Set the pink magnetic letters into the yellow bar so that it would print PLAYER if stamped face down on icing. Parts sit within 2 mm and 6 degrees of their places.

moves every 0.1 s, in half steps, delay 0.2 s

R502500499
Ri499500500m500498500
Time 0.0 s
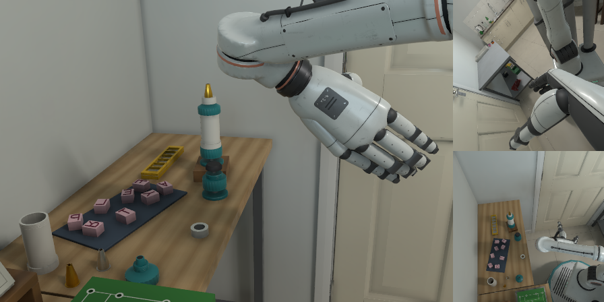C520 R564557434563541566552541425136t521485675i530648677m506649678r482650673l460647646e583508354

Ri497500500m500473498r500485502l500497502
Ri494500500m501437479r501441491l502469509
Ri493500499m502424446r502417458l509424494
Rm503447440r503432425l510415454
Rm502479458r502470436l506447436
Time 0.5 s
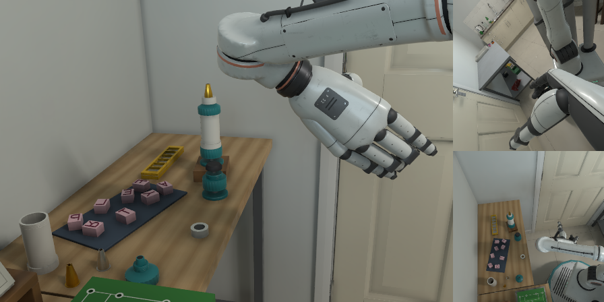C520 R564557434563541566552541425117t521484675i525648677m506598665r483606670l462625654e583508354

Rm501495484l501486452
Rm500498491r501500492l500501482
Ri500501500m500500494r501500497l501502492
R500498500498498501500t500506501i500496500
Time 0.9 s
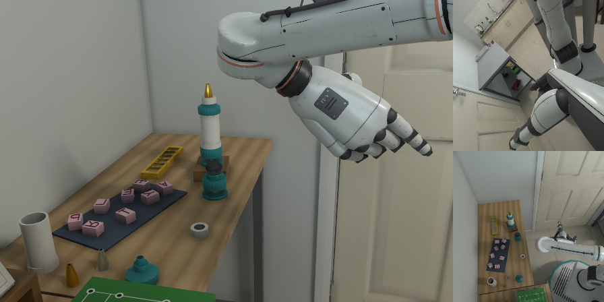C520 R564557434563541566552541425097t521484675i522643678m509562611r485557596l469554591e583508354

R501498502496496501500t500511501i500490500
R497500503492490502500t500513501i500488500
R493502506484480502500t500513500i500489500
R486502508472468505500t500512500i500488500
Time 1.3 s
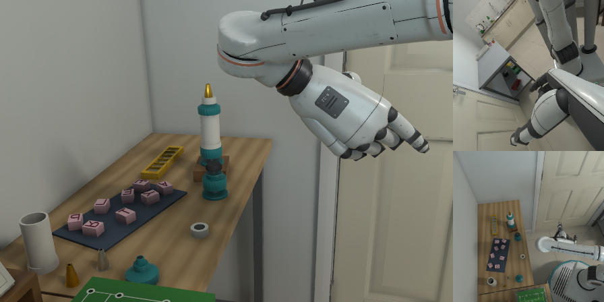C520 R564557434562543566553540425088t522491676i522637678m509562606r486557594l470555585e583508354

R480504511465458507500t500512500i500488500
R473506509460448506500t500513500i500489500
R467508509460444506500t500512500i500489500
R460510506460440506500t500511500i500488500
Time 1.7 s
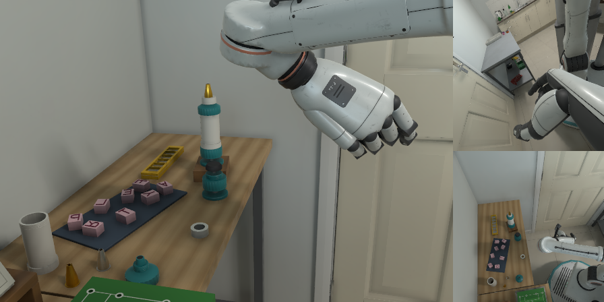C520 R559559437541560569571526435061t522509677i522620678m509562606r486557594l470555585e586508351

R455510502462438506500t500510500i500489500
R451510496466438505500t500510500i500495500
R449510495468436504500t500502500i500495499m500500499l500500499
R446510492470434504500t501515498i501482497m500500496r500501497l500501497
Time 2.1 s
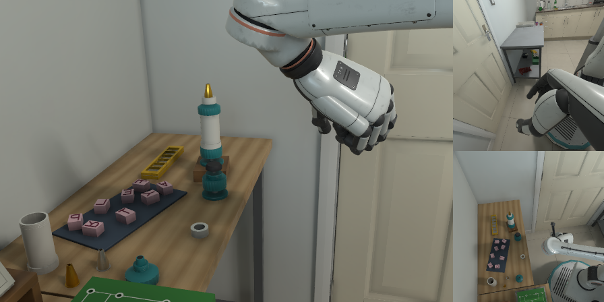C520 R549562437513579560592514463042t522522677i522607678m509562606r486557594l470555585e592509348

R443510486472432505500t500502500i499499500m500499500r499500500l500500499
R440510483476432504500t500510499i500494499m500500499r500500499
R437508480478432504500t499496501i499509501m500500502r500500502l500500502
R434506476480430503500r500500501
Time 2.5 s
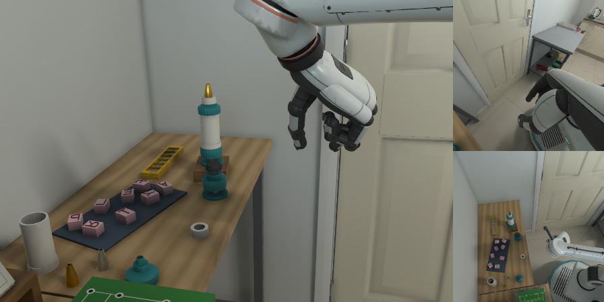C520 R534565433484592537598512513026t522532676i522598677m509561604r486557593l470556583e597509345

R435506474482430503500
R432506470486430504500l501500500
R430506469489428505500t500499500
R429504465493428504500
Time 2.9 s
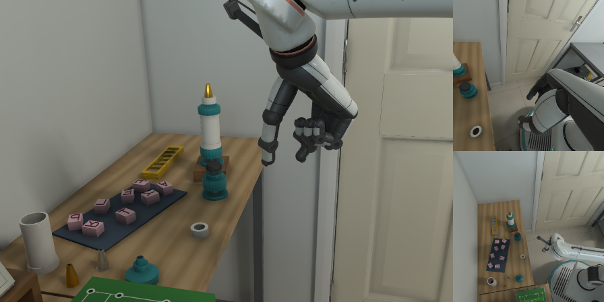C520 R518568426471595509579518559032t521530677i522604678m509562605r486557594l469556585e600510343

R428504463495428503500
R430506463497430505500
R428506463500428506500
R426506462504428507500
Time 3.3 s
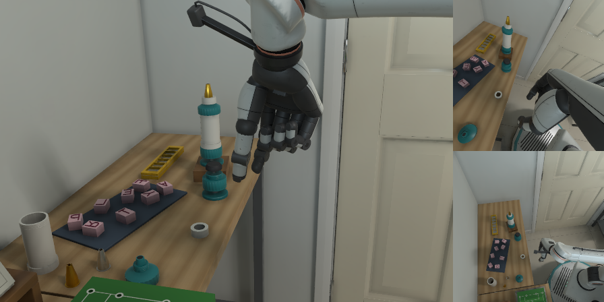C520 R504569418472595490542522588032t521529677i522604678m509562605r486557594l470556585e602510343

R428508461506430507500
R426510462510430508500
R422510463513430509500
R420514463516432512500
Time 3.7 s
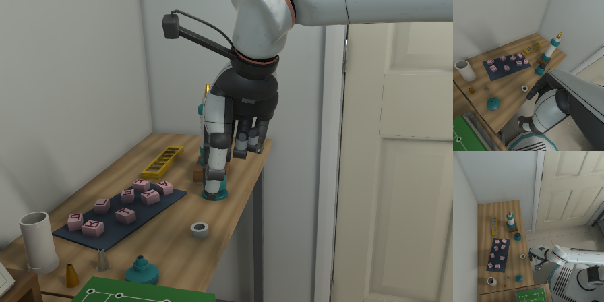C520 R487571408481595477483520597032t521529677i522604678m509562605r486557594l470556585e601510344

R421516469518434514500
R418518470523434515500
R415522475527438516500
R414526481529442517500
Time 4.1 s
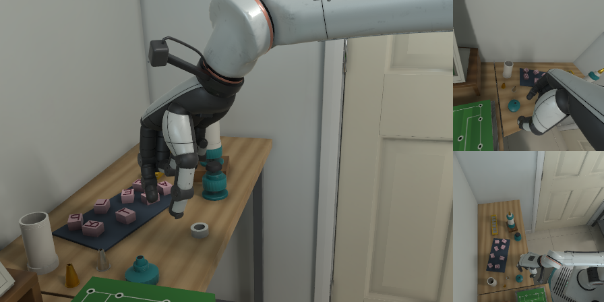C520 R469574400487597481435506575032t521529677i522604678m509562605r486557594l470556585e597509347

R413528486534446518500
R428524494532456518500
R446520500527470516500
R463514502520480511500
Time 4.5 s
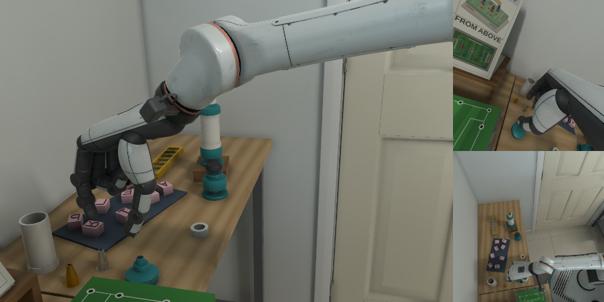C520 R450580397483599498409485539032t521529677i522604678m509562605r486557594l470556585e588508351

R482510501510490508500
R494504502
R500502500499500504500
hold
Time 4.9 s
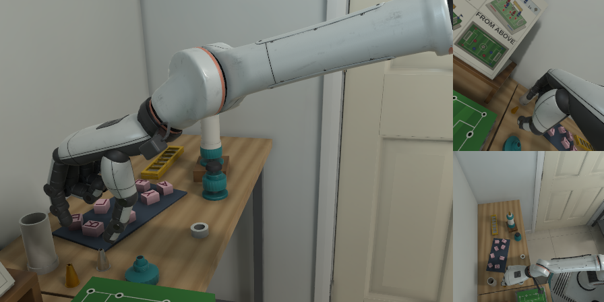C520 R442582398476597508406475524032t521529677i522604678m509562605r486557594l470556585e584508353

hold
R502498499500500500500
hold
hold
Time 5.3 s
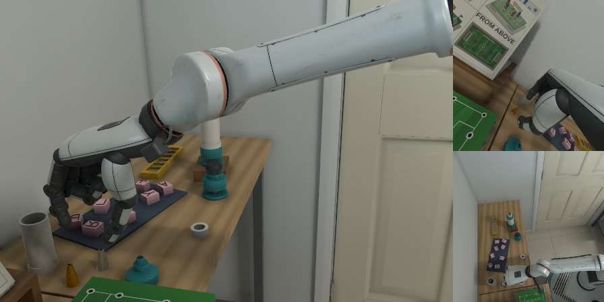C520 R442582398475597508406474524032t521529677i522604678m509562605r486557594l470556585e584508353

R502498501 B505497500
B512492500
B520486501
B527481501
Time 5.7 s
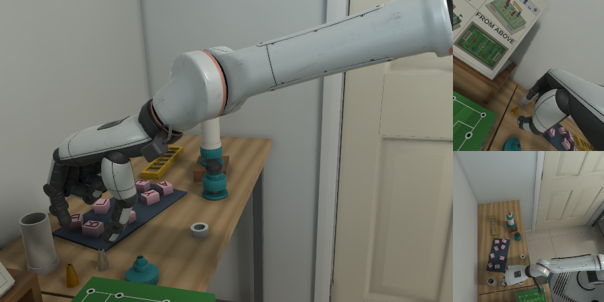C520 R442582399475597508406474524032t521529677i522604678m509562605r486557594l470556585e584508354

B535477501
B541473502
B546470502
B550466502
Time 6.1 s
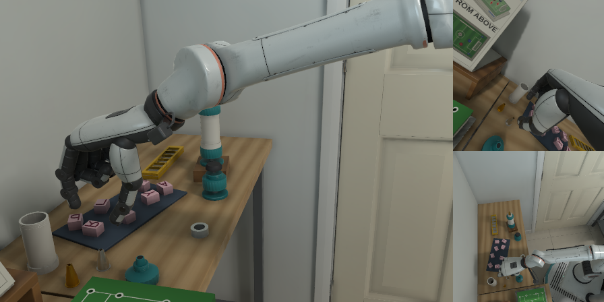C520 R441582415475597508406474524032t521529677i522604678m509562605r486557594l470556585e583508368

B552465502
B555463502
B558462502
B557462502
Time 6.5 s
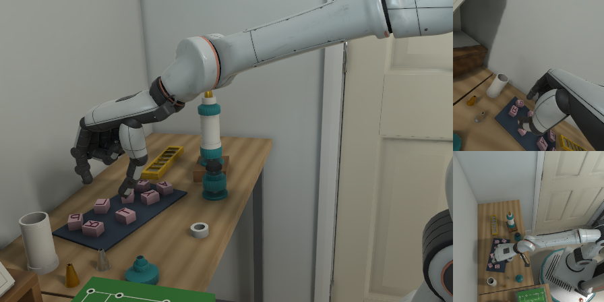C520 R439582440475597508406474523032t521529677i522604678m509562605r486557594l470556585e581508393

B555463502
B552464502
B549467502
B545470502
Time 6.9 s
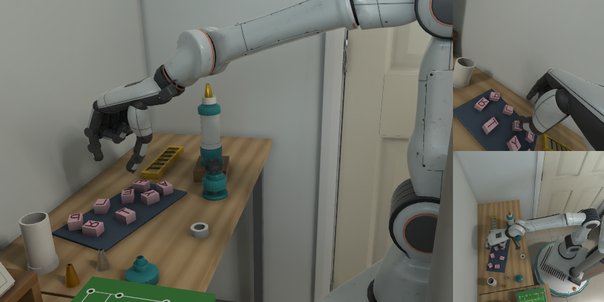C520 R436582469475597507406474522032t521529677i522604678m509562605r486557594l470556585e579508423

B540474501
B534478501
B526483501
B518487501
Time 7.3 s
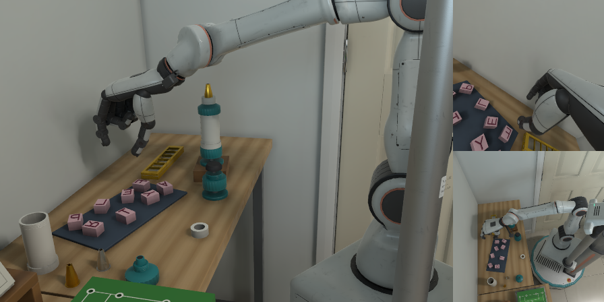C520 R434582491475597507406474522032t521529677i522604678m509562605r486557594l470556585e577508447

B510492500
hold
hold
B500500500
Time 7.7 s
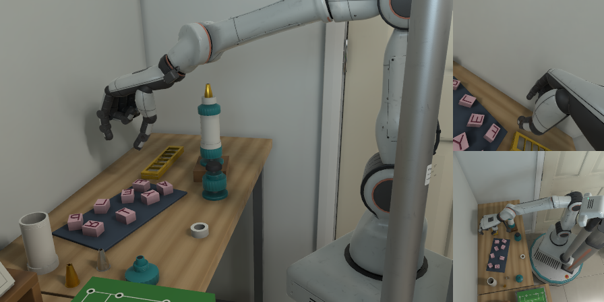C520 R434582499475597507406474522032t521529677i522604678m509562605r486557594l470556585e576508457

R502490501e500492500
R502476501e500476500
R502460499e500462500
R502452499e500458500
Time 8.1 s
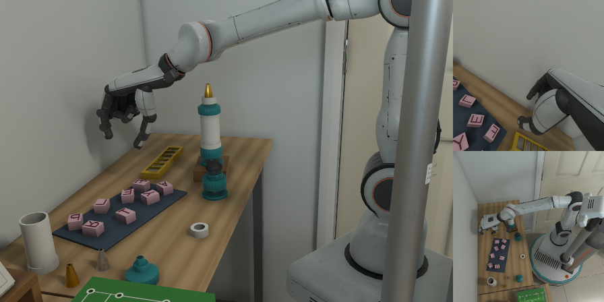C520 R434581499475597507406474522032t521529677i522604678m509562605r486557594l470556585e576508457

R502452499e500458500
R502464501e498460501
R502480501e498474501
hold
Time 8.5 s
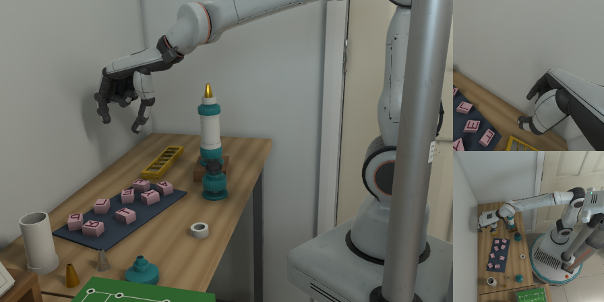C520 R434571499475597507406474522032t521529677i522604678m509562605r486557594l470556585e577499457

hold
hold
hold
hold
R503504503498500501500
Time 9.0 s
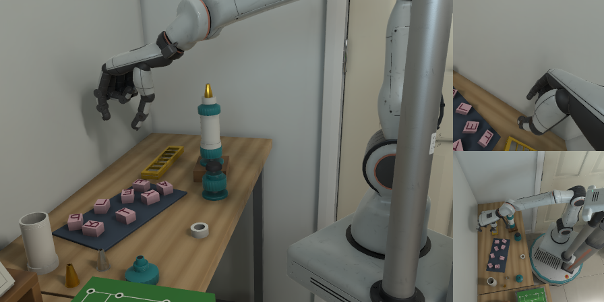C520 R434570499475597507406474522032t521529677i522604678m509562605r486557594l470556585e576496458

R506512507496500499500
R511522518491498498500
R518524530487498497500
R528522552477498498500
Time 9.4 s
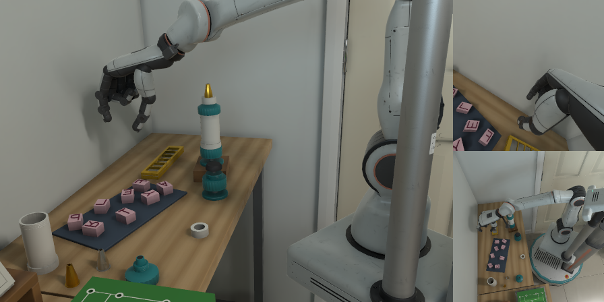C520 R434572500476597505406475522032t521529677i522604678m509562605r486557594l470556585e576496458

R536518567470498498500
R540516574469496502500
R545520575471494508500
R543532577468494504500
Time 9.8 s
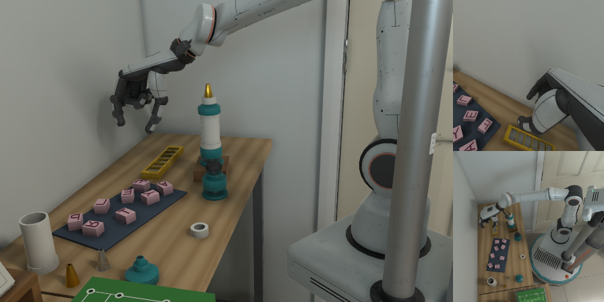C520 R440577511478597487405481524032t521529677i522604678m509562605r486557594l470556585e571496461

R540548574465496495500
R531560560468496488500
R523564546474496486500
R515562527483498490500
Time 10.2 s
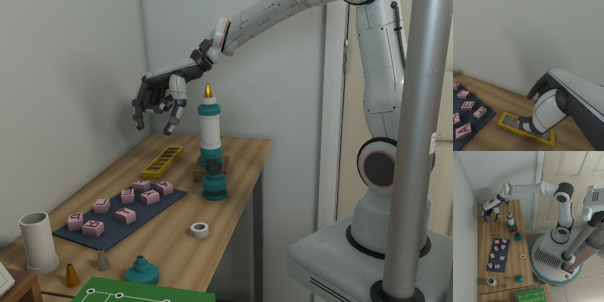C520 R449585525479590463404487525032t521529677i522604678m509562605r486557594l470556585e563498473

R509554512492500494500
R505540503
R502524501
R502510499
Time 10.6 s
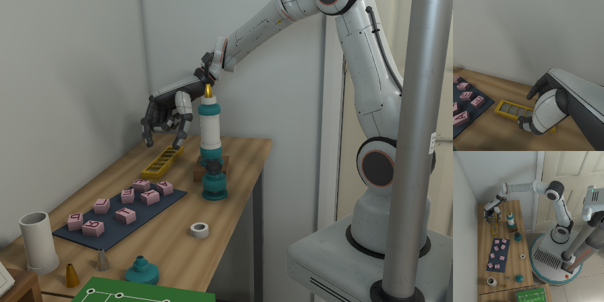C520 R451597530485586452403497524032t521529677i522604678m509562605r486557594l470556585e555504485

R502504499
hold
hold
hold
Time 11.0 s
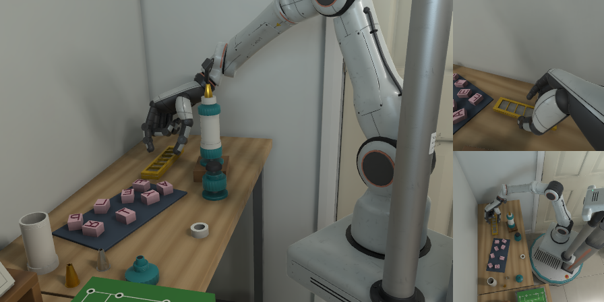C520 R451600530485587452403497524032t521529677i522604678m509562605r486557594l470556585e554504486

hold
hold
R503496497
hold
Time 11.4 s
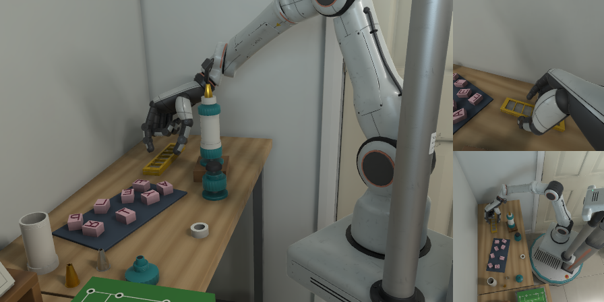C520 R451600530485587453403497524032t521529677i522604678m509562605r486557594l470556585e554504486

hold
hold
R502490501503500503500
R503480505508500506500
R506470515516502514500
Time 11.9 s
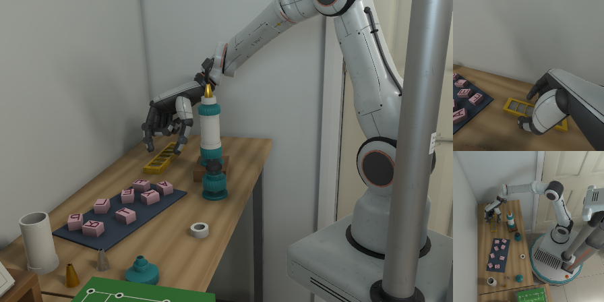C520 R451600530485587453403496524032t521529677i522604678m509562605r486557594l470556585e554504486

R506468521521502515500
R502478522512500499500
R496496518497500482500
R495514514493502481500
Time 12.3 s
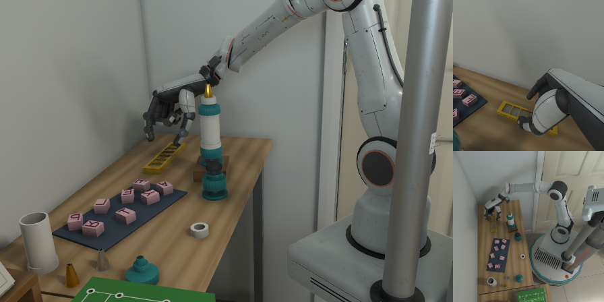C520 R452594534477590463404486524032t521529677i522604678m509562605r486557594l470556585e558502482

R500524508497500490500
R501522502501500496500
R502514499
R502506499
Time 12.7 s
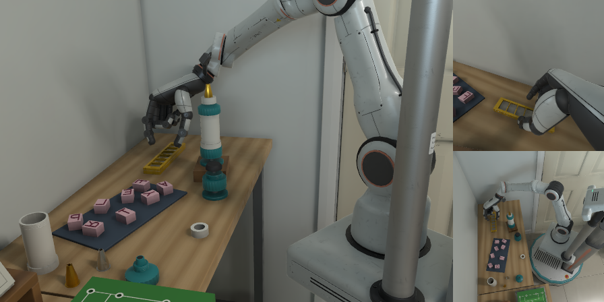C520 R451598537487591461403497524032t521529677i522604678m509562605r486557594l470556585e554504486

R502502499
hold
hold
R503506497
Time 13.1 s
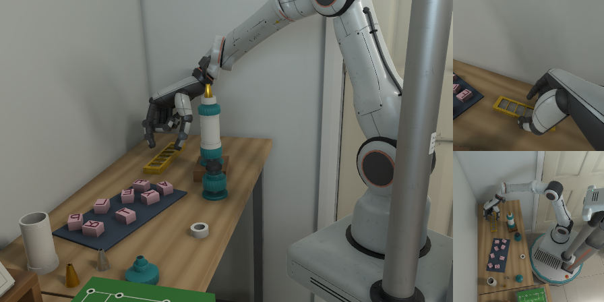C520 R451600537488591461403497525032t521529677i522604678m509562605r486557594l470556585e554504486

R503514497
R501522498
R502522499
R502522499
R502516499
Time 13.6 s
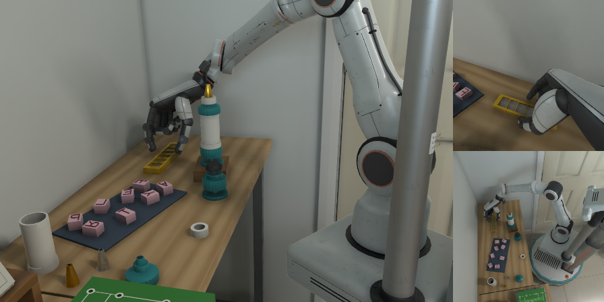C520 R451603537488591461403498525032t521529677i522604678m509562605r486557594l470556585e553505487

R502510499
hold
R501502498
hold
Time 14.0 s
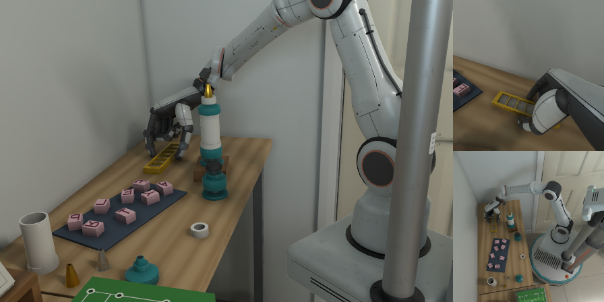C520 R451606537488591461403497524032t521529677i522604678m509562605r486557594l470556585e552505488

hold
Rt500505500i500496500
hold
Ri500496500
Rt499505500i499496500
Rt499505500i499496500
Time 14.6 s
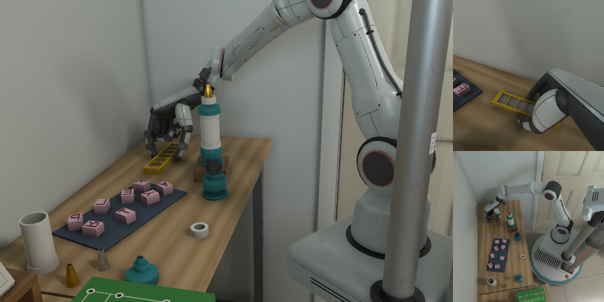C520 R451607537488591461403498525028t522532677i522601678m509562605r486557594l470556585e552505488

Rt499505500i500501500
Rt499505500i500501500
Rt500514497i502485497m500500499r500500498l500500498
R502502499t502529491i504470492m500500495r500500496l500500496
Rt503541485i506460486r500500496l501500496
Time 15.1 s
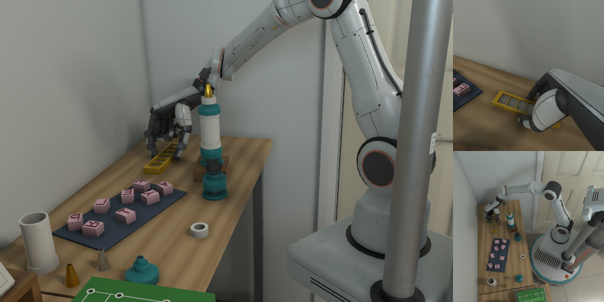C520 R451607537488591461403498525025t522535677i522600678m509562605r486557594l470556585e552505488

Rm500500495r500500496l501501496
Ri505460486m500500496r500500496l501501496
R499500496m500500496r500501496
R495500495m500500496r500501496l500501497
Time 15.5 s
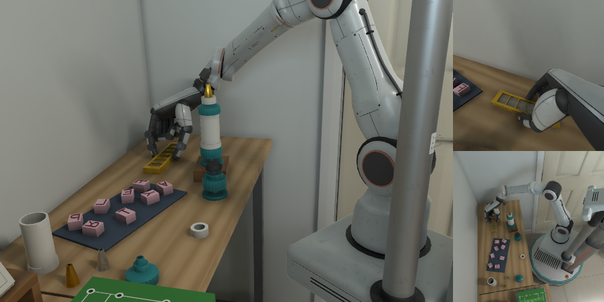C520 R451607537488591461403498525021t523538676i524598678m509562599r486557589l470557580e552505488

R489500490m500500496r500501496l500501497
R484500486m500500496r500501496l500501497
R476498480i505462486m500501496r499501497l500501497
R470498475499498502500
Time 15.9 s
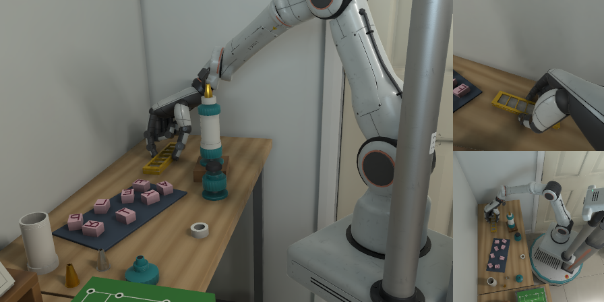C520 R450607536488591461403498525022t522536677i523596678m509562594r486558583l470558575e552505488

R470498475t505541486m500502498r499502498l500501498
R471498477
R471498477
R473498478t507541486m500500499r500502499
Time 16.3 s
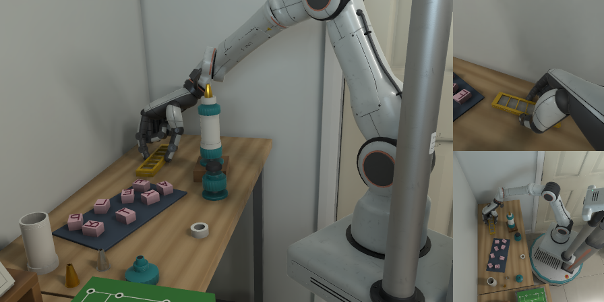C520 R445606532489591461403498524022t520536676i522596678m509564590r486559580l469559573e550506487

R478498481
R486496487
R489496489
hold
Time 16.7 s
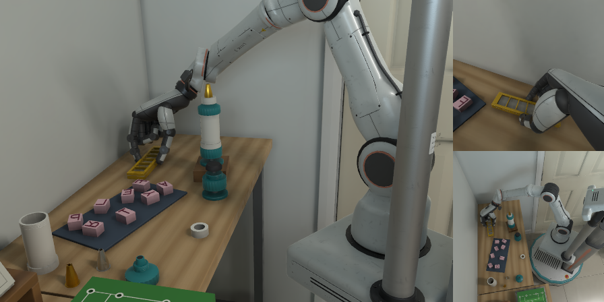C520 R441607529489591461403498524023t520536676i522596678m509564589r486561579l469559572e548506487

hold
hold
Rt508541486i505462486
Rt504521495i502480495
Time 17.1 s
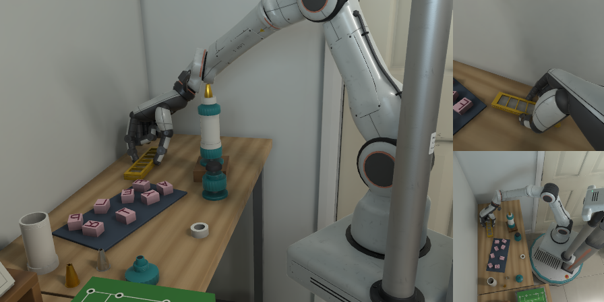C520 R439607528489591461403498524022t520536676i522596678m509564589r486561579l469559572e547507487

Rt499500500i501500500
Rt500499500i502501500
Rt500499500i501501500
Rt500498500i500501500
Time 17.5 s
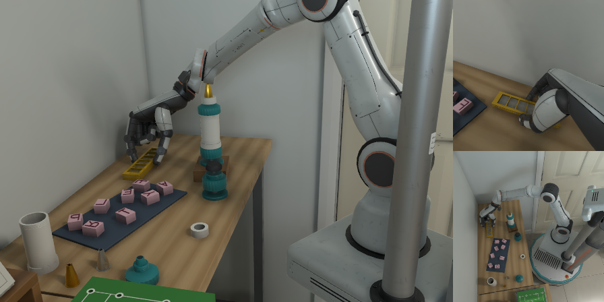C520 R439606528488591461403497523024t521536677i521598678m509564589r486561579l469559572e547506486

Rt500498500i500502500
Rt500493500i499506500m500499506r500498505l501498504
Rt501495500m500499508l500498504
Ri500502500m500499508r500497509l501497508
Rt501500500m500500509r500499506l500499505
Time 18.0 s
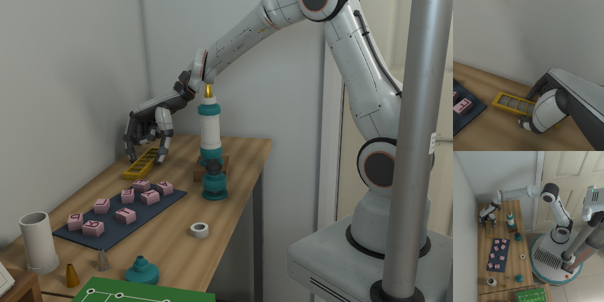C520 R439606528488591461403497524032t520530677i522604678m509563592r486560582l469558574e548506486

R502492499i500499500m500500508r500500505l501500504
R502480499m500500506r500500503l501500502
R501460496r500500503l501500502
R501442489500504500500r500500503l500500502
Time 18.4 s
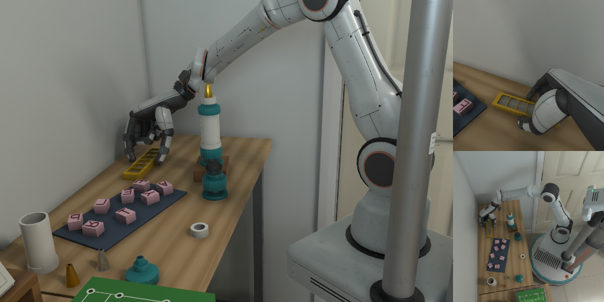C520 R439605528488591461403497524034t521528677i522604678m509562603r486558590l469557581e548506486

R498428476501510504500r500499502l500500502
R494420456504516507500
R494432456504516507500r500499501l501499501
R500466475502508506500l501499501
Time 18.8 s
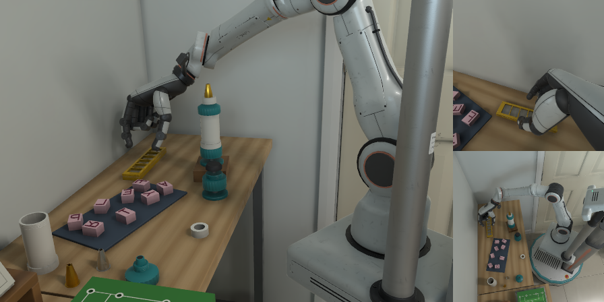C520 R438593524484591462404495529033t521529677i522604678m509562605r486557593l469556583e552503481

hold
hold
hold
hold
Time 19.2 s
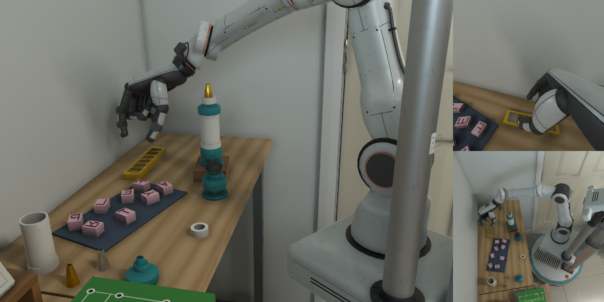C520 R437586520478591464407491535033t521529677i522604678m509562605r486557594l470555584e558500473

R494468462502514506500t500503500i500496500
R487442427501528512500t500505500i500494500
R488442414501532510500t500505500i500494500
R488464423497530505500t500501500i500498500
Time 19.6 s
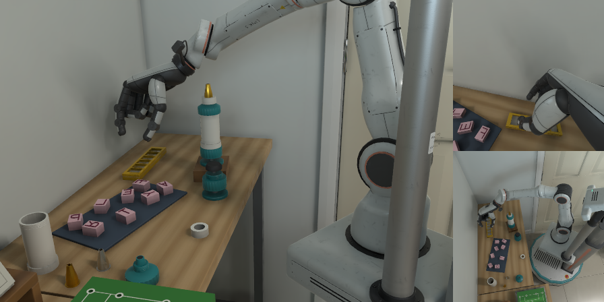C520 R436582515474590466409489541031t522530677i522602678m509562605r486557594l470555585e561499471

R485484438496524501500t500508498i500491498m500500499r500501498l500500499
R489494449496518499500t500501500i500499500m500500501r500501500l500501500
R491496457495516497500t500505499i500494499m499500500r500500499l500500499
R492498461495514495500t499498501i499503501m500500501r500500501l500500501
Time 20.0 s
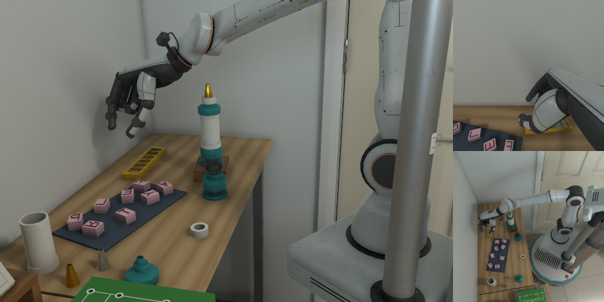C520 R432576500464589471420487559020t522537676i522595677m509562604r486557593l470555584e572496460

R492498461497514495500
R492498461496514493500
R491496457496516493500
R490498455498516492500
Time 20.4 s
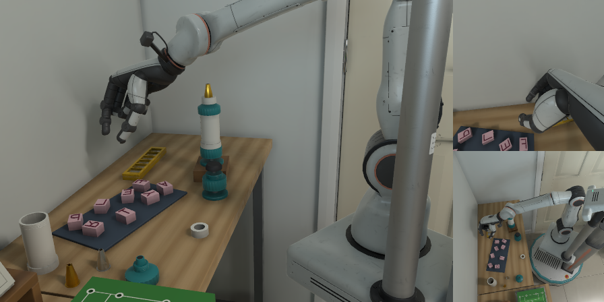C520 R431576492464589473426491567022t521536676i521597678m509562605r486557594l470555585e575496458

R489498449498518492500
R487500443498522492500
R486504431499526496500
R483508422499530498500
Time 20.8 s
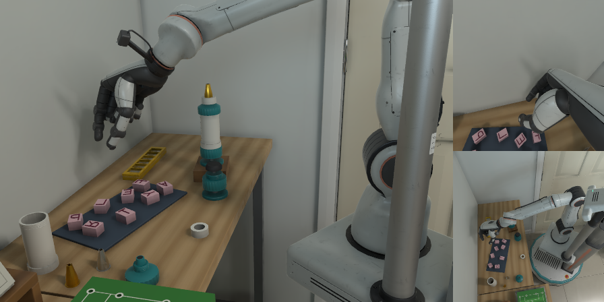C520 R428576482465591475435496576023t521535677i521598678m509562605r486557594l470555585e574496458

R479524406499536498500
R476540395500540500500
R477554397500540500500
R481558412498534501500
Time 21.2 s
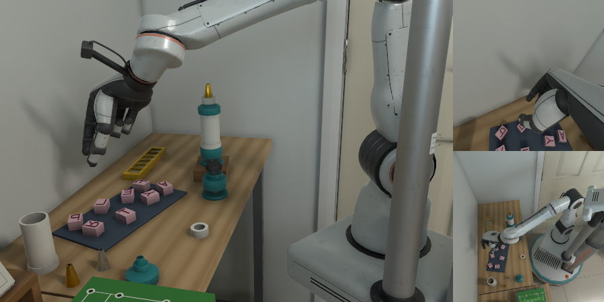C520 R424579463462591485459497591023t521535677i521598678m509562605r486557594l470555585e567496456

R486560442498522499500
R494556470499510498500
R499542490
R502526499498500501500
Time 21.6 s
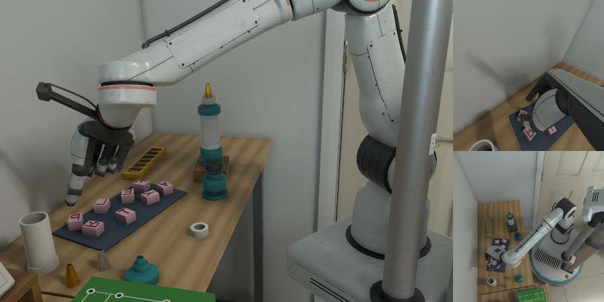C520 R420591447459591495480497598023t521535677i521598678m509562605r486557594l470555585e551500449

R503512503
hold
hold
hold
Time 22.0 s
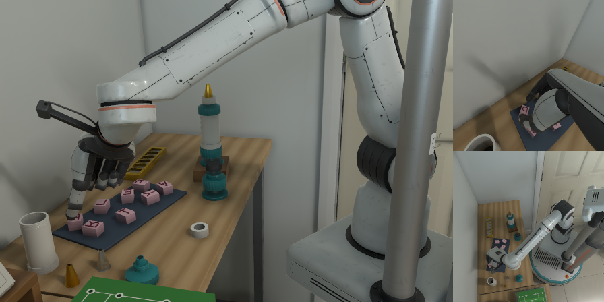C520 R420597446459591494480497598023t521535677i521598678m509562605r486557594l470555585e548502448

hold
hold
R501500502
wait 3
R502504501
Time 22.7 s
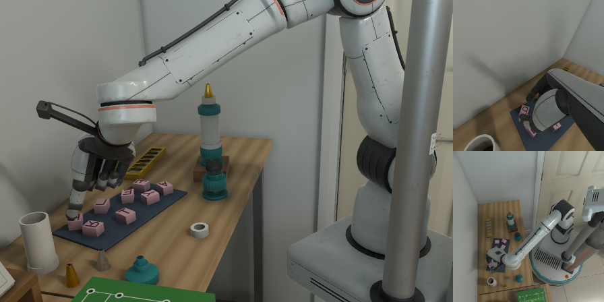C520 R419597446459591494480497598023t521535677i521598678m509562605r486557594l470555585e548502448

R501512502498500501500
R501520502
R502524501
R502522501
R502516501
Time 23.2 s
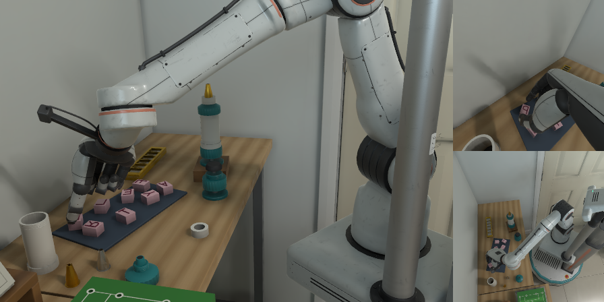C520 R419599447459591493480498598023t521535677i521598678m509562605r486557594l470555585e547502448

R502508501
R500502500
R500500500
hold
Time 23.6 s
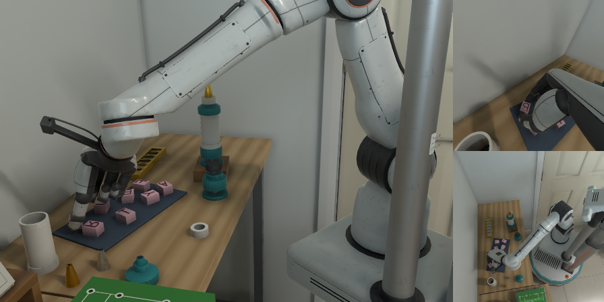C520 R419603447459591493480498598023t521535677i521598678m509562605r486557594l470555585e545502447

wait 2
Rt500506500i500493500
hold
Rt500505500i500493500
R502498501t501505500i501493500
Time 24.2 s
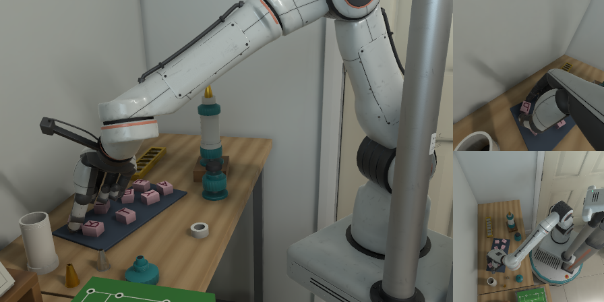C520 R419604447459591493480498598021t521536677i521596679m509562605r486557594l470555585e545503447

Rt500501500i500497499r500500499l501500499
Rm500500499r500500498
Rm500500498l500500498
R502500499
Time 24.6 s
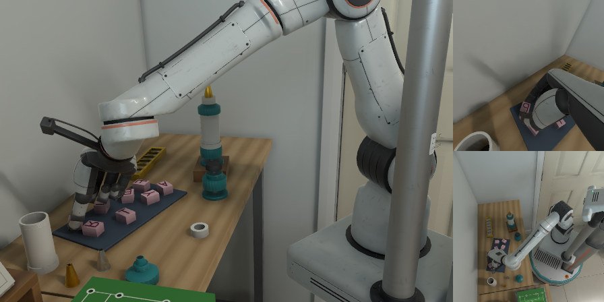C520 R419604447459591493480498598014t521541677i522590679m509562605r486557594l470555585e545503447

R502502499r500500499
hold
hold
hold
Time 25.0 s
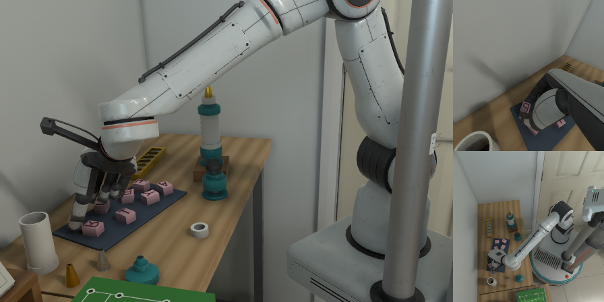C520 R419604447459591493480498598015t521540677i521590678m509562604r486557592l469555583e545503447

R501486502
R501472504
R503452510500498500500
R507436519500494500500
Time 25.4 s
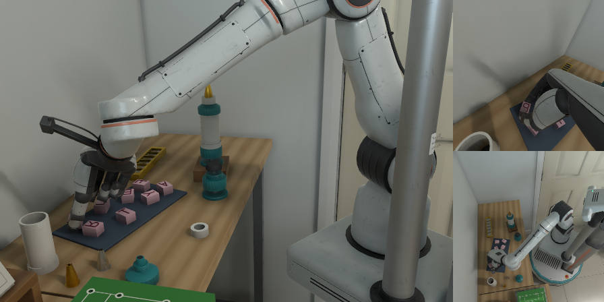C520 R419602447459591493480498598015t521539677i521590678m509562604r486557592l469555583e545503447

R513424550498484501500
R520424582498474501500
R524426607500466500500
R528436615501464502500
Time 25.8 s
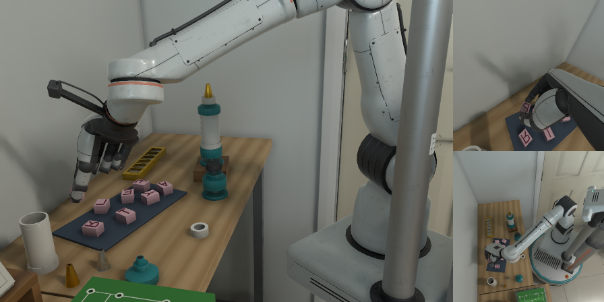C520 R421589454460591489472499596015t521539677i521590678m509562604r486557592l469555583e553499451

R526458607501466502500
R524476597501470502500
R520490582501476502500
R517494572502480501500
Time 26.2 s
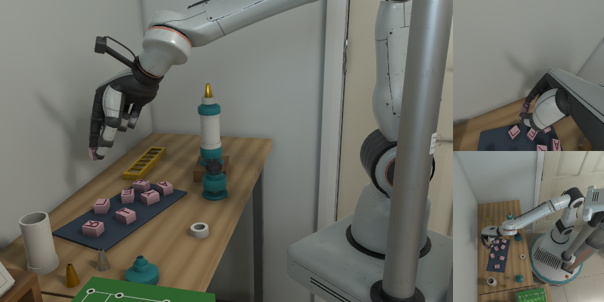C520 R426577477464591479447499585015t521539677i521590678m509562604r486557592l469555583e569496457

R517496564502482501500
R515498558501482502500
R514500554501484502500
R514498554502484501500
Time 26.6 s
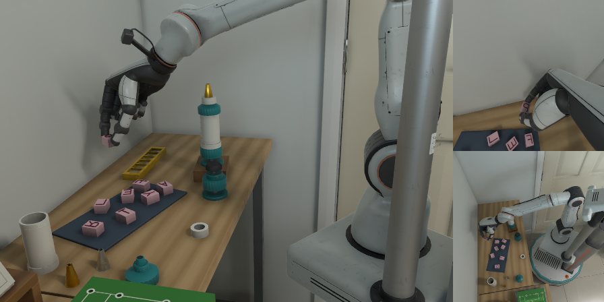C520 R429577491467591473434499575015t521539677i521590678m509562604r486557592l469555583e572496459

R514498554502484501500
R515498558501482502500
R516500560501482504500
R516498562503480505500
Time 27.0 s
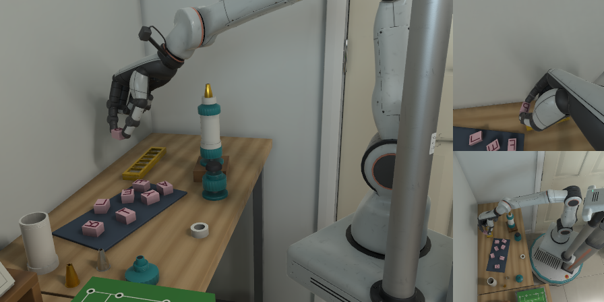C520 R432577501470591470426498567015t521539677i521590678m509562604r486557592l469555583e569496461

R520500567506478507500
R520500573504476507500
R523502587503472505500
R523508593502470501500
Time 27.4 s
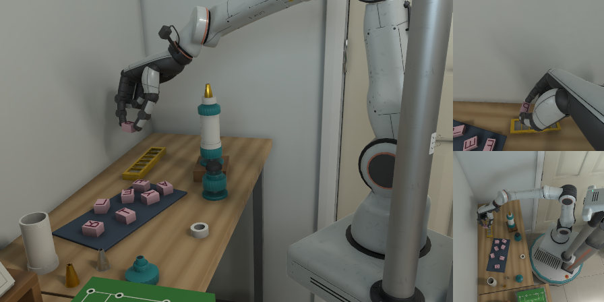C520 R435577517472590467415493552015t521539677i521590678m509562604r486557592l469555583e565497466

R523524593501470496500
R518540584498472492500
R514550569497476495500
R512556553497482497500
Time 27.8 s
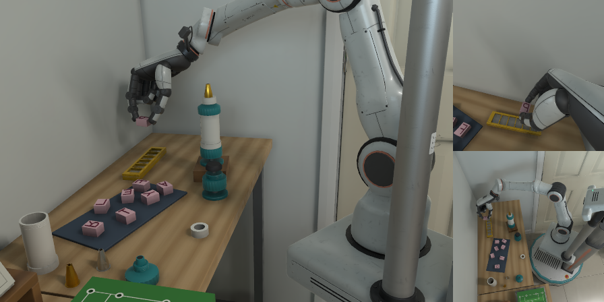C520 R440581537481591462405494532015t521539677i521590678m509562604r486557592l469555583e555502480

R511556532499490496500
R507552517499496498500
R503538505
R502524501
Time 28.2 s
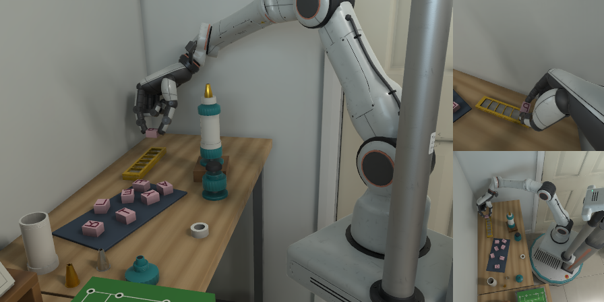C520 R442591546489590459402498521015t521539677i521590678m509562604r486557592l469555583e547510495

R502510499
hold
hold
R501498498
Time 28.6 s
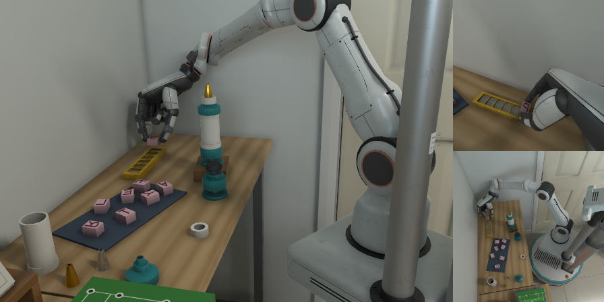C520 R442598547489590458402498521015t521539677i521590678m509562604r486557592l469555583e545512497

hold
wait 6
R503502497500498500500
R503508495
R501514496
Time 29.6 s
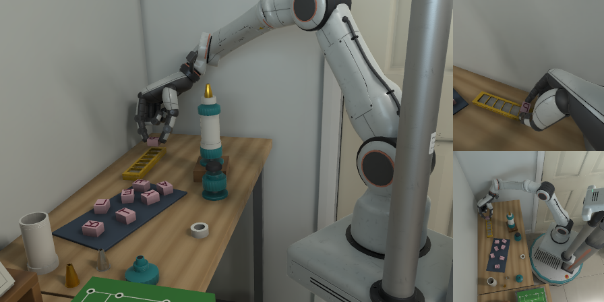C520 R442598547489590459402498521015t521539677i521590678m509562604r486557592l469555583e546512496

R501514498
R502508499
R502504501
R502502499
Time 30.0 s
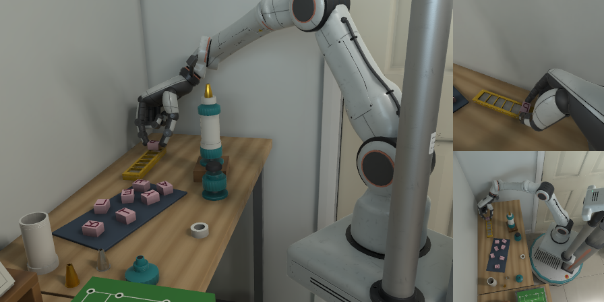C520 R442600546490590458402498520015t521539677i521590678m509562604r486557592l469555583e545512497

hold
hold
hold
R500498500
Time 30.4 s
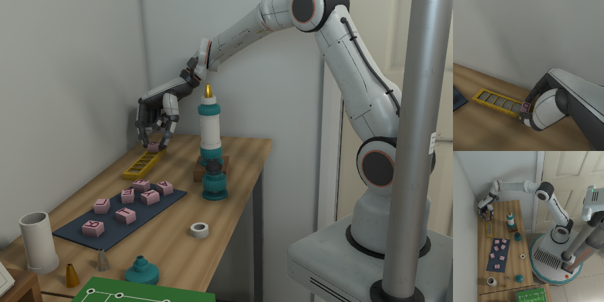C520 R442602546490590458402498520015t521539677i521590678m509562604r486557592l469555583e545512497

hold
hold
Rm500500499
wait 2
R502496499501500502500
hold
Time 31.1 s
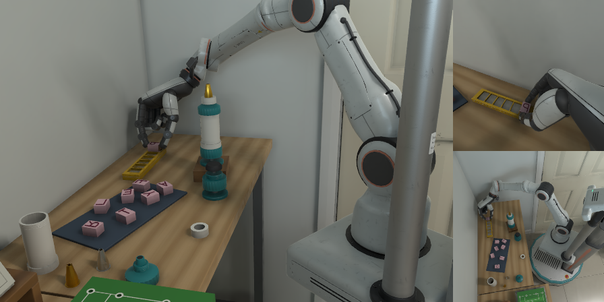C520 R442602546490590459402498520016t521539677i522590678m509562603r486557592l469555583e545513497

R502496499
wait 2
R502494499
R502492499
hold
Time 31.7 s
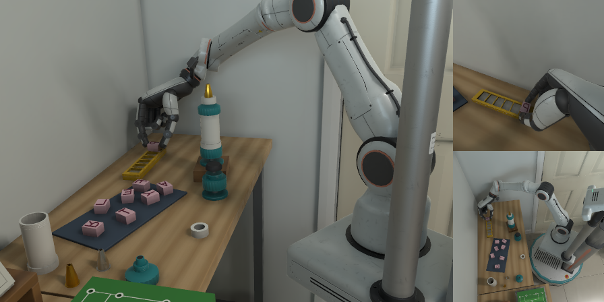C520 R442601547489590459402497520016t521539677i521590678m509562603r486557592l469555583e545512497

R502496499
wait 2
R502500499
R502504499
hold
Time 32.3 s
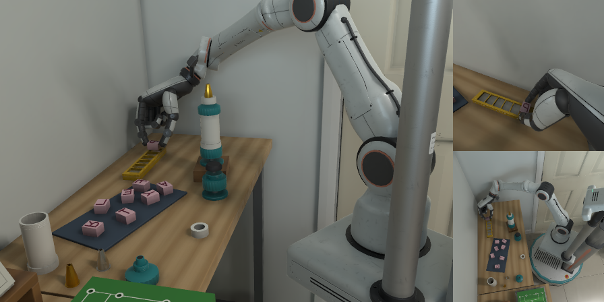C520 R442600547489590459402497520016t521539677i521590678m509562603r486557592l469555583e545512497

hold
hold
R504498499
hold
hold
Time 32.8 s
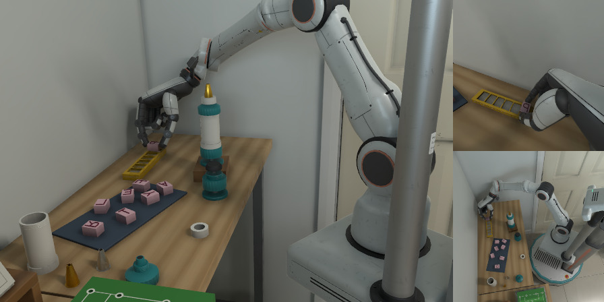C520 R442601547489590459402497520016t521539677i521590678m509562603r486557592l469555583e545512497

hold
R504494493
R504490484
R503488481
R504492482
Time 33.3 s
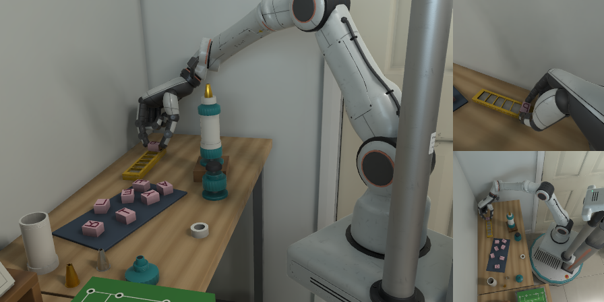C520 R442601546489590459402497520016t521539677i521590678m509562603r486557592l469555583e545512497

R501496489
R501500496
hold
hold
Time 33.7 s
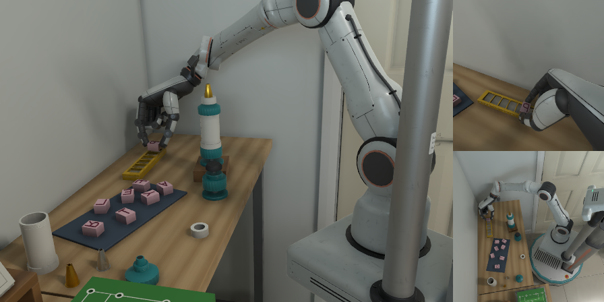C520 R443600543489590459402497520016t521539677i521590678m509562603r486557592l469555583e547510494

hold
R502500499
hold
R502500499
hold
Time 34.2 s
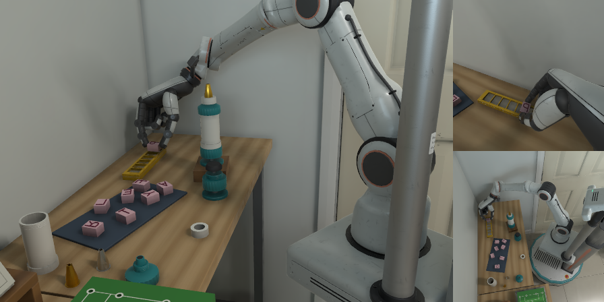C520 R443600543489590459402497520016t521539677i521590678m509562603r486557592l469555583e546510494

hold
R502500499
hold
hold
hold
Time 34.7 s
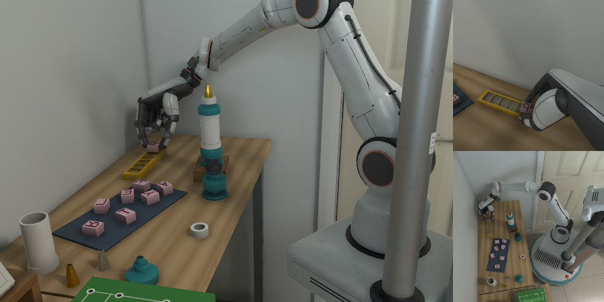C520 R443601543489590459402497520016t521539677i521590678m509562603r486557592l469555583e546510494

hold
R502500499
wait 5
R501500498
hold
R502498499
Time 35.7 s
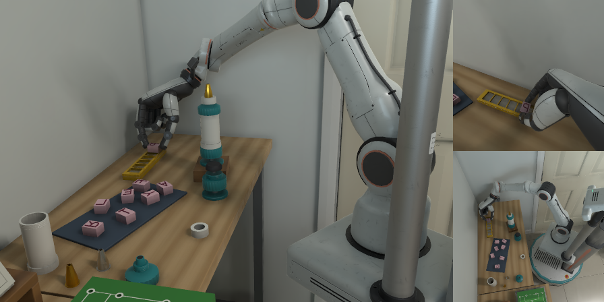C520 R443601543489590459402497520016t521539677i521590678m509562603r486557592l469555583e546511495

hold
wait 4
R502496499
hold
hold
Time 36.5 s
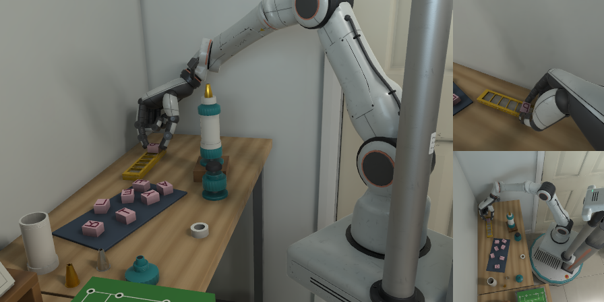C520 R443601543489590459402497520016t521539677i521590678m509562603r486557592l469555583e546511495

hold
R502500499
hold
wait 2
R501498498
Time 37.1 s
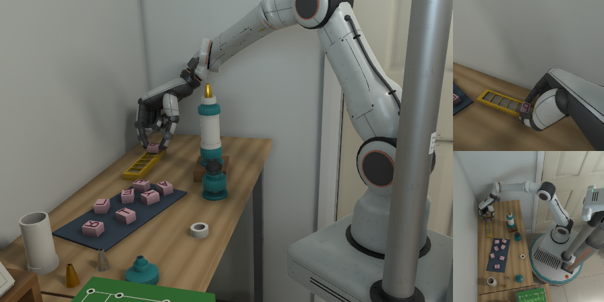C520 R443601543489590459402497520016t521539677i521590678m509562603r486557592l469555583e546511495

R501500498
hold
hold
R502500499
R502502499
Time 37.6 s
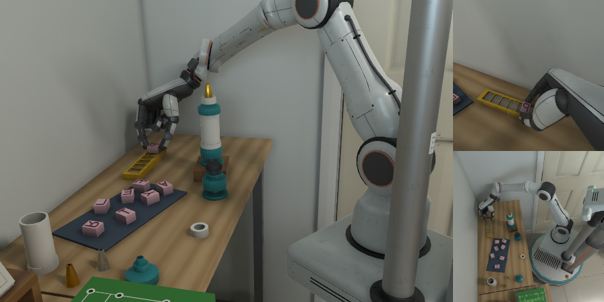C520 R442601543489590459402497520016t521539677i521590678m509562603r486557592l469555583e546511495

hold
hold
hold
R504502499
hold
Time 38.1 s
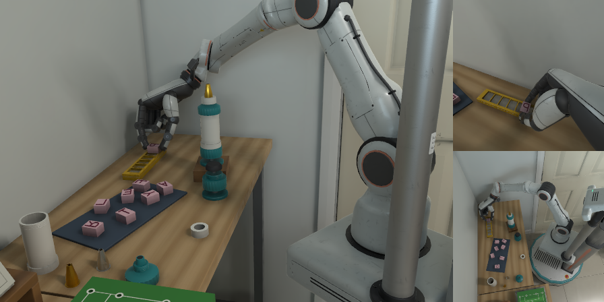C520 R442602543489590459402497520016t521539677i521590678m509562603r486557592l469555583e546511495

R502500499
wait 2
R502496499
R502492499
R500492508
R501494518
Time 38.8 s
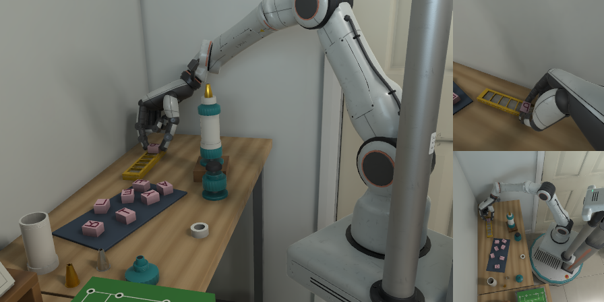C520 R443602543489590459402497520016t521539677i521590678m509562603r486557592l469555583e546511495

R501498518
R501500512
R502500506
hold
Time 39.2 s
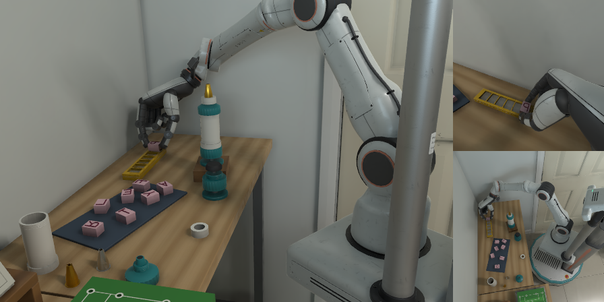C520 R442601546489590459402497520016t521539677i521590678m509562603r486557592l469555583e545512496

hold
hold
R505496497
R505494495
R501498498
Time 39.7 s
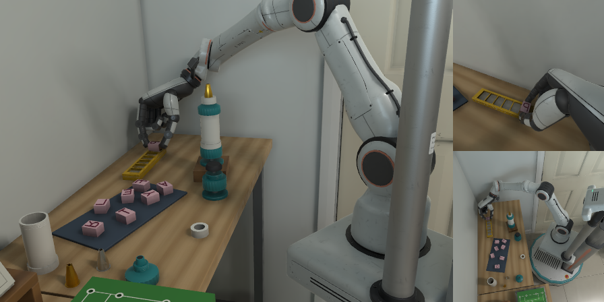C520 R442602547489590459402497520016t521539677i521590678m509562603r486557592l469555583e545512497

R499502502
hold
hold
hold
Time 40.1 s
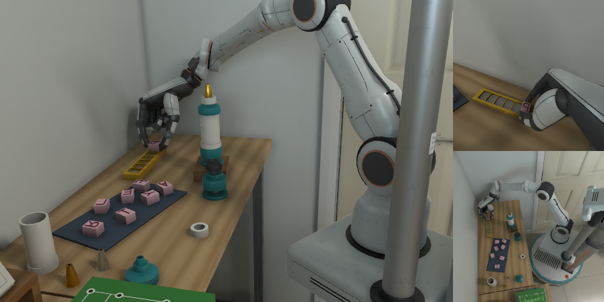C520 R442602546489590459402497520016t521539677i521590678m509562603r486557592l469555583e545512497

R503496497
R505494495
R504496499
R501500504
hold
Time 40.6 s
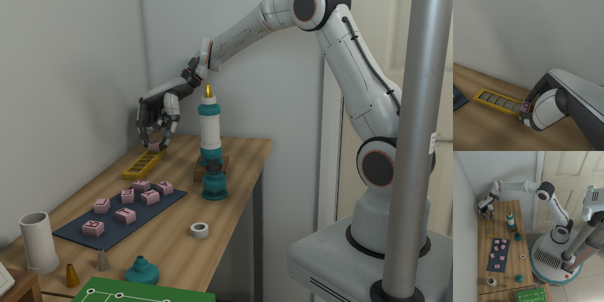C520 R443601546489590459402497520016t521539677i521590678m509562603r486557592l469555583e545512497

R500500500
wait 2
R502500499
R502502499
R502504499
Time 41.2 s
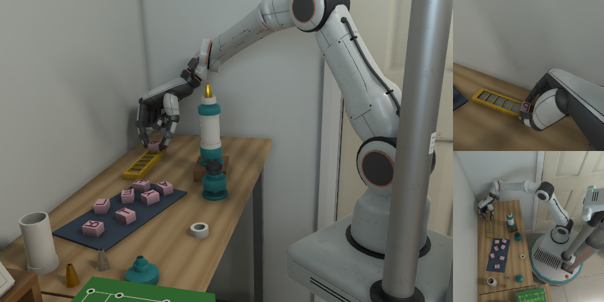C520 R442602547489590459402497520016t521539677i521590678m509562603r486557592l469555583e545512497

hold
R502500499
hold
hold
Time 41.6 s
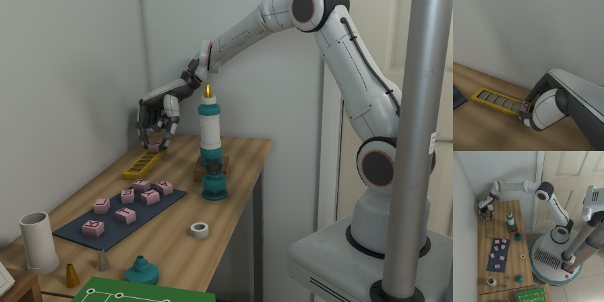C520 R442603547489590459402497520016t521539677i521590678m509562603r486557592l469555583e545513497

R502500499
hold
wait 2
R501496498
R501492498
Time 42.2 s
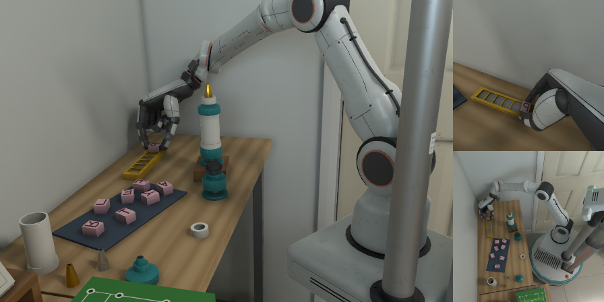C520 R442603547489590459402497520016t521539677i521590678m509562603r486557592l469555583e545513497

R502490499
R502490499
R505492497
R507494494
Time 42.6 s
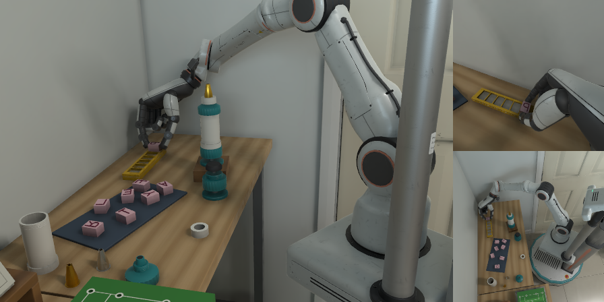C520 R442602547489590459402497520016t521539677i521590678m509562603r486557592l469555583e545512497

R503498497
R499502502
hold
hold
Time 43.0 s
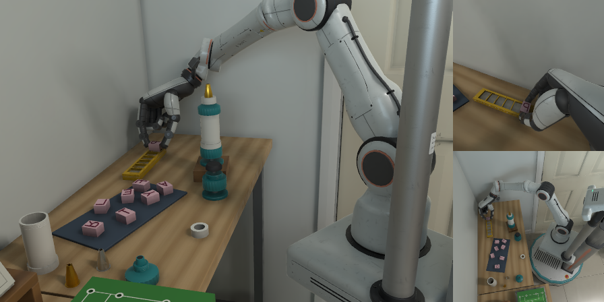C520 R443601546489590459402497520016t521539677i521590678m509562603r486557592l469555583e546512496

hold
R502498499
R502500499
hold
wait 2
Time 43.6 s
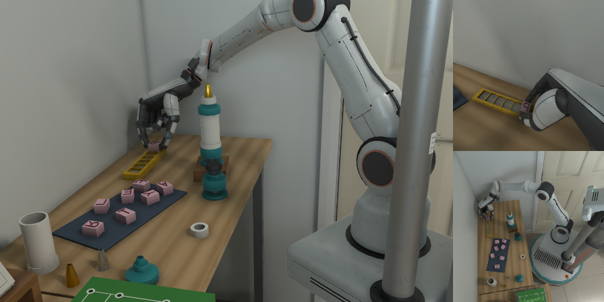C520 R442602546489590459402497520016t521539677i521590678m509562603r486557592l469555583e545512497

R502500499
hold
hold
hold
R502496499
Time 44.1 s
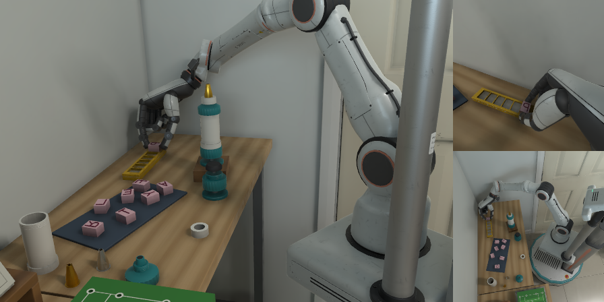C520 R442602546489590459402497520016t521539677i521590678m509562603r486557592l469555583e545512497

R502492499
R505490495
R506490492
R507492494
R503496497
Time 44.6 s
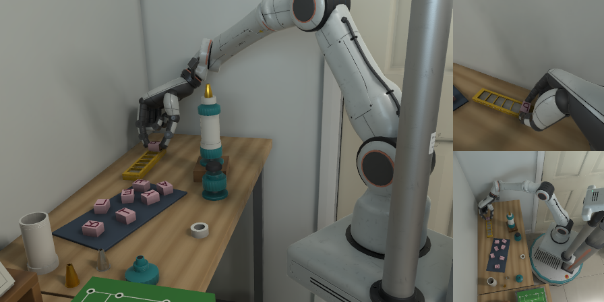C520 R443601546489590459402497520016t521539677i521590678m509562603r486557592l469555583e545512497

hold
hold
R499502504
R496504509
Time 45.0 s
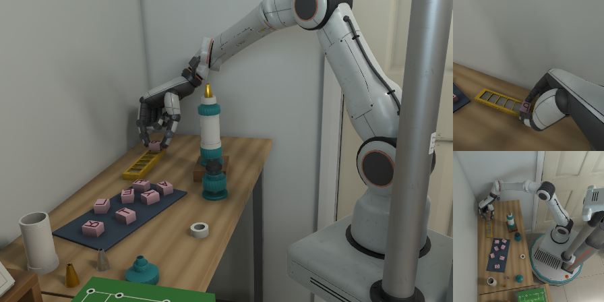C520 R443601545489590459402497520016t521539677i521590678m509562603r486557592l469555583e546511496

R498504507
hold
R502500499
R502502499
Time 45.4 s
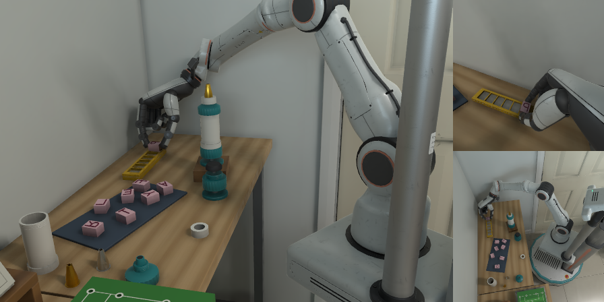C520 R442602547489590458402497520016t521539677i521590678m509562603r486557592l469555583e545512497

R502504499
R501502498
hold
R502500499
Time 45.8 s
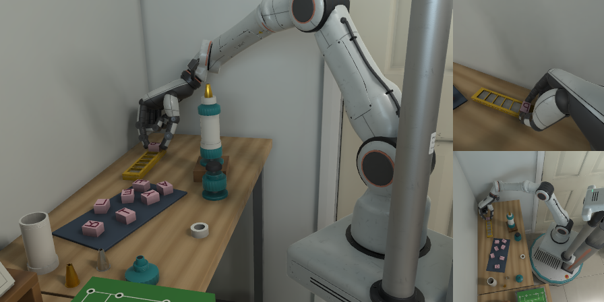C520 R442603547489590459402497520016t521539677i521590678m509562603r486557592l469555583e545513497

hold
R502498499
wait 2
R502496499
hold
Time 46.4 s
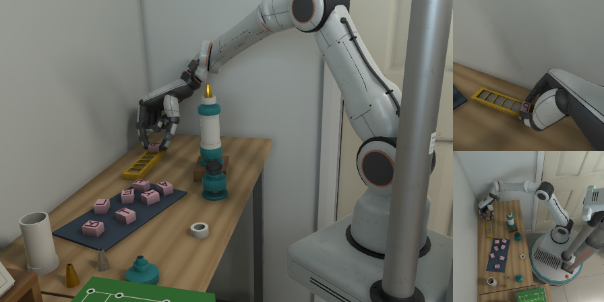C520 R442603547489590459402497520016t521539677i521590678m509562603r486557592l469555583e545513497

hold
hold
R502500499
R502502499
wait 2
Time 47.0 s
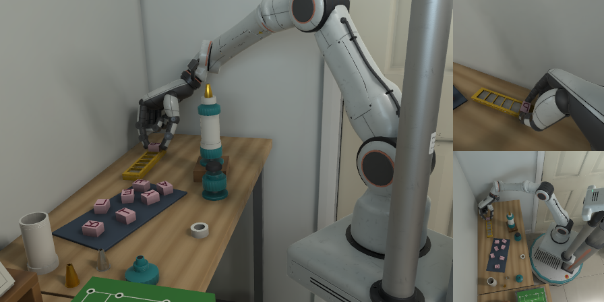C520 R442603547489590459402497520016t521539677i521590678m509562603r486557592l469555583e545513497

hold
hold
R502500499
hold
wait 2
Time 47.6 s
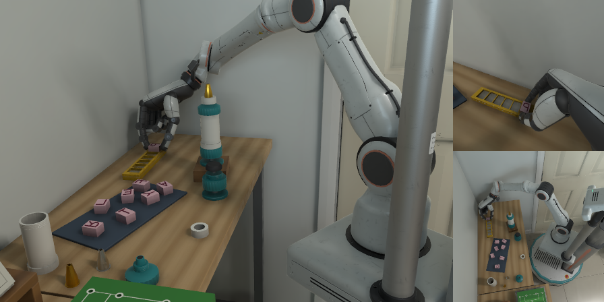C520 R442603547489590459402497520016t521539677i521590678m509562603r486557592l469555583e545513497

Rt500501500i500499500
Rt501500500i500499500
Rt500499500i500501500
Rt500498500i500502500
Rt500497500i500503500
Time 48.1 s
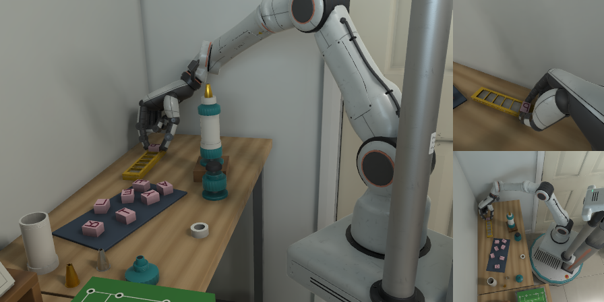C520 R442603547489590459402497520016t521539677i521590678m509562603r486557592l469555583e545513497

Rt500497500i500504500
Rt500495500i500506500m500500501r500500501l500500501
Rt500498500m500500502
Rr500500502
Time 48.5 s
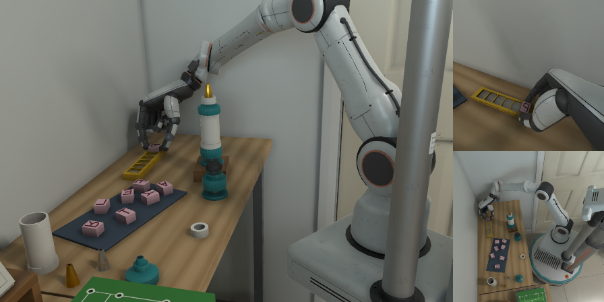C520 R442603547489590459402497520020t521536677i522593678m509562603r486557592l469555583e545513497

Rt500501500m499500501l501500501
R502492499
R501480498
R501460498500502500500
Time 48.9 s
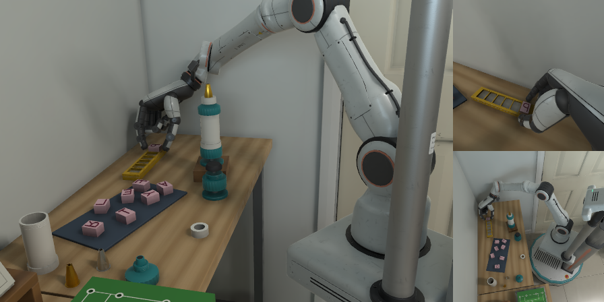C520 R442603547489590459402497520024t521534677i522597678m509562605r486557594l470555584e545513497

R502442493500504500500
R500428485502512501500
R499424473503520503500
R498424461503528505500
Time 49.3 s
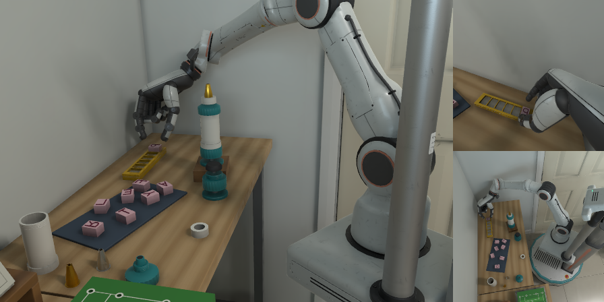C520 R442594546488590459403497523024t521534677i522597678m509562605r486557594l470555584e547510495

R498432455504534507500
R499450449502536508500
R498470445502538508500
R496486445502538506500
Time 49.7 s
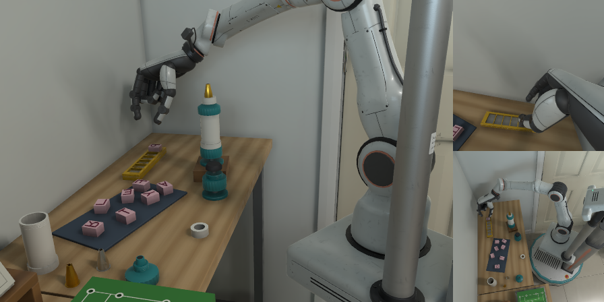C520 R441579538475590466411492544024t521534677i522597678m509562605r486557594l470555584e557501480

R497494449499534502500
R496498453498530501500
R495498460498524499500
R495498464497520497500
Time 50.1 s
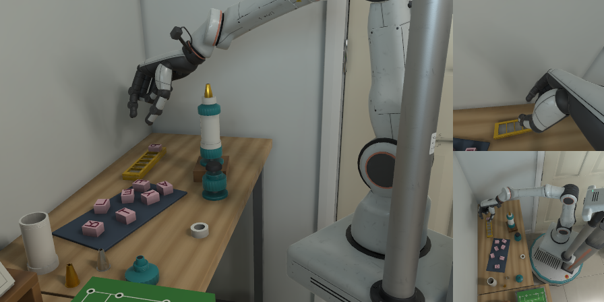C520 R439576527463589474427489567024t521534677i522597678m509562605r486557594l470555584e568497465

R496498468497518497500
R496498470497518497500
R496498470495518495500
R496498468495518495500
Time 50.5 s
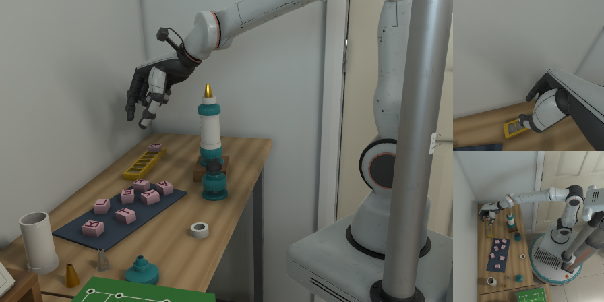C520 R438576520461589478437491577024t521534677i522597678m509562605r486557594l470555584e572496460

R495498466496518493500
R495498460498520492500
R494498454498522494500
R492500446499526496500
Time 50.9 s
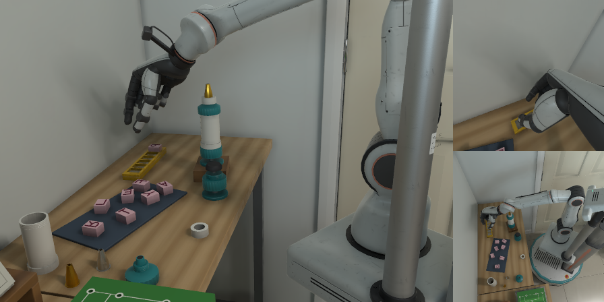C520 R437576513461590481448496585024t521534677i522597678m509562605r486557594l470555584e574496459

R492500438499530498500
R487502421499534498500
R485506405499538498500
R482518387499538498500
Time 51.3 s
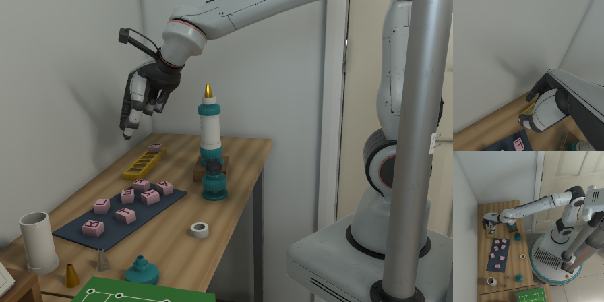C520 R435576500460591490469497595024t521534677i522597678m509562605r486557594l470555584e574496458

R480534377499534498500
R480550379497526497500
R483560397497516497500
R488562423498508499500
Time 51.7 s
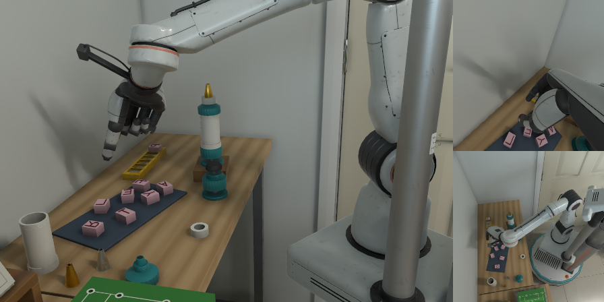C520 R431581476458591502496496600024t521534677i522597678m509562605r486557594l470555584e564497456

R496560455
R501548481498500499500
R503532495
R502518499
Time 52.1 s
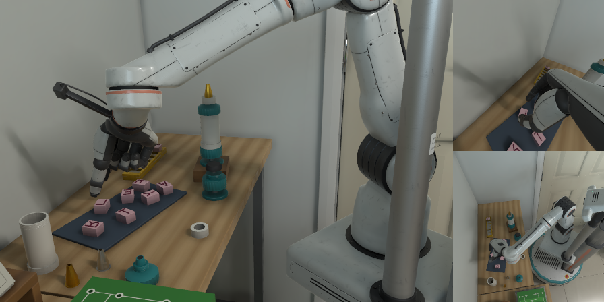C520 R429594462459591505503496600024t521534677i522597678m509562605r486557594l470555584e552500450

R502510501
hold
hold
hold
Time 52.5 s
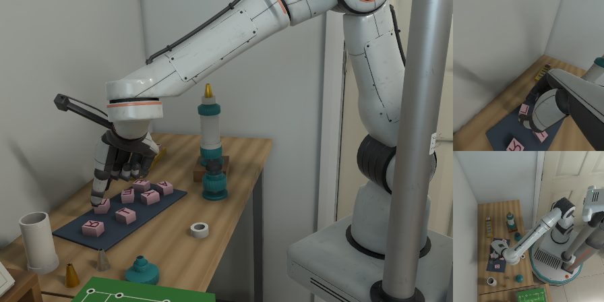C520 R429597462459591504502497600024t521534677i522597678m509562605r486557594l470555584e550501450

R499506504
R498512509500502500500
R500518508
R502522506
R501520504
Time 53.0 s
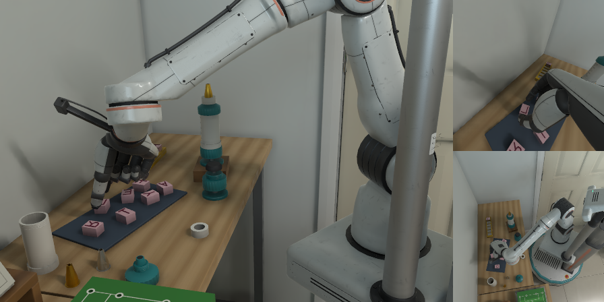C520 R428599462460591504503497600024t521534677i522597678m509562605r486557594l470555584e549501450

R501514502
R502508501
R502504501
hold
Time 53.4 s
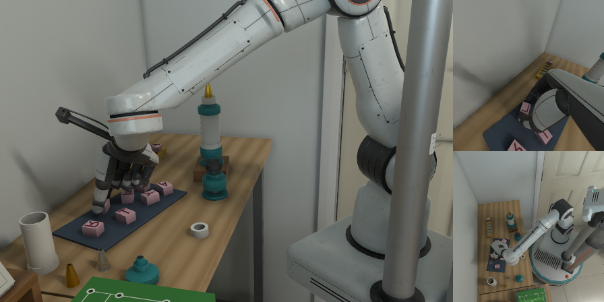C520 R428604463460591504503497600024t521534677i522597678m509562605r486557594l470555584e547502450

hold
R502498499
hold
Rt500505500i499497500
Rt500507500i499494500
Rt500507500
Rt500506499i500493499m500500501
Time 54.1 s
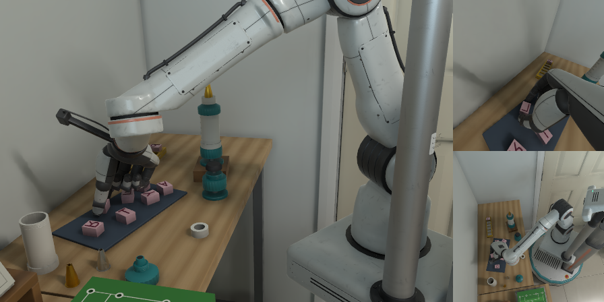C520 R428604463460591504503497600023t521536677i522597678m509562605r486557594l470555584e547502449

Rt500502500i501493500
Rt500502499i500497499m500500499r500500499
Rl500500499
R502500501i500499499m500500498r500500498
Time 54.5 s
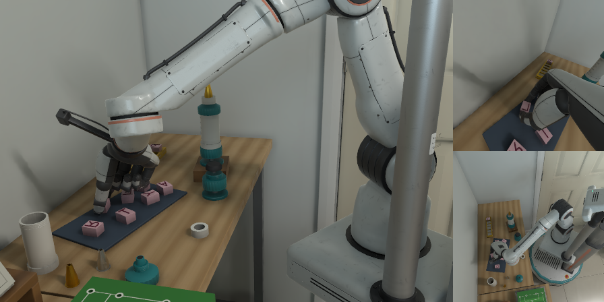C520 R428604463460591504503497600014t521541677i521592679m509562605r486557594l470555584e547502449

R502502501l500500499
hold
hold
hold
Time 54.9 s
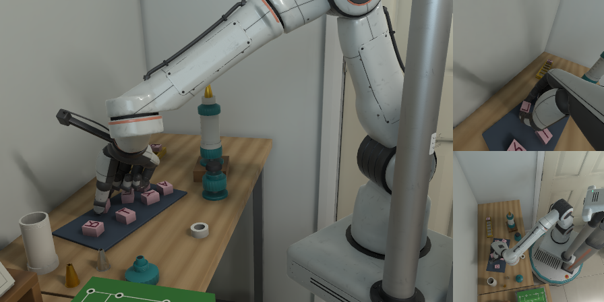C520 R428604463459591504503497600014t521541677i522591678m509562604r486557592l470555583e547502450

R502488499
R501472502
R502450508
R506434521500498500500
R511424551500494500500
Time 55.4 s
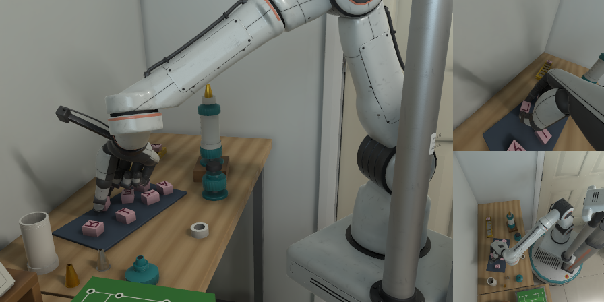C520 R428603463460591504503497600015t521541677i522591678m509562604r486557592l470555583e548501450

R515422581500488500500
R522428606498476501500
R526434619501466502500
R525454616501460502500
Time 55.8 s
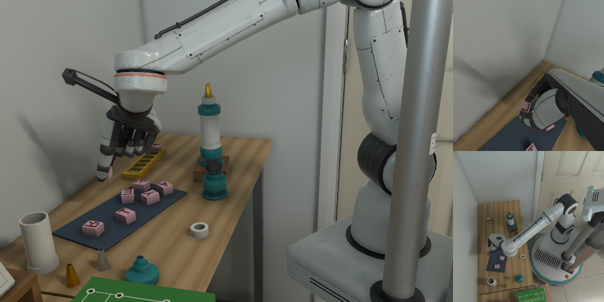C520 R430587474460592502498497600015t521541677i522591678m509562603r486557592l470555583e558498454

R520474600501458502500
R518488582501462502500
R517494570503468503500
R513496557503472505500
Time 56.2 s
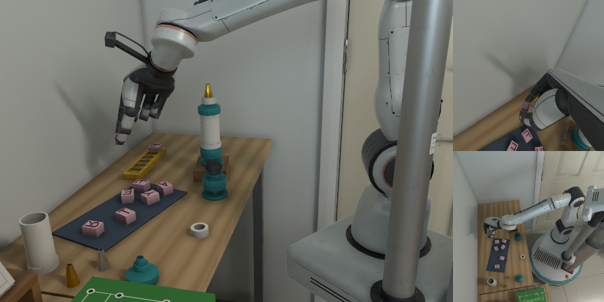C520 R434577497461592489469498595015t521541677i522591678m509562603r486557592l470555583e572496458

R510498545503474505500
R508498539504478507500
R510500537504482507500
R511500532503482505500
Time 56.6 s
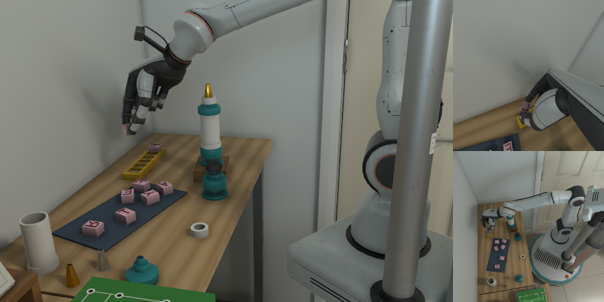C520 R437576509463591481448497585015t521541677i522591678m509562603r486557592l470555583e574496458

R508500531503482505500
R508498529503482505500
R508498529503482503500
R506498531502478501500
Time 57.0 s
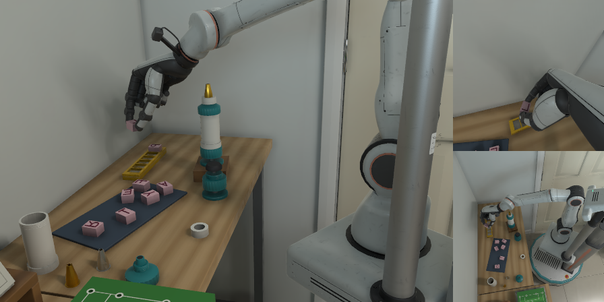C520 R438577515463590478437493577015t521541677i522591678m509562603r486557592l470555583e573496460

R507500535502474499500
R507504544501468498500
R509508547501464498500
R508522552501458496500
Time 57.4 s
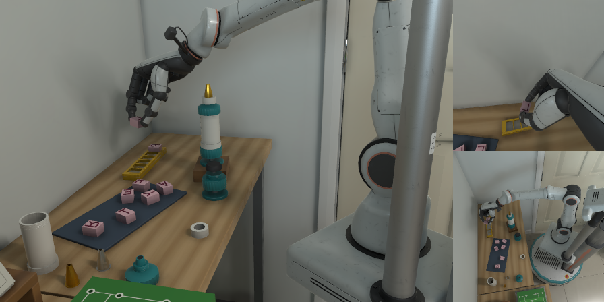C520 R439576521465590474426490566015t521541677i522591678m509562603r486557592l470555583e569496464

R507538550498458492500
R506554546496462493500
R505560536497468495500
R506558521499480496500
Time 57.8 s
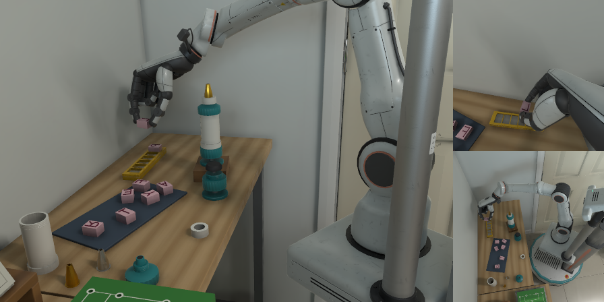C520 R441581533480592465408494539015t521541677i522591678m509562603r486557592l470555583e557501477

R505550509500492500500
R503536503500498500500
R502524501500500500500
R502512499
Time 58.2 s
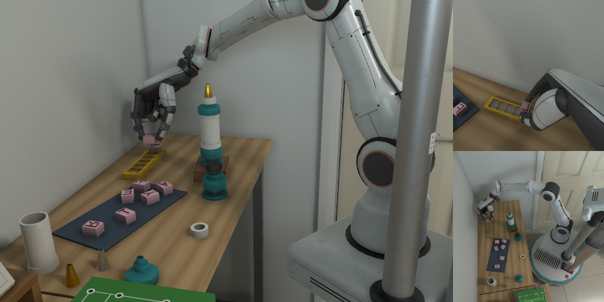C520 R442594538489591461403498523015t521541677i522591678m509562603r486557592l470555583e549507489

hold
hold
R501498498
hold
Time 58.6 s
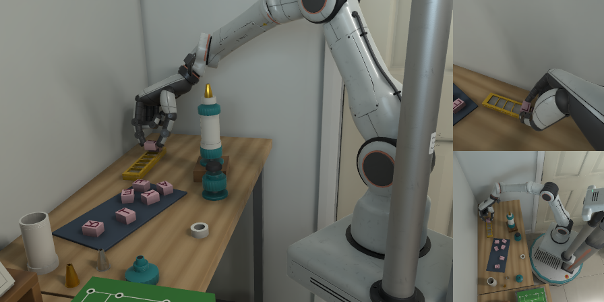C520 R442598538489591461403498522015t521541677i522591678m509562603r486557592l470555583e548507490

R502498499
hold
R502504499
R504510499
R504512499
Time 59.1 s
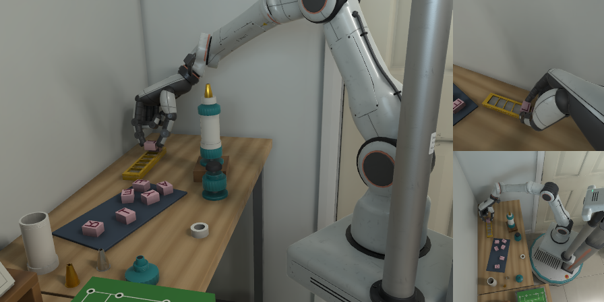C520 R442598538489591461403498523015t521541677i522591678m509562603r486557592l470555583e548507489

R504508499500502500500
hold
hold
hold
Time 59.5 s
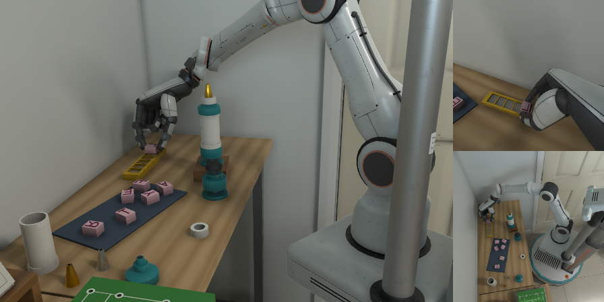C520 R442600538489591461403498523015t521541677i522591678m509562603r486557592l470555583e548508490

hold
R499502504
R496506509
R498504507
R501500502
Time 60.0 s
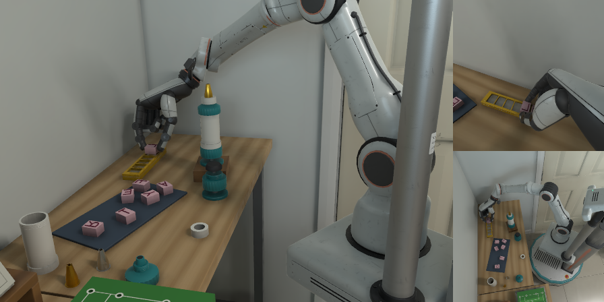C520 R442601539489591461403498523015t521541677i522591678m509562603r486557592l470555583e548508490

R502500499
R502502499
R502504499
R502504499
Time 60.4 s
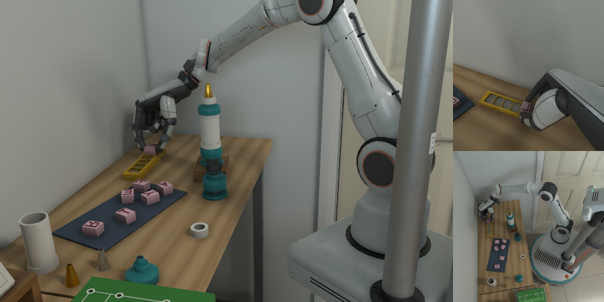C520 R441602539489591461403498523015t521541677i522591678m509562603r486557592l470555583e547508491

hold
hold
hold
R502492499
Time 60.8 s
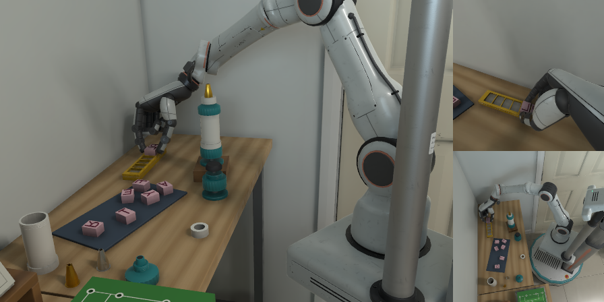C520 R441603539489591461403498523015t521541677i522591678m509562603r486557592l470555583e547509491

R503488497
R510486489
R513490480
R510492485
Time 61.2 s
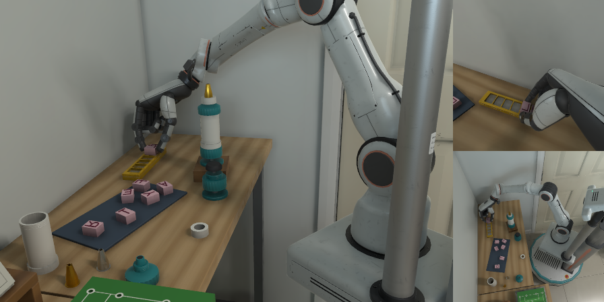C520 R442601539488591461403498523015t521541677i522591678m509562603r486557592l470555583e547508491

R505496495
hold
hold
R494502510
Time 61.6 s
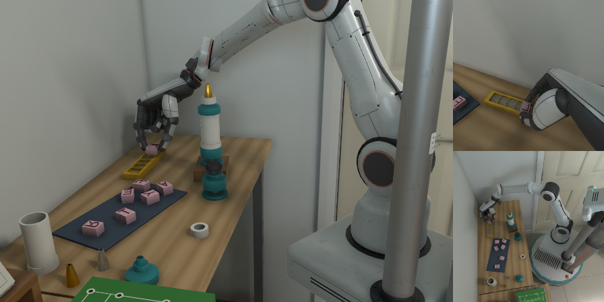C520 R443600537488591461403498524015t521541677i522591678m509562603r486557592l470555583e549507488

R489506520
R493504514
hold
R501500498
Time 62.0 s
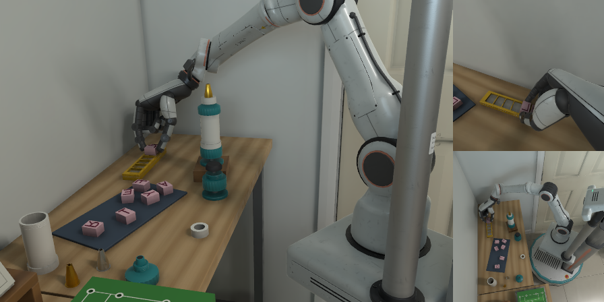C520 R441602539489591461403498523015t521541677i522591678m509562603r486557592l470555583e547508491

hold
R502504499
R502502499
R502502499
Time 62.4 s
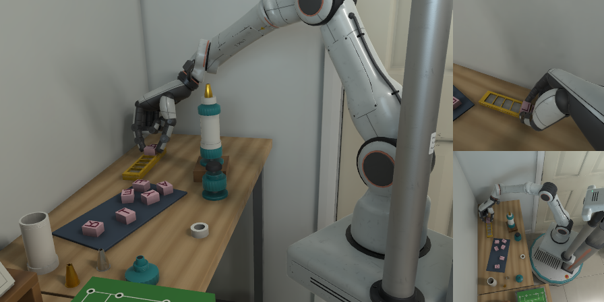C520 R441602539489591461403498523015t521541677i522591678m509562603r486557592l470555583e547509491

hold
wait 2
R502496499
hold
hold
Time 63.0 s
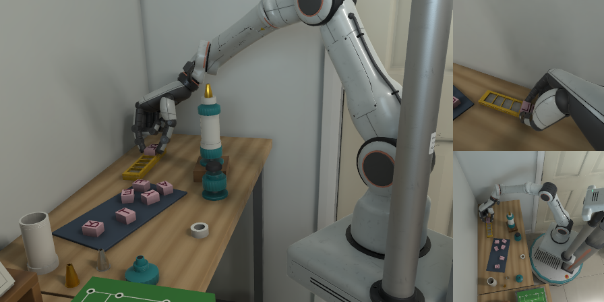C520 R441603539489591461403498523015t521541677i522591678m509562603r486557592l470555583e547509491

hold
hold
R502500499
hold
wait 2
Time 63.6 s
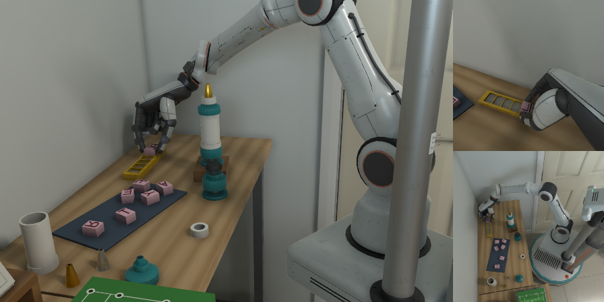C520 R441603539489591461403498523015t521541677i522591678m509562603r486557592l470555583e547509491

R502492499
R503488497
R510486489
R512490484
R503496497
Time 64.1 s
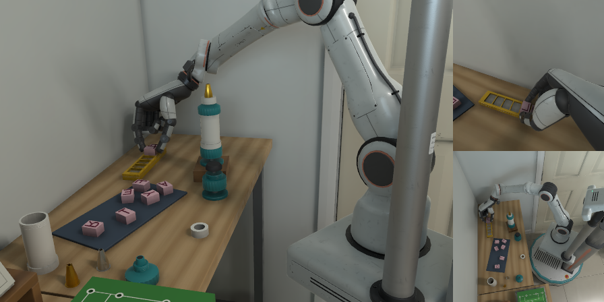C520 R441602539488591461403498523015t521541677i522591678m509562603r486557592l470555583e547508491

R495504512
R493504514
hold
R502500499
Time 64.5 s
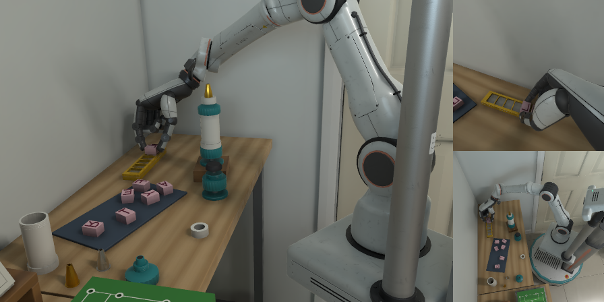C520 R442601539489591461403498523015t521541677i522591678m509562603r486557592l470555583e548508490

R503502497
R501504498
R502502499
R502502499
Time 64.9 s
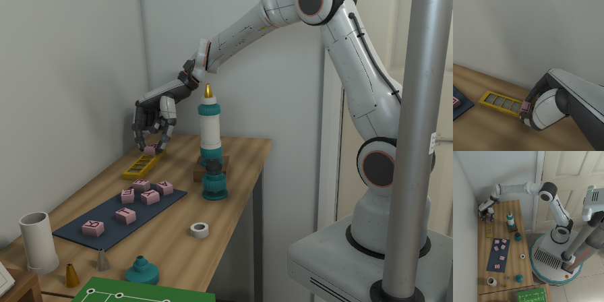C520 R441602539489591461403498523015t521541677i522591678m509562603r486557592l470555583e547509491

hold
R502498499
hold
hold
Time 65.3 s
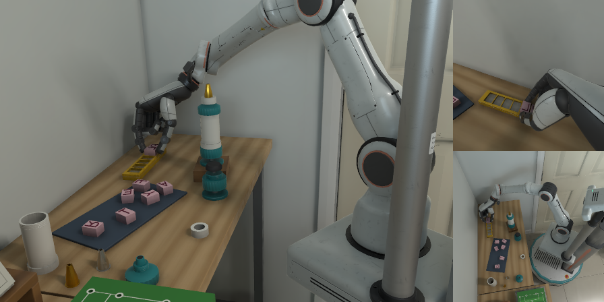C520 R441603539489591461403498523015t521541677i522591678m509562603r486557592l470555583e547509491

R502500499
R502502499
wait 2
Ri500499500l500500499
Rt500501500l500500499
Rt500499500i500501500l500500501
Rt500498500i500501500l500500501
Rt500498500i500502500
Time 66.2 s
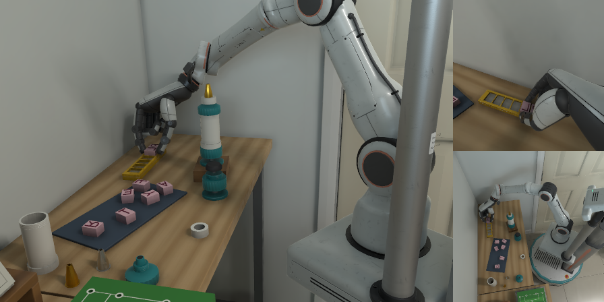C520 R441603539489591461403498523015t521541677i522592678m509562603r486557592l469555582e547509491

Rt500497500i500503500
Rt500496500i500505500
Rm500500501r500500501
Ri499503500m500500502r500500502l501500501
hold
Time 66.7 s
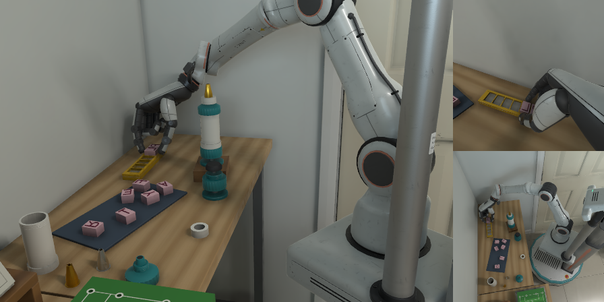C520 R441603539489591461403498523021t521536677i522596678m509562603r486557592l469555583e547509491

R502496499
R502486499
R501474498
R499456490504496501500
R493444475509492502500
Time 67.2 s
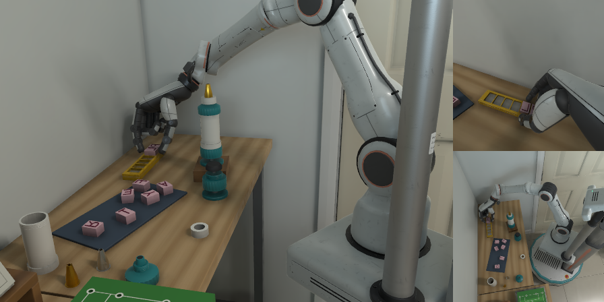C520 R441602539489591461403498523023t521536677i522598678m509562605r486557594l470555584e547509491

R485436442522482506500
R480438410536470511500
R482448385545462515500
R490462370550456516500
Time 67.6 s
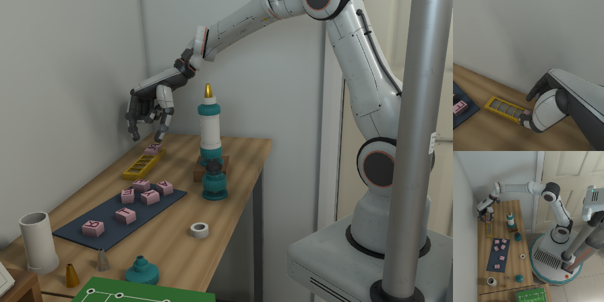C520 R439592534489594468402493516023t521536677i521598678m509562605r486557594l470555584e550505485

R510478365547452506500
R531492369540452495500
R555504382535452491500
R573514394531452492500
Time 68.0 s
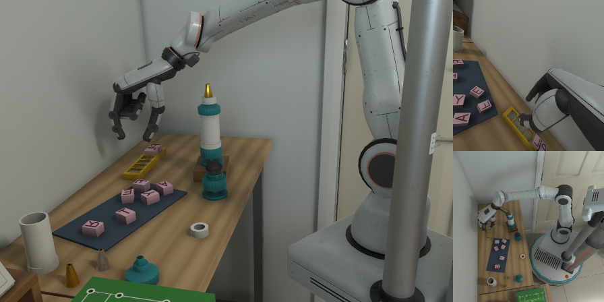C520 R438584508485599499403485480023t521536677i521598678m509562605r486557594l470555584e562498467

R573526416525460500500
R565538439518470506500
R546546463510480506500
R526546483502490501500
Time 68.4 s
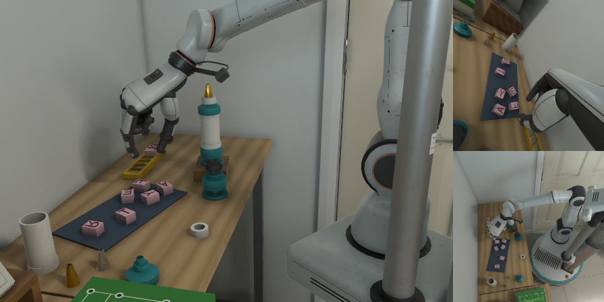C520 R451587487484597520415497447023t521536677i521598678m509562605r486557594l470555584e578496457

R509534495
R504522501498498499500
R502512501
hold
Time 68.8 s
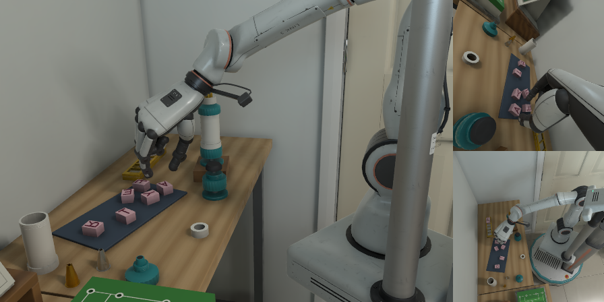C520 R457595482479595524421498439023t521536677i521598678m509562605r486557594l470555584e583496455

hold
hold
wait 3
R501500502
hold
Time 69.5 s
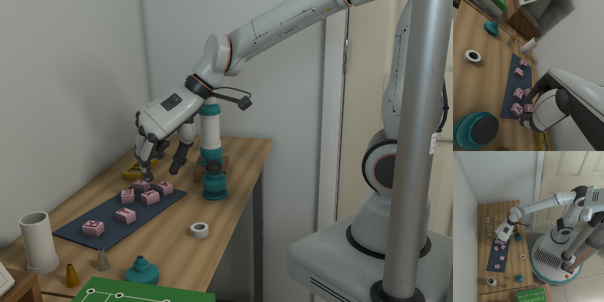C520 R457597482479595523421498438023t521536677i521598678m509562605r486557594l470555584e582496455

hold
hold
R503506505t500502499i500497499
R504514507m500500499r500500499l500500499
R504522507t500502500m500499500r499500500l501500500
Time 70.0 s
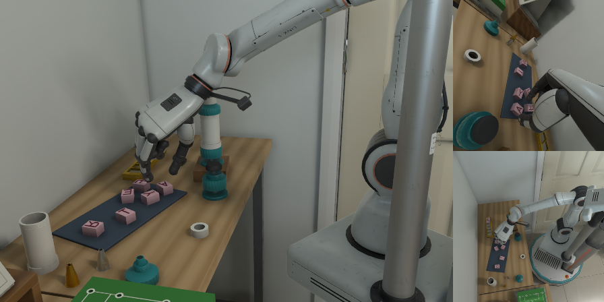C520 R457597482479595523421497438023t521536677i521598678m509562605r486557594l470555584e581496456

R503524505m500500499r500500499l500500499
R505522503m500500499r500500499
R502516501m500500498
R502508499r500500499l500500499
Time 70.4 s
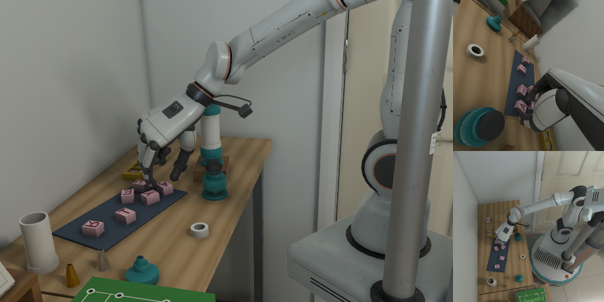C520 R458602483479595523421497438020t521538676i522595678m509562605r486557593l470555584e579496456

R502504499
hold
hold
hold
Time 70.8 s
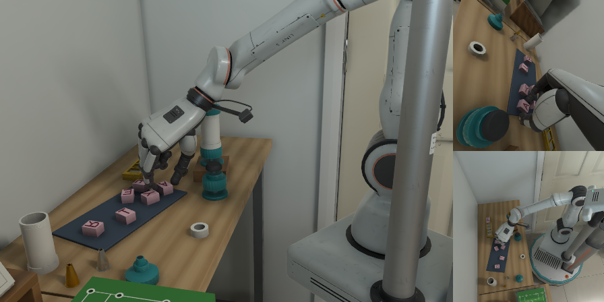C520 R458604483479595523421497438019t521538677i522595678m509562603r486557592l469555583e578496457

Rt500505500i500497500m500500502r500500502l501500502
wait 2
Rt500504500i500497500
hold
Rt500504500i500497500
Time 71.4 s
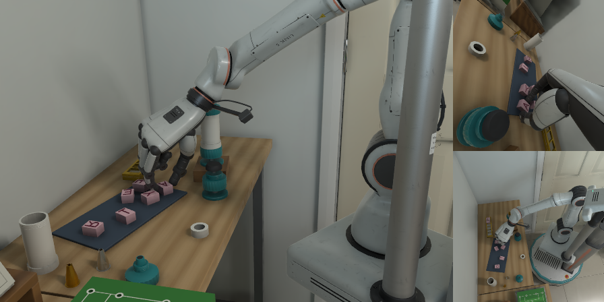C520 R458604483479595523421497438013t521542677i522593678m509562605r486557594l470555585e578496457

Rt500504500i500497500
Rt500504500i500497500
Rt500501499i500499499
Rt500504499i500496499m500500497r500501496l500501497
R501494502m500500495r500500496l501500496
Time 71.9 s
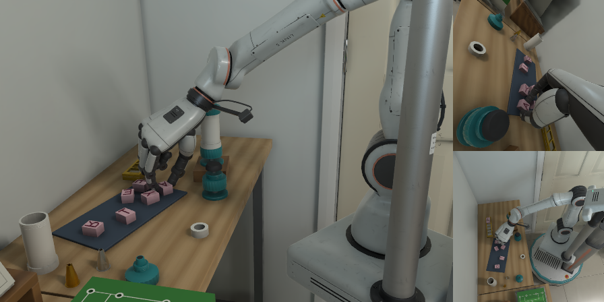C520 R458604483479595523421497438008t522546677i522590678m509562605r486557594l470555585e578496457

R501484502r500500496l501500496
R500470500t500505499i500496499m500500495r500500496l501501496
R499458496i500495499m500500496r500500496l500501497
R489454490500504500500m500500496r499501496l500501497
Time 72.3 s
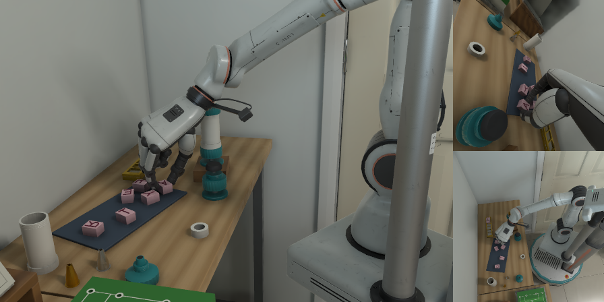C520 R458603483479595523422497438008t521547677i522590678m509562601r486557590l470556581e579496457

R476454480499510498500m500501497l500501498
R470464473499518498500
R470480475500524500500m500500498r500502499
R473490476501528502500
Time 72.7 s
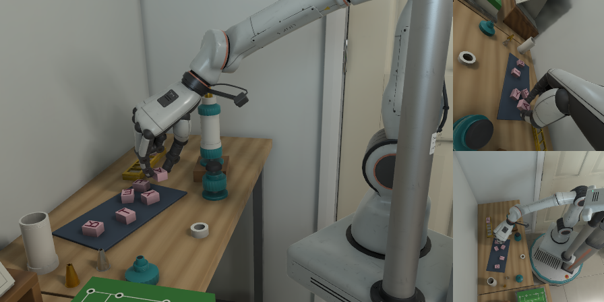C520 R455594481480595523419498441008t521547677i522589678m510562596r486558585l470557577e581496456

R476494480499528502500
R481498482499526502500
R484500486501524502500
R486498485501524502500
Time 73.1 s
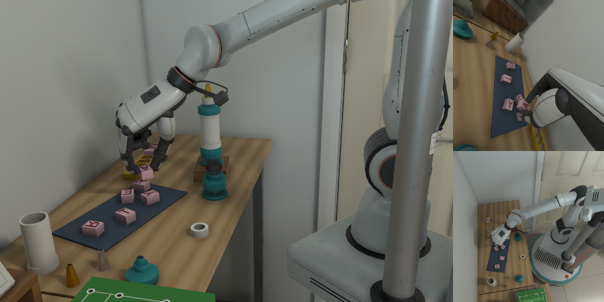C520 R449591476486595527409498459008t521547677i522589678m510563594r486559584l470558576e581496456

R486498485500524500500
R486500487500526500500
R486500487501526502500
R486500487501530502500
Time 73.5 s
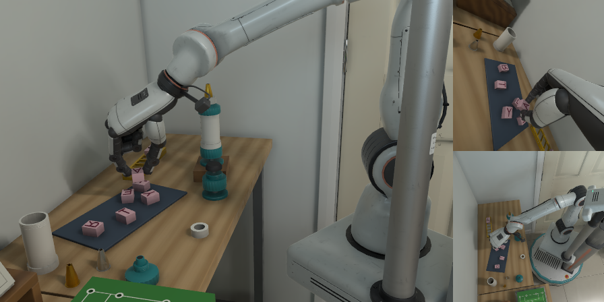C520 R446591473491595529403498476008t521547677i522589678m510562594r486559584l470558576e579496457

R484498488500534500500
R481498484500542500500
R476500481502552499500
R473500482502560499500
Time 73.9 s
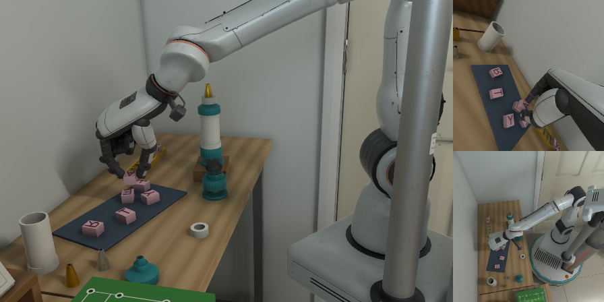C520 R442591470498595530400498499008t521547677i522589678m510562594r486559584l470558576e574496457

R470500481502568499500
R473500482502570499500
R475500484501570498500
R477502485501568498500
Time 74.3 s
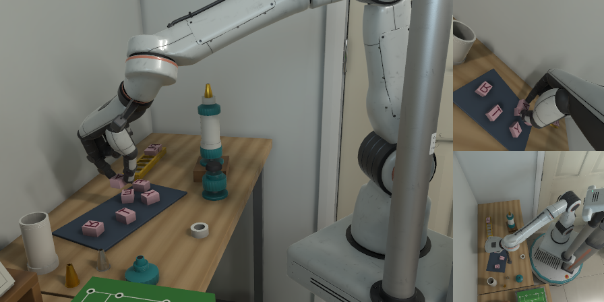C520 R437591466511595528410497543008t521547677i522589678m510562594r486559584l470558576e559498454

R480504487501564498500
R482512488501560496500
R487522491501550496500
R492530494501536498500
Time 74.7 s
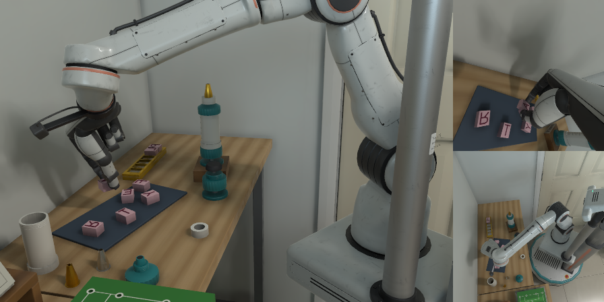C520 R432591462523595520443497582008t521547677i522589678m510562594r486559584l470558576e538506448

R497532497499522498500
R500528500
R502522499499502498500
R502514499
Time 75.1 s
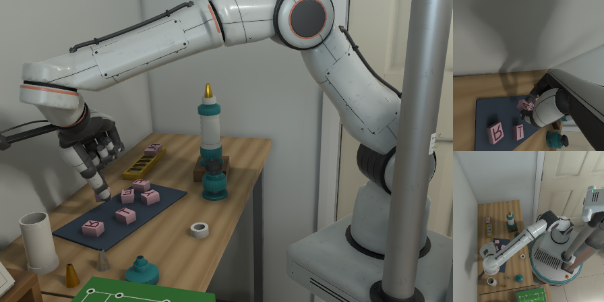C520 R429596460528595513467497594008t521547677i522589678m510562594r486559584l470558576e525514445

R502506499
hold
hold
hold
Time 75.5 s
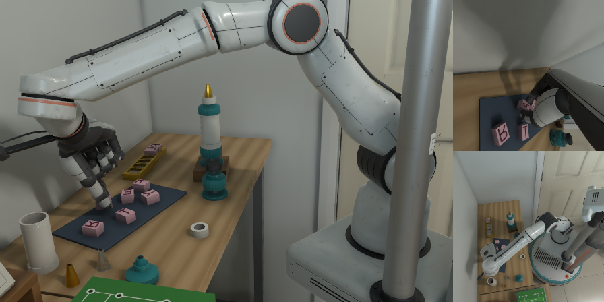C520 R429600460529595512469497595008t521547677i522589678m510562594r486559584l470558576e524515445

R502504501
R502512501
R502514501
R502512499
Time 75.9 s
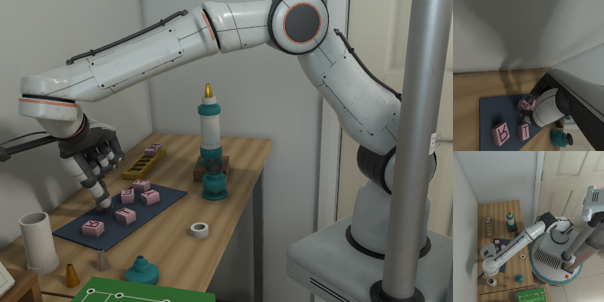C520 R429601460529595512469497595008t521547677i522589678m510562594r486559584l470558576e524515445

R502508499
R502504499498500499500
hold
R501500502
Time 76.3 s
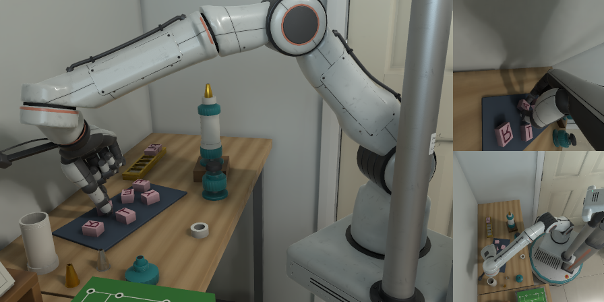C520 R429604460529595512469497595008t521547677i522589678m510562594r486559584l470558576e523516445

hold
R502500501
Rt500504499i500497499
Rt500501500i500499500
Rt500499500i500501500
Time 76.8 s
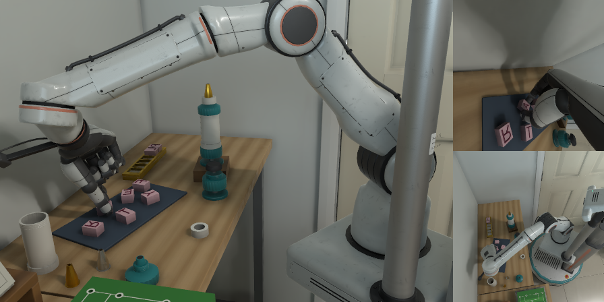C520 R429604460530595511469498595008t521547677i522589678m510562594r486559584l470558576e523516445

Rt500499500i500501500
Rt500498500i500502500
Rt500497500i500503500
Rt500493500i499506500m500500502r500499501l500500501
Rt501491500i500507500m500500503r500498504l500498503
Ri500504500r500497505l500498506
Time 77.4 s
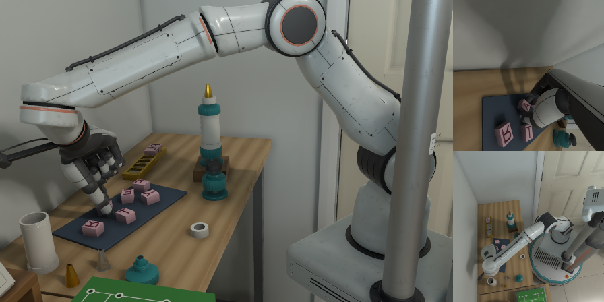C520 R429604460530595511469499595013t521543677i522593678m510562594r486559584l470558576e523516445

Rm499500503r500498505l501499506
Rt500499500m499500503r500500503l501499503
Rm500500503r500500503l501500502
R502496499m500500503
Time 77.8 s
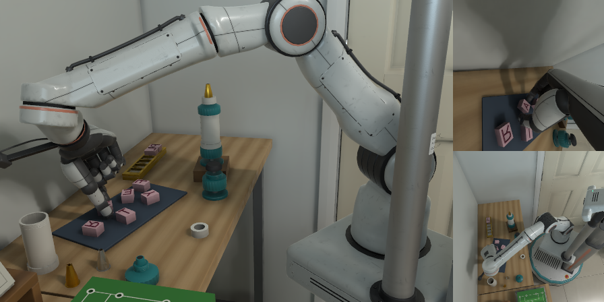C520 R429604460530595511469499595023t522536677i522598678m509562597r486556590l469556582e523516445

R502488499m500500503r500500502l500500501
R502478499m500500503r500501502
R502466501501498502500m500500503
R502456501501496502500m500500503
R502454499498486507500m500500503
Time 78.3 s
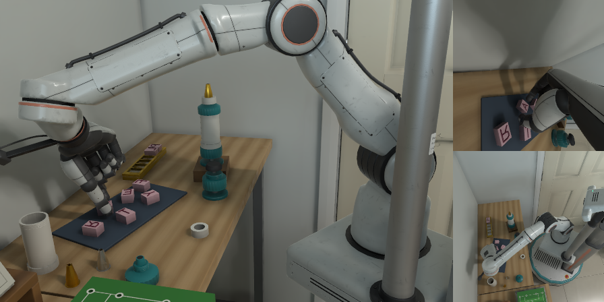C520 R429602460530595511469498595024t522535677i522598678m509562602r486557593l470555584e523516445

R504460499495476512500
R506472500494466516500
R507484502491458519500
R507492502487452520500
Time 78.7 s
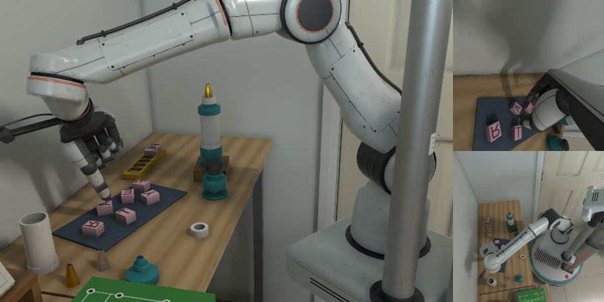C520 R429593460524596513459498591023t522535677i522598678m509562605r486557594l470555584e531510447

R507494502485452521500
R507496502482452519500
R505498505480452518500
R503498505479454516500
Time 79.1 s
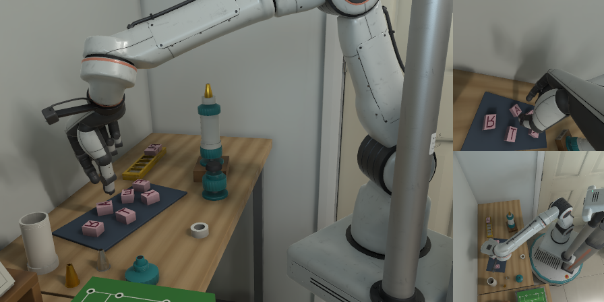C520 R429591461507599510431498572023t522535677i522598678m509562605r486557594l470555584e549501452

R504496507481458513500
R502496508482464511500
R502496508486470508500
R500498508488474507500
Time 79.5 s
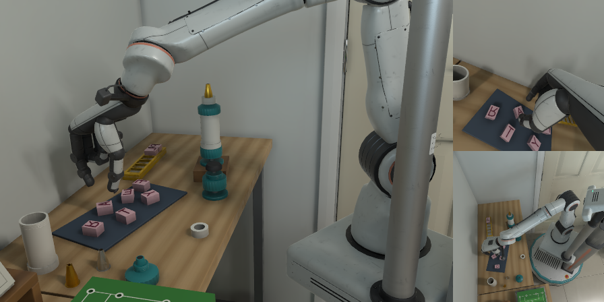C520 R429592460497600496410499544023t522535677i522598678m509562605r486557594l470555584e562497457

R500498506487476506500
R500500506486478504500
R500498506486478504500
R502500506486474504500
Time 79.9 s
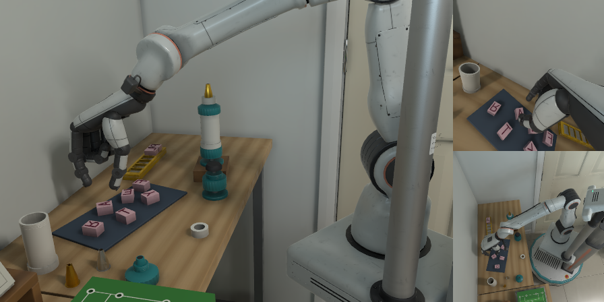C520 R429592461495599487403498526023t522535677i522598678m509562605r486557594l470555584e563497458

R499500504486470502500
R497500505482468501500
R497500505480464501500
R498506507479462499500
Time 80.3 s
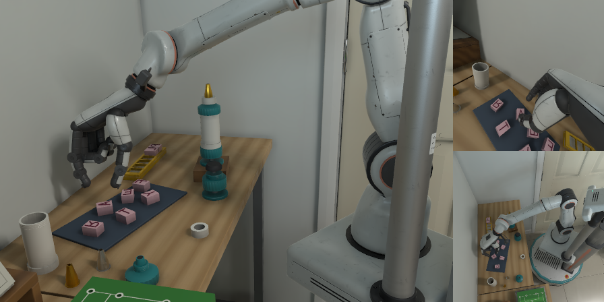C520 R429592461496597477400498507023t522535677i522598678m509562605r486557594l470555584e559498461

R497514505481464499500
R497522505485474498500
R501524502491486498500
R502518499
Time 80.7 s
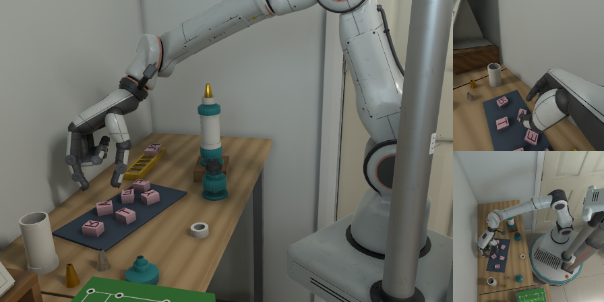C520 R428593461506593464403497477023t522535677i522598678m509562605r486557594l470555584e548502467

R502512499
R502506499
hold
hold
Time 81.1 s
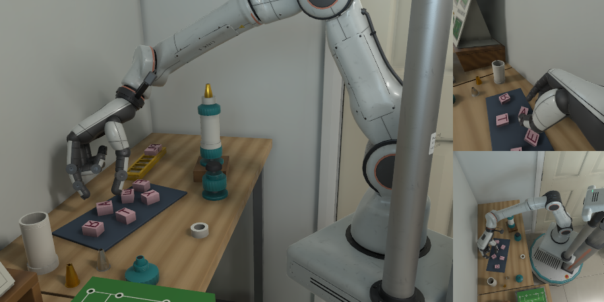C520 R428597461509591461404497471023t522535677i522598678m509562605r486557594l470555584e543504470

hold
hold
hold
R504498499
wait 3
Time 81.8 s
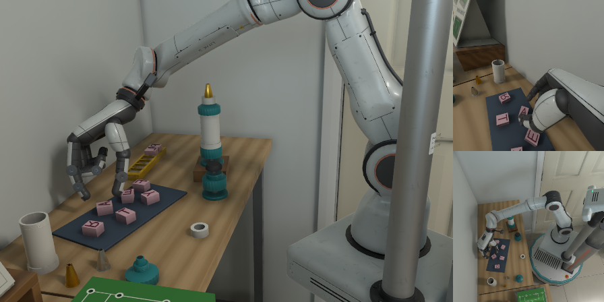C520 R428598461509591461404497471023t522535677i522598678m509562605r486557594l470555584e543504470

R504504499500498500500
R506512500500496500500
R506518500498496501500
R504520501
R502518499
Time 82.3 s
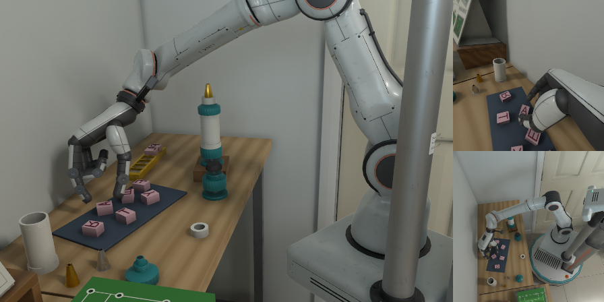C520 R429599461510591461405497469023t522535677i522598678m509562605r486557594l470555584e542504470

R502512499
R502506499
R502504501
hold
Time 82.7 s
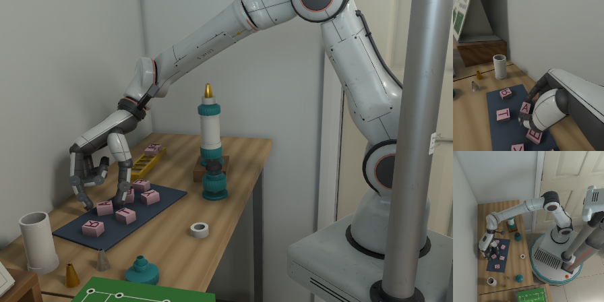C520 R429603461510591460405497469023t522535677i522598678m509562605r486557594l470555584e541505471

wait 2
R501498498t500506500i500495500
R499500498
Rt500506500i500495500
R502500499t500505500i500495500
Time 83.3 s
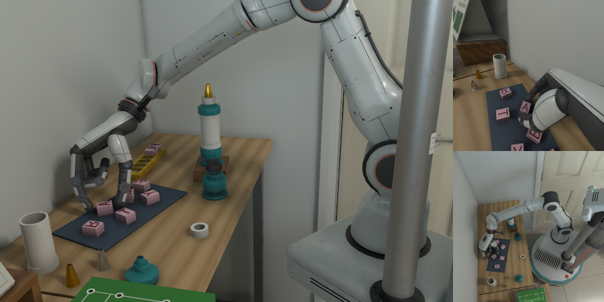C520 R429604461510591460405497469022t522536677i522597678m509562605r486557594l470555584e540505471

R502500499t500505500i500495500
R502502499t500501499i500498499m499500499r500500499
Ri500499499l501500499
Rm500500498r500500498
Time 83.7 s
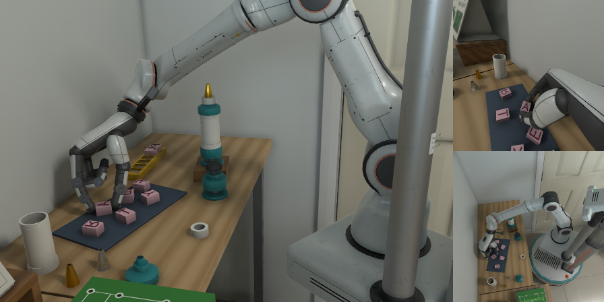C520 R429604461510591460405497469013t522542677i522592679m509562605r486557594l470555584e540505471

hold
hold
R502486501
R502472501
R504450507501502502500
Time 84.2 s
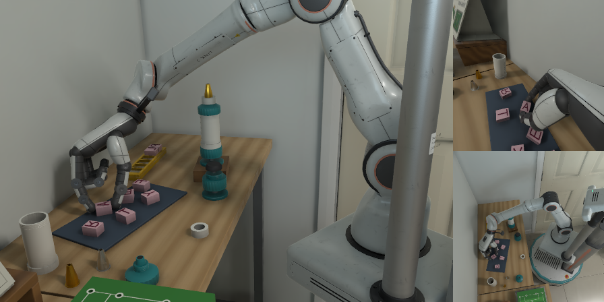C520 R429605461510591460405497469014t522542676i522592678m509562604r486557592l470555583e540505471

R508434521501504504500
R516424552501510512500
R524420583501518520500
R533426609503524528500
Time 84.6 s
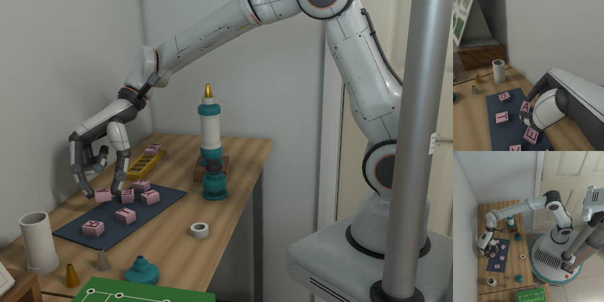C520 R429595463508591460405496470014t522541676i522592678m509562604r486557592l470555583e544503470

R536438621504528530500
R536462629503530518500
R533486632501530502500
R526516630496530485500
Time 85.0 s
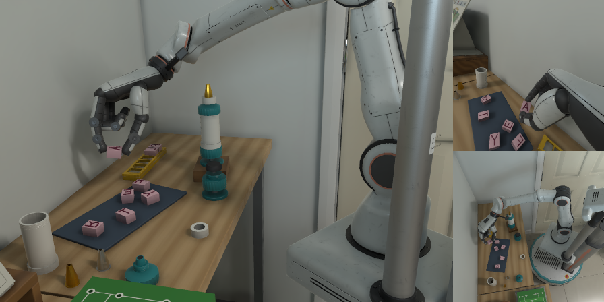C520 R433580485483591463404477487014t522541676i522592678m509562604r486557592l470555583e559499469

R525538632491530473500
R521554617488526472500
R518558597489522476500
R513558563496514485500
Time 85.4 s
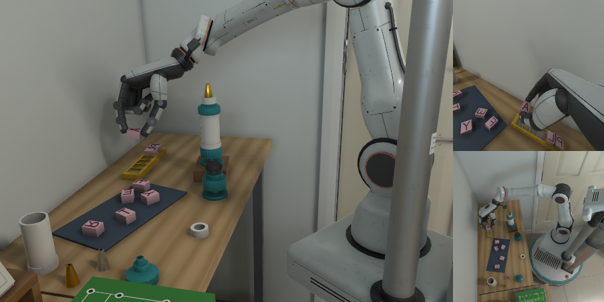C520 R439581514482591463402485510014t522541676i522592678m509562604r486557592l470555583e558500475

R508554531500508494500
R505542509
R502526501
R500512500
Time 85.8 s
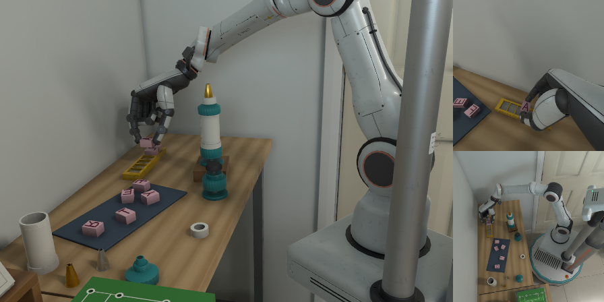C520 R442594529488591460402497522014t522541676i522592678m509562604r486557592l470555583e551504484

R502504499
R502500499
hold
hold
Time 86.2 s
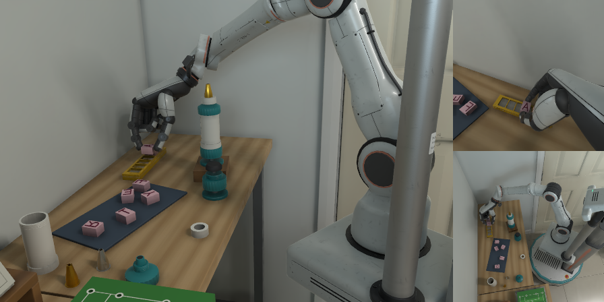C520 R442598530488591460403497522014t522541676i522592678m509562604r486557592l470555583e550505485

hold
R502508499
R502518499
R496518509
R490510517
R493504514
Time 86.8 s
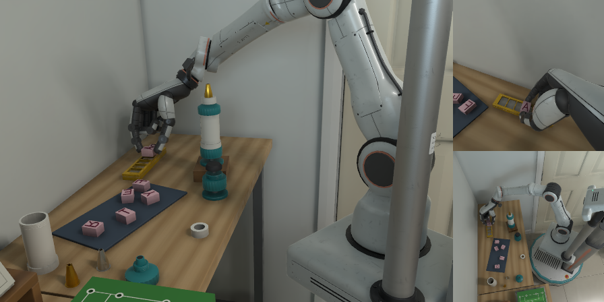C520 R442600530489591461403497522014t522541676i522592678m509562604r486557592l470555583e550505485

hold
R504498499
R502502499
R502504499
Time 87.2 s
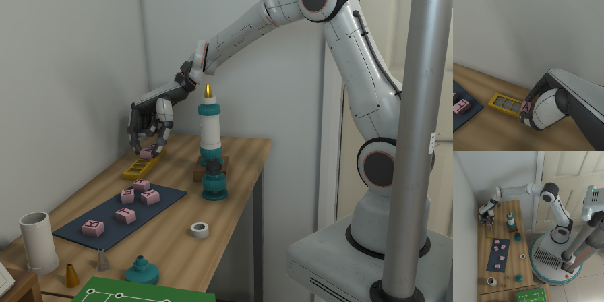C520 R440601532489591461402497522014t522541676i522592678m509562604r486557592l470555583e548507488

R502504499
hold
Rm500500499r499500499l500501499
hold
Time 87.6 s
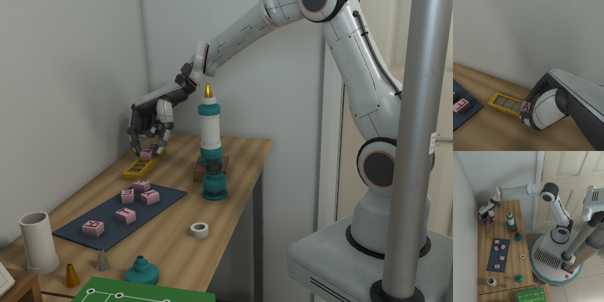C520 R440602532488591461403497522014t522541676i522592678m509562604r486557592l470555583e548507488

hold
R502492499
R503488497
R508488490
R512490482
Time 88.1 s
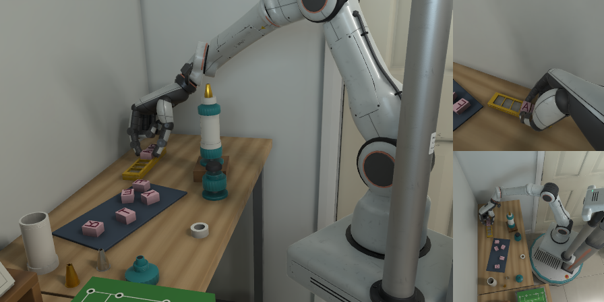C520 R440602532488591461403497522015t522541676i522592678m509562603r486557591l470556582e548507488

R503496495
R495502512
R493506514
hold
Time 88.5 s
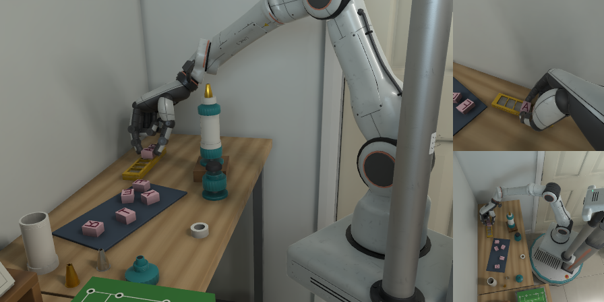C520 R441600530488591461403497522015t522541676i522592678m509562603r486557591l470556582e549506486

R502498499
R504502499
R502504499
R502504499
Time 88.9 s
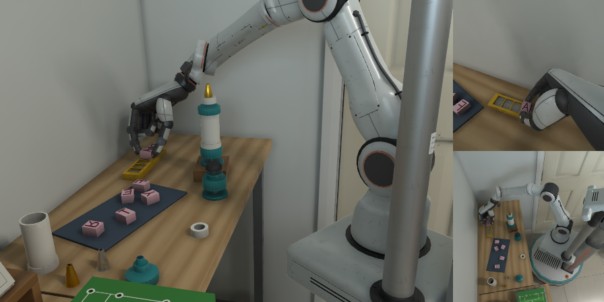C520 R440601532488591461403497522015t522541676i522592678m509562603r486557591l470556582e548507488

hold
hold
hold
R502494499
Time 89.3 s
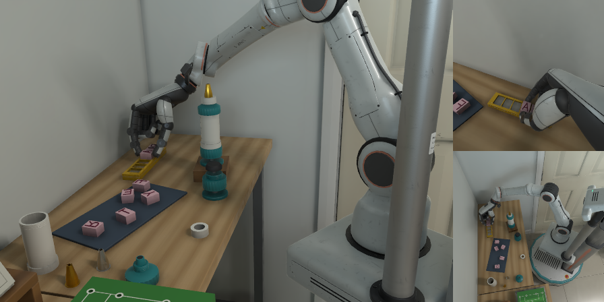C520 R440603532488591461403497522015t522541676i522592678m509562603r486557591l470556582e548507488

R503488497
R508486490
R512490482
R503498495
R493504512
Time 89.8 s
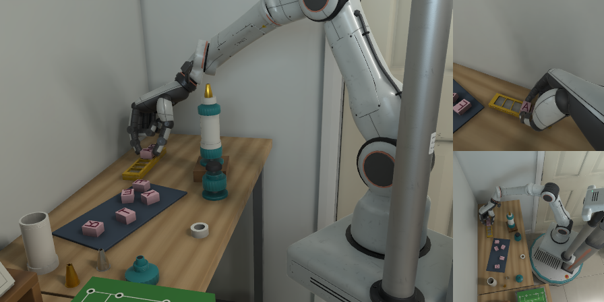C520 R441601531488591461403497522015t522541676i522592678m509562603r486557591l470556582e549506487

R493504514
hold
R502500499
hold
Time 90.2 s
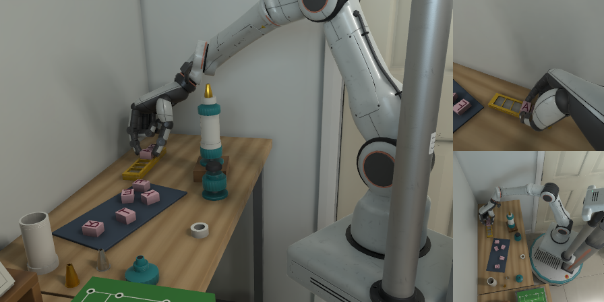C520 R440602532489591461403497522015t522541676i522592678m509562603r486557591l470556582e548507488

R502504499
R502504499
hold
hold
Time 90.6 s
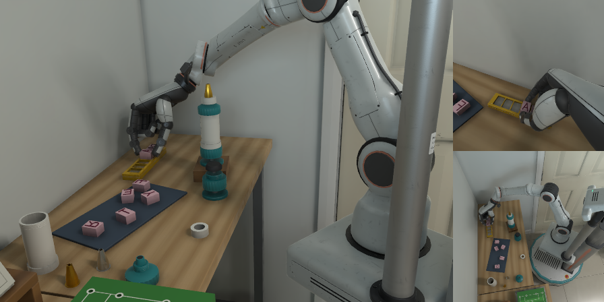C520 R440602532488591461403497522015t522541676i522592678m509562603r486557591l470556582e548507488

hold
R504492499
R503488497
R510486489
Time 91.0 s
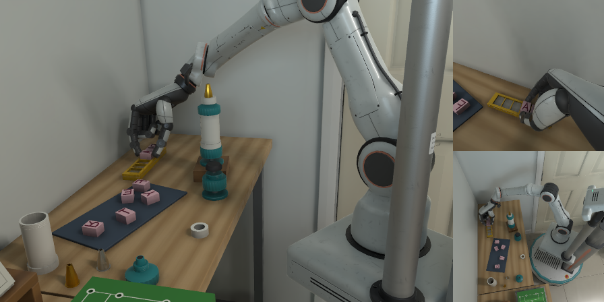C520 R440603532488591461403497522015t522541676i522592678m509562603r486557591l470556582e548507488

R512490482
R503496497
R493504512
R493504514
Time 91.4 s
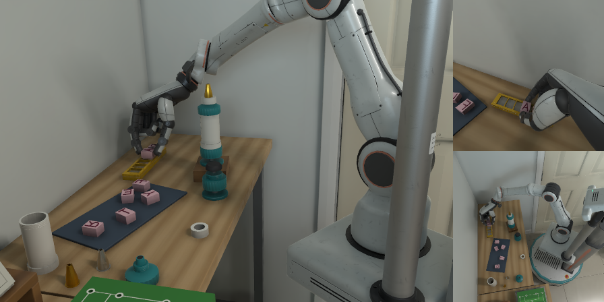C520 R441600530488591461403497522015t522541676i522592678m509562603r486557591l470556582e549505486

R499500504
hold
R504502499
R502504499
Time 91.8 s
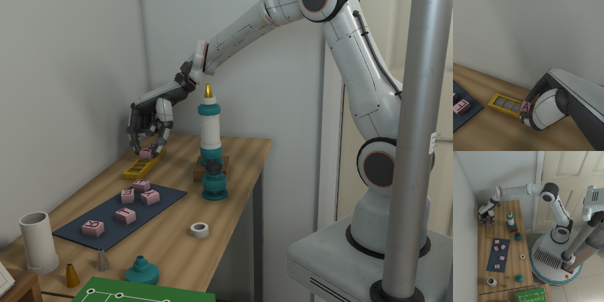C520 R440601532488591461403497522015t522541676i522592678m509562603r486557591l470556582e548507488

R502504499
hold
hold
R502498499
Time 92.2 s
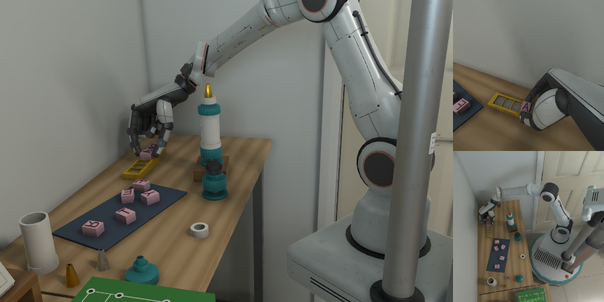C520 R440603532488591461403497522015t522541676i522592678m509562603r486557591l470556582e548507488

hold
hold
hold
R502500499
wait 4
R502500499
hold
hold
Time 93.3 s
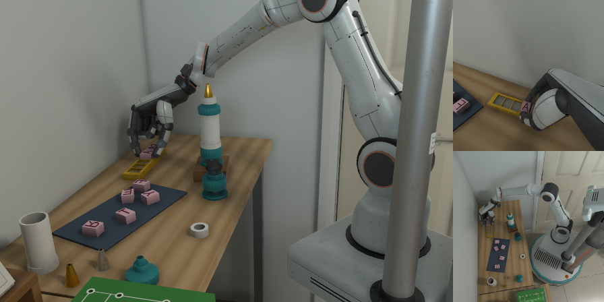C520 R440603532488591461403497522015t522541676i522592678m509562603r486557591l470556582e548507488

hold
Rt500501500
Rt501500500i500499500
Rt500499500i500501500
Rt500498500i500502500
Rt500497500i500503500
Rt500496500i500504500
Rm500500501r500500501l500500501
Rt500498500m500500502r500500502l500499502
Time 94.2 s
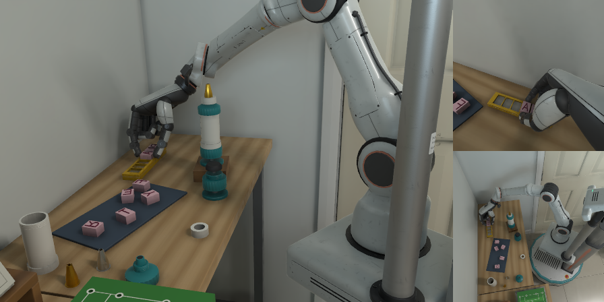C520 R440603532488591461403497522018t522539677i522594678m509562603r486557591l470556582e547507488

Ri499501500
Rt500499500
R502492499r500500501
R502480499m499500501
R504460493500498500500
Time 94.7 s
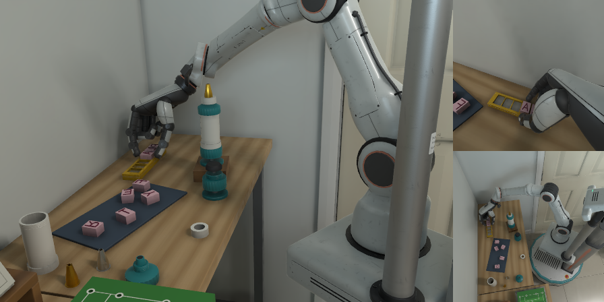C520 R440603532488591461403497522022t522536677i522597678m509562605r486557593l469555584e547507488

R506442484501492502500
R509430463505482509500
R512424435511472518500
R518424410517462526500
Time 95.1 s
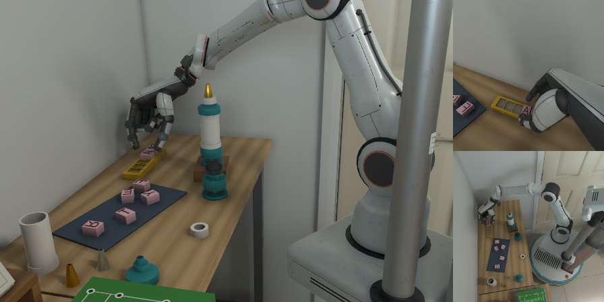C520 R440596530489591461402496520023t522536676i521598678m509562605r486557594l469555584e550505486

R521430399521458534500
R521452393518454530500
R520476383513448517500
R516504380505446497500
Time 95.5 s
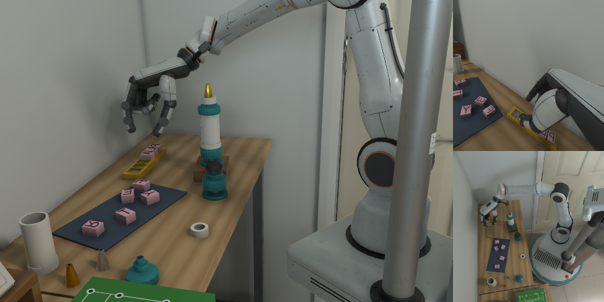C520 R443580513480593469403477493023t522536676i522598678m509562605r486557594l469555584e559499474

R510526381497446472500
R505546393491450457500
R502558408490458455500
R504560431493468467500
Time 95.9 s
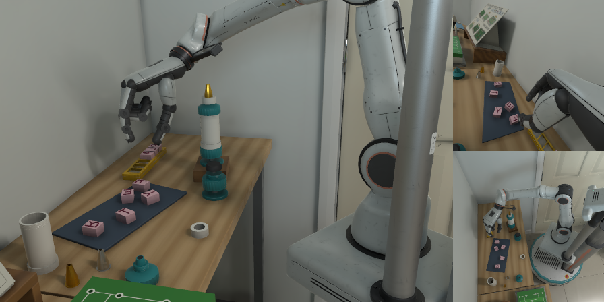C520 R447579491488595470412475459023t522536677i522598678m509562605r486557594l469555584e559499470

R505556457495482483500
R505546480496492493500
R503532495
R502520499i501500500
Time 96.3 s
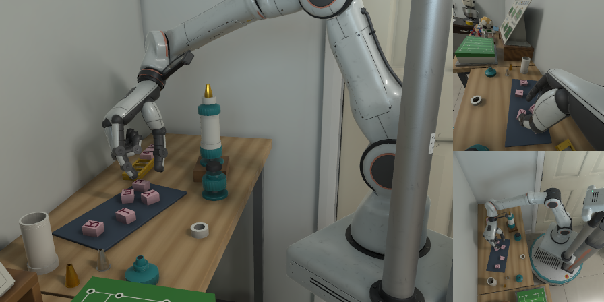C520 R450591473523592468423497436023t522536677i522598678m509562605r486557594l469555584e544504474

R502508499
hold
hold
Ri499500500
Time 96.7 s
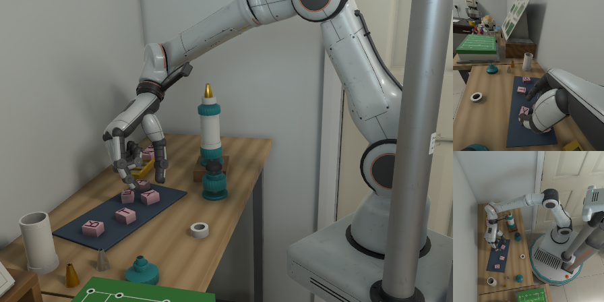C520 R450597472525591467425497434023t522536677i522598678m508562605r486557594l469555584e542505475

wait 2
R502506501i499500500
R504514501
R504520501
R504522501
R502520501
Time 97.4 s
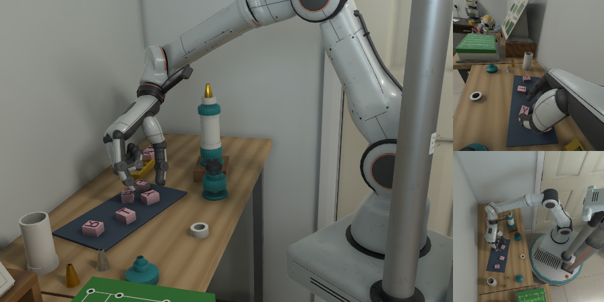C520 R450599472525591467424497435023t522536677i522598678m508562605r486557594l469555584e542506476

R502514501
R502508499
R502504499
hold
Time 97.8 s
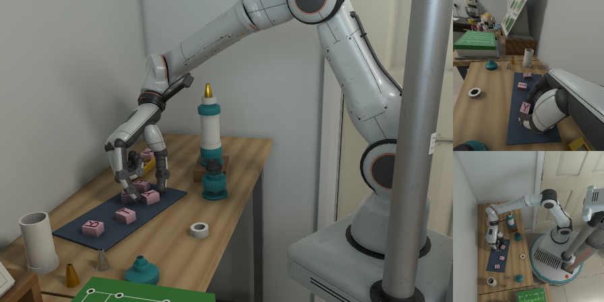C520 R451603472525591467424497435023t522536677i522598678m508562605r486557594l469555584e540506476

hold
hold
Rt500505500i500495500
hold
Ri500494500
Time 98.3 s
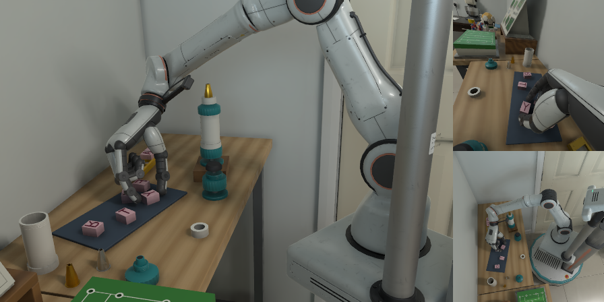C520 R451604472525591467424497435023t522536677i522598678m508562605r486557594l469555584e540507476

Rt500504500i501494500
Rt500504500i501494500
Rt499500500i500498499
Ri499499499m500500499r500500499l501500499
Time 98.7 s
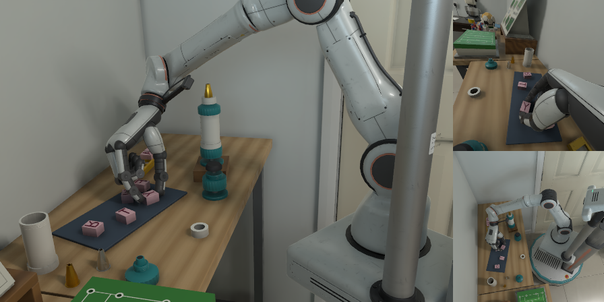C520 R451604472525591467424497435015t522541677i522592679m508562605r486557594l469555584e540507476

R504502499t500500499m500500498r500500498
hold
R502500499m500500498l500501499
hold
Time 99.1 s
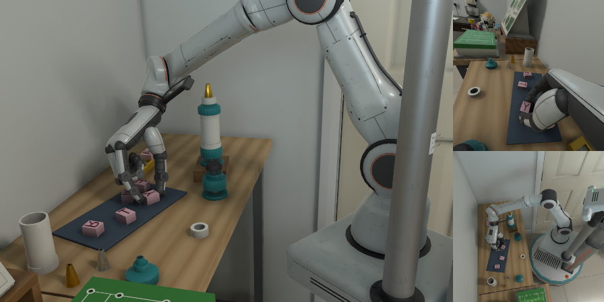C520 R451605472525591467424497435015t521540676i522591678m509562604r486557593l470555584e540507476

Rt500501500r500501499
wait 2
R502490501
R502478501
R503462503500502500500
R501454510500506500500
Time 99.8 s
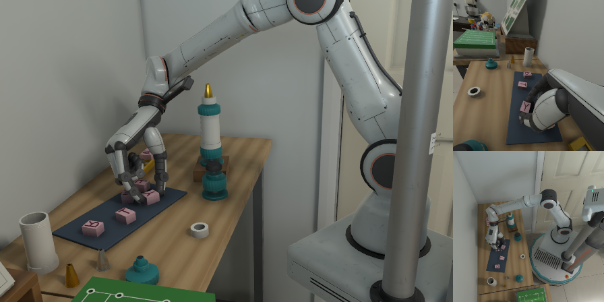C520 R451605472525591467424497435016t521540676i522591678m509562603r486558591l469556583e540507476

R495452536500520500500
R491460569500534500500
R488470601500552500500
R483486623500564500500
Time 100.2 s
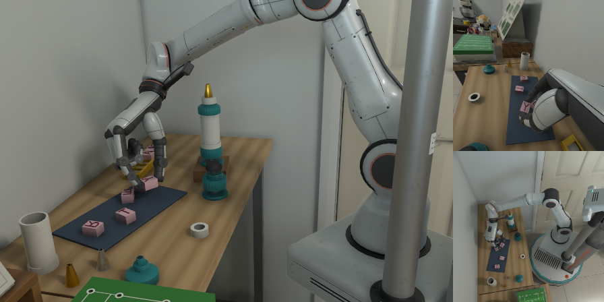C520 R450596476523591466420498440016t521540676i522591678m509562603r486558591l469556583e544505476

R483494629501568502500
R483498631502570501500
R486506618502562501500
R487514599502554501500
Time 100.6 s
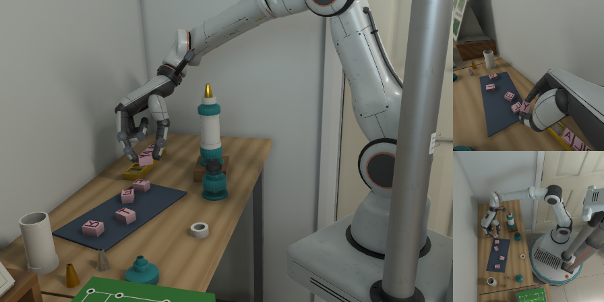C520 R444592500506591458402498481016t521540676i522591678m509562603r486558591l469556583e550503479

R492522564504536501500
R498524532504518501500
R501520510504508501500
R502514501
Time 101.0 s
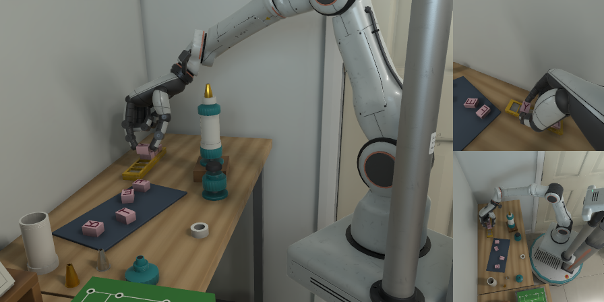C520 R440594521490591459402498519016t521540676i522591678m509562603r486558591l469556583e551503481

R501506498
hold
hold
hold
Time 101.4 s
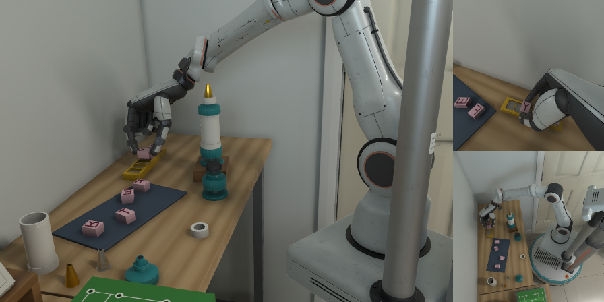C520 R440598523489591460403497522016t521540676i522591678m509562603r486558591l469556583e551504482

R501508498
R502518499
R496518509
R491510519
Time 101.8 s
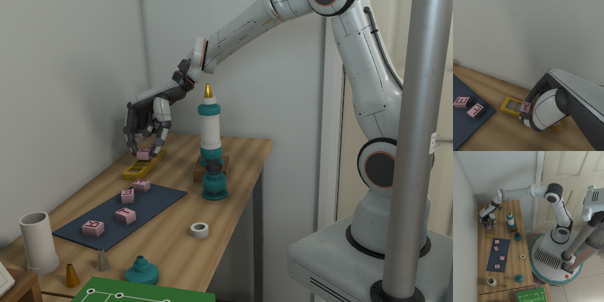C520 R440599523489591461403497522016t521540676i522591678m509562603r486558591l469556583e551504482

R493504514
hold
R502498499
R502502499
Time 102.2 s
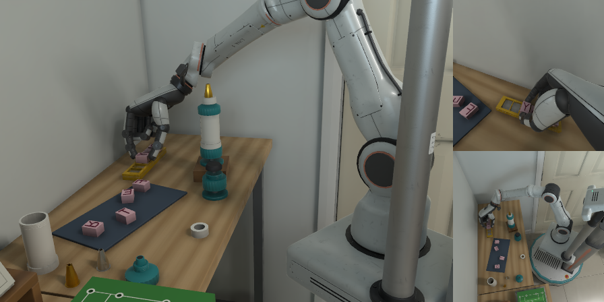C520 R438602525489591461402497522016t521540676i522591678m509562603r486558591l469556583e548505484

R502504499
R502504499
hold
hold
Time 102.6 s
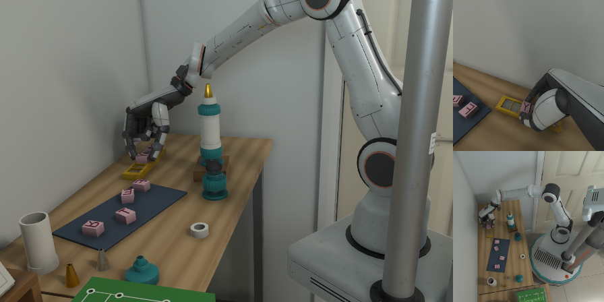C520 R438603525489591461402497522016t521540676i522591678m509562603r486558591l469556583e548505485

hold
R502492499
R503488497
R509486487
R514490482
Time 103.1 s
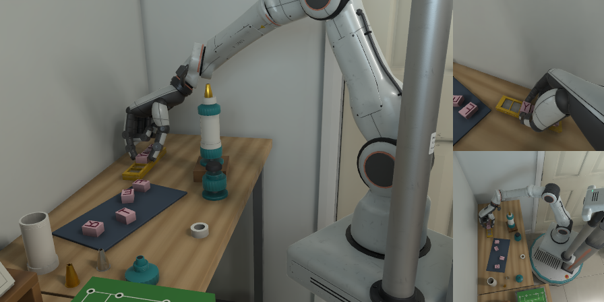C520 R438602525489591461403497522016t521540676i522591678m509562603r486558591l469556583e548505485

R505496495
R493504512
R493504514
R499500504
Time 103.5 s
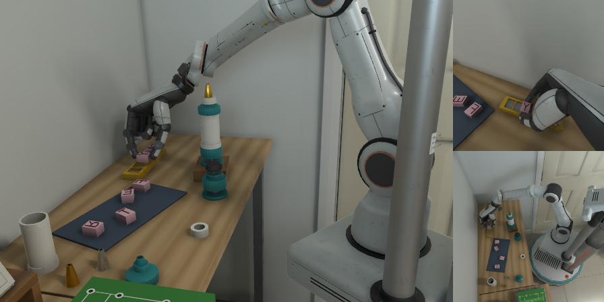C520 R439601523488591461403497522016t521540676i522591678m509562603r486558591l469556583e550504483

R502500499
R504502499
R502502499
R502502499
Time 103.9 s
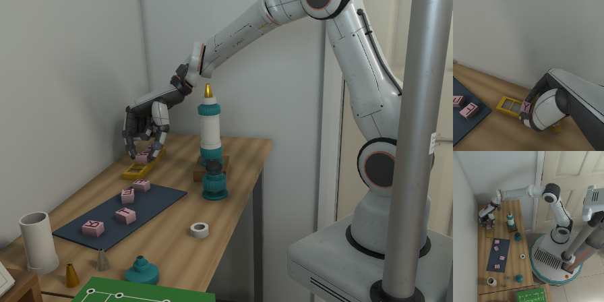C520 R438602525489591461402497522016t521540676i522591678m509562603r486558591l469556583e548505484

hold
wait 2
R502500499
R502500501
hold
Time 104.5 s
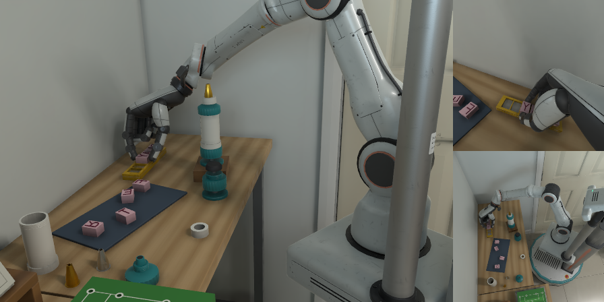C520 R438603525489591461403497522016t521540676i522591678m509562603r486558591l469556583e548505484

hold
hold
Rt500501500
Rt500501500
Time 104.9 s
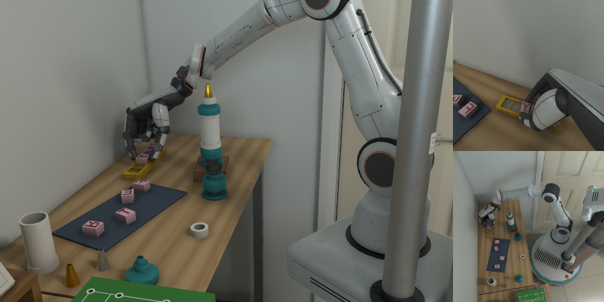C520 R438603525489591461403497522016t521540676i522591678m509562603r486558591l469556583e548506485

Rt500499500i500501500
Rt500498500i500502500
Rt500497500i500503500
Rt500497500i500504500
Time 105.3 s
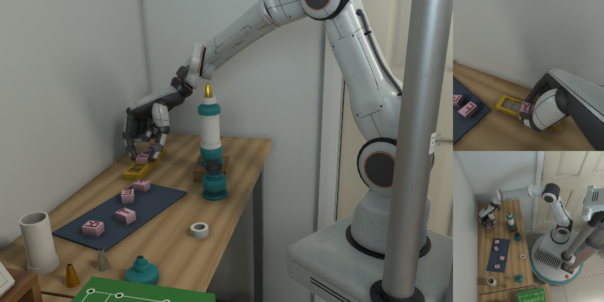C520 R438603525489591461403497522017t521539677i522591678m509562603r486558591l469556583e548506485

Ri499505500m500500501r500500501l500500501
Rm500500502r500500502
Rl501499502
hold
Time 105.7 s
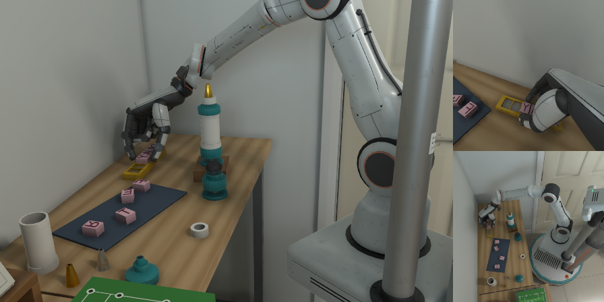C520 R438603525489591461403497522022t521536677i522596678m509562604r486558592l469556583e548506485

R502492499
R502478499m500500501
R503460497500502500500
R502440493500506500500
R503424487501514504500
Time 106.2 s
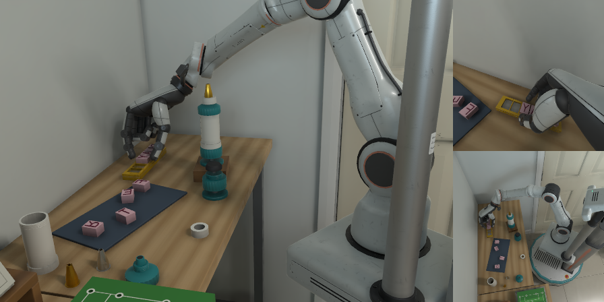C520 R438601525488591461403497522023t521536676i522597678m509562605r486557593l470555585e549505484

R506414476502526506500
R508414467502534508500
R506416461502540508500
R506430459502540506500
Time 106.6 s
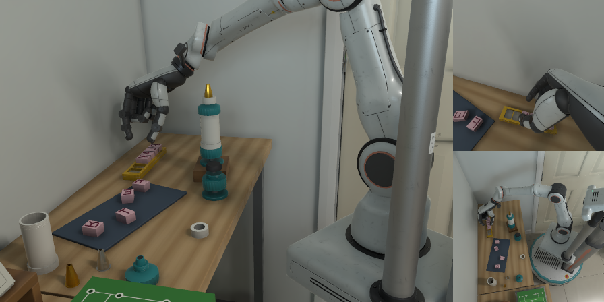C520 R438586522482591463406495533023t521536676i522597678m509562606r486557593l470555585e557500476

R506444461501536504500
R505462465499532502500
R502482470498528501500
R501496471498524499500
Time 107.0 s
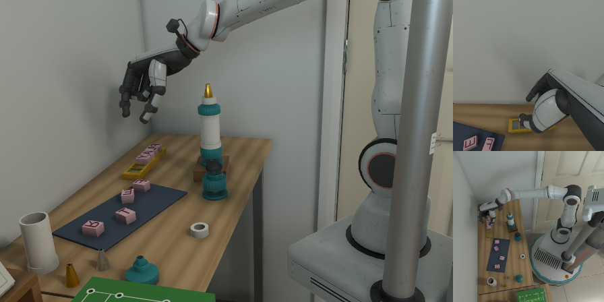C520 R439571515467590471420490560023t521536676i522597678m509562606r486557593l470555585e572496461

R501498473497522497500
R501498473497522495500
R501500473497522495500
R500500469496522493500
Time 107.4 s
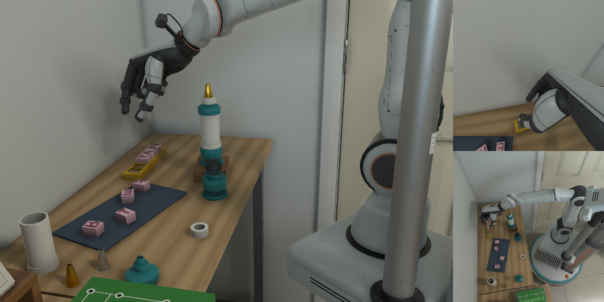C520 R439569509462590477434491574023t521536676i522597678m509562606r486557593l470555585e578496457

R501500465495526491500
R502510462496528493500
R503524456499530496500
R503540443499532498500
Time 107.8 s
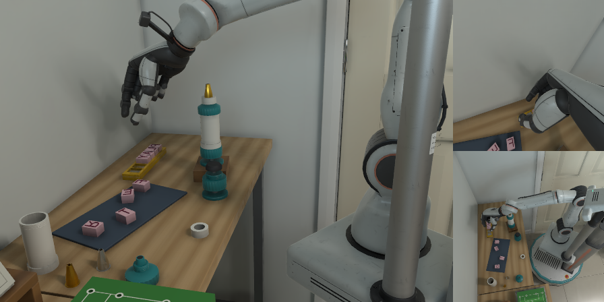C520 R439569502463591481448496585023t521536676i522597678m509562606r486557593l470555585e580496456

R502552431499536498500
R502560421500536500500
R502568415500530500500
R504572420499522498500
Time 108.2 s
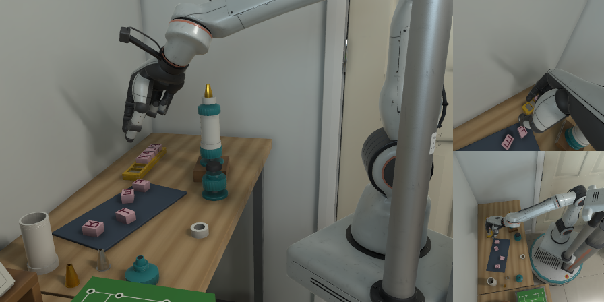C520 R439575493461591489467497594023t521536676i522597678m509562606r486557593l470555585e578496457

R502568446497512497500
R502556475
R504540493498500499500
R504526499
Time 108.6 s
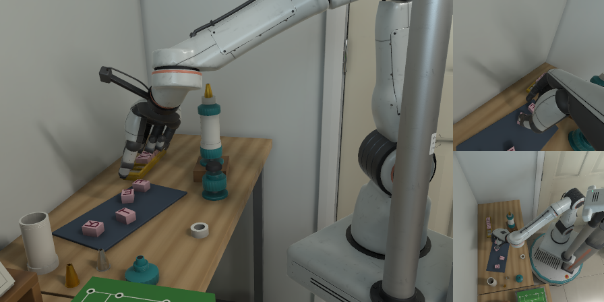C520 R439591476459591499488496599023t521536676i522597678m509562606r486557593l470555585e568496456

R502512501
R502504501
hold
hold
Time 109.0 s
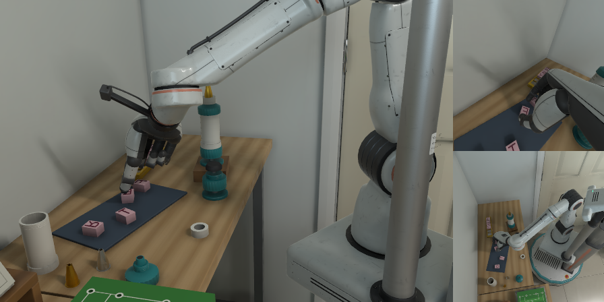C520 R439597475459591498488497599023t521536676i522597678m509562606r486557593l470555585e566497456

R502506499
R502512501
R502518501
R504522501
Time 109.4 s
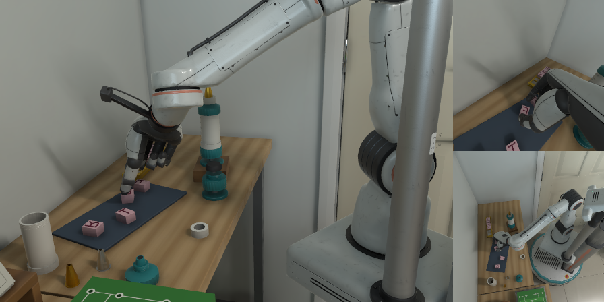C520 R439598474459591498488497599023t521536676i522597678m509562606r486557593l470555585e565497456

R504522501
R502516501
R500508500
hold
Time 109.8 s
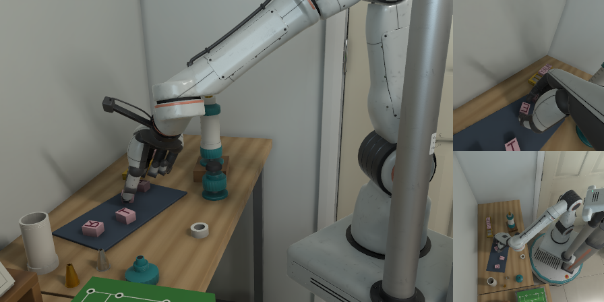C520 R440603475460591498488497599023t521536676i522597678m509562606r486557593l470555585e563497455

R502500501
hold
hold
hold
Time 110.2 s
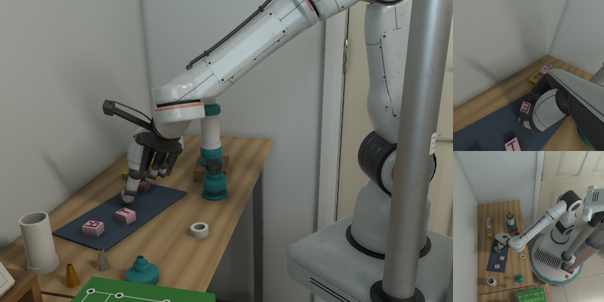C520 R440604475460591498488497599023t521536676i522597678m509562606r486557593l470555585e563497455

Rt500505500i500495500
hold
Ri500495500
Rt500504500i500495500
Rt500504500i500495500
Rt500500499i500498500
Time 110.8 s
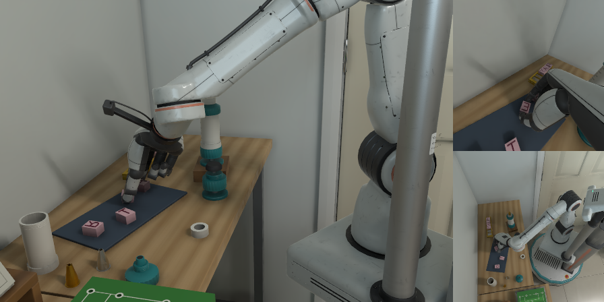C520 R440604475460591498488497599016t521540676i522593678m509562606r486557593l470555585e563497455

R502500499t500500499i500499499m500500499r500500499l500500499
R502502499m500500498
Rt500501500r500500498l500501498
Rm500499498
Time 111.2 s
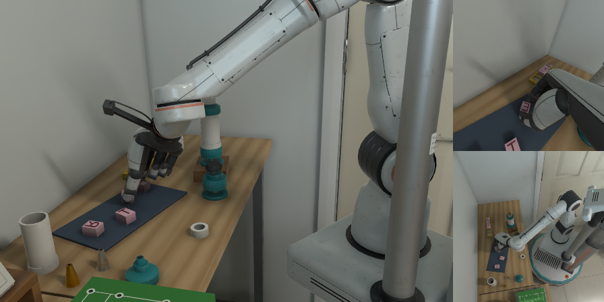C520 R440604475459591498488497599015t521540676i522591678m509562606r486557593l470555584e563497455

hold
hold
hold
R501500502
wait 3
R500488500
R501472502
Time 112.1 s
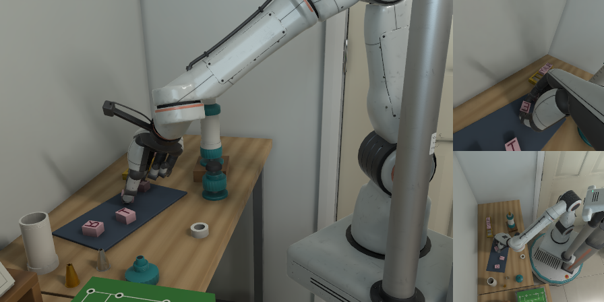C520 R439604475460591498488497599015t521540676i522591678m509562603r486557591l469556583e562497455

R501450510
R502432522500496500500
R502416547500486500500
R500406570500474500500
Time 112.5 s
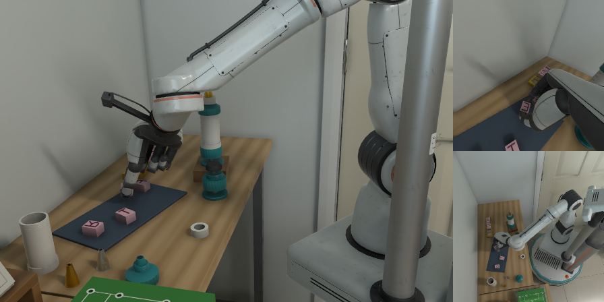C520 R439599475459591498488497599015t521540676i522591678m509562603r486557591l469556583e565497456

R501410574501468502500
R501418564502464506500
R500424554502464508500
R502428547505466509500t501501500
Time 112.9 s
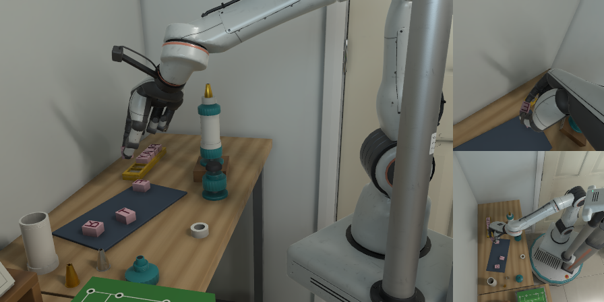C520 R439580488461592491472498596015t521540676i522591678m509562603r486557591l469556583e577496457

R503432541505468511500
R503444534506472509500
R502458531506474507500
R503478526503476505500
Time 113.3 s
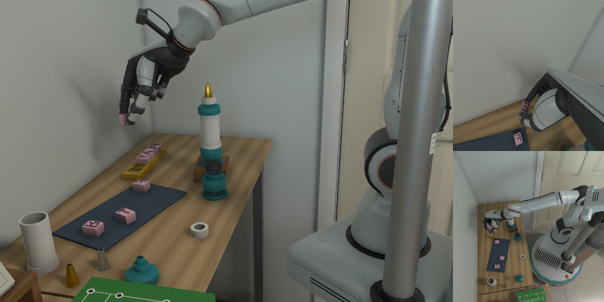C520 R439565497459590482447494585015t522540676i522591678m509562603r486557591l469556583e584496455

R503496526503476505500
R500516525505476503500
R500532525504476501500
R501546527501472498500t500501500
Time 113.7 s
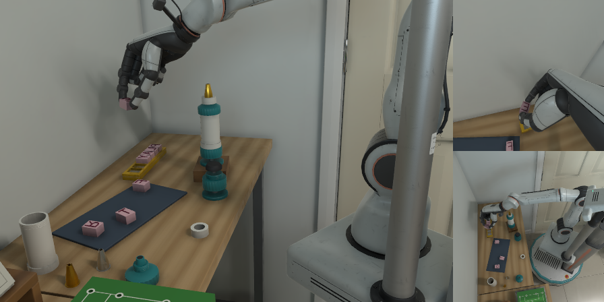C520 R439560503461589477432489572015t522540676i522591678m509562603r486557591l469556583e583496455

R501556527501470496500
R498566530500464494500
R496574532500460492500
R496576532497460490500
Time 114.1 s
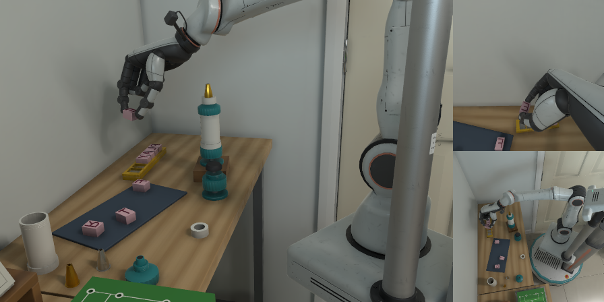C520 R439569508468590471418489556015t522540677i522591678m509562603r486557591l469556583e575496459

R497578528498462492500
R499572521498472494500
R501564512499484496500
R503548503500494500500
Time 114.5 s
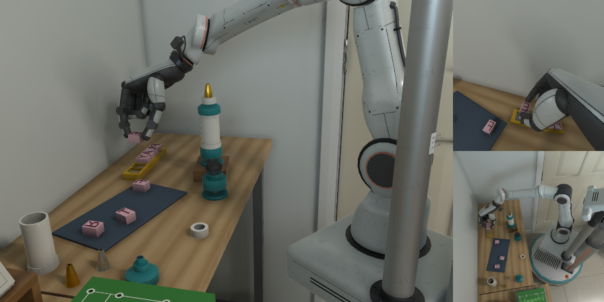C520 R438583514483591463406495533015t522540677i522591678m509562603r486557591l469556583e558499473

R502530499
R504514499
R504506499500500500500t499502500
R502502501
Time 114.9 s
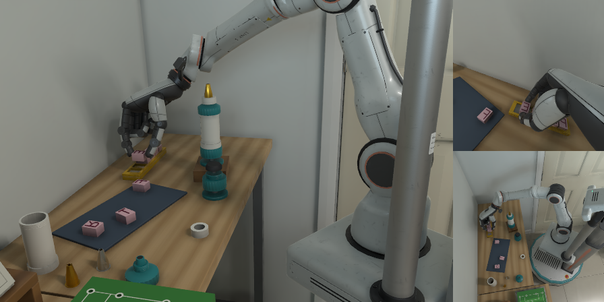C520 R438597516489591461402497522015t522540677i522591678m509562603r486557591l469556583e553502478

hold
R502498499
hold
Rt501501499
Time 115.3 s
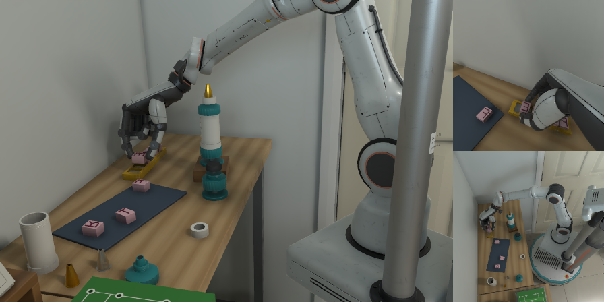C520 R438598516489591461402497522015t521540677i522591678m509562603r486557591l469556583e552502478

hold
hold
R504496499t500501500
hold
hold
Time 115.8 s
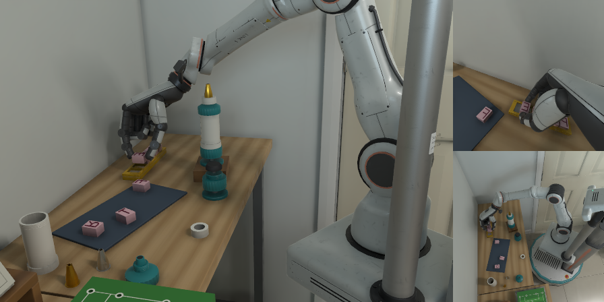C520 R438598516489591461402497522015t522540676i522591678m509562603r486557591l469556583e552502478

hold
R502508499
R502516499
R496518509
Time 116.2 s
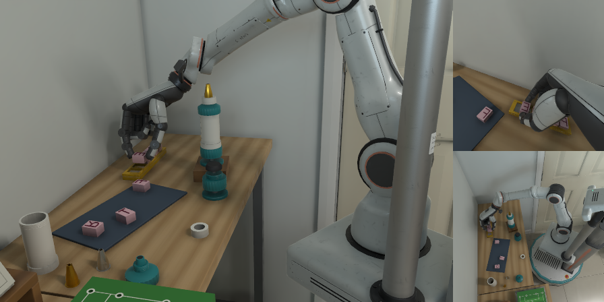C520 R438598516489591461402497522015t521540676i522591678m509562603r486557591l469556583e552502478

R490508517
R493502514
hold
R502500499
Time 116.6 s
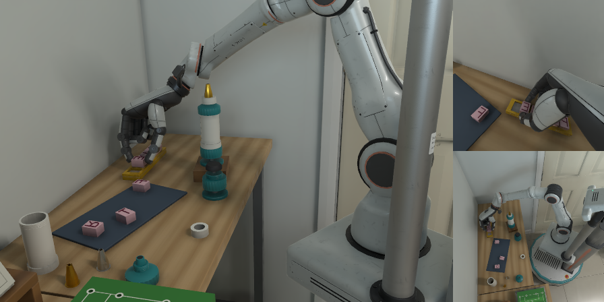C520 R437601518489591461402498522015t521540676i522591678m509562603r486557591l469556583e550504480

hold
R502502499
R502502499
R504502499
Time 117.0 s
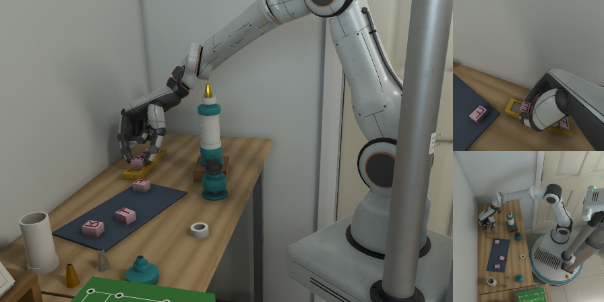C520 R437602518489591461402498522015t521540676i522591678m509562603r486557591l469556583e549504481

hold
hold
hold
R502494499
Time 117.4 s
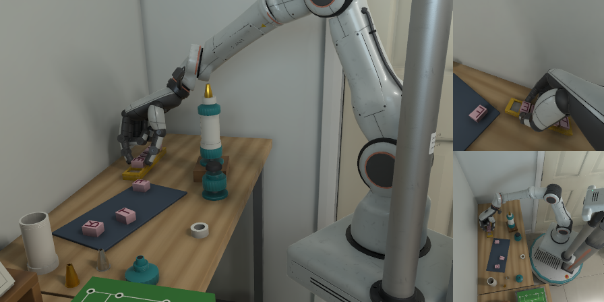C520 R437603518489591461402497522015t521540676i522591678m509562603r486557591l469556583e549504481

R503488497
R508486490
R512490484
R503496497
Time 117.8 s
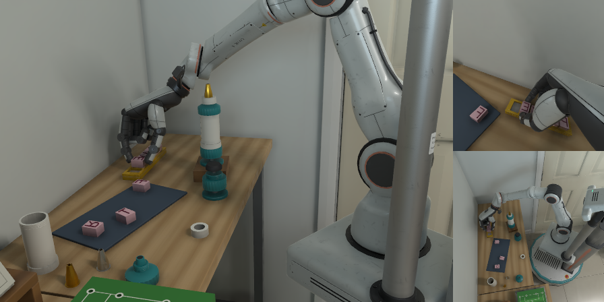C520 R437601518489591461402497522015t521540676i522591678m509562603r486557591l469556583e550504481

R493504512
R493504514
hold
R502498499
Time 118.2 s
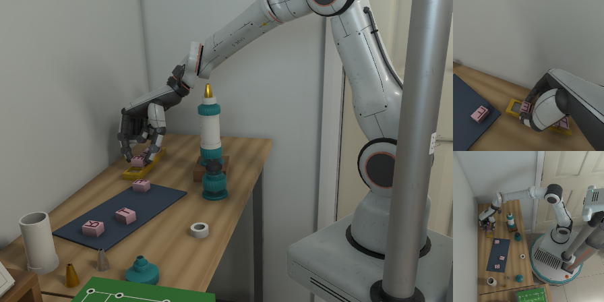C520 R437601518489592461402498522015t521540676i522591678m509562603r486557591l469556583e550503480

R502502499
R502504499
R504504499
hold
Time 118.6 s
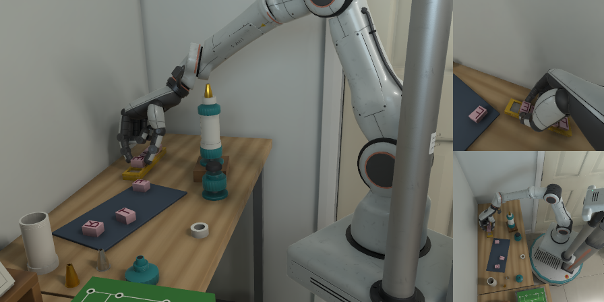C520 R436602518489591461402497522015t521540676i522591678m509562603r486557591l469556583e549504481

hold
hold
R502492499
R503488497
R508486490
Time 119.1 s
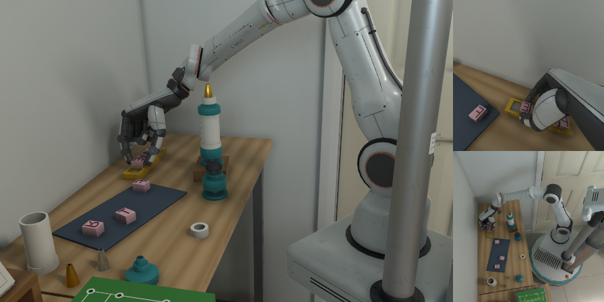C520 R437603518489591461402497522015t521540677i522591678m509562603r486557591l469556583e549504481

R512488482
R503496495
R495504512
R495504514
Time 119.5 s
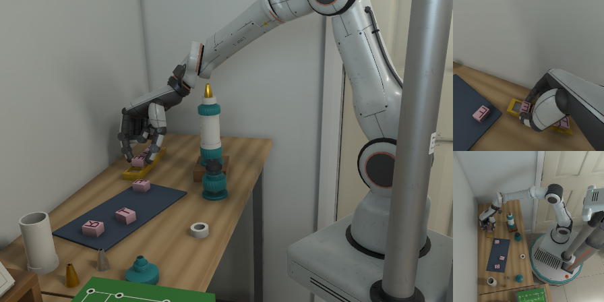C520 R438600516489591461402497522015t521540676i522591678m509562603r486557591l469556583e551503479

R500500506
R500498500
R502502499
R502504499
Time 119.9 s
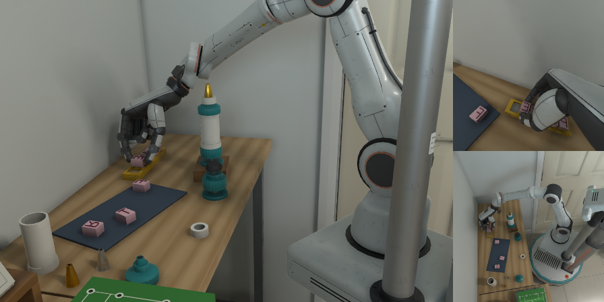C520 R437601518489591461402498522015t521540676i522591678m509562603r486557591l469556583e549504481

R504504499
hold
hold
hold
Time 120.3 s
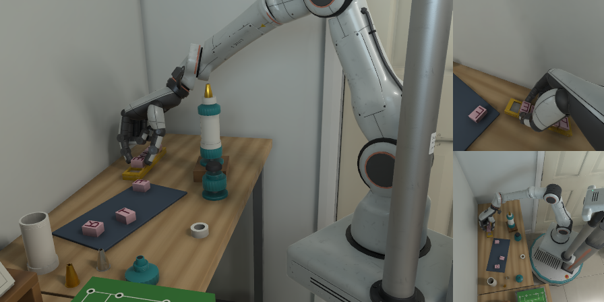C520 R436602518489591461402497522015t521540677i522591678m509562603r486557591l469556583e549504481

R502498499
R502500499
hold
hold
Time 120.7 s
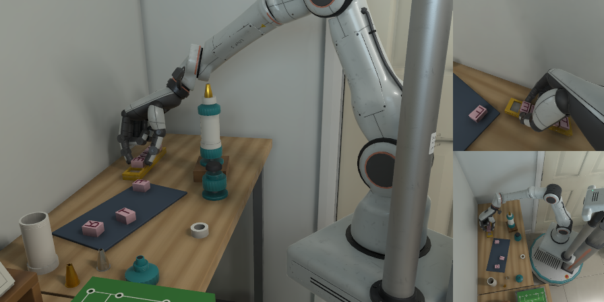C520 R437603518489591461402497522015t521540677i522591678m509562603r486557591l469556583e549504481

hold
R502492499
R503486497
R510484489
R512490482
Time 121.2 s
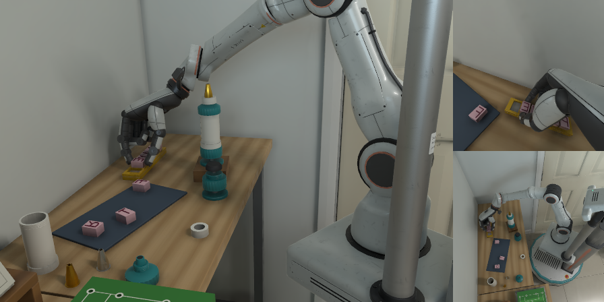C520 R437603518489591461402497522015t521540677i522591678m509562603r486557591l469556583e549504481

R503496495
R495504512
R495504514
R500500506
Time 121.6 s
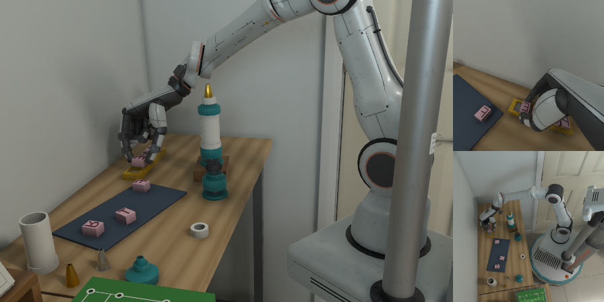C520 R438601516489592461402497522015t521540677i522591678m509562603r486557591l469556583e551503479

R502498501
R502502499
R502504499
R502502499
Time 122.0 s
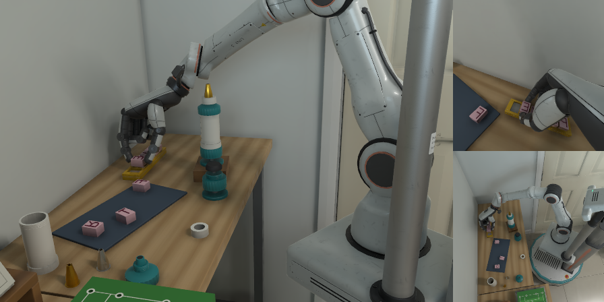C520 R437602518489591461402497522015t521540677i522591678m509562603r486557591l469556583e549504481

R502500499
hold
hold
R504500499
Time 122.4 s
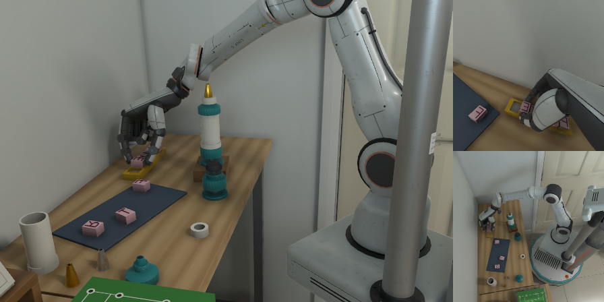C520 R436602518489591461402497522015t521540677i522591678m509562603r486557591l469556583e549504481

hold
hold
R502496499
hold
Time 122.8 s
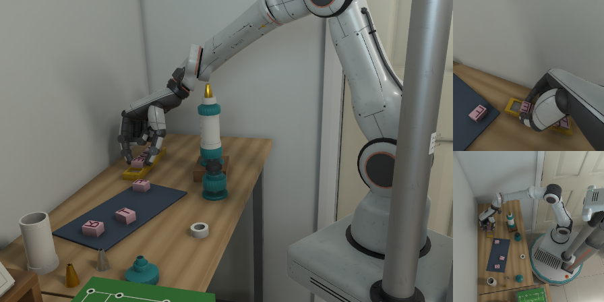C520 R437603518489591461402497522015t521540677i522591678m509562603r486557591l469556583e549504481

hold
R502500499
hold
R504500499
hold
R502498499
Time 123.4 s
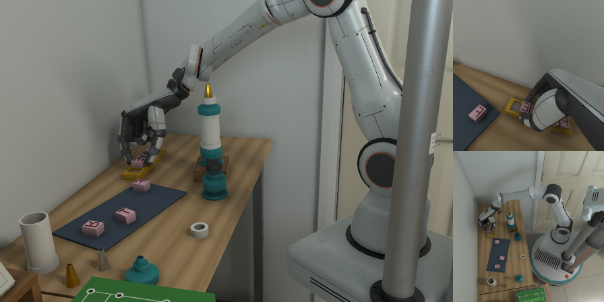C520 R437603518489591461402497522015t521540677i522591678m509562603r486557591l469556583e549504481

hold
hold
hold
R502496499
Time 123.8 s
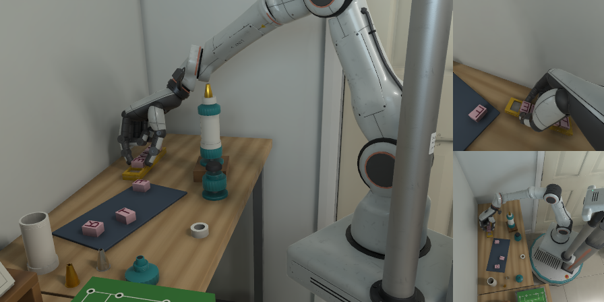C520 R437603518489591461402497522015t521540677i522591678m509562603r486557591l469556583e549504481

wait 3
Rt500501500
Rt501500500
Rt500499500i500501500
Rt500498500i500502500
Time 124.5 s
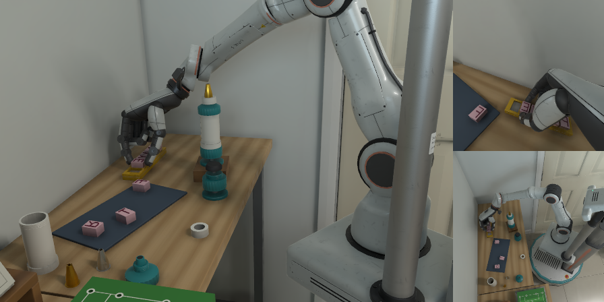C520 R437603518489591461402497522015t521540677i522591678m509562603r486557591l469556583e549504481

Rt500497500i500503500
Rt500497500i500505500
Rm500500501r500500501l500500501
Ri499503500m500500502r500500502
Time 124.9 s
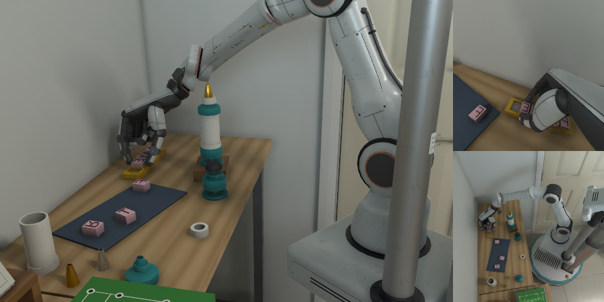C520 R437603518489591461402497522019t521537677i522593678m509562603r486557591l469556583e549504481

R502492499l501499502
R502480499i499501500
R503460495500502500500
R501438489500506500500
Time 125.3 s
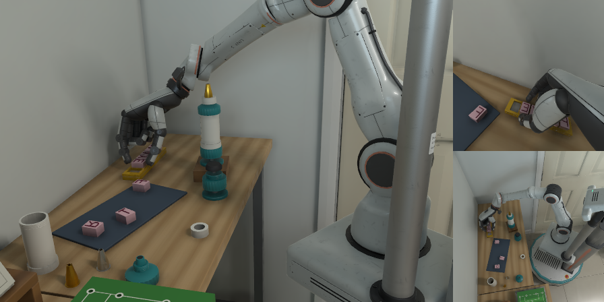C520 R437602518489591461402497522022t521536677i522597678m509561605r486557593l470555584e549504481

R500424477501514504500
R502416460502522508500
R502412444502530508500
R500414438502536508500
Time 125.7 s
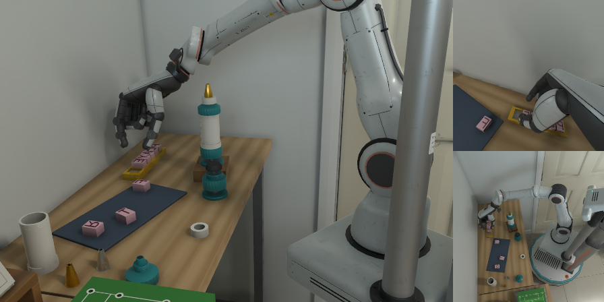C520 R436589515484591462405496530023t521536677i521597678m509562605r486557593l470555585e555501476

R500426438500536506500
R500446446499530504500
R498464453499526502500
R497480459496522499500
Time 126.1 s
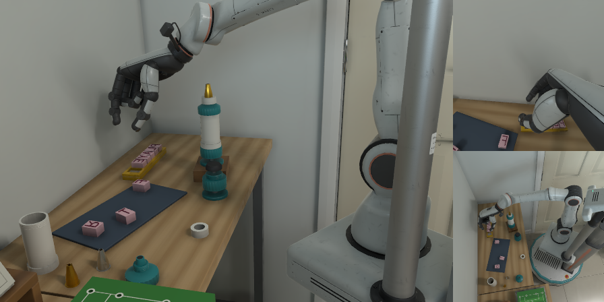C520 R436572502470590469416490553023t521536677i521597678m509562605r486557593l470555585e571496461

R498492461495520497500
R498498463497520495500
R498500461497520495500
R497498459496522493500
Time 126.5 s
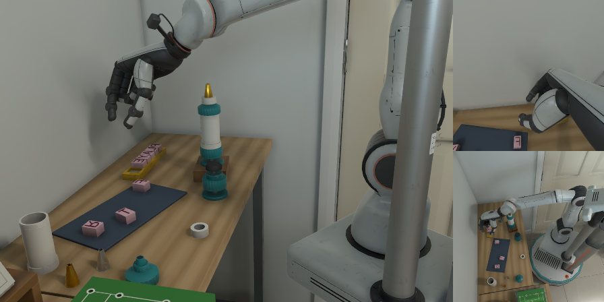C520 R435568494466590473426492567023t521536677i521597678m509562605r486557593l470555585e578496457

R497498457496524493500
R496500453498528494500
R496500447499532496500
R496500437499536496500
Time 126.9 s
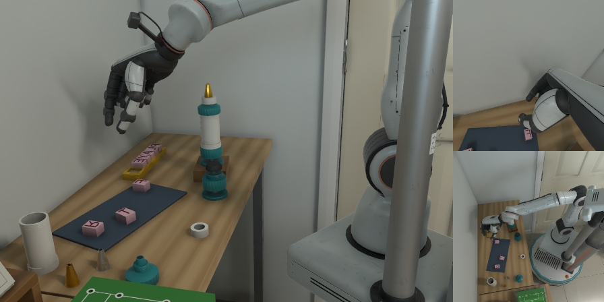C520 R434568485465591477439497579023t521536677i521597678m509562605r486557593l470555585e580496457

R495500429499540498500
R495504419499546498500
R493510413499550498500
R493526411499550498500
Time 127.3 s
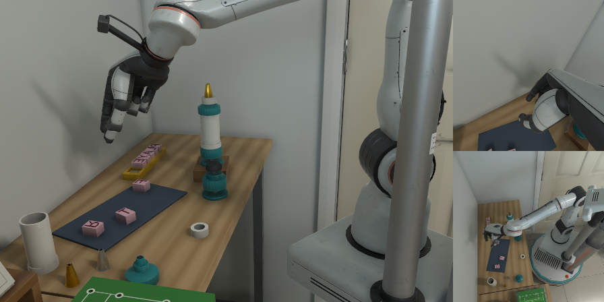C520 R433568473461591487461497592023t521536677i521597678m509562605r486557593l470555585e576496457

R493544411499550498500
R491560411499550498500
R493570419497546497500
R495574435497538497500
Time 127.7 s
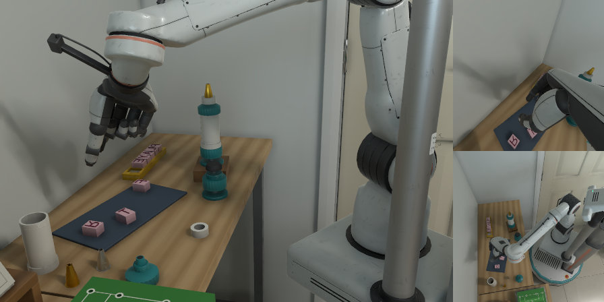C520 R431574453458591505504496600023t521536677i521597678m509562605r486557593l470555585e559498451

R498572453498528499500
R499568473498516499500
R501556487498508499500
R501536498
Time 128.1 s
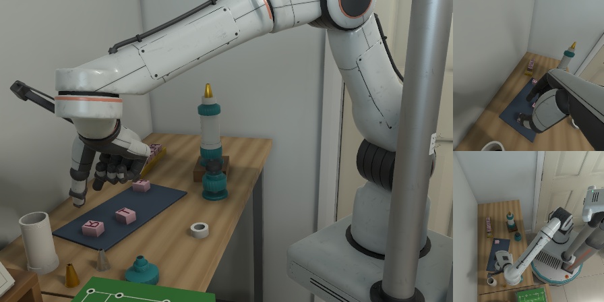C520 R430589440461591515530497595023t521536677i521597678m509562605r486557593l470555585e540506440

R502520501
R502510501
R502504501
hold
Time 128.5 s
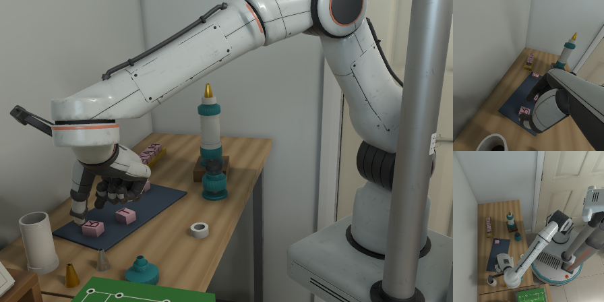C520 R430597439462591516532497595023t521536677i521597678m509562605r486557593l470555585e536508438

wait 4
R501498502
hold
R501500502
hold
hold
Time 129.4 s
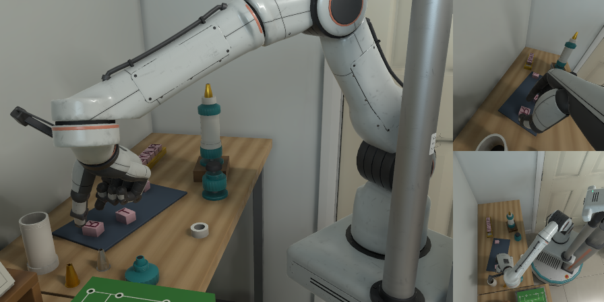C520 R430597439462591515532497595023t521536677i521597678m509562605r486557593l470555585e536508438

R502504501t500502500i500499500
R502512501
R502520501m500500499r500500499l500500499
R504524501i500501500m500500501r500500501l500501500
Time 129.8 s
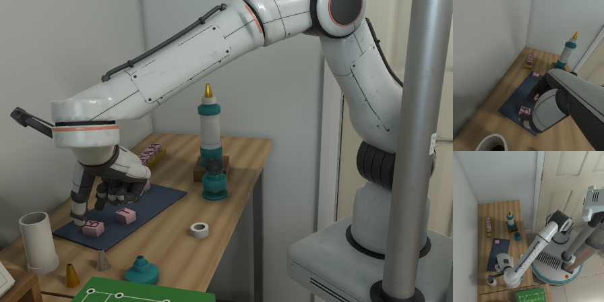C520 R430597439462591515532497595022t522536677i521597678m509562605r486557593l470555585e536508438

R502520499t500501500i500499500m499500500r500500499l500500499
R500514500m500500501r500500501l500500501
R502510501i500499500r500500499l501500500
Rt500501500m500500499l501500499
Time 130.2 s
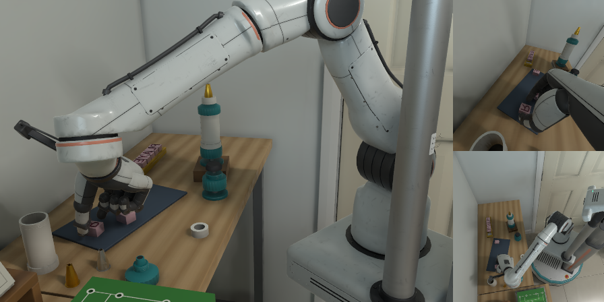C520 R430602439462591515532497595020t522538677i522597678m509561605r486557594l470556584e535509437

R502500501i500499500m500501500r500500501l501500500
Rr499500500
Rm500500499r500500499l500500499
Ri499499500m500500501r500500501l500500501
Rt500502500i500498500m499500500r501500500l501500500
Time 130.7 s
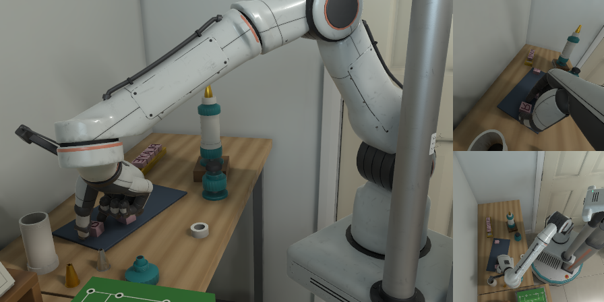C520 R430604439462591515532497595019t522539677i522596678m509562605r486557593l470555584e535510437

Rm500500501r500500501l500500501
Rt500505500i500495500
Rt499504500m500500501
Rt499504500i499495500
Rt499504500i500495500
Rt500504500i500495500
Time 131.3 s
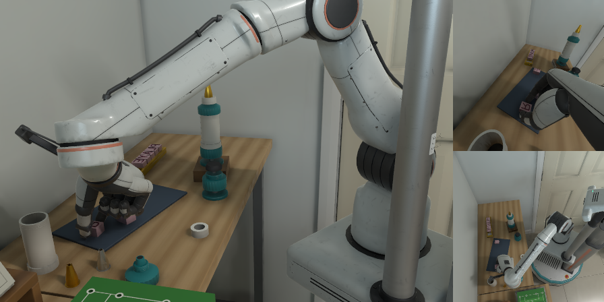C520 R430604439462591515532497595012t522543677i522592678m509562605r486557594l469555585e535510437

Rt500500499i500498500
Rt501504499i501495499m500500498r500500498l501500498
Ri501495498m500499495r500500496l501501496
Rt501506499i501494498r500500496
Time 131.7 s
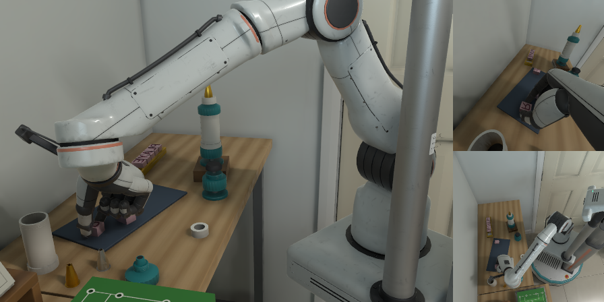C520 R430604439462591515532497595009t521545677i522589679m509562606r486557594l469555585e535510437

R502490499m500500495r500500496l501501496
R502478499m500500495r500500496l500501497
R501462502r500500496l500501497
R502454506500496500500m500501496r500501497l500501497
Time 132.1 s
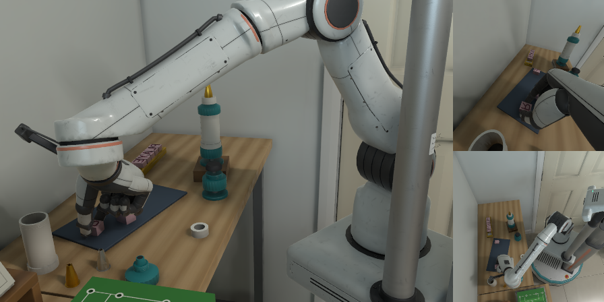C520 R430603439462591515532497595008t521545677i522587678m509561600r486557589l470557580e535509437

R502454514500486500500
R504460524500474500500i500496499m500501498r499502498
R505472536500460500500
R508482545501448502500
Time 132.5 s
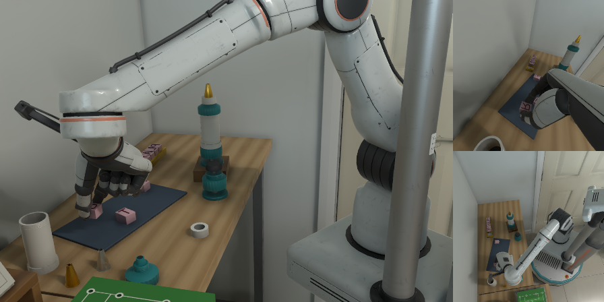C520 R430594441461591512524497597009t522545677i522587678m509563595r486558585l470558576e539507440

R510492551501444502500
R510496553498440501500
R508498552498440501500
R508500552501442502500
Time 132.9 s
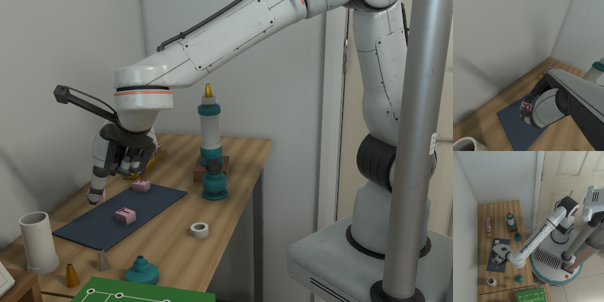C520 R431591450460591497486497599009t522545677i522588678m509563595r486559584l469558576e555499449

R507510544501452502500
R506520538501460502500
R504528524501474502500
R504530514501488502500
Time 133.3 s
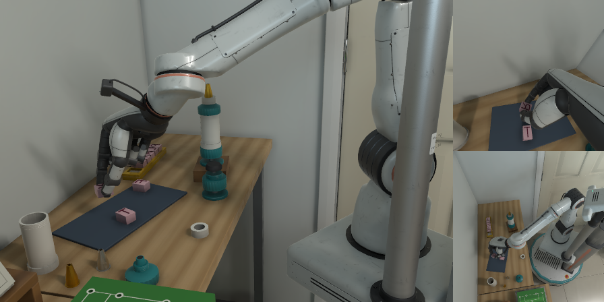C520 R432593459465592481447498585009t522545677i522588678m509563595r486559584l469558576e569496456

R502524506
R503518503500500500500
R502508499
R502502499
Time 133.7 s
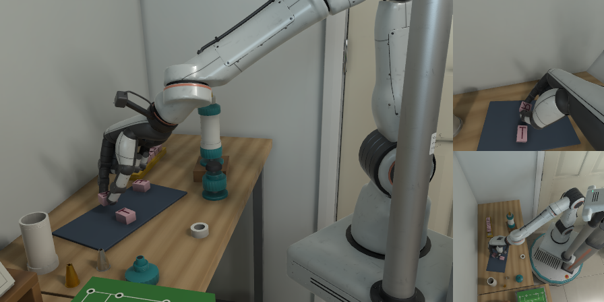C520 R432599461466591478440497580009t522545677i522588678m509563595r486559584l469558576e569496457

hold
hold
R501498502
hold
hold
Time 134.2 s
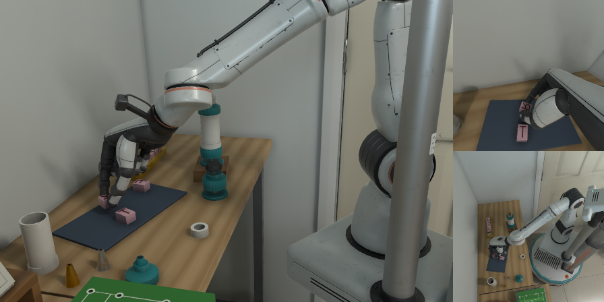C520 R432600461466591478440497580009t522545677i522588678m509563595r486559584l469558576e568496457

R501506502
R499512504
R497516505
R495516505
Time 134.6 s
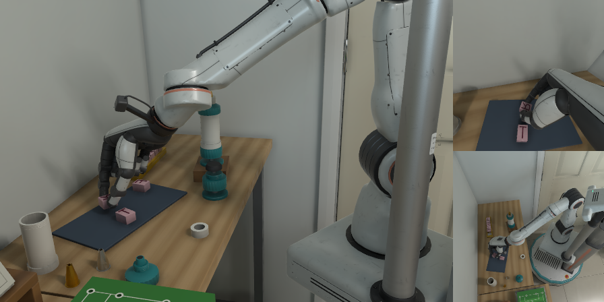C520 R432601462466592478440497580009t522545677i522588678m509563595r486559584l469558576e568496457

R497512503
R501504502
hold
hold
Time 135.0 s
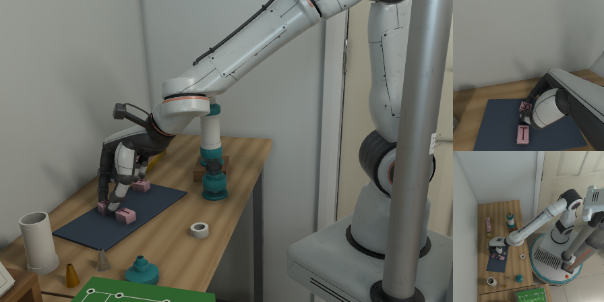C520 R431604462466591478440497580009t522545677i522588678m509563595r486559584l469558576e565497457

hold
Rt500503499i500498499
Rt500499500i500499500
Ri500501500
Rt500498500i500502500
Rt500498500i500502500
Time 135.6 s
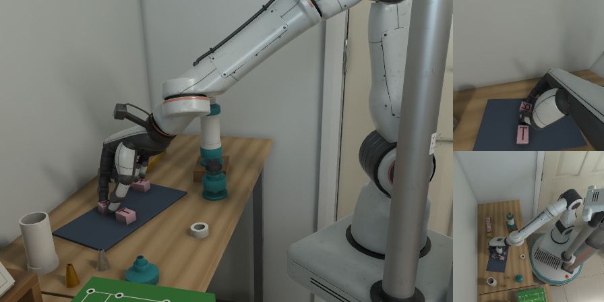C520 R431604462466591478440497580010t521544677i522588678m509563595r486559584l469558576e565497457

Rt500497500i499503500
Rt500492500i499508500m500500503r500500503l500499502
Rm500499507l500498505
Rm500499507l501498505
Rm499499505r500500503l501499505
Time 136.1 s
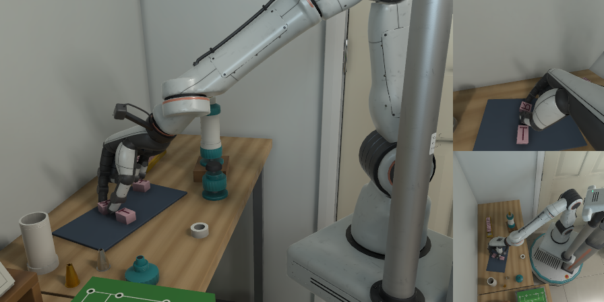C520 R431604462466591478440497580014t521541677i522591678m509563595r486559584l469558576e565497457

Rm499500503
Rm500500503r500500503l501500503
R502492501m500501503r500500503
R502484499i500499500
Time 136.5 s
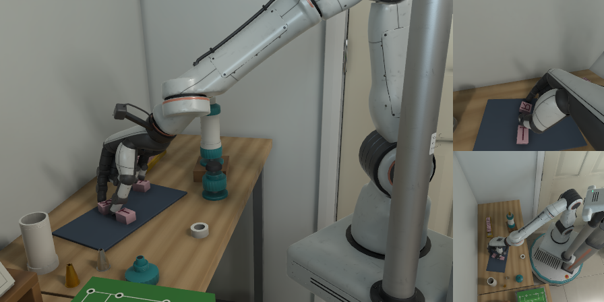C520 R431604462466591478440497580023t521535677i521598678m509561603r486559589l469556583e565497457

R500470500r500499502
R500458500498504501500
R502454499498512501500r500499501
R503456497500526500500r500499501
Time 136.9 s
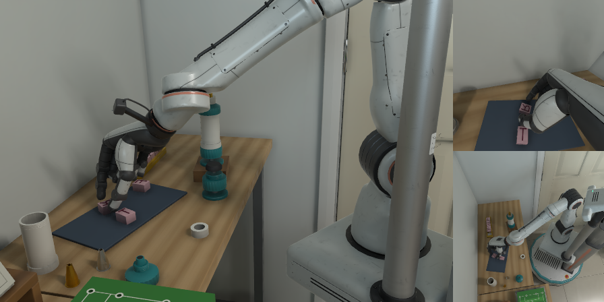C520 R431601462466591478440497580024t521535677i521598678m509562605r486558592l470555585e567496457

R503464495501542502500
R505480495501556502500
R502492493500564500500
R500498492499566498500
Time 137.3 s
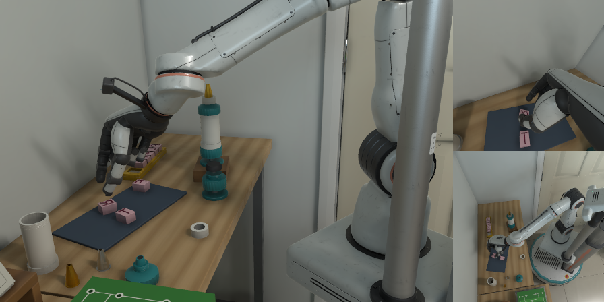C520 R431592462461591484457497590024t521535677i521598678m509562605r486557594l470555585e568496456

R500502494500570500500
R500502494501574502500
R498504494499572502500
R498504494499570502500
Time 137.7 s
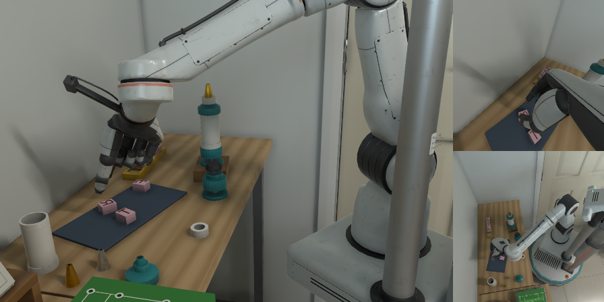C520 R431590462457590504506498600024t521535677i521598678m509562605r486557594l470556585e554499451

R497502497498564501500
R495502497499558496500
R496506499498550494500
R498512499500540494500
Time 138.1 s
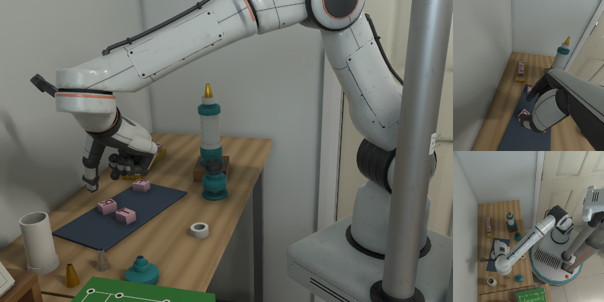C520 R431590461463590524555500584024t521535677i521598678m509562605r486557594l470556585e535508445

R498518501501528496500
R498524501499516498500
R501522502499508498500
R502516501
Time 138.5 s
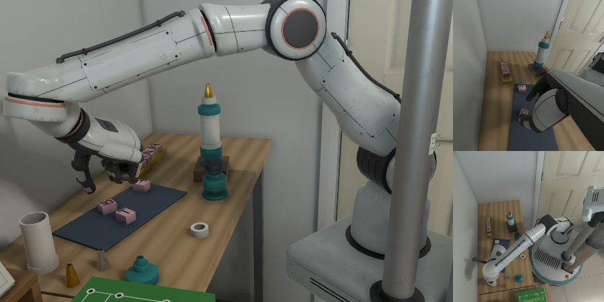C520 R431593461476591533578498563024t521535677i521598678m509562605r486557594l470556585e521518442

R502510501
R502504501
hold
hold
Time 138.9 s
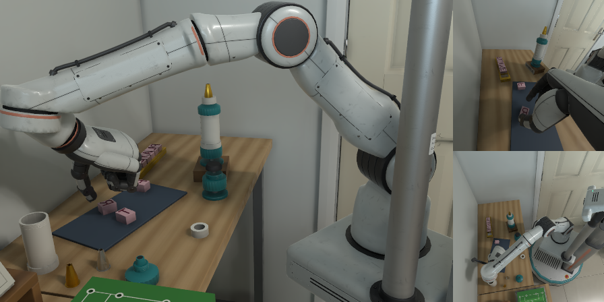C520 R431597461478591534580497560024t521535677i521598678m509562605r486557594l470556585e519520442

hold
R502506499
R501514498501500502500
R502520499
R502522499
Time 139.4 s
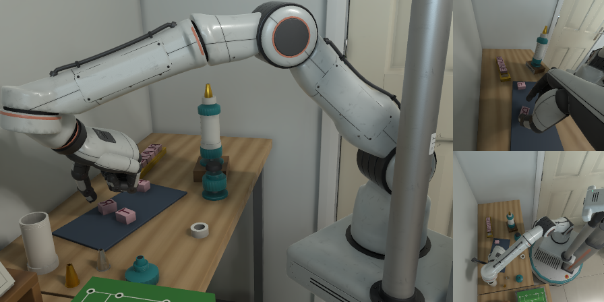C520 R431597461478591534580497560024t521535677i521598678m509562605r486557594l470556585e519520442

R502520499
R504514499
R502508501
hold
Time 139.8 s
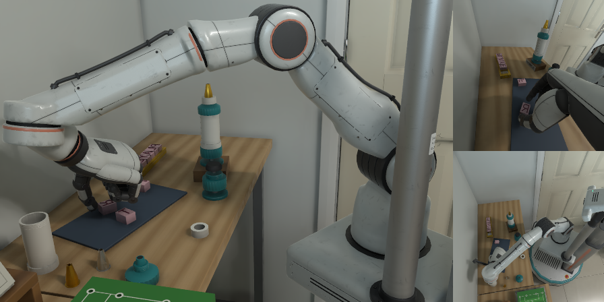C520 R431602461477591534580497560024t521535677i521598678m509562605r486557594l470556585e518521441

R502500499
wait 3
Rt500505500i500494500
hold
Rt500505500i500494500
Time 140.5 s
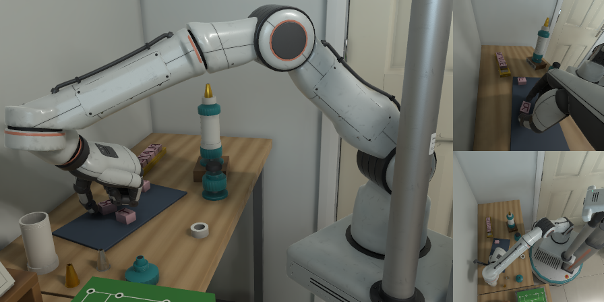C520 R431604461477591534580497560024t521535677i521598678m509562605r486557594l470556585e518521441

Rt500504500i500494500
Rt500504500i500494500
Rt500501499i500498499
Rt500500499m500500499r500500499l500500499
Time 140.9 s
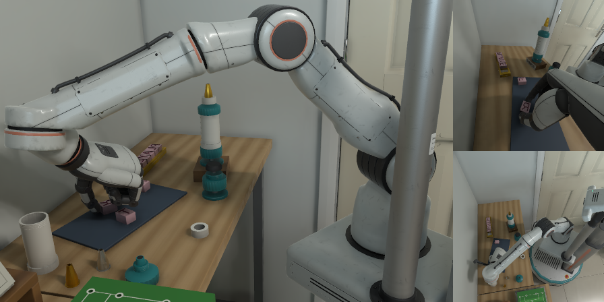C520 R431604461477591534580497560015t521540677i522592679m509562605r486557594l470556585e518521441

R502502501m500500498r500500498l500500498
hold
hold
hold
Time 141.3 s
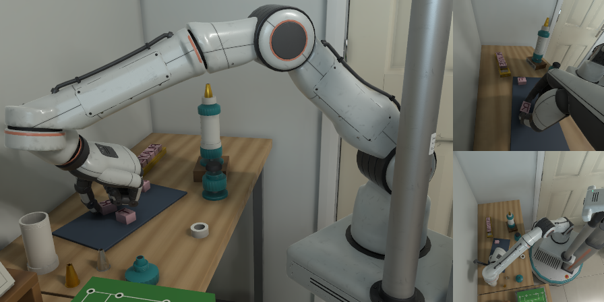C520 R431604461477591534580497560016t521539676i522590678m509562605r486557593l470556584e518521441

hold
R502486499
R501472502
R502452508m500500499
R505436517501500502500r500501499
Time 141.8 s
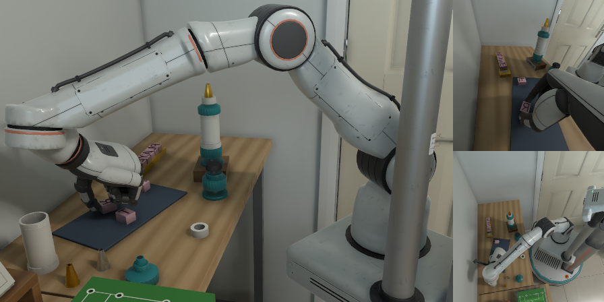C520 R431602461477591534580497560016t521539676i522590678m509562604r486557592l470556583e518521441

R509426535502498508500
R512424555504496514500
R515428571504488514500
R517438578505476509500
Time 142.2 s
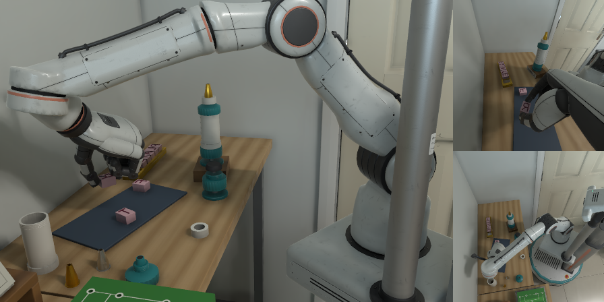C520 R432589467473590534579500561016t521539676i522590678m509562603r486558591l470556583e522516444

R516456583504458499500
R514474577503442489500
R513486565503434489500
R512492555502432491500
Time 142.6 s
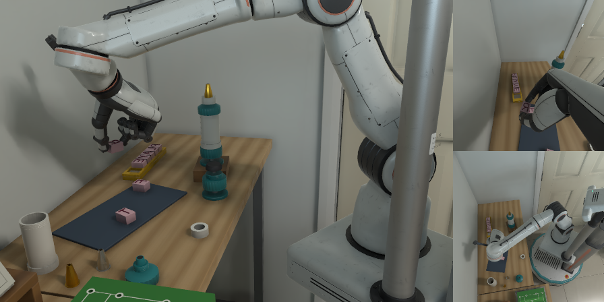C520 R434577483463589528562502579016t521539676i522590678m509562603r486558591l470556583e539505451

R509496543503434495500
R508498537502436499500
R509498533502440501500
R508496531503442503500
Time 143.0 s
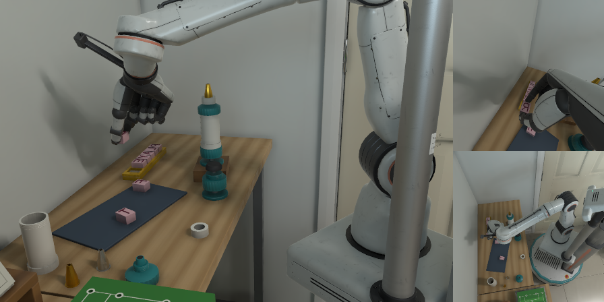C520 R435576494459591509515497599016t521539676i522590678m509562603r486558591l470556583e558498456

R505498526501446504500
R504498524501450504500
R505496519503458503500
R505496517503464503500
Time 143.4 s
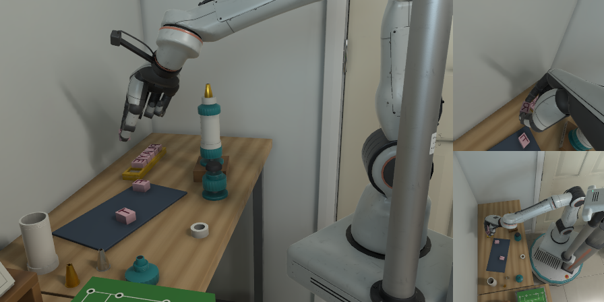C520 R436577498458591493478497597016t521539676i522591678m509562603r486558591l470556583e573496458

R502498516503468503500
R502496516502472501500
R502496514501474502500
R501498512500476500500
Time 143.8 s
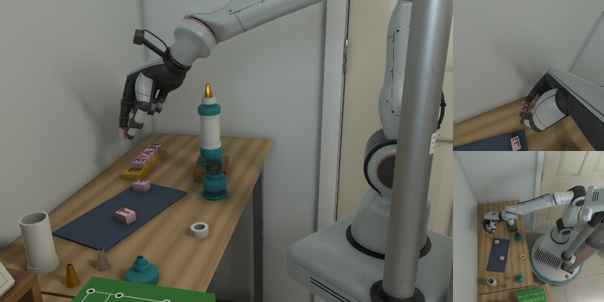C520 R436577502461590482448495585016t521539676i522591678m509562603r486558591l470556583e577496457

R501498512500478500500
R503498510500476500500
R503500510500474500500
R501500510502474499500
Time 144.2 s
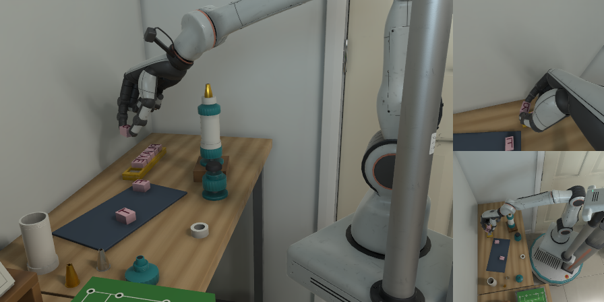C520 R436576503465591476435495576016t521539676i522591678m509562603r486558591l470556583e575496458

R501502512502472499500
R501510512499468498500
R499524513499462498500
R499540513499458498500
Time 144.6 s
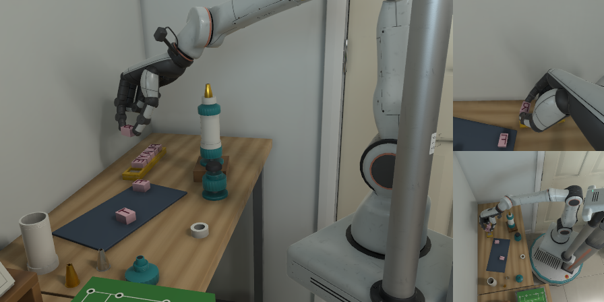C520 R437577506473591470419495558016t521539676i522591678m509562603r486558591l470556583e571496461

R500552515498460499500
R501558512498462499500
R502558508500474500500
R503554503500486500500
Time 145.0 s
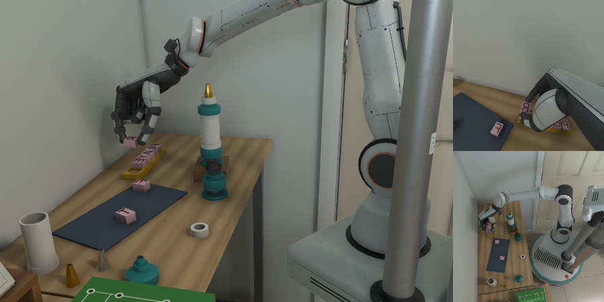C520 R437586508485591462405497531016t521539676i522591678m509562603r486558591l470556583e561498469

R502540501
R502524499
R504512499
hold
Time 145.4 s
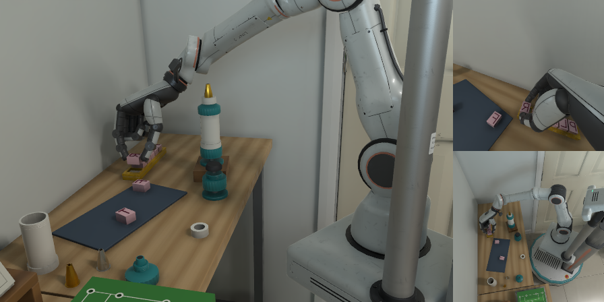C520 R436596509489591461402498522016t521539676i522591678m509562603r486558591l470556583e554501475

hold
hold
hold
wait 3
R503508497
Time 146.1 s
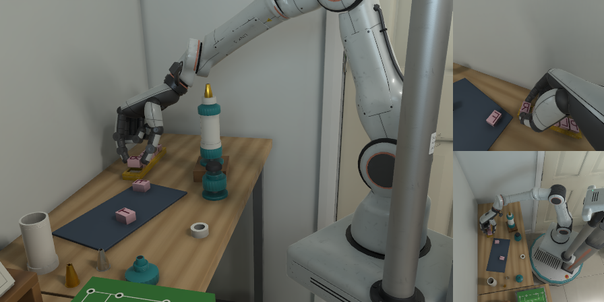C520 R437598508489591461402498522016t521539676i522591678m509562603r486558591l470556583e553501475

R502518499
R496518509
R491510519
R493502514
R499500504
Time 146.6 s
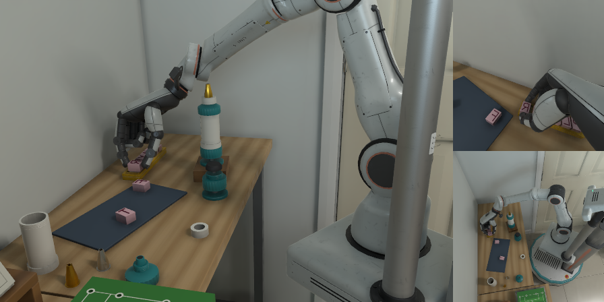C520 R436601509489591461402498522016t521539676i522591678m509562603r486558591l470556583e552502477

R502498499
R502502499
R502502499
R502502499
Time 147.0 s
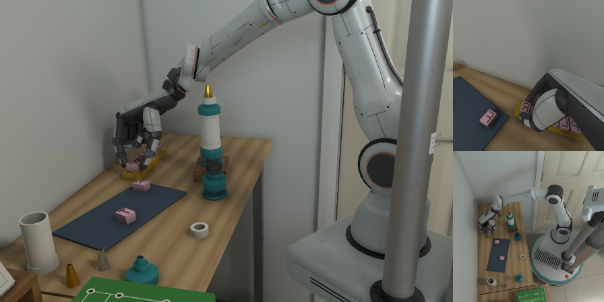C520 R435602511489591461402498522016t521539676i522591678m509562603r486558591l470556583e550503478

hold
R504500499
hold
hold
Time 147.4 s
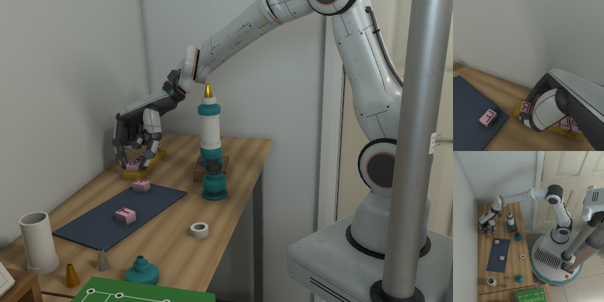C520 R435603511489591461402498522016t521539676i522591678m509562603r486558591l470556583e550503478

R502494499
R503490497
R508486490
R512488484
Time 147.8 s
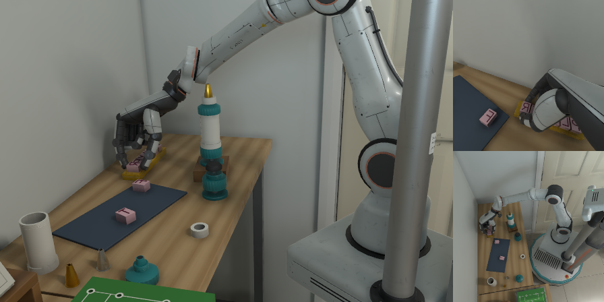C520 R435603511489591461402498522016t521539676i522591678m509562603r486558591l470556583e550503478

R505496497
R493504512
R493504514
hold
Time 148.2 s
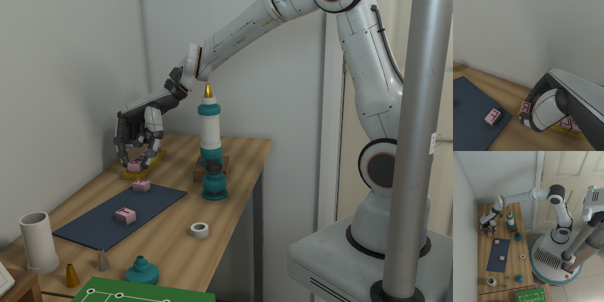C520 R436601509489591461403497522016t521539676i522591678m509562603r486558591l470556583e552502476

R502498499
R502502499
R502504499
R502502499
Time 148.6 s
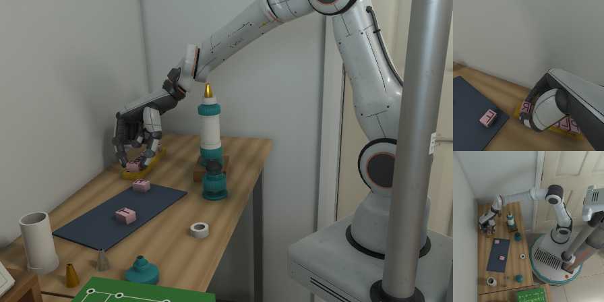C520 R435602511489591461402498522016t521539676i522591678m509562603r486558591l470556583e550503478

R502500499
hold
hold
hold
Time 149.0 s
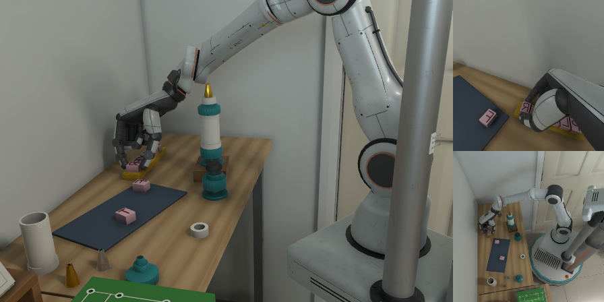C520 R435603511489591461402498522016t521539676i522591678m509562603r486558591l470556583e550503478

R504500499
hold
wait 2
R502498499
R502500499
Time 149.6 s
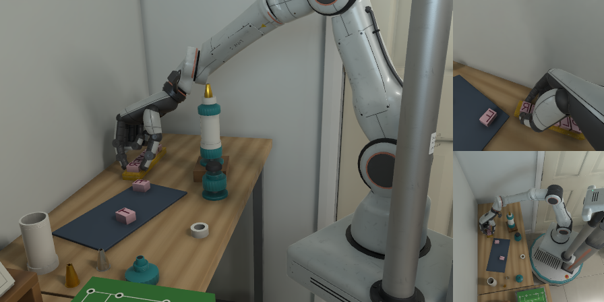C520 R435603511489591461402498522016t521539676i522591678m509562603r486558591l470556583e550503478

hold
hold
hold
hold
Rt500499500
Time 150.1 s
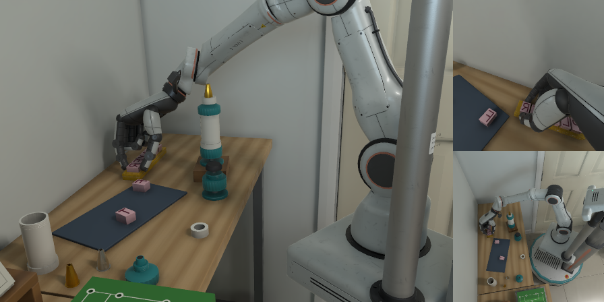C520 R435603511489591461402498522016t521539676i522591678m509562603r486558591l470556583e550503478

Ri500501500
Rt500498500i500502500
Rt500498500i500503500
Rt500497500i500504500
Rt500498500i499505500m500500501r500500501l500500501
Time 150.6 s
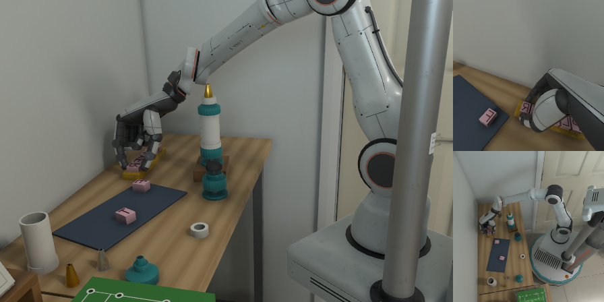C520 R435603511489591461402498522018t521538676i522592678m509562603r486558591l470556583e550503478

Rm500500502r500500502
Rl500500501
Ri500501500r500500502l501500501
R502490501i500501500
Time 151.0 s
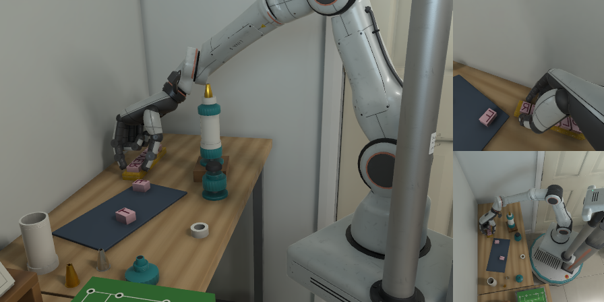C520 R435603511489591461402498522022t521536676i521596678m509562604r486558592l469555583e550503478

R502478499
R503460497500502500500
R503442495501508502500
R503428487501518504500
R504418476502530508500
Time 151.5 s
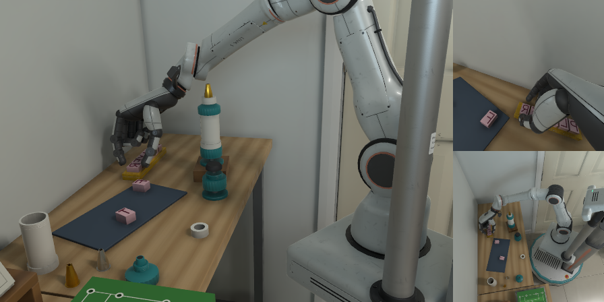C520 R435599511489591461403498523023t521535676i522597678m509562605r486558594l470555584e551502477

R506420467503538510500
R507432463503538510500
R504446462502536508500
R502460462499530504500
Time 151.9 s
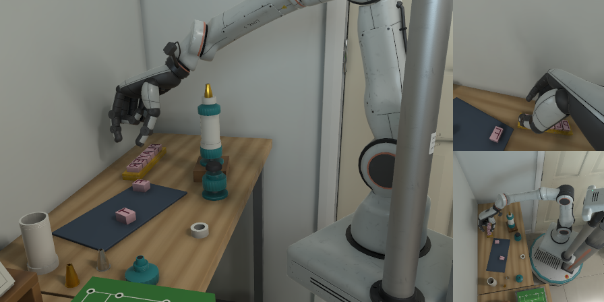C520 R435583507476591465410492543023t521535676i522597678m509562605r486558594l470555584e564497466

R500474463498524501500
R498488463497520497500
R498494461497518495500
R496498455496516493500
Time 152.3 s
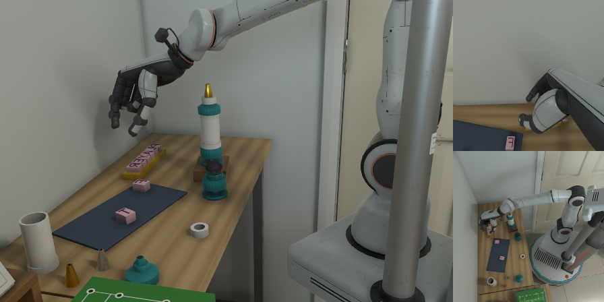C520 R435574499465590473423489563023t521535676i522597678m509562605r486558594l470555584e576496458

R496496447495514491500
R497494433495510491500
R496488431498506492500
R497484451
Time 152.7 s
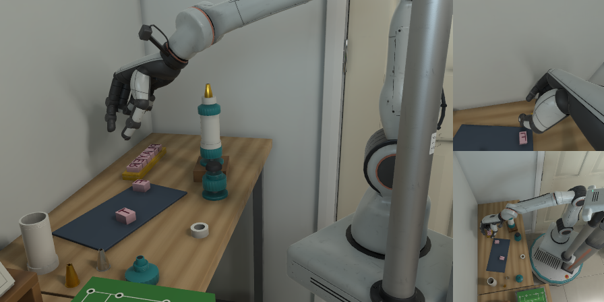C520 R434573489466591475431494572023t521535676i522597678m509562605r486558594l470555584e578496457

R499482473
R502486491498500499500
R502490499
R502494501
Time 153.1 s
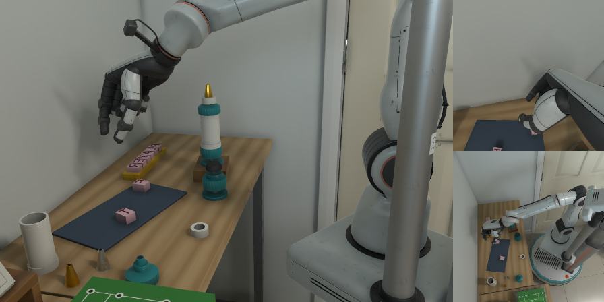C520 R433571479468592476433497574023t521535676i522597678m509562605r486558594l470555584e579496457

R502496501
hold
hold
hold
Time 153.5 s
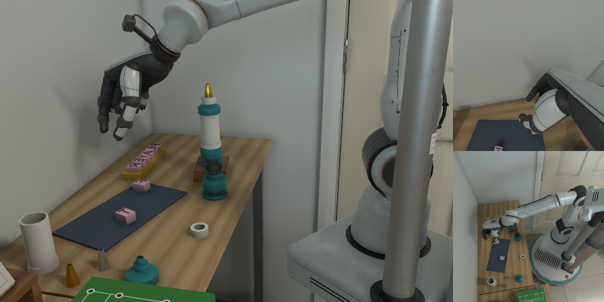C520 R434569478469592475433498575023t521535676i522597678m509562605r486558594l470555584e579496457

hold
hold
hold
hold
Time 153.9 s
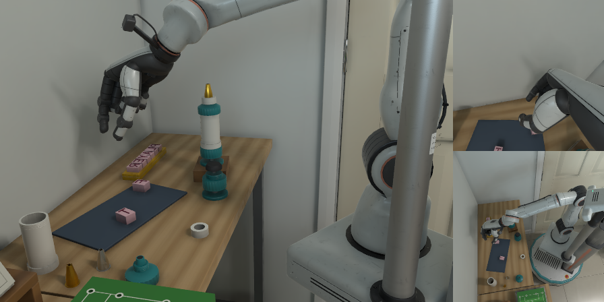C520 R434569478469592475433498574023t521535676i522597678m509562605r486558594l470555584e579496457

hold
R502498501
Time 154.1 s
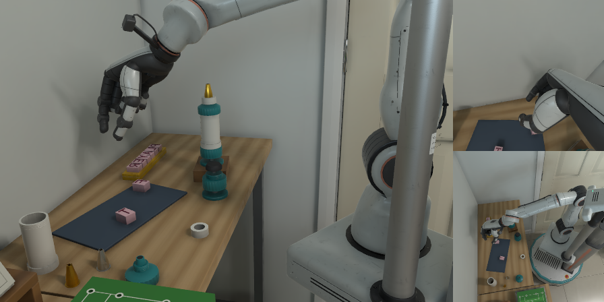C520 R434569478469592475433498574023t521535676i522597678m509562605r486558594l470555584e579496457

done
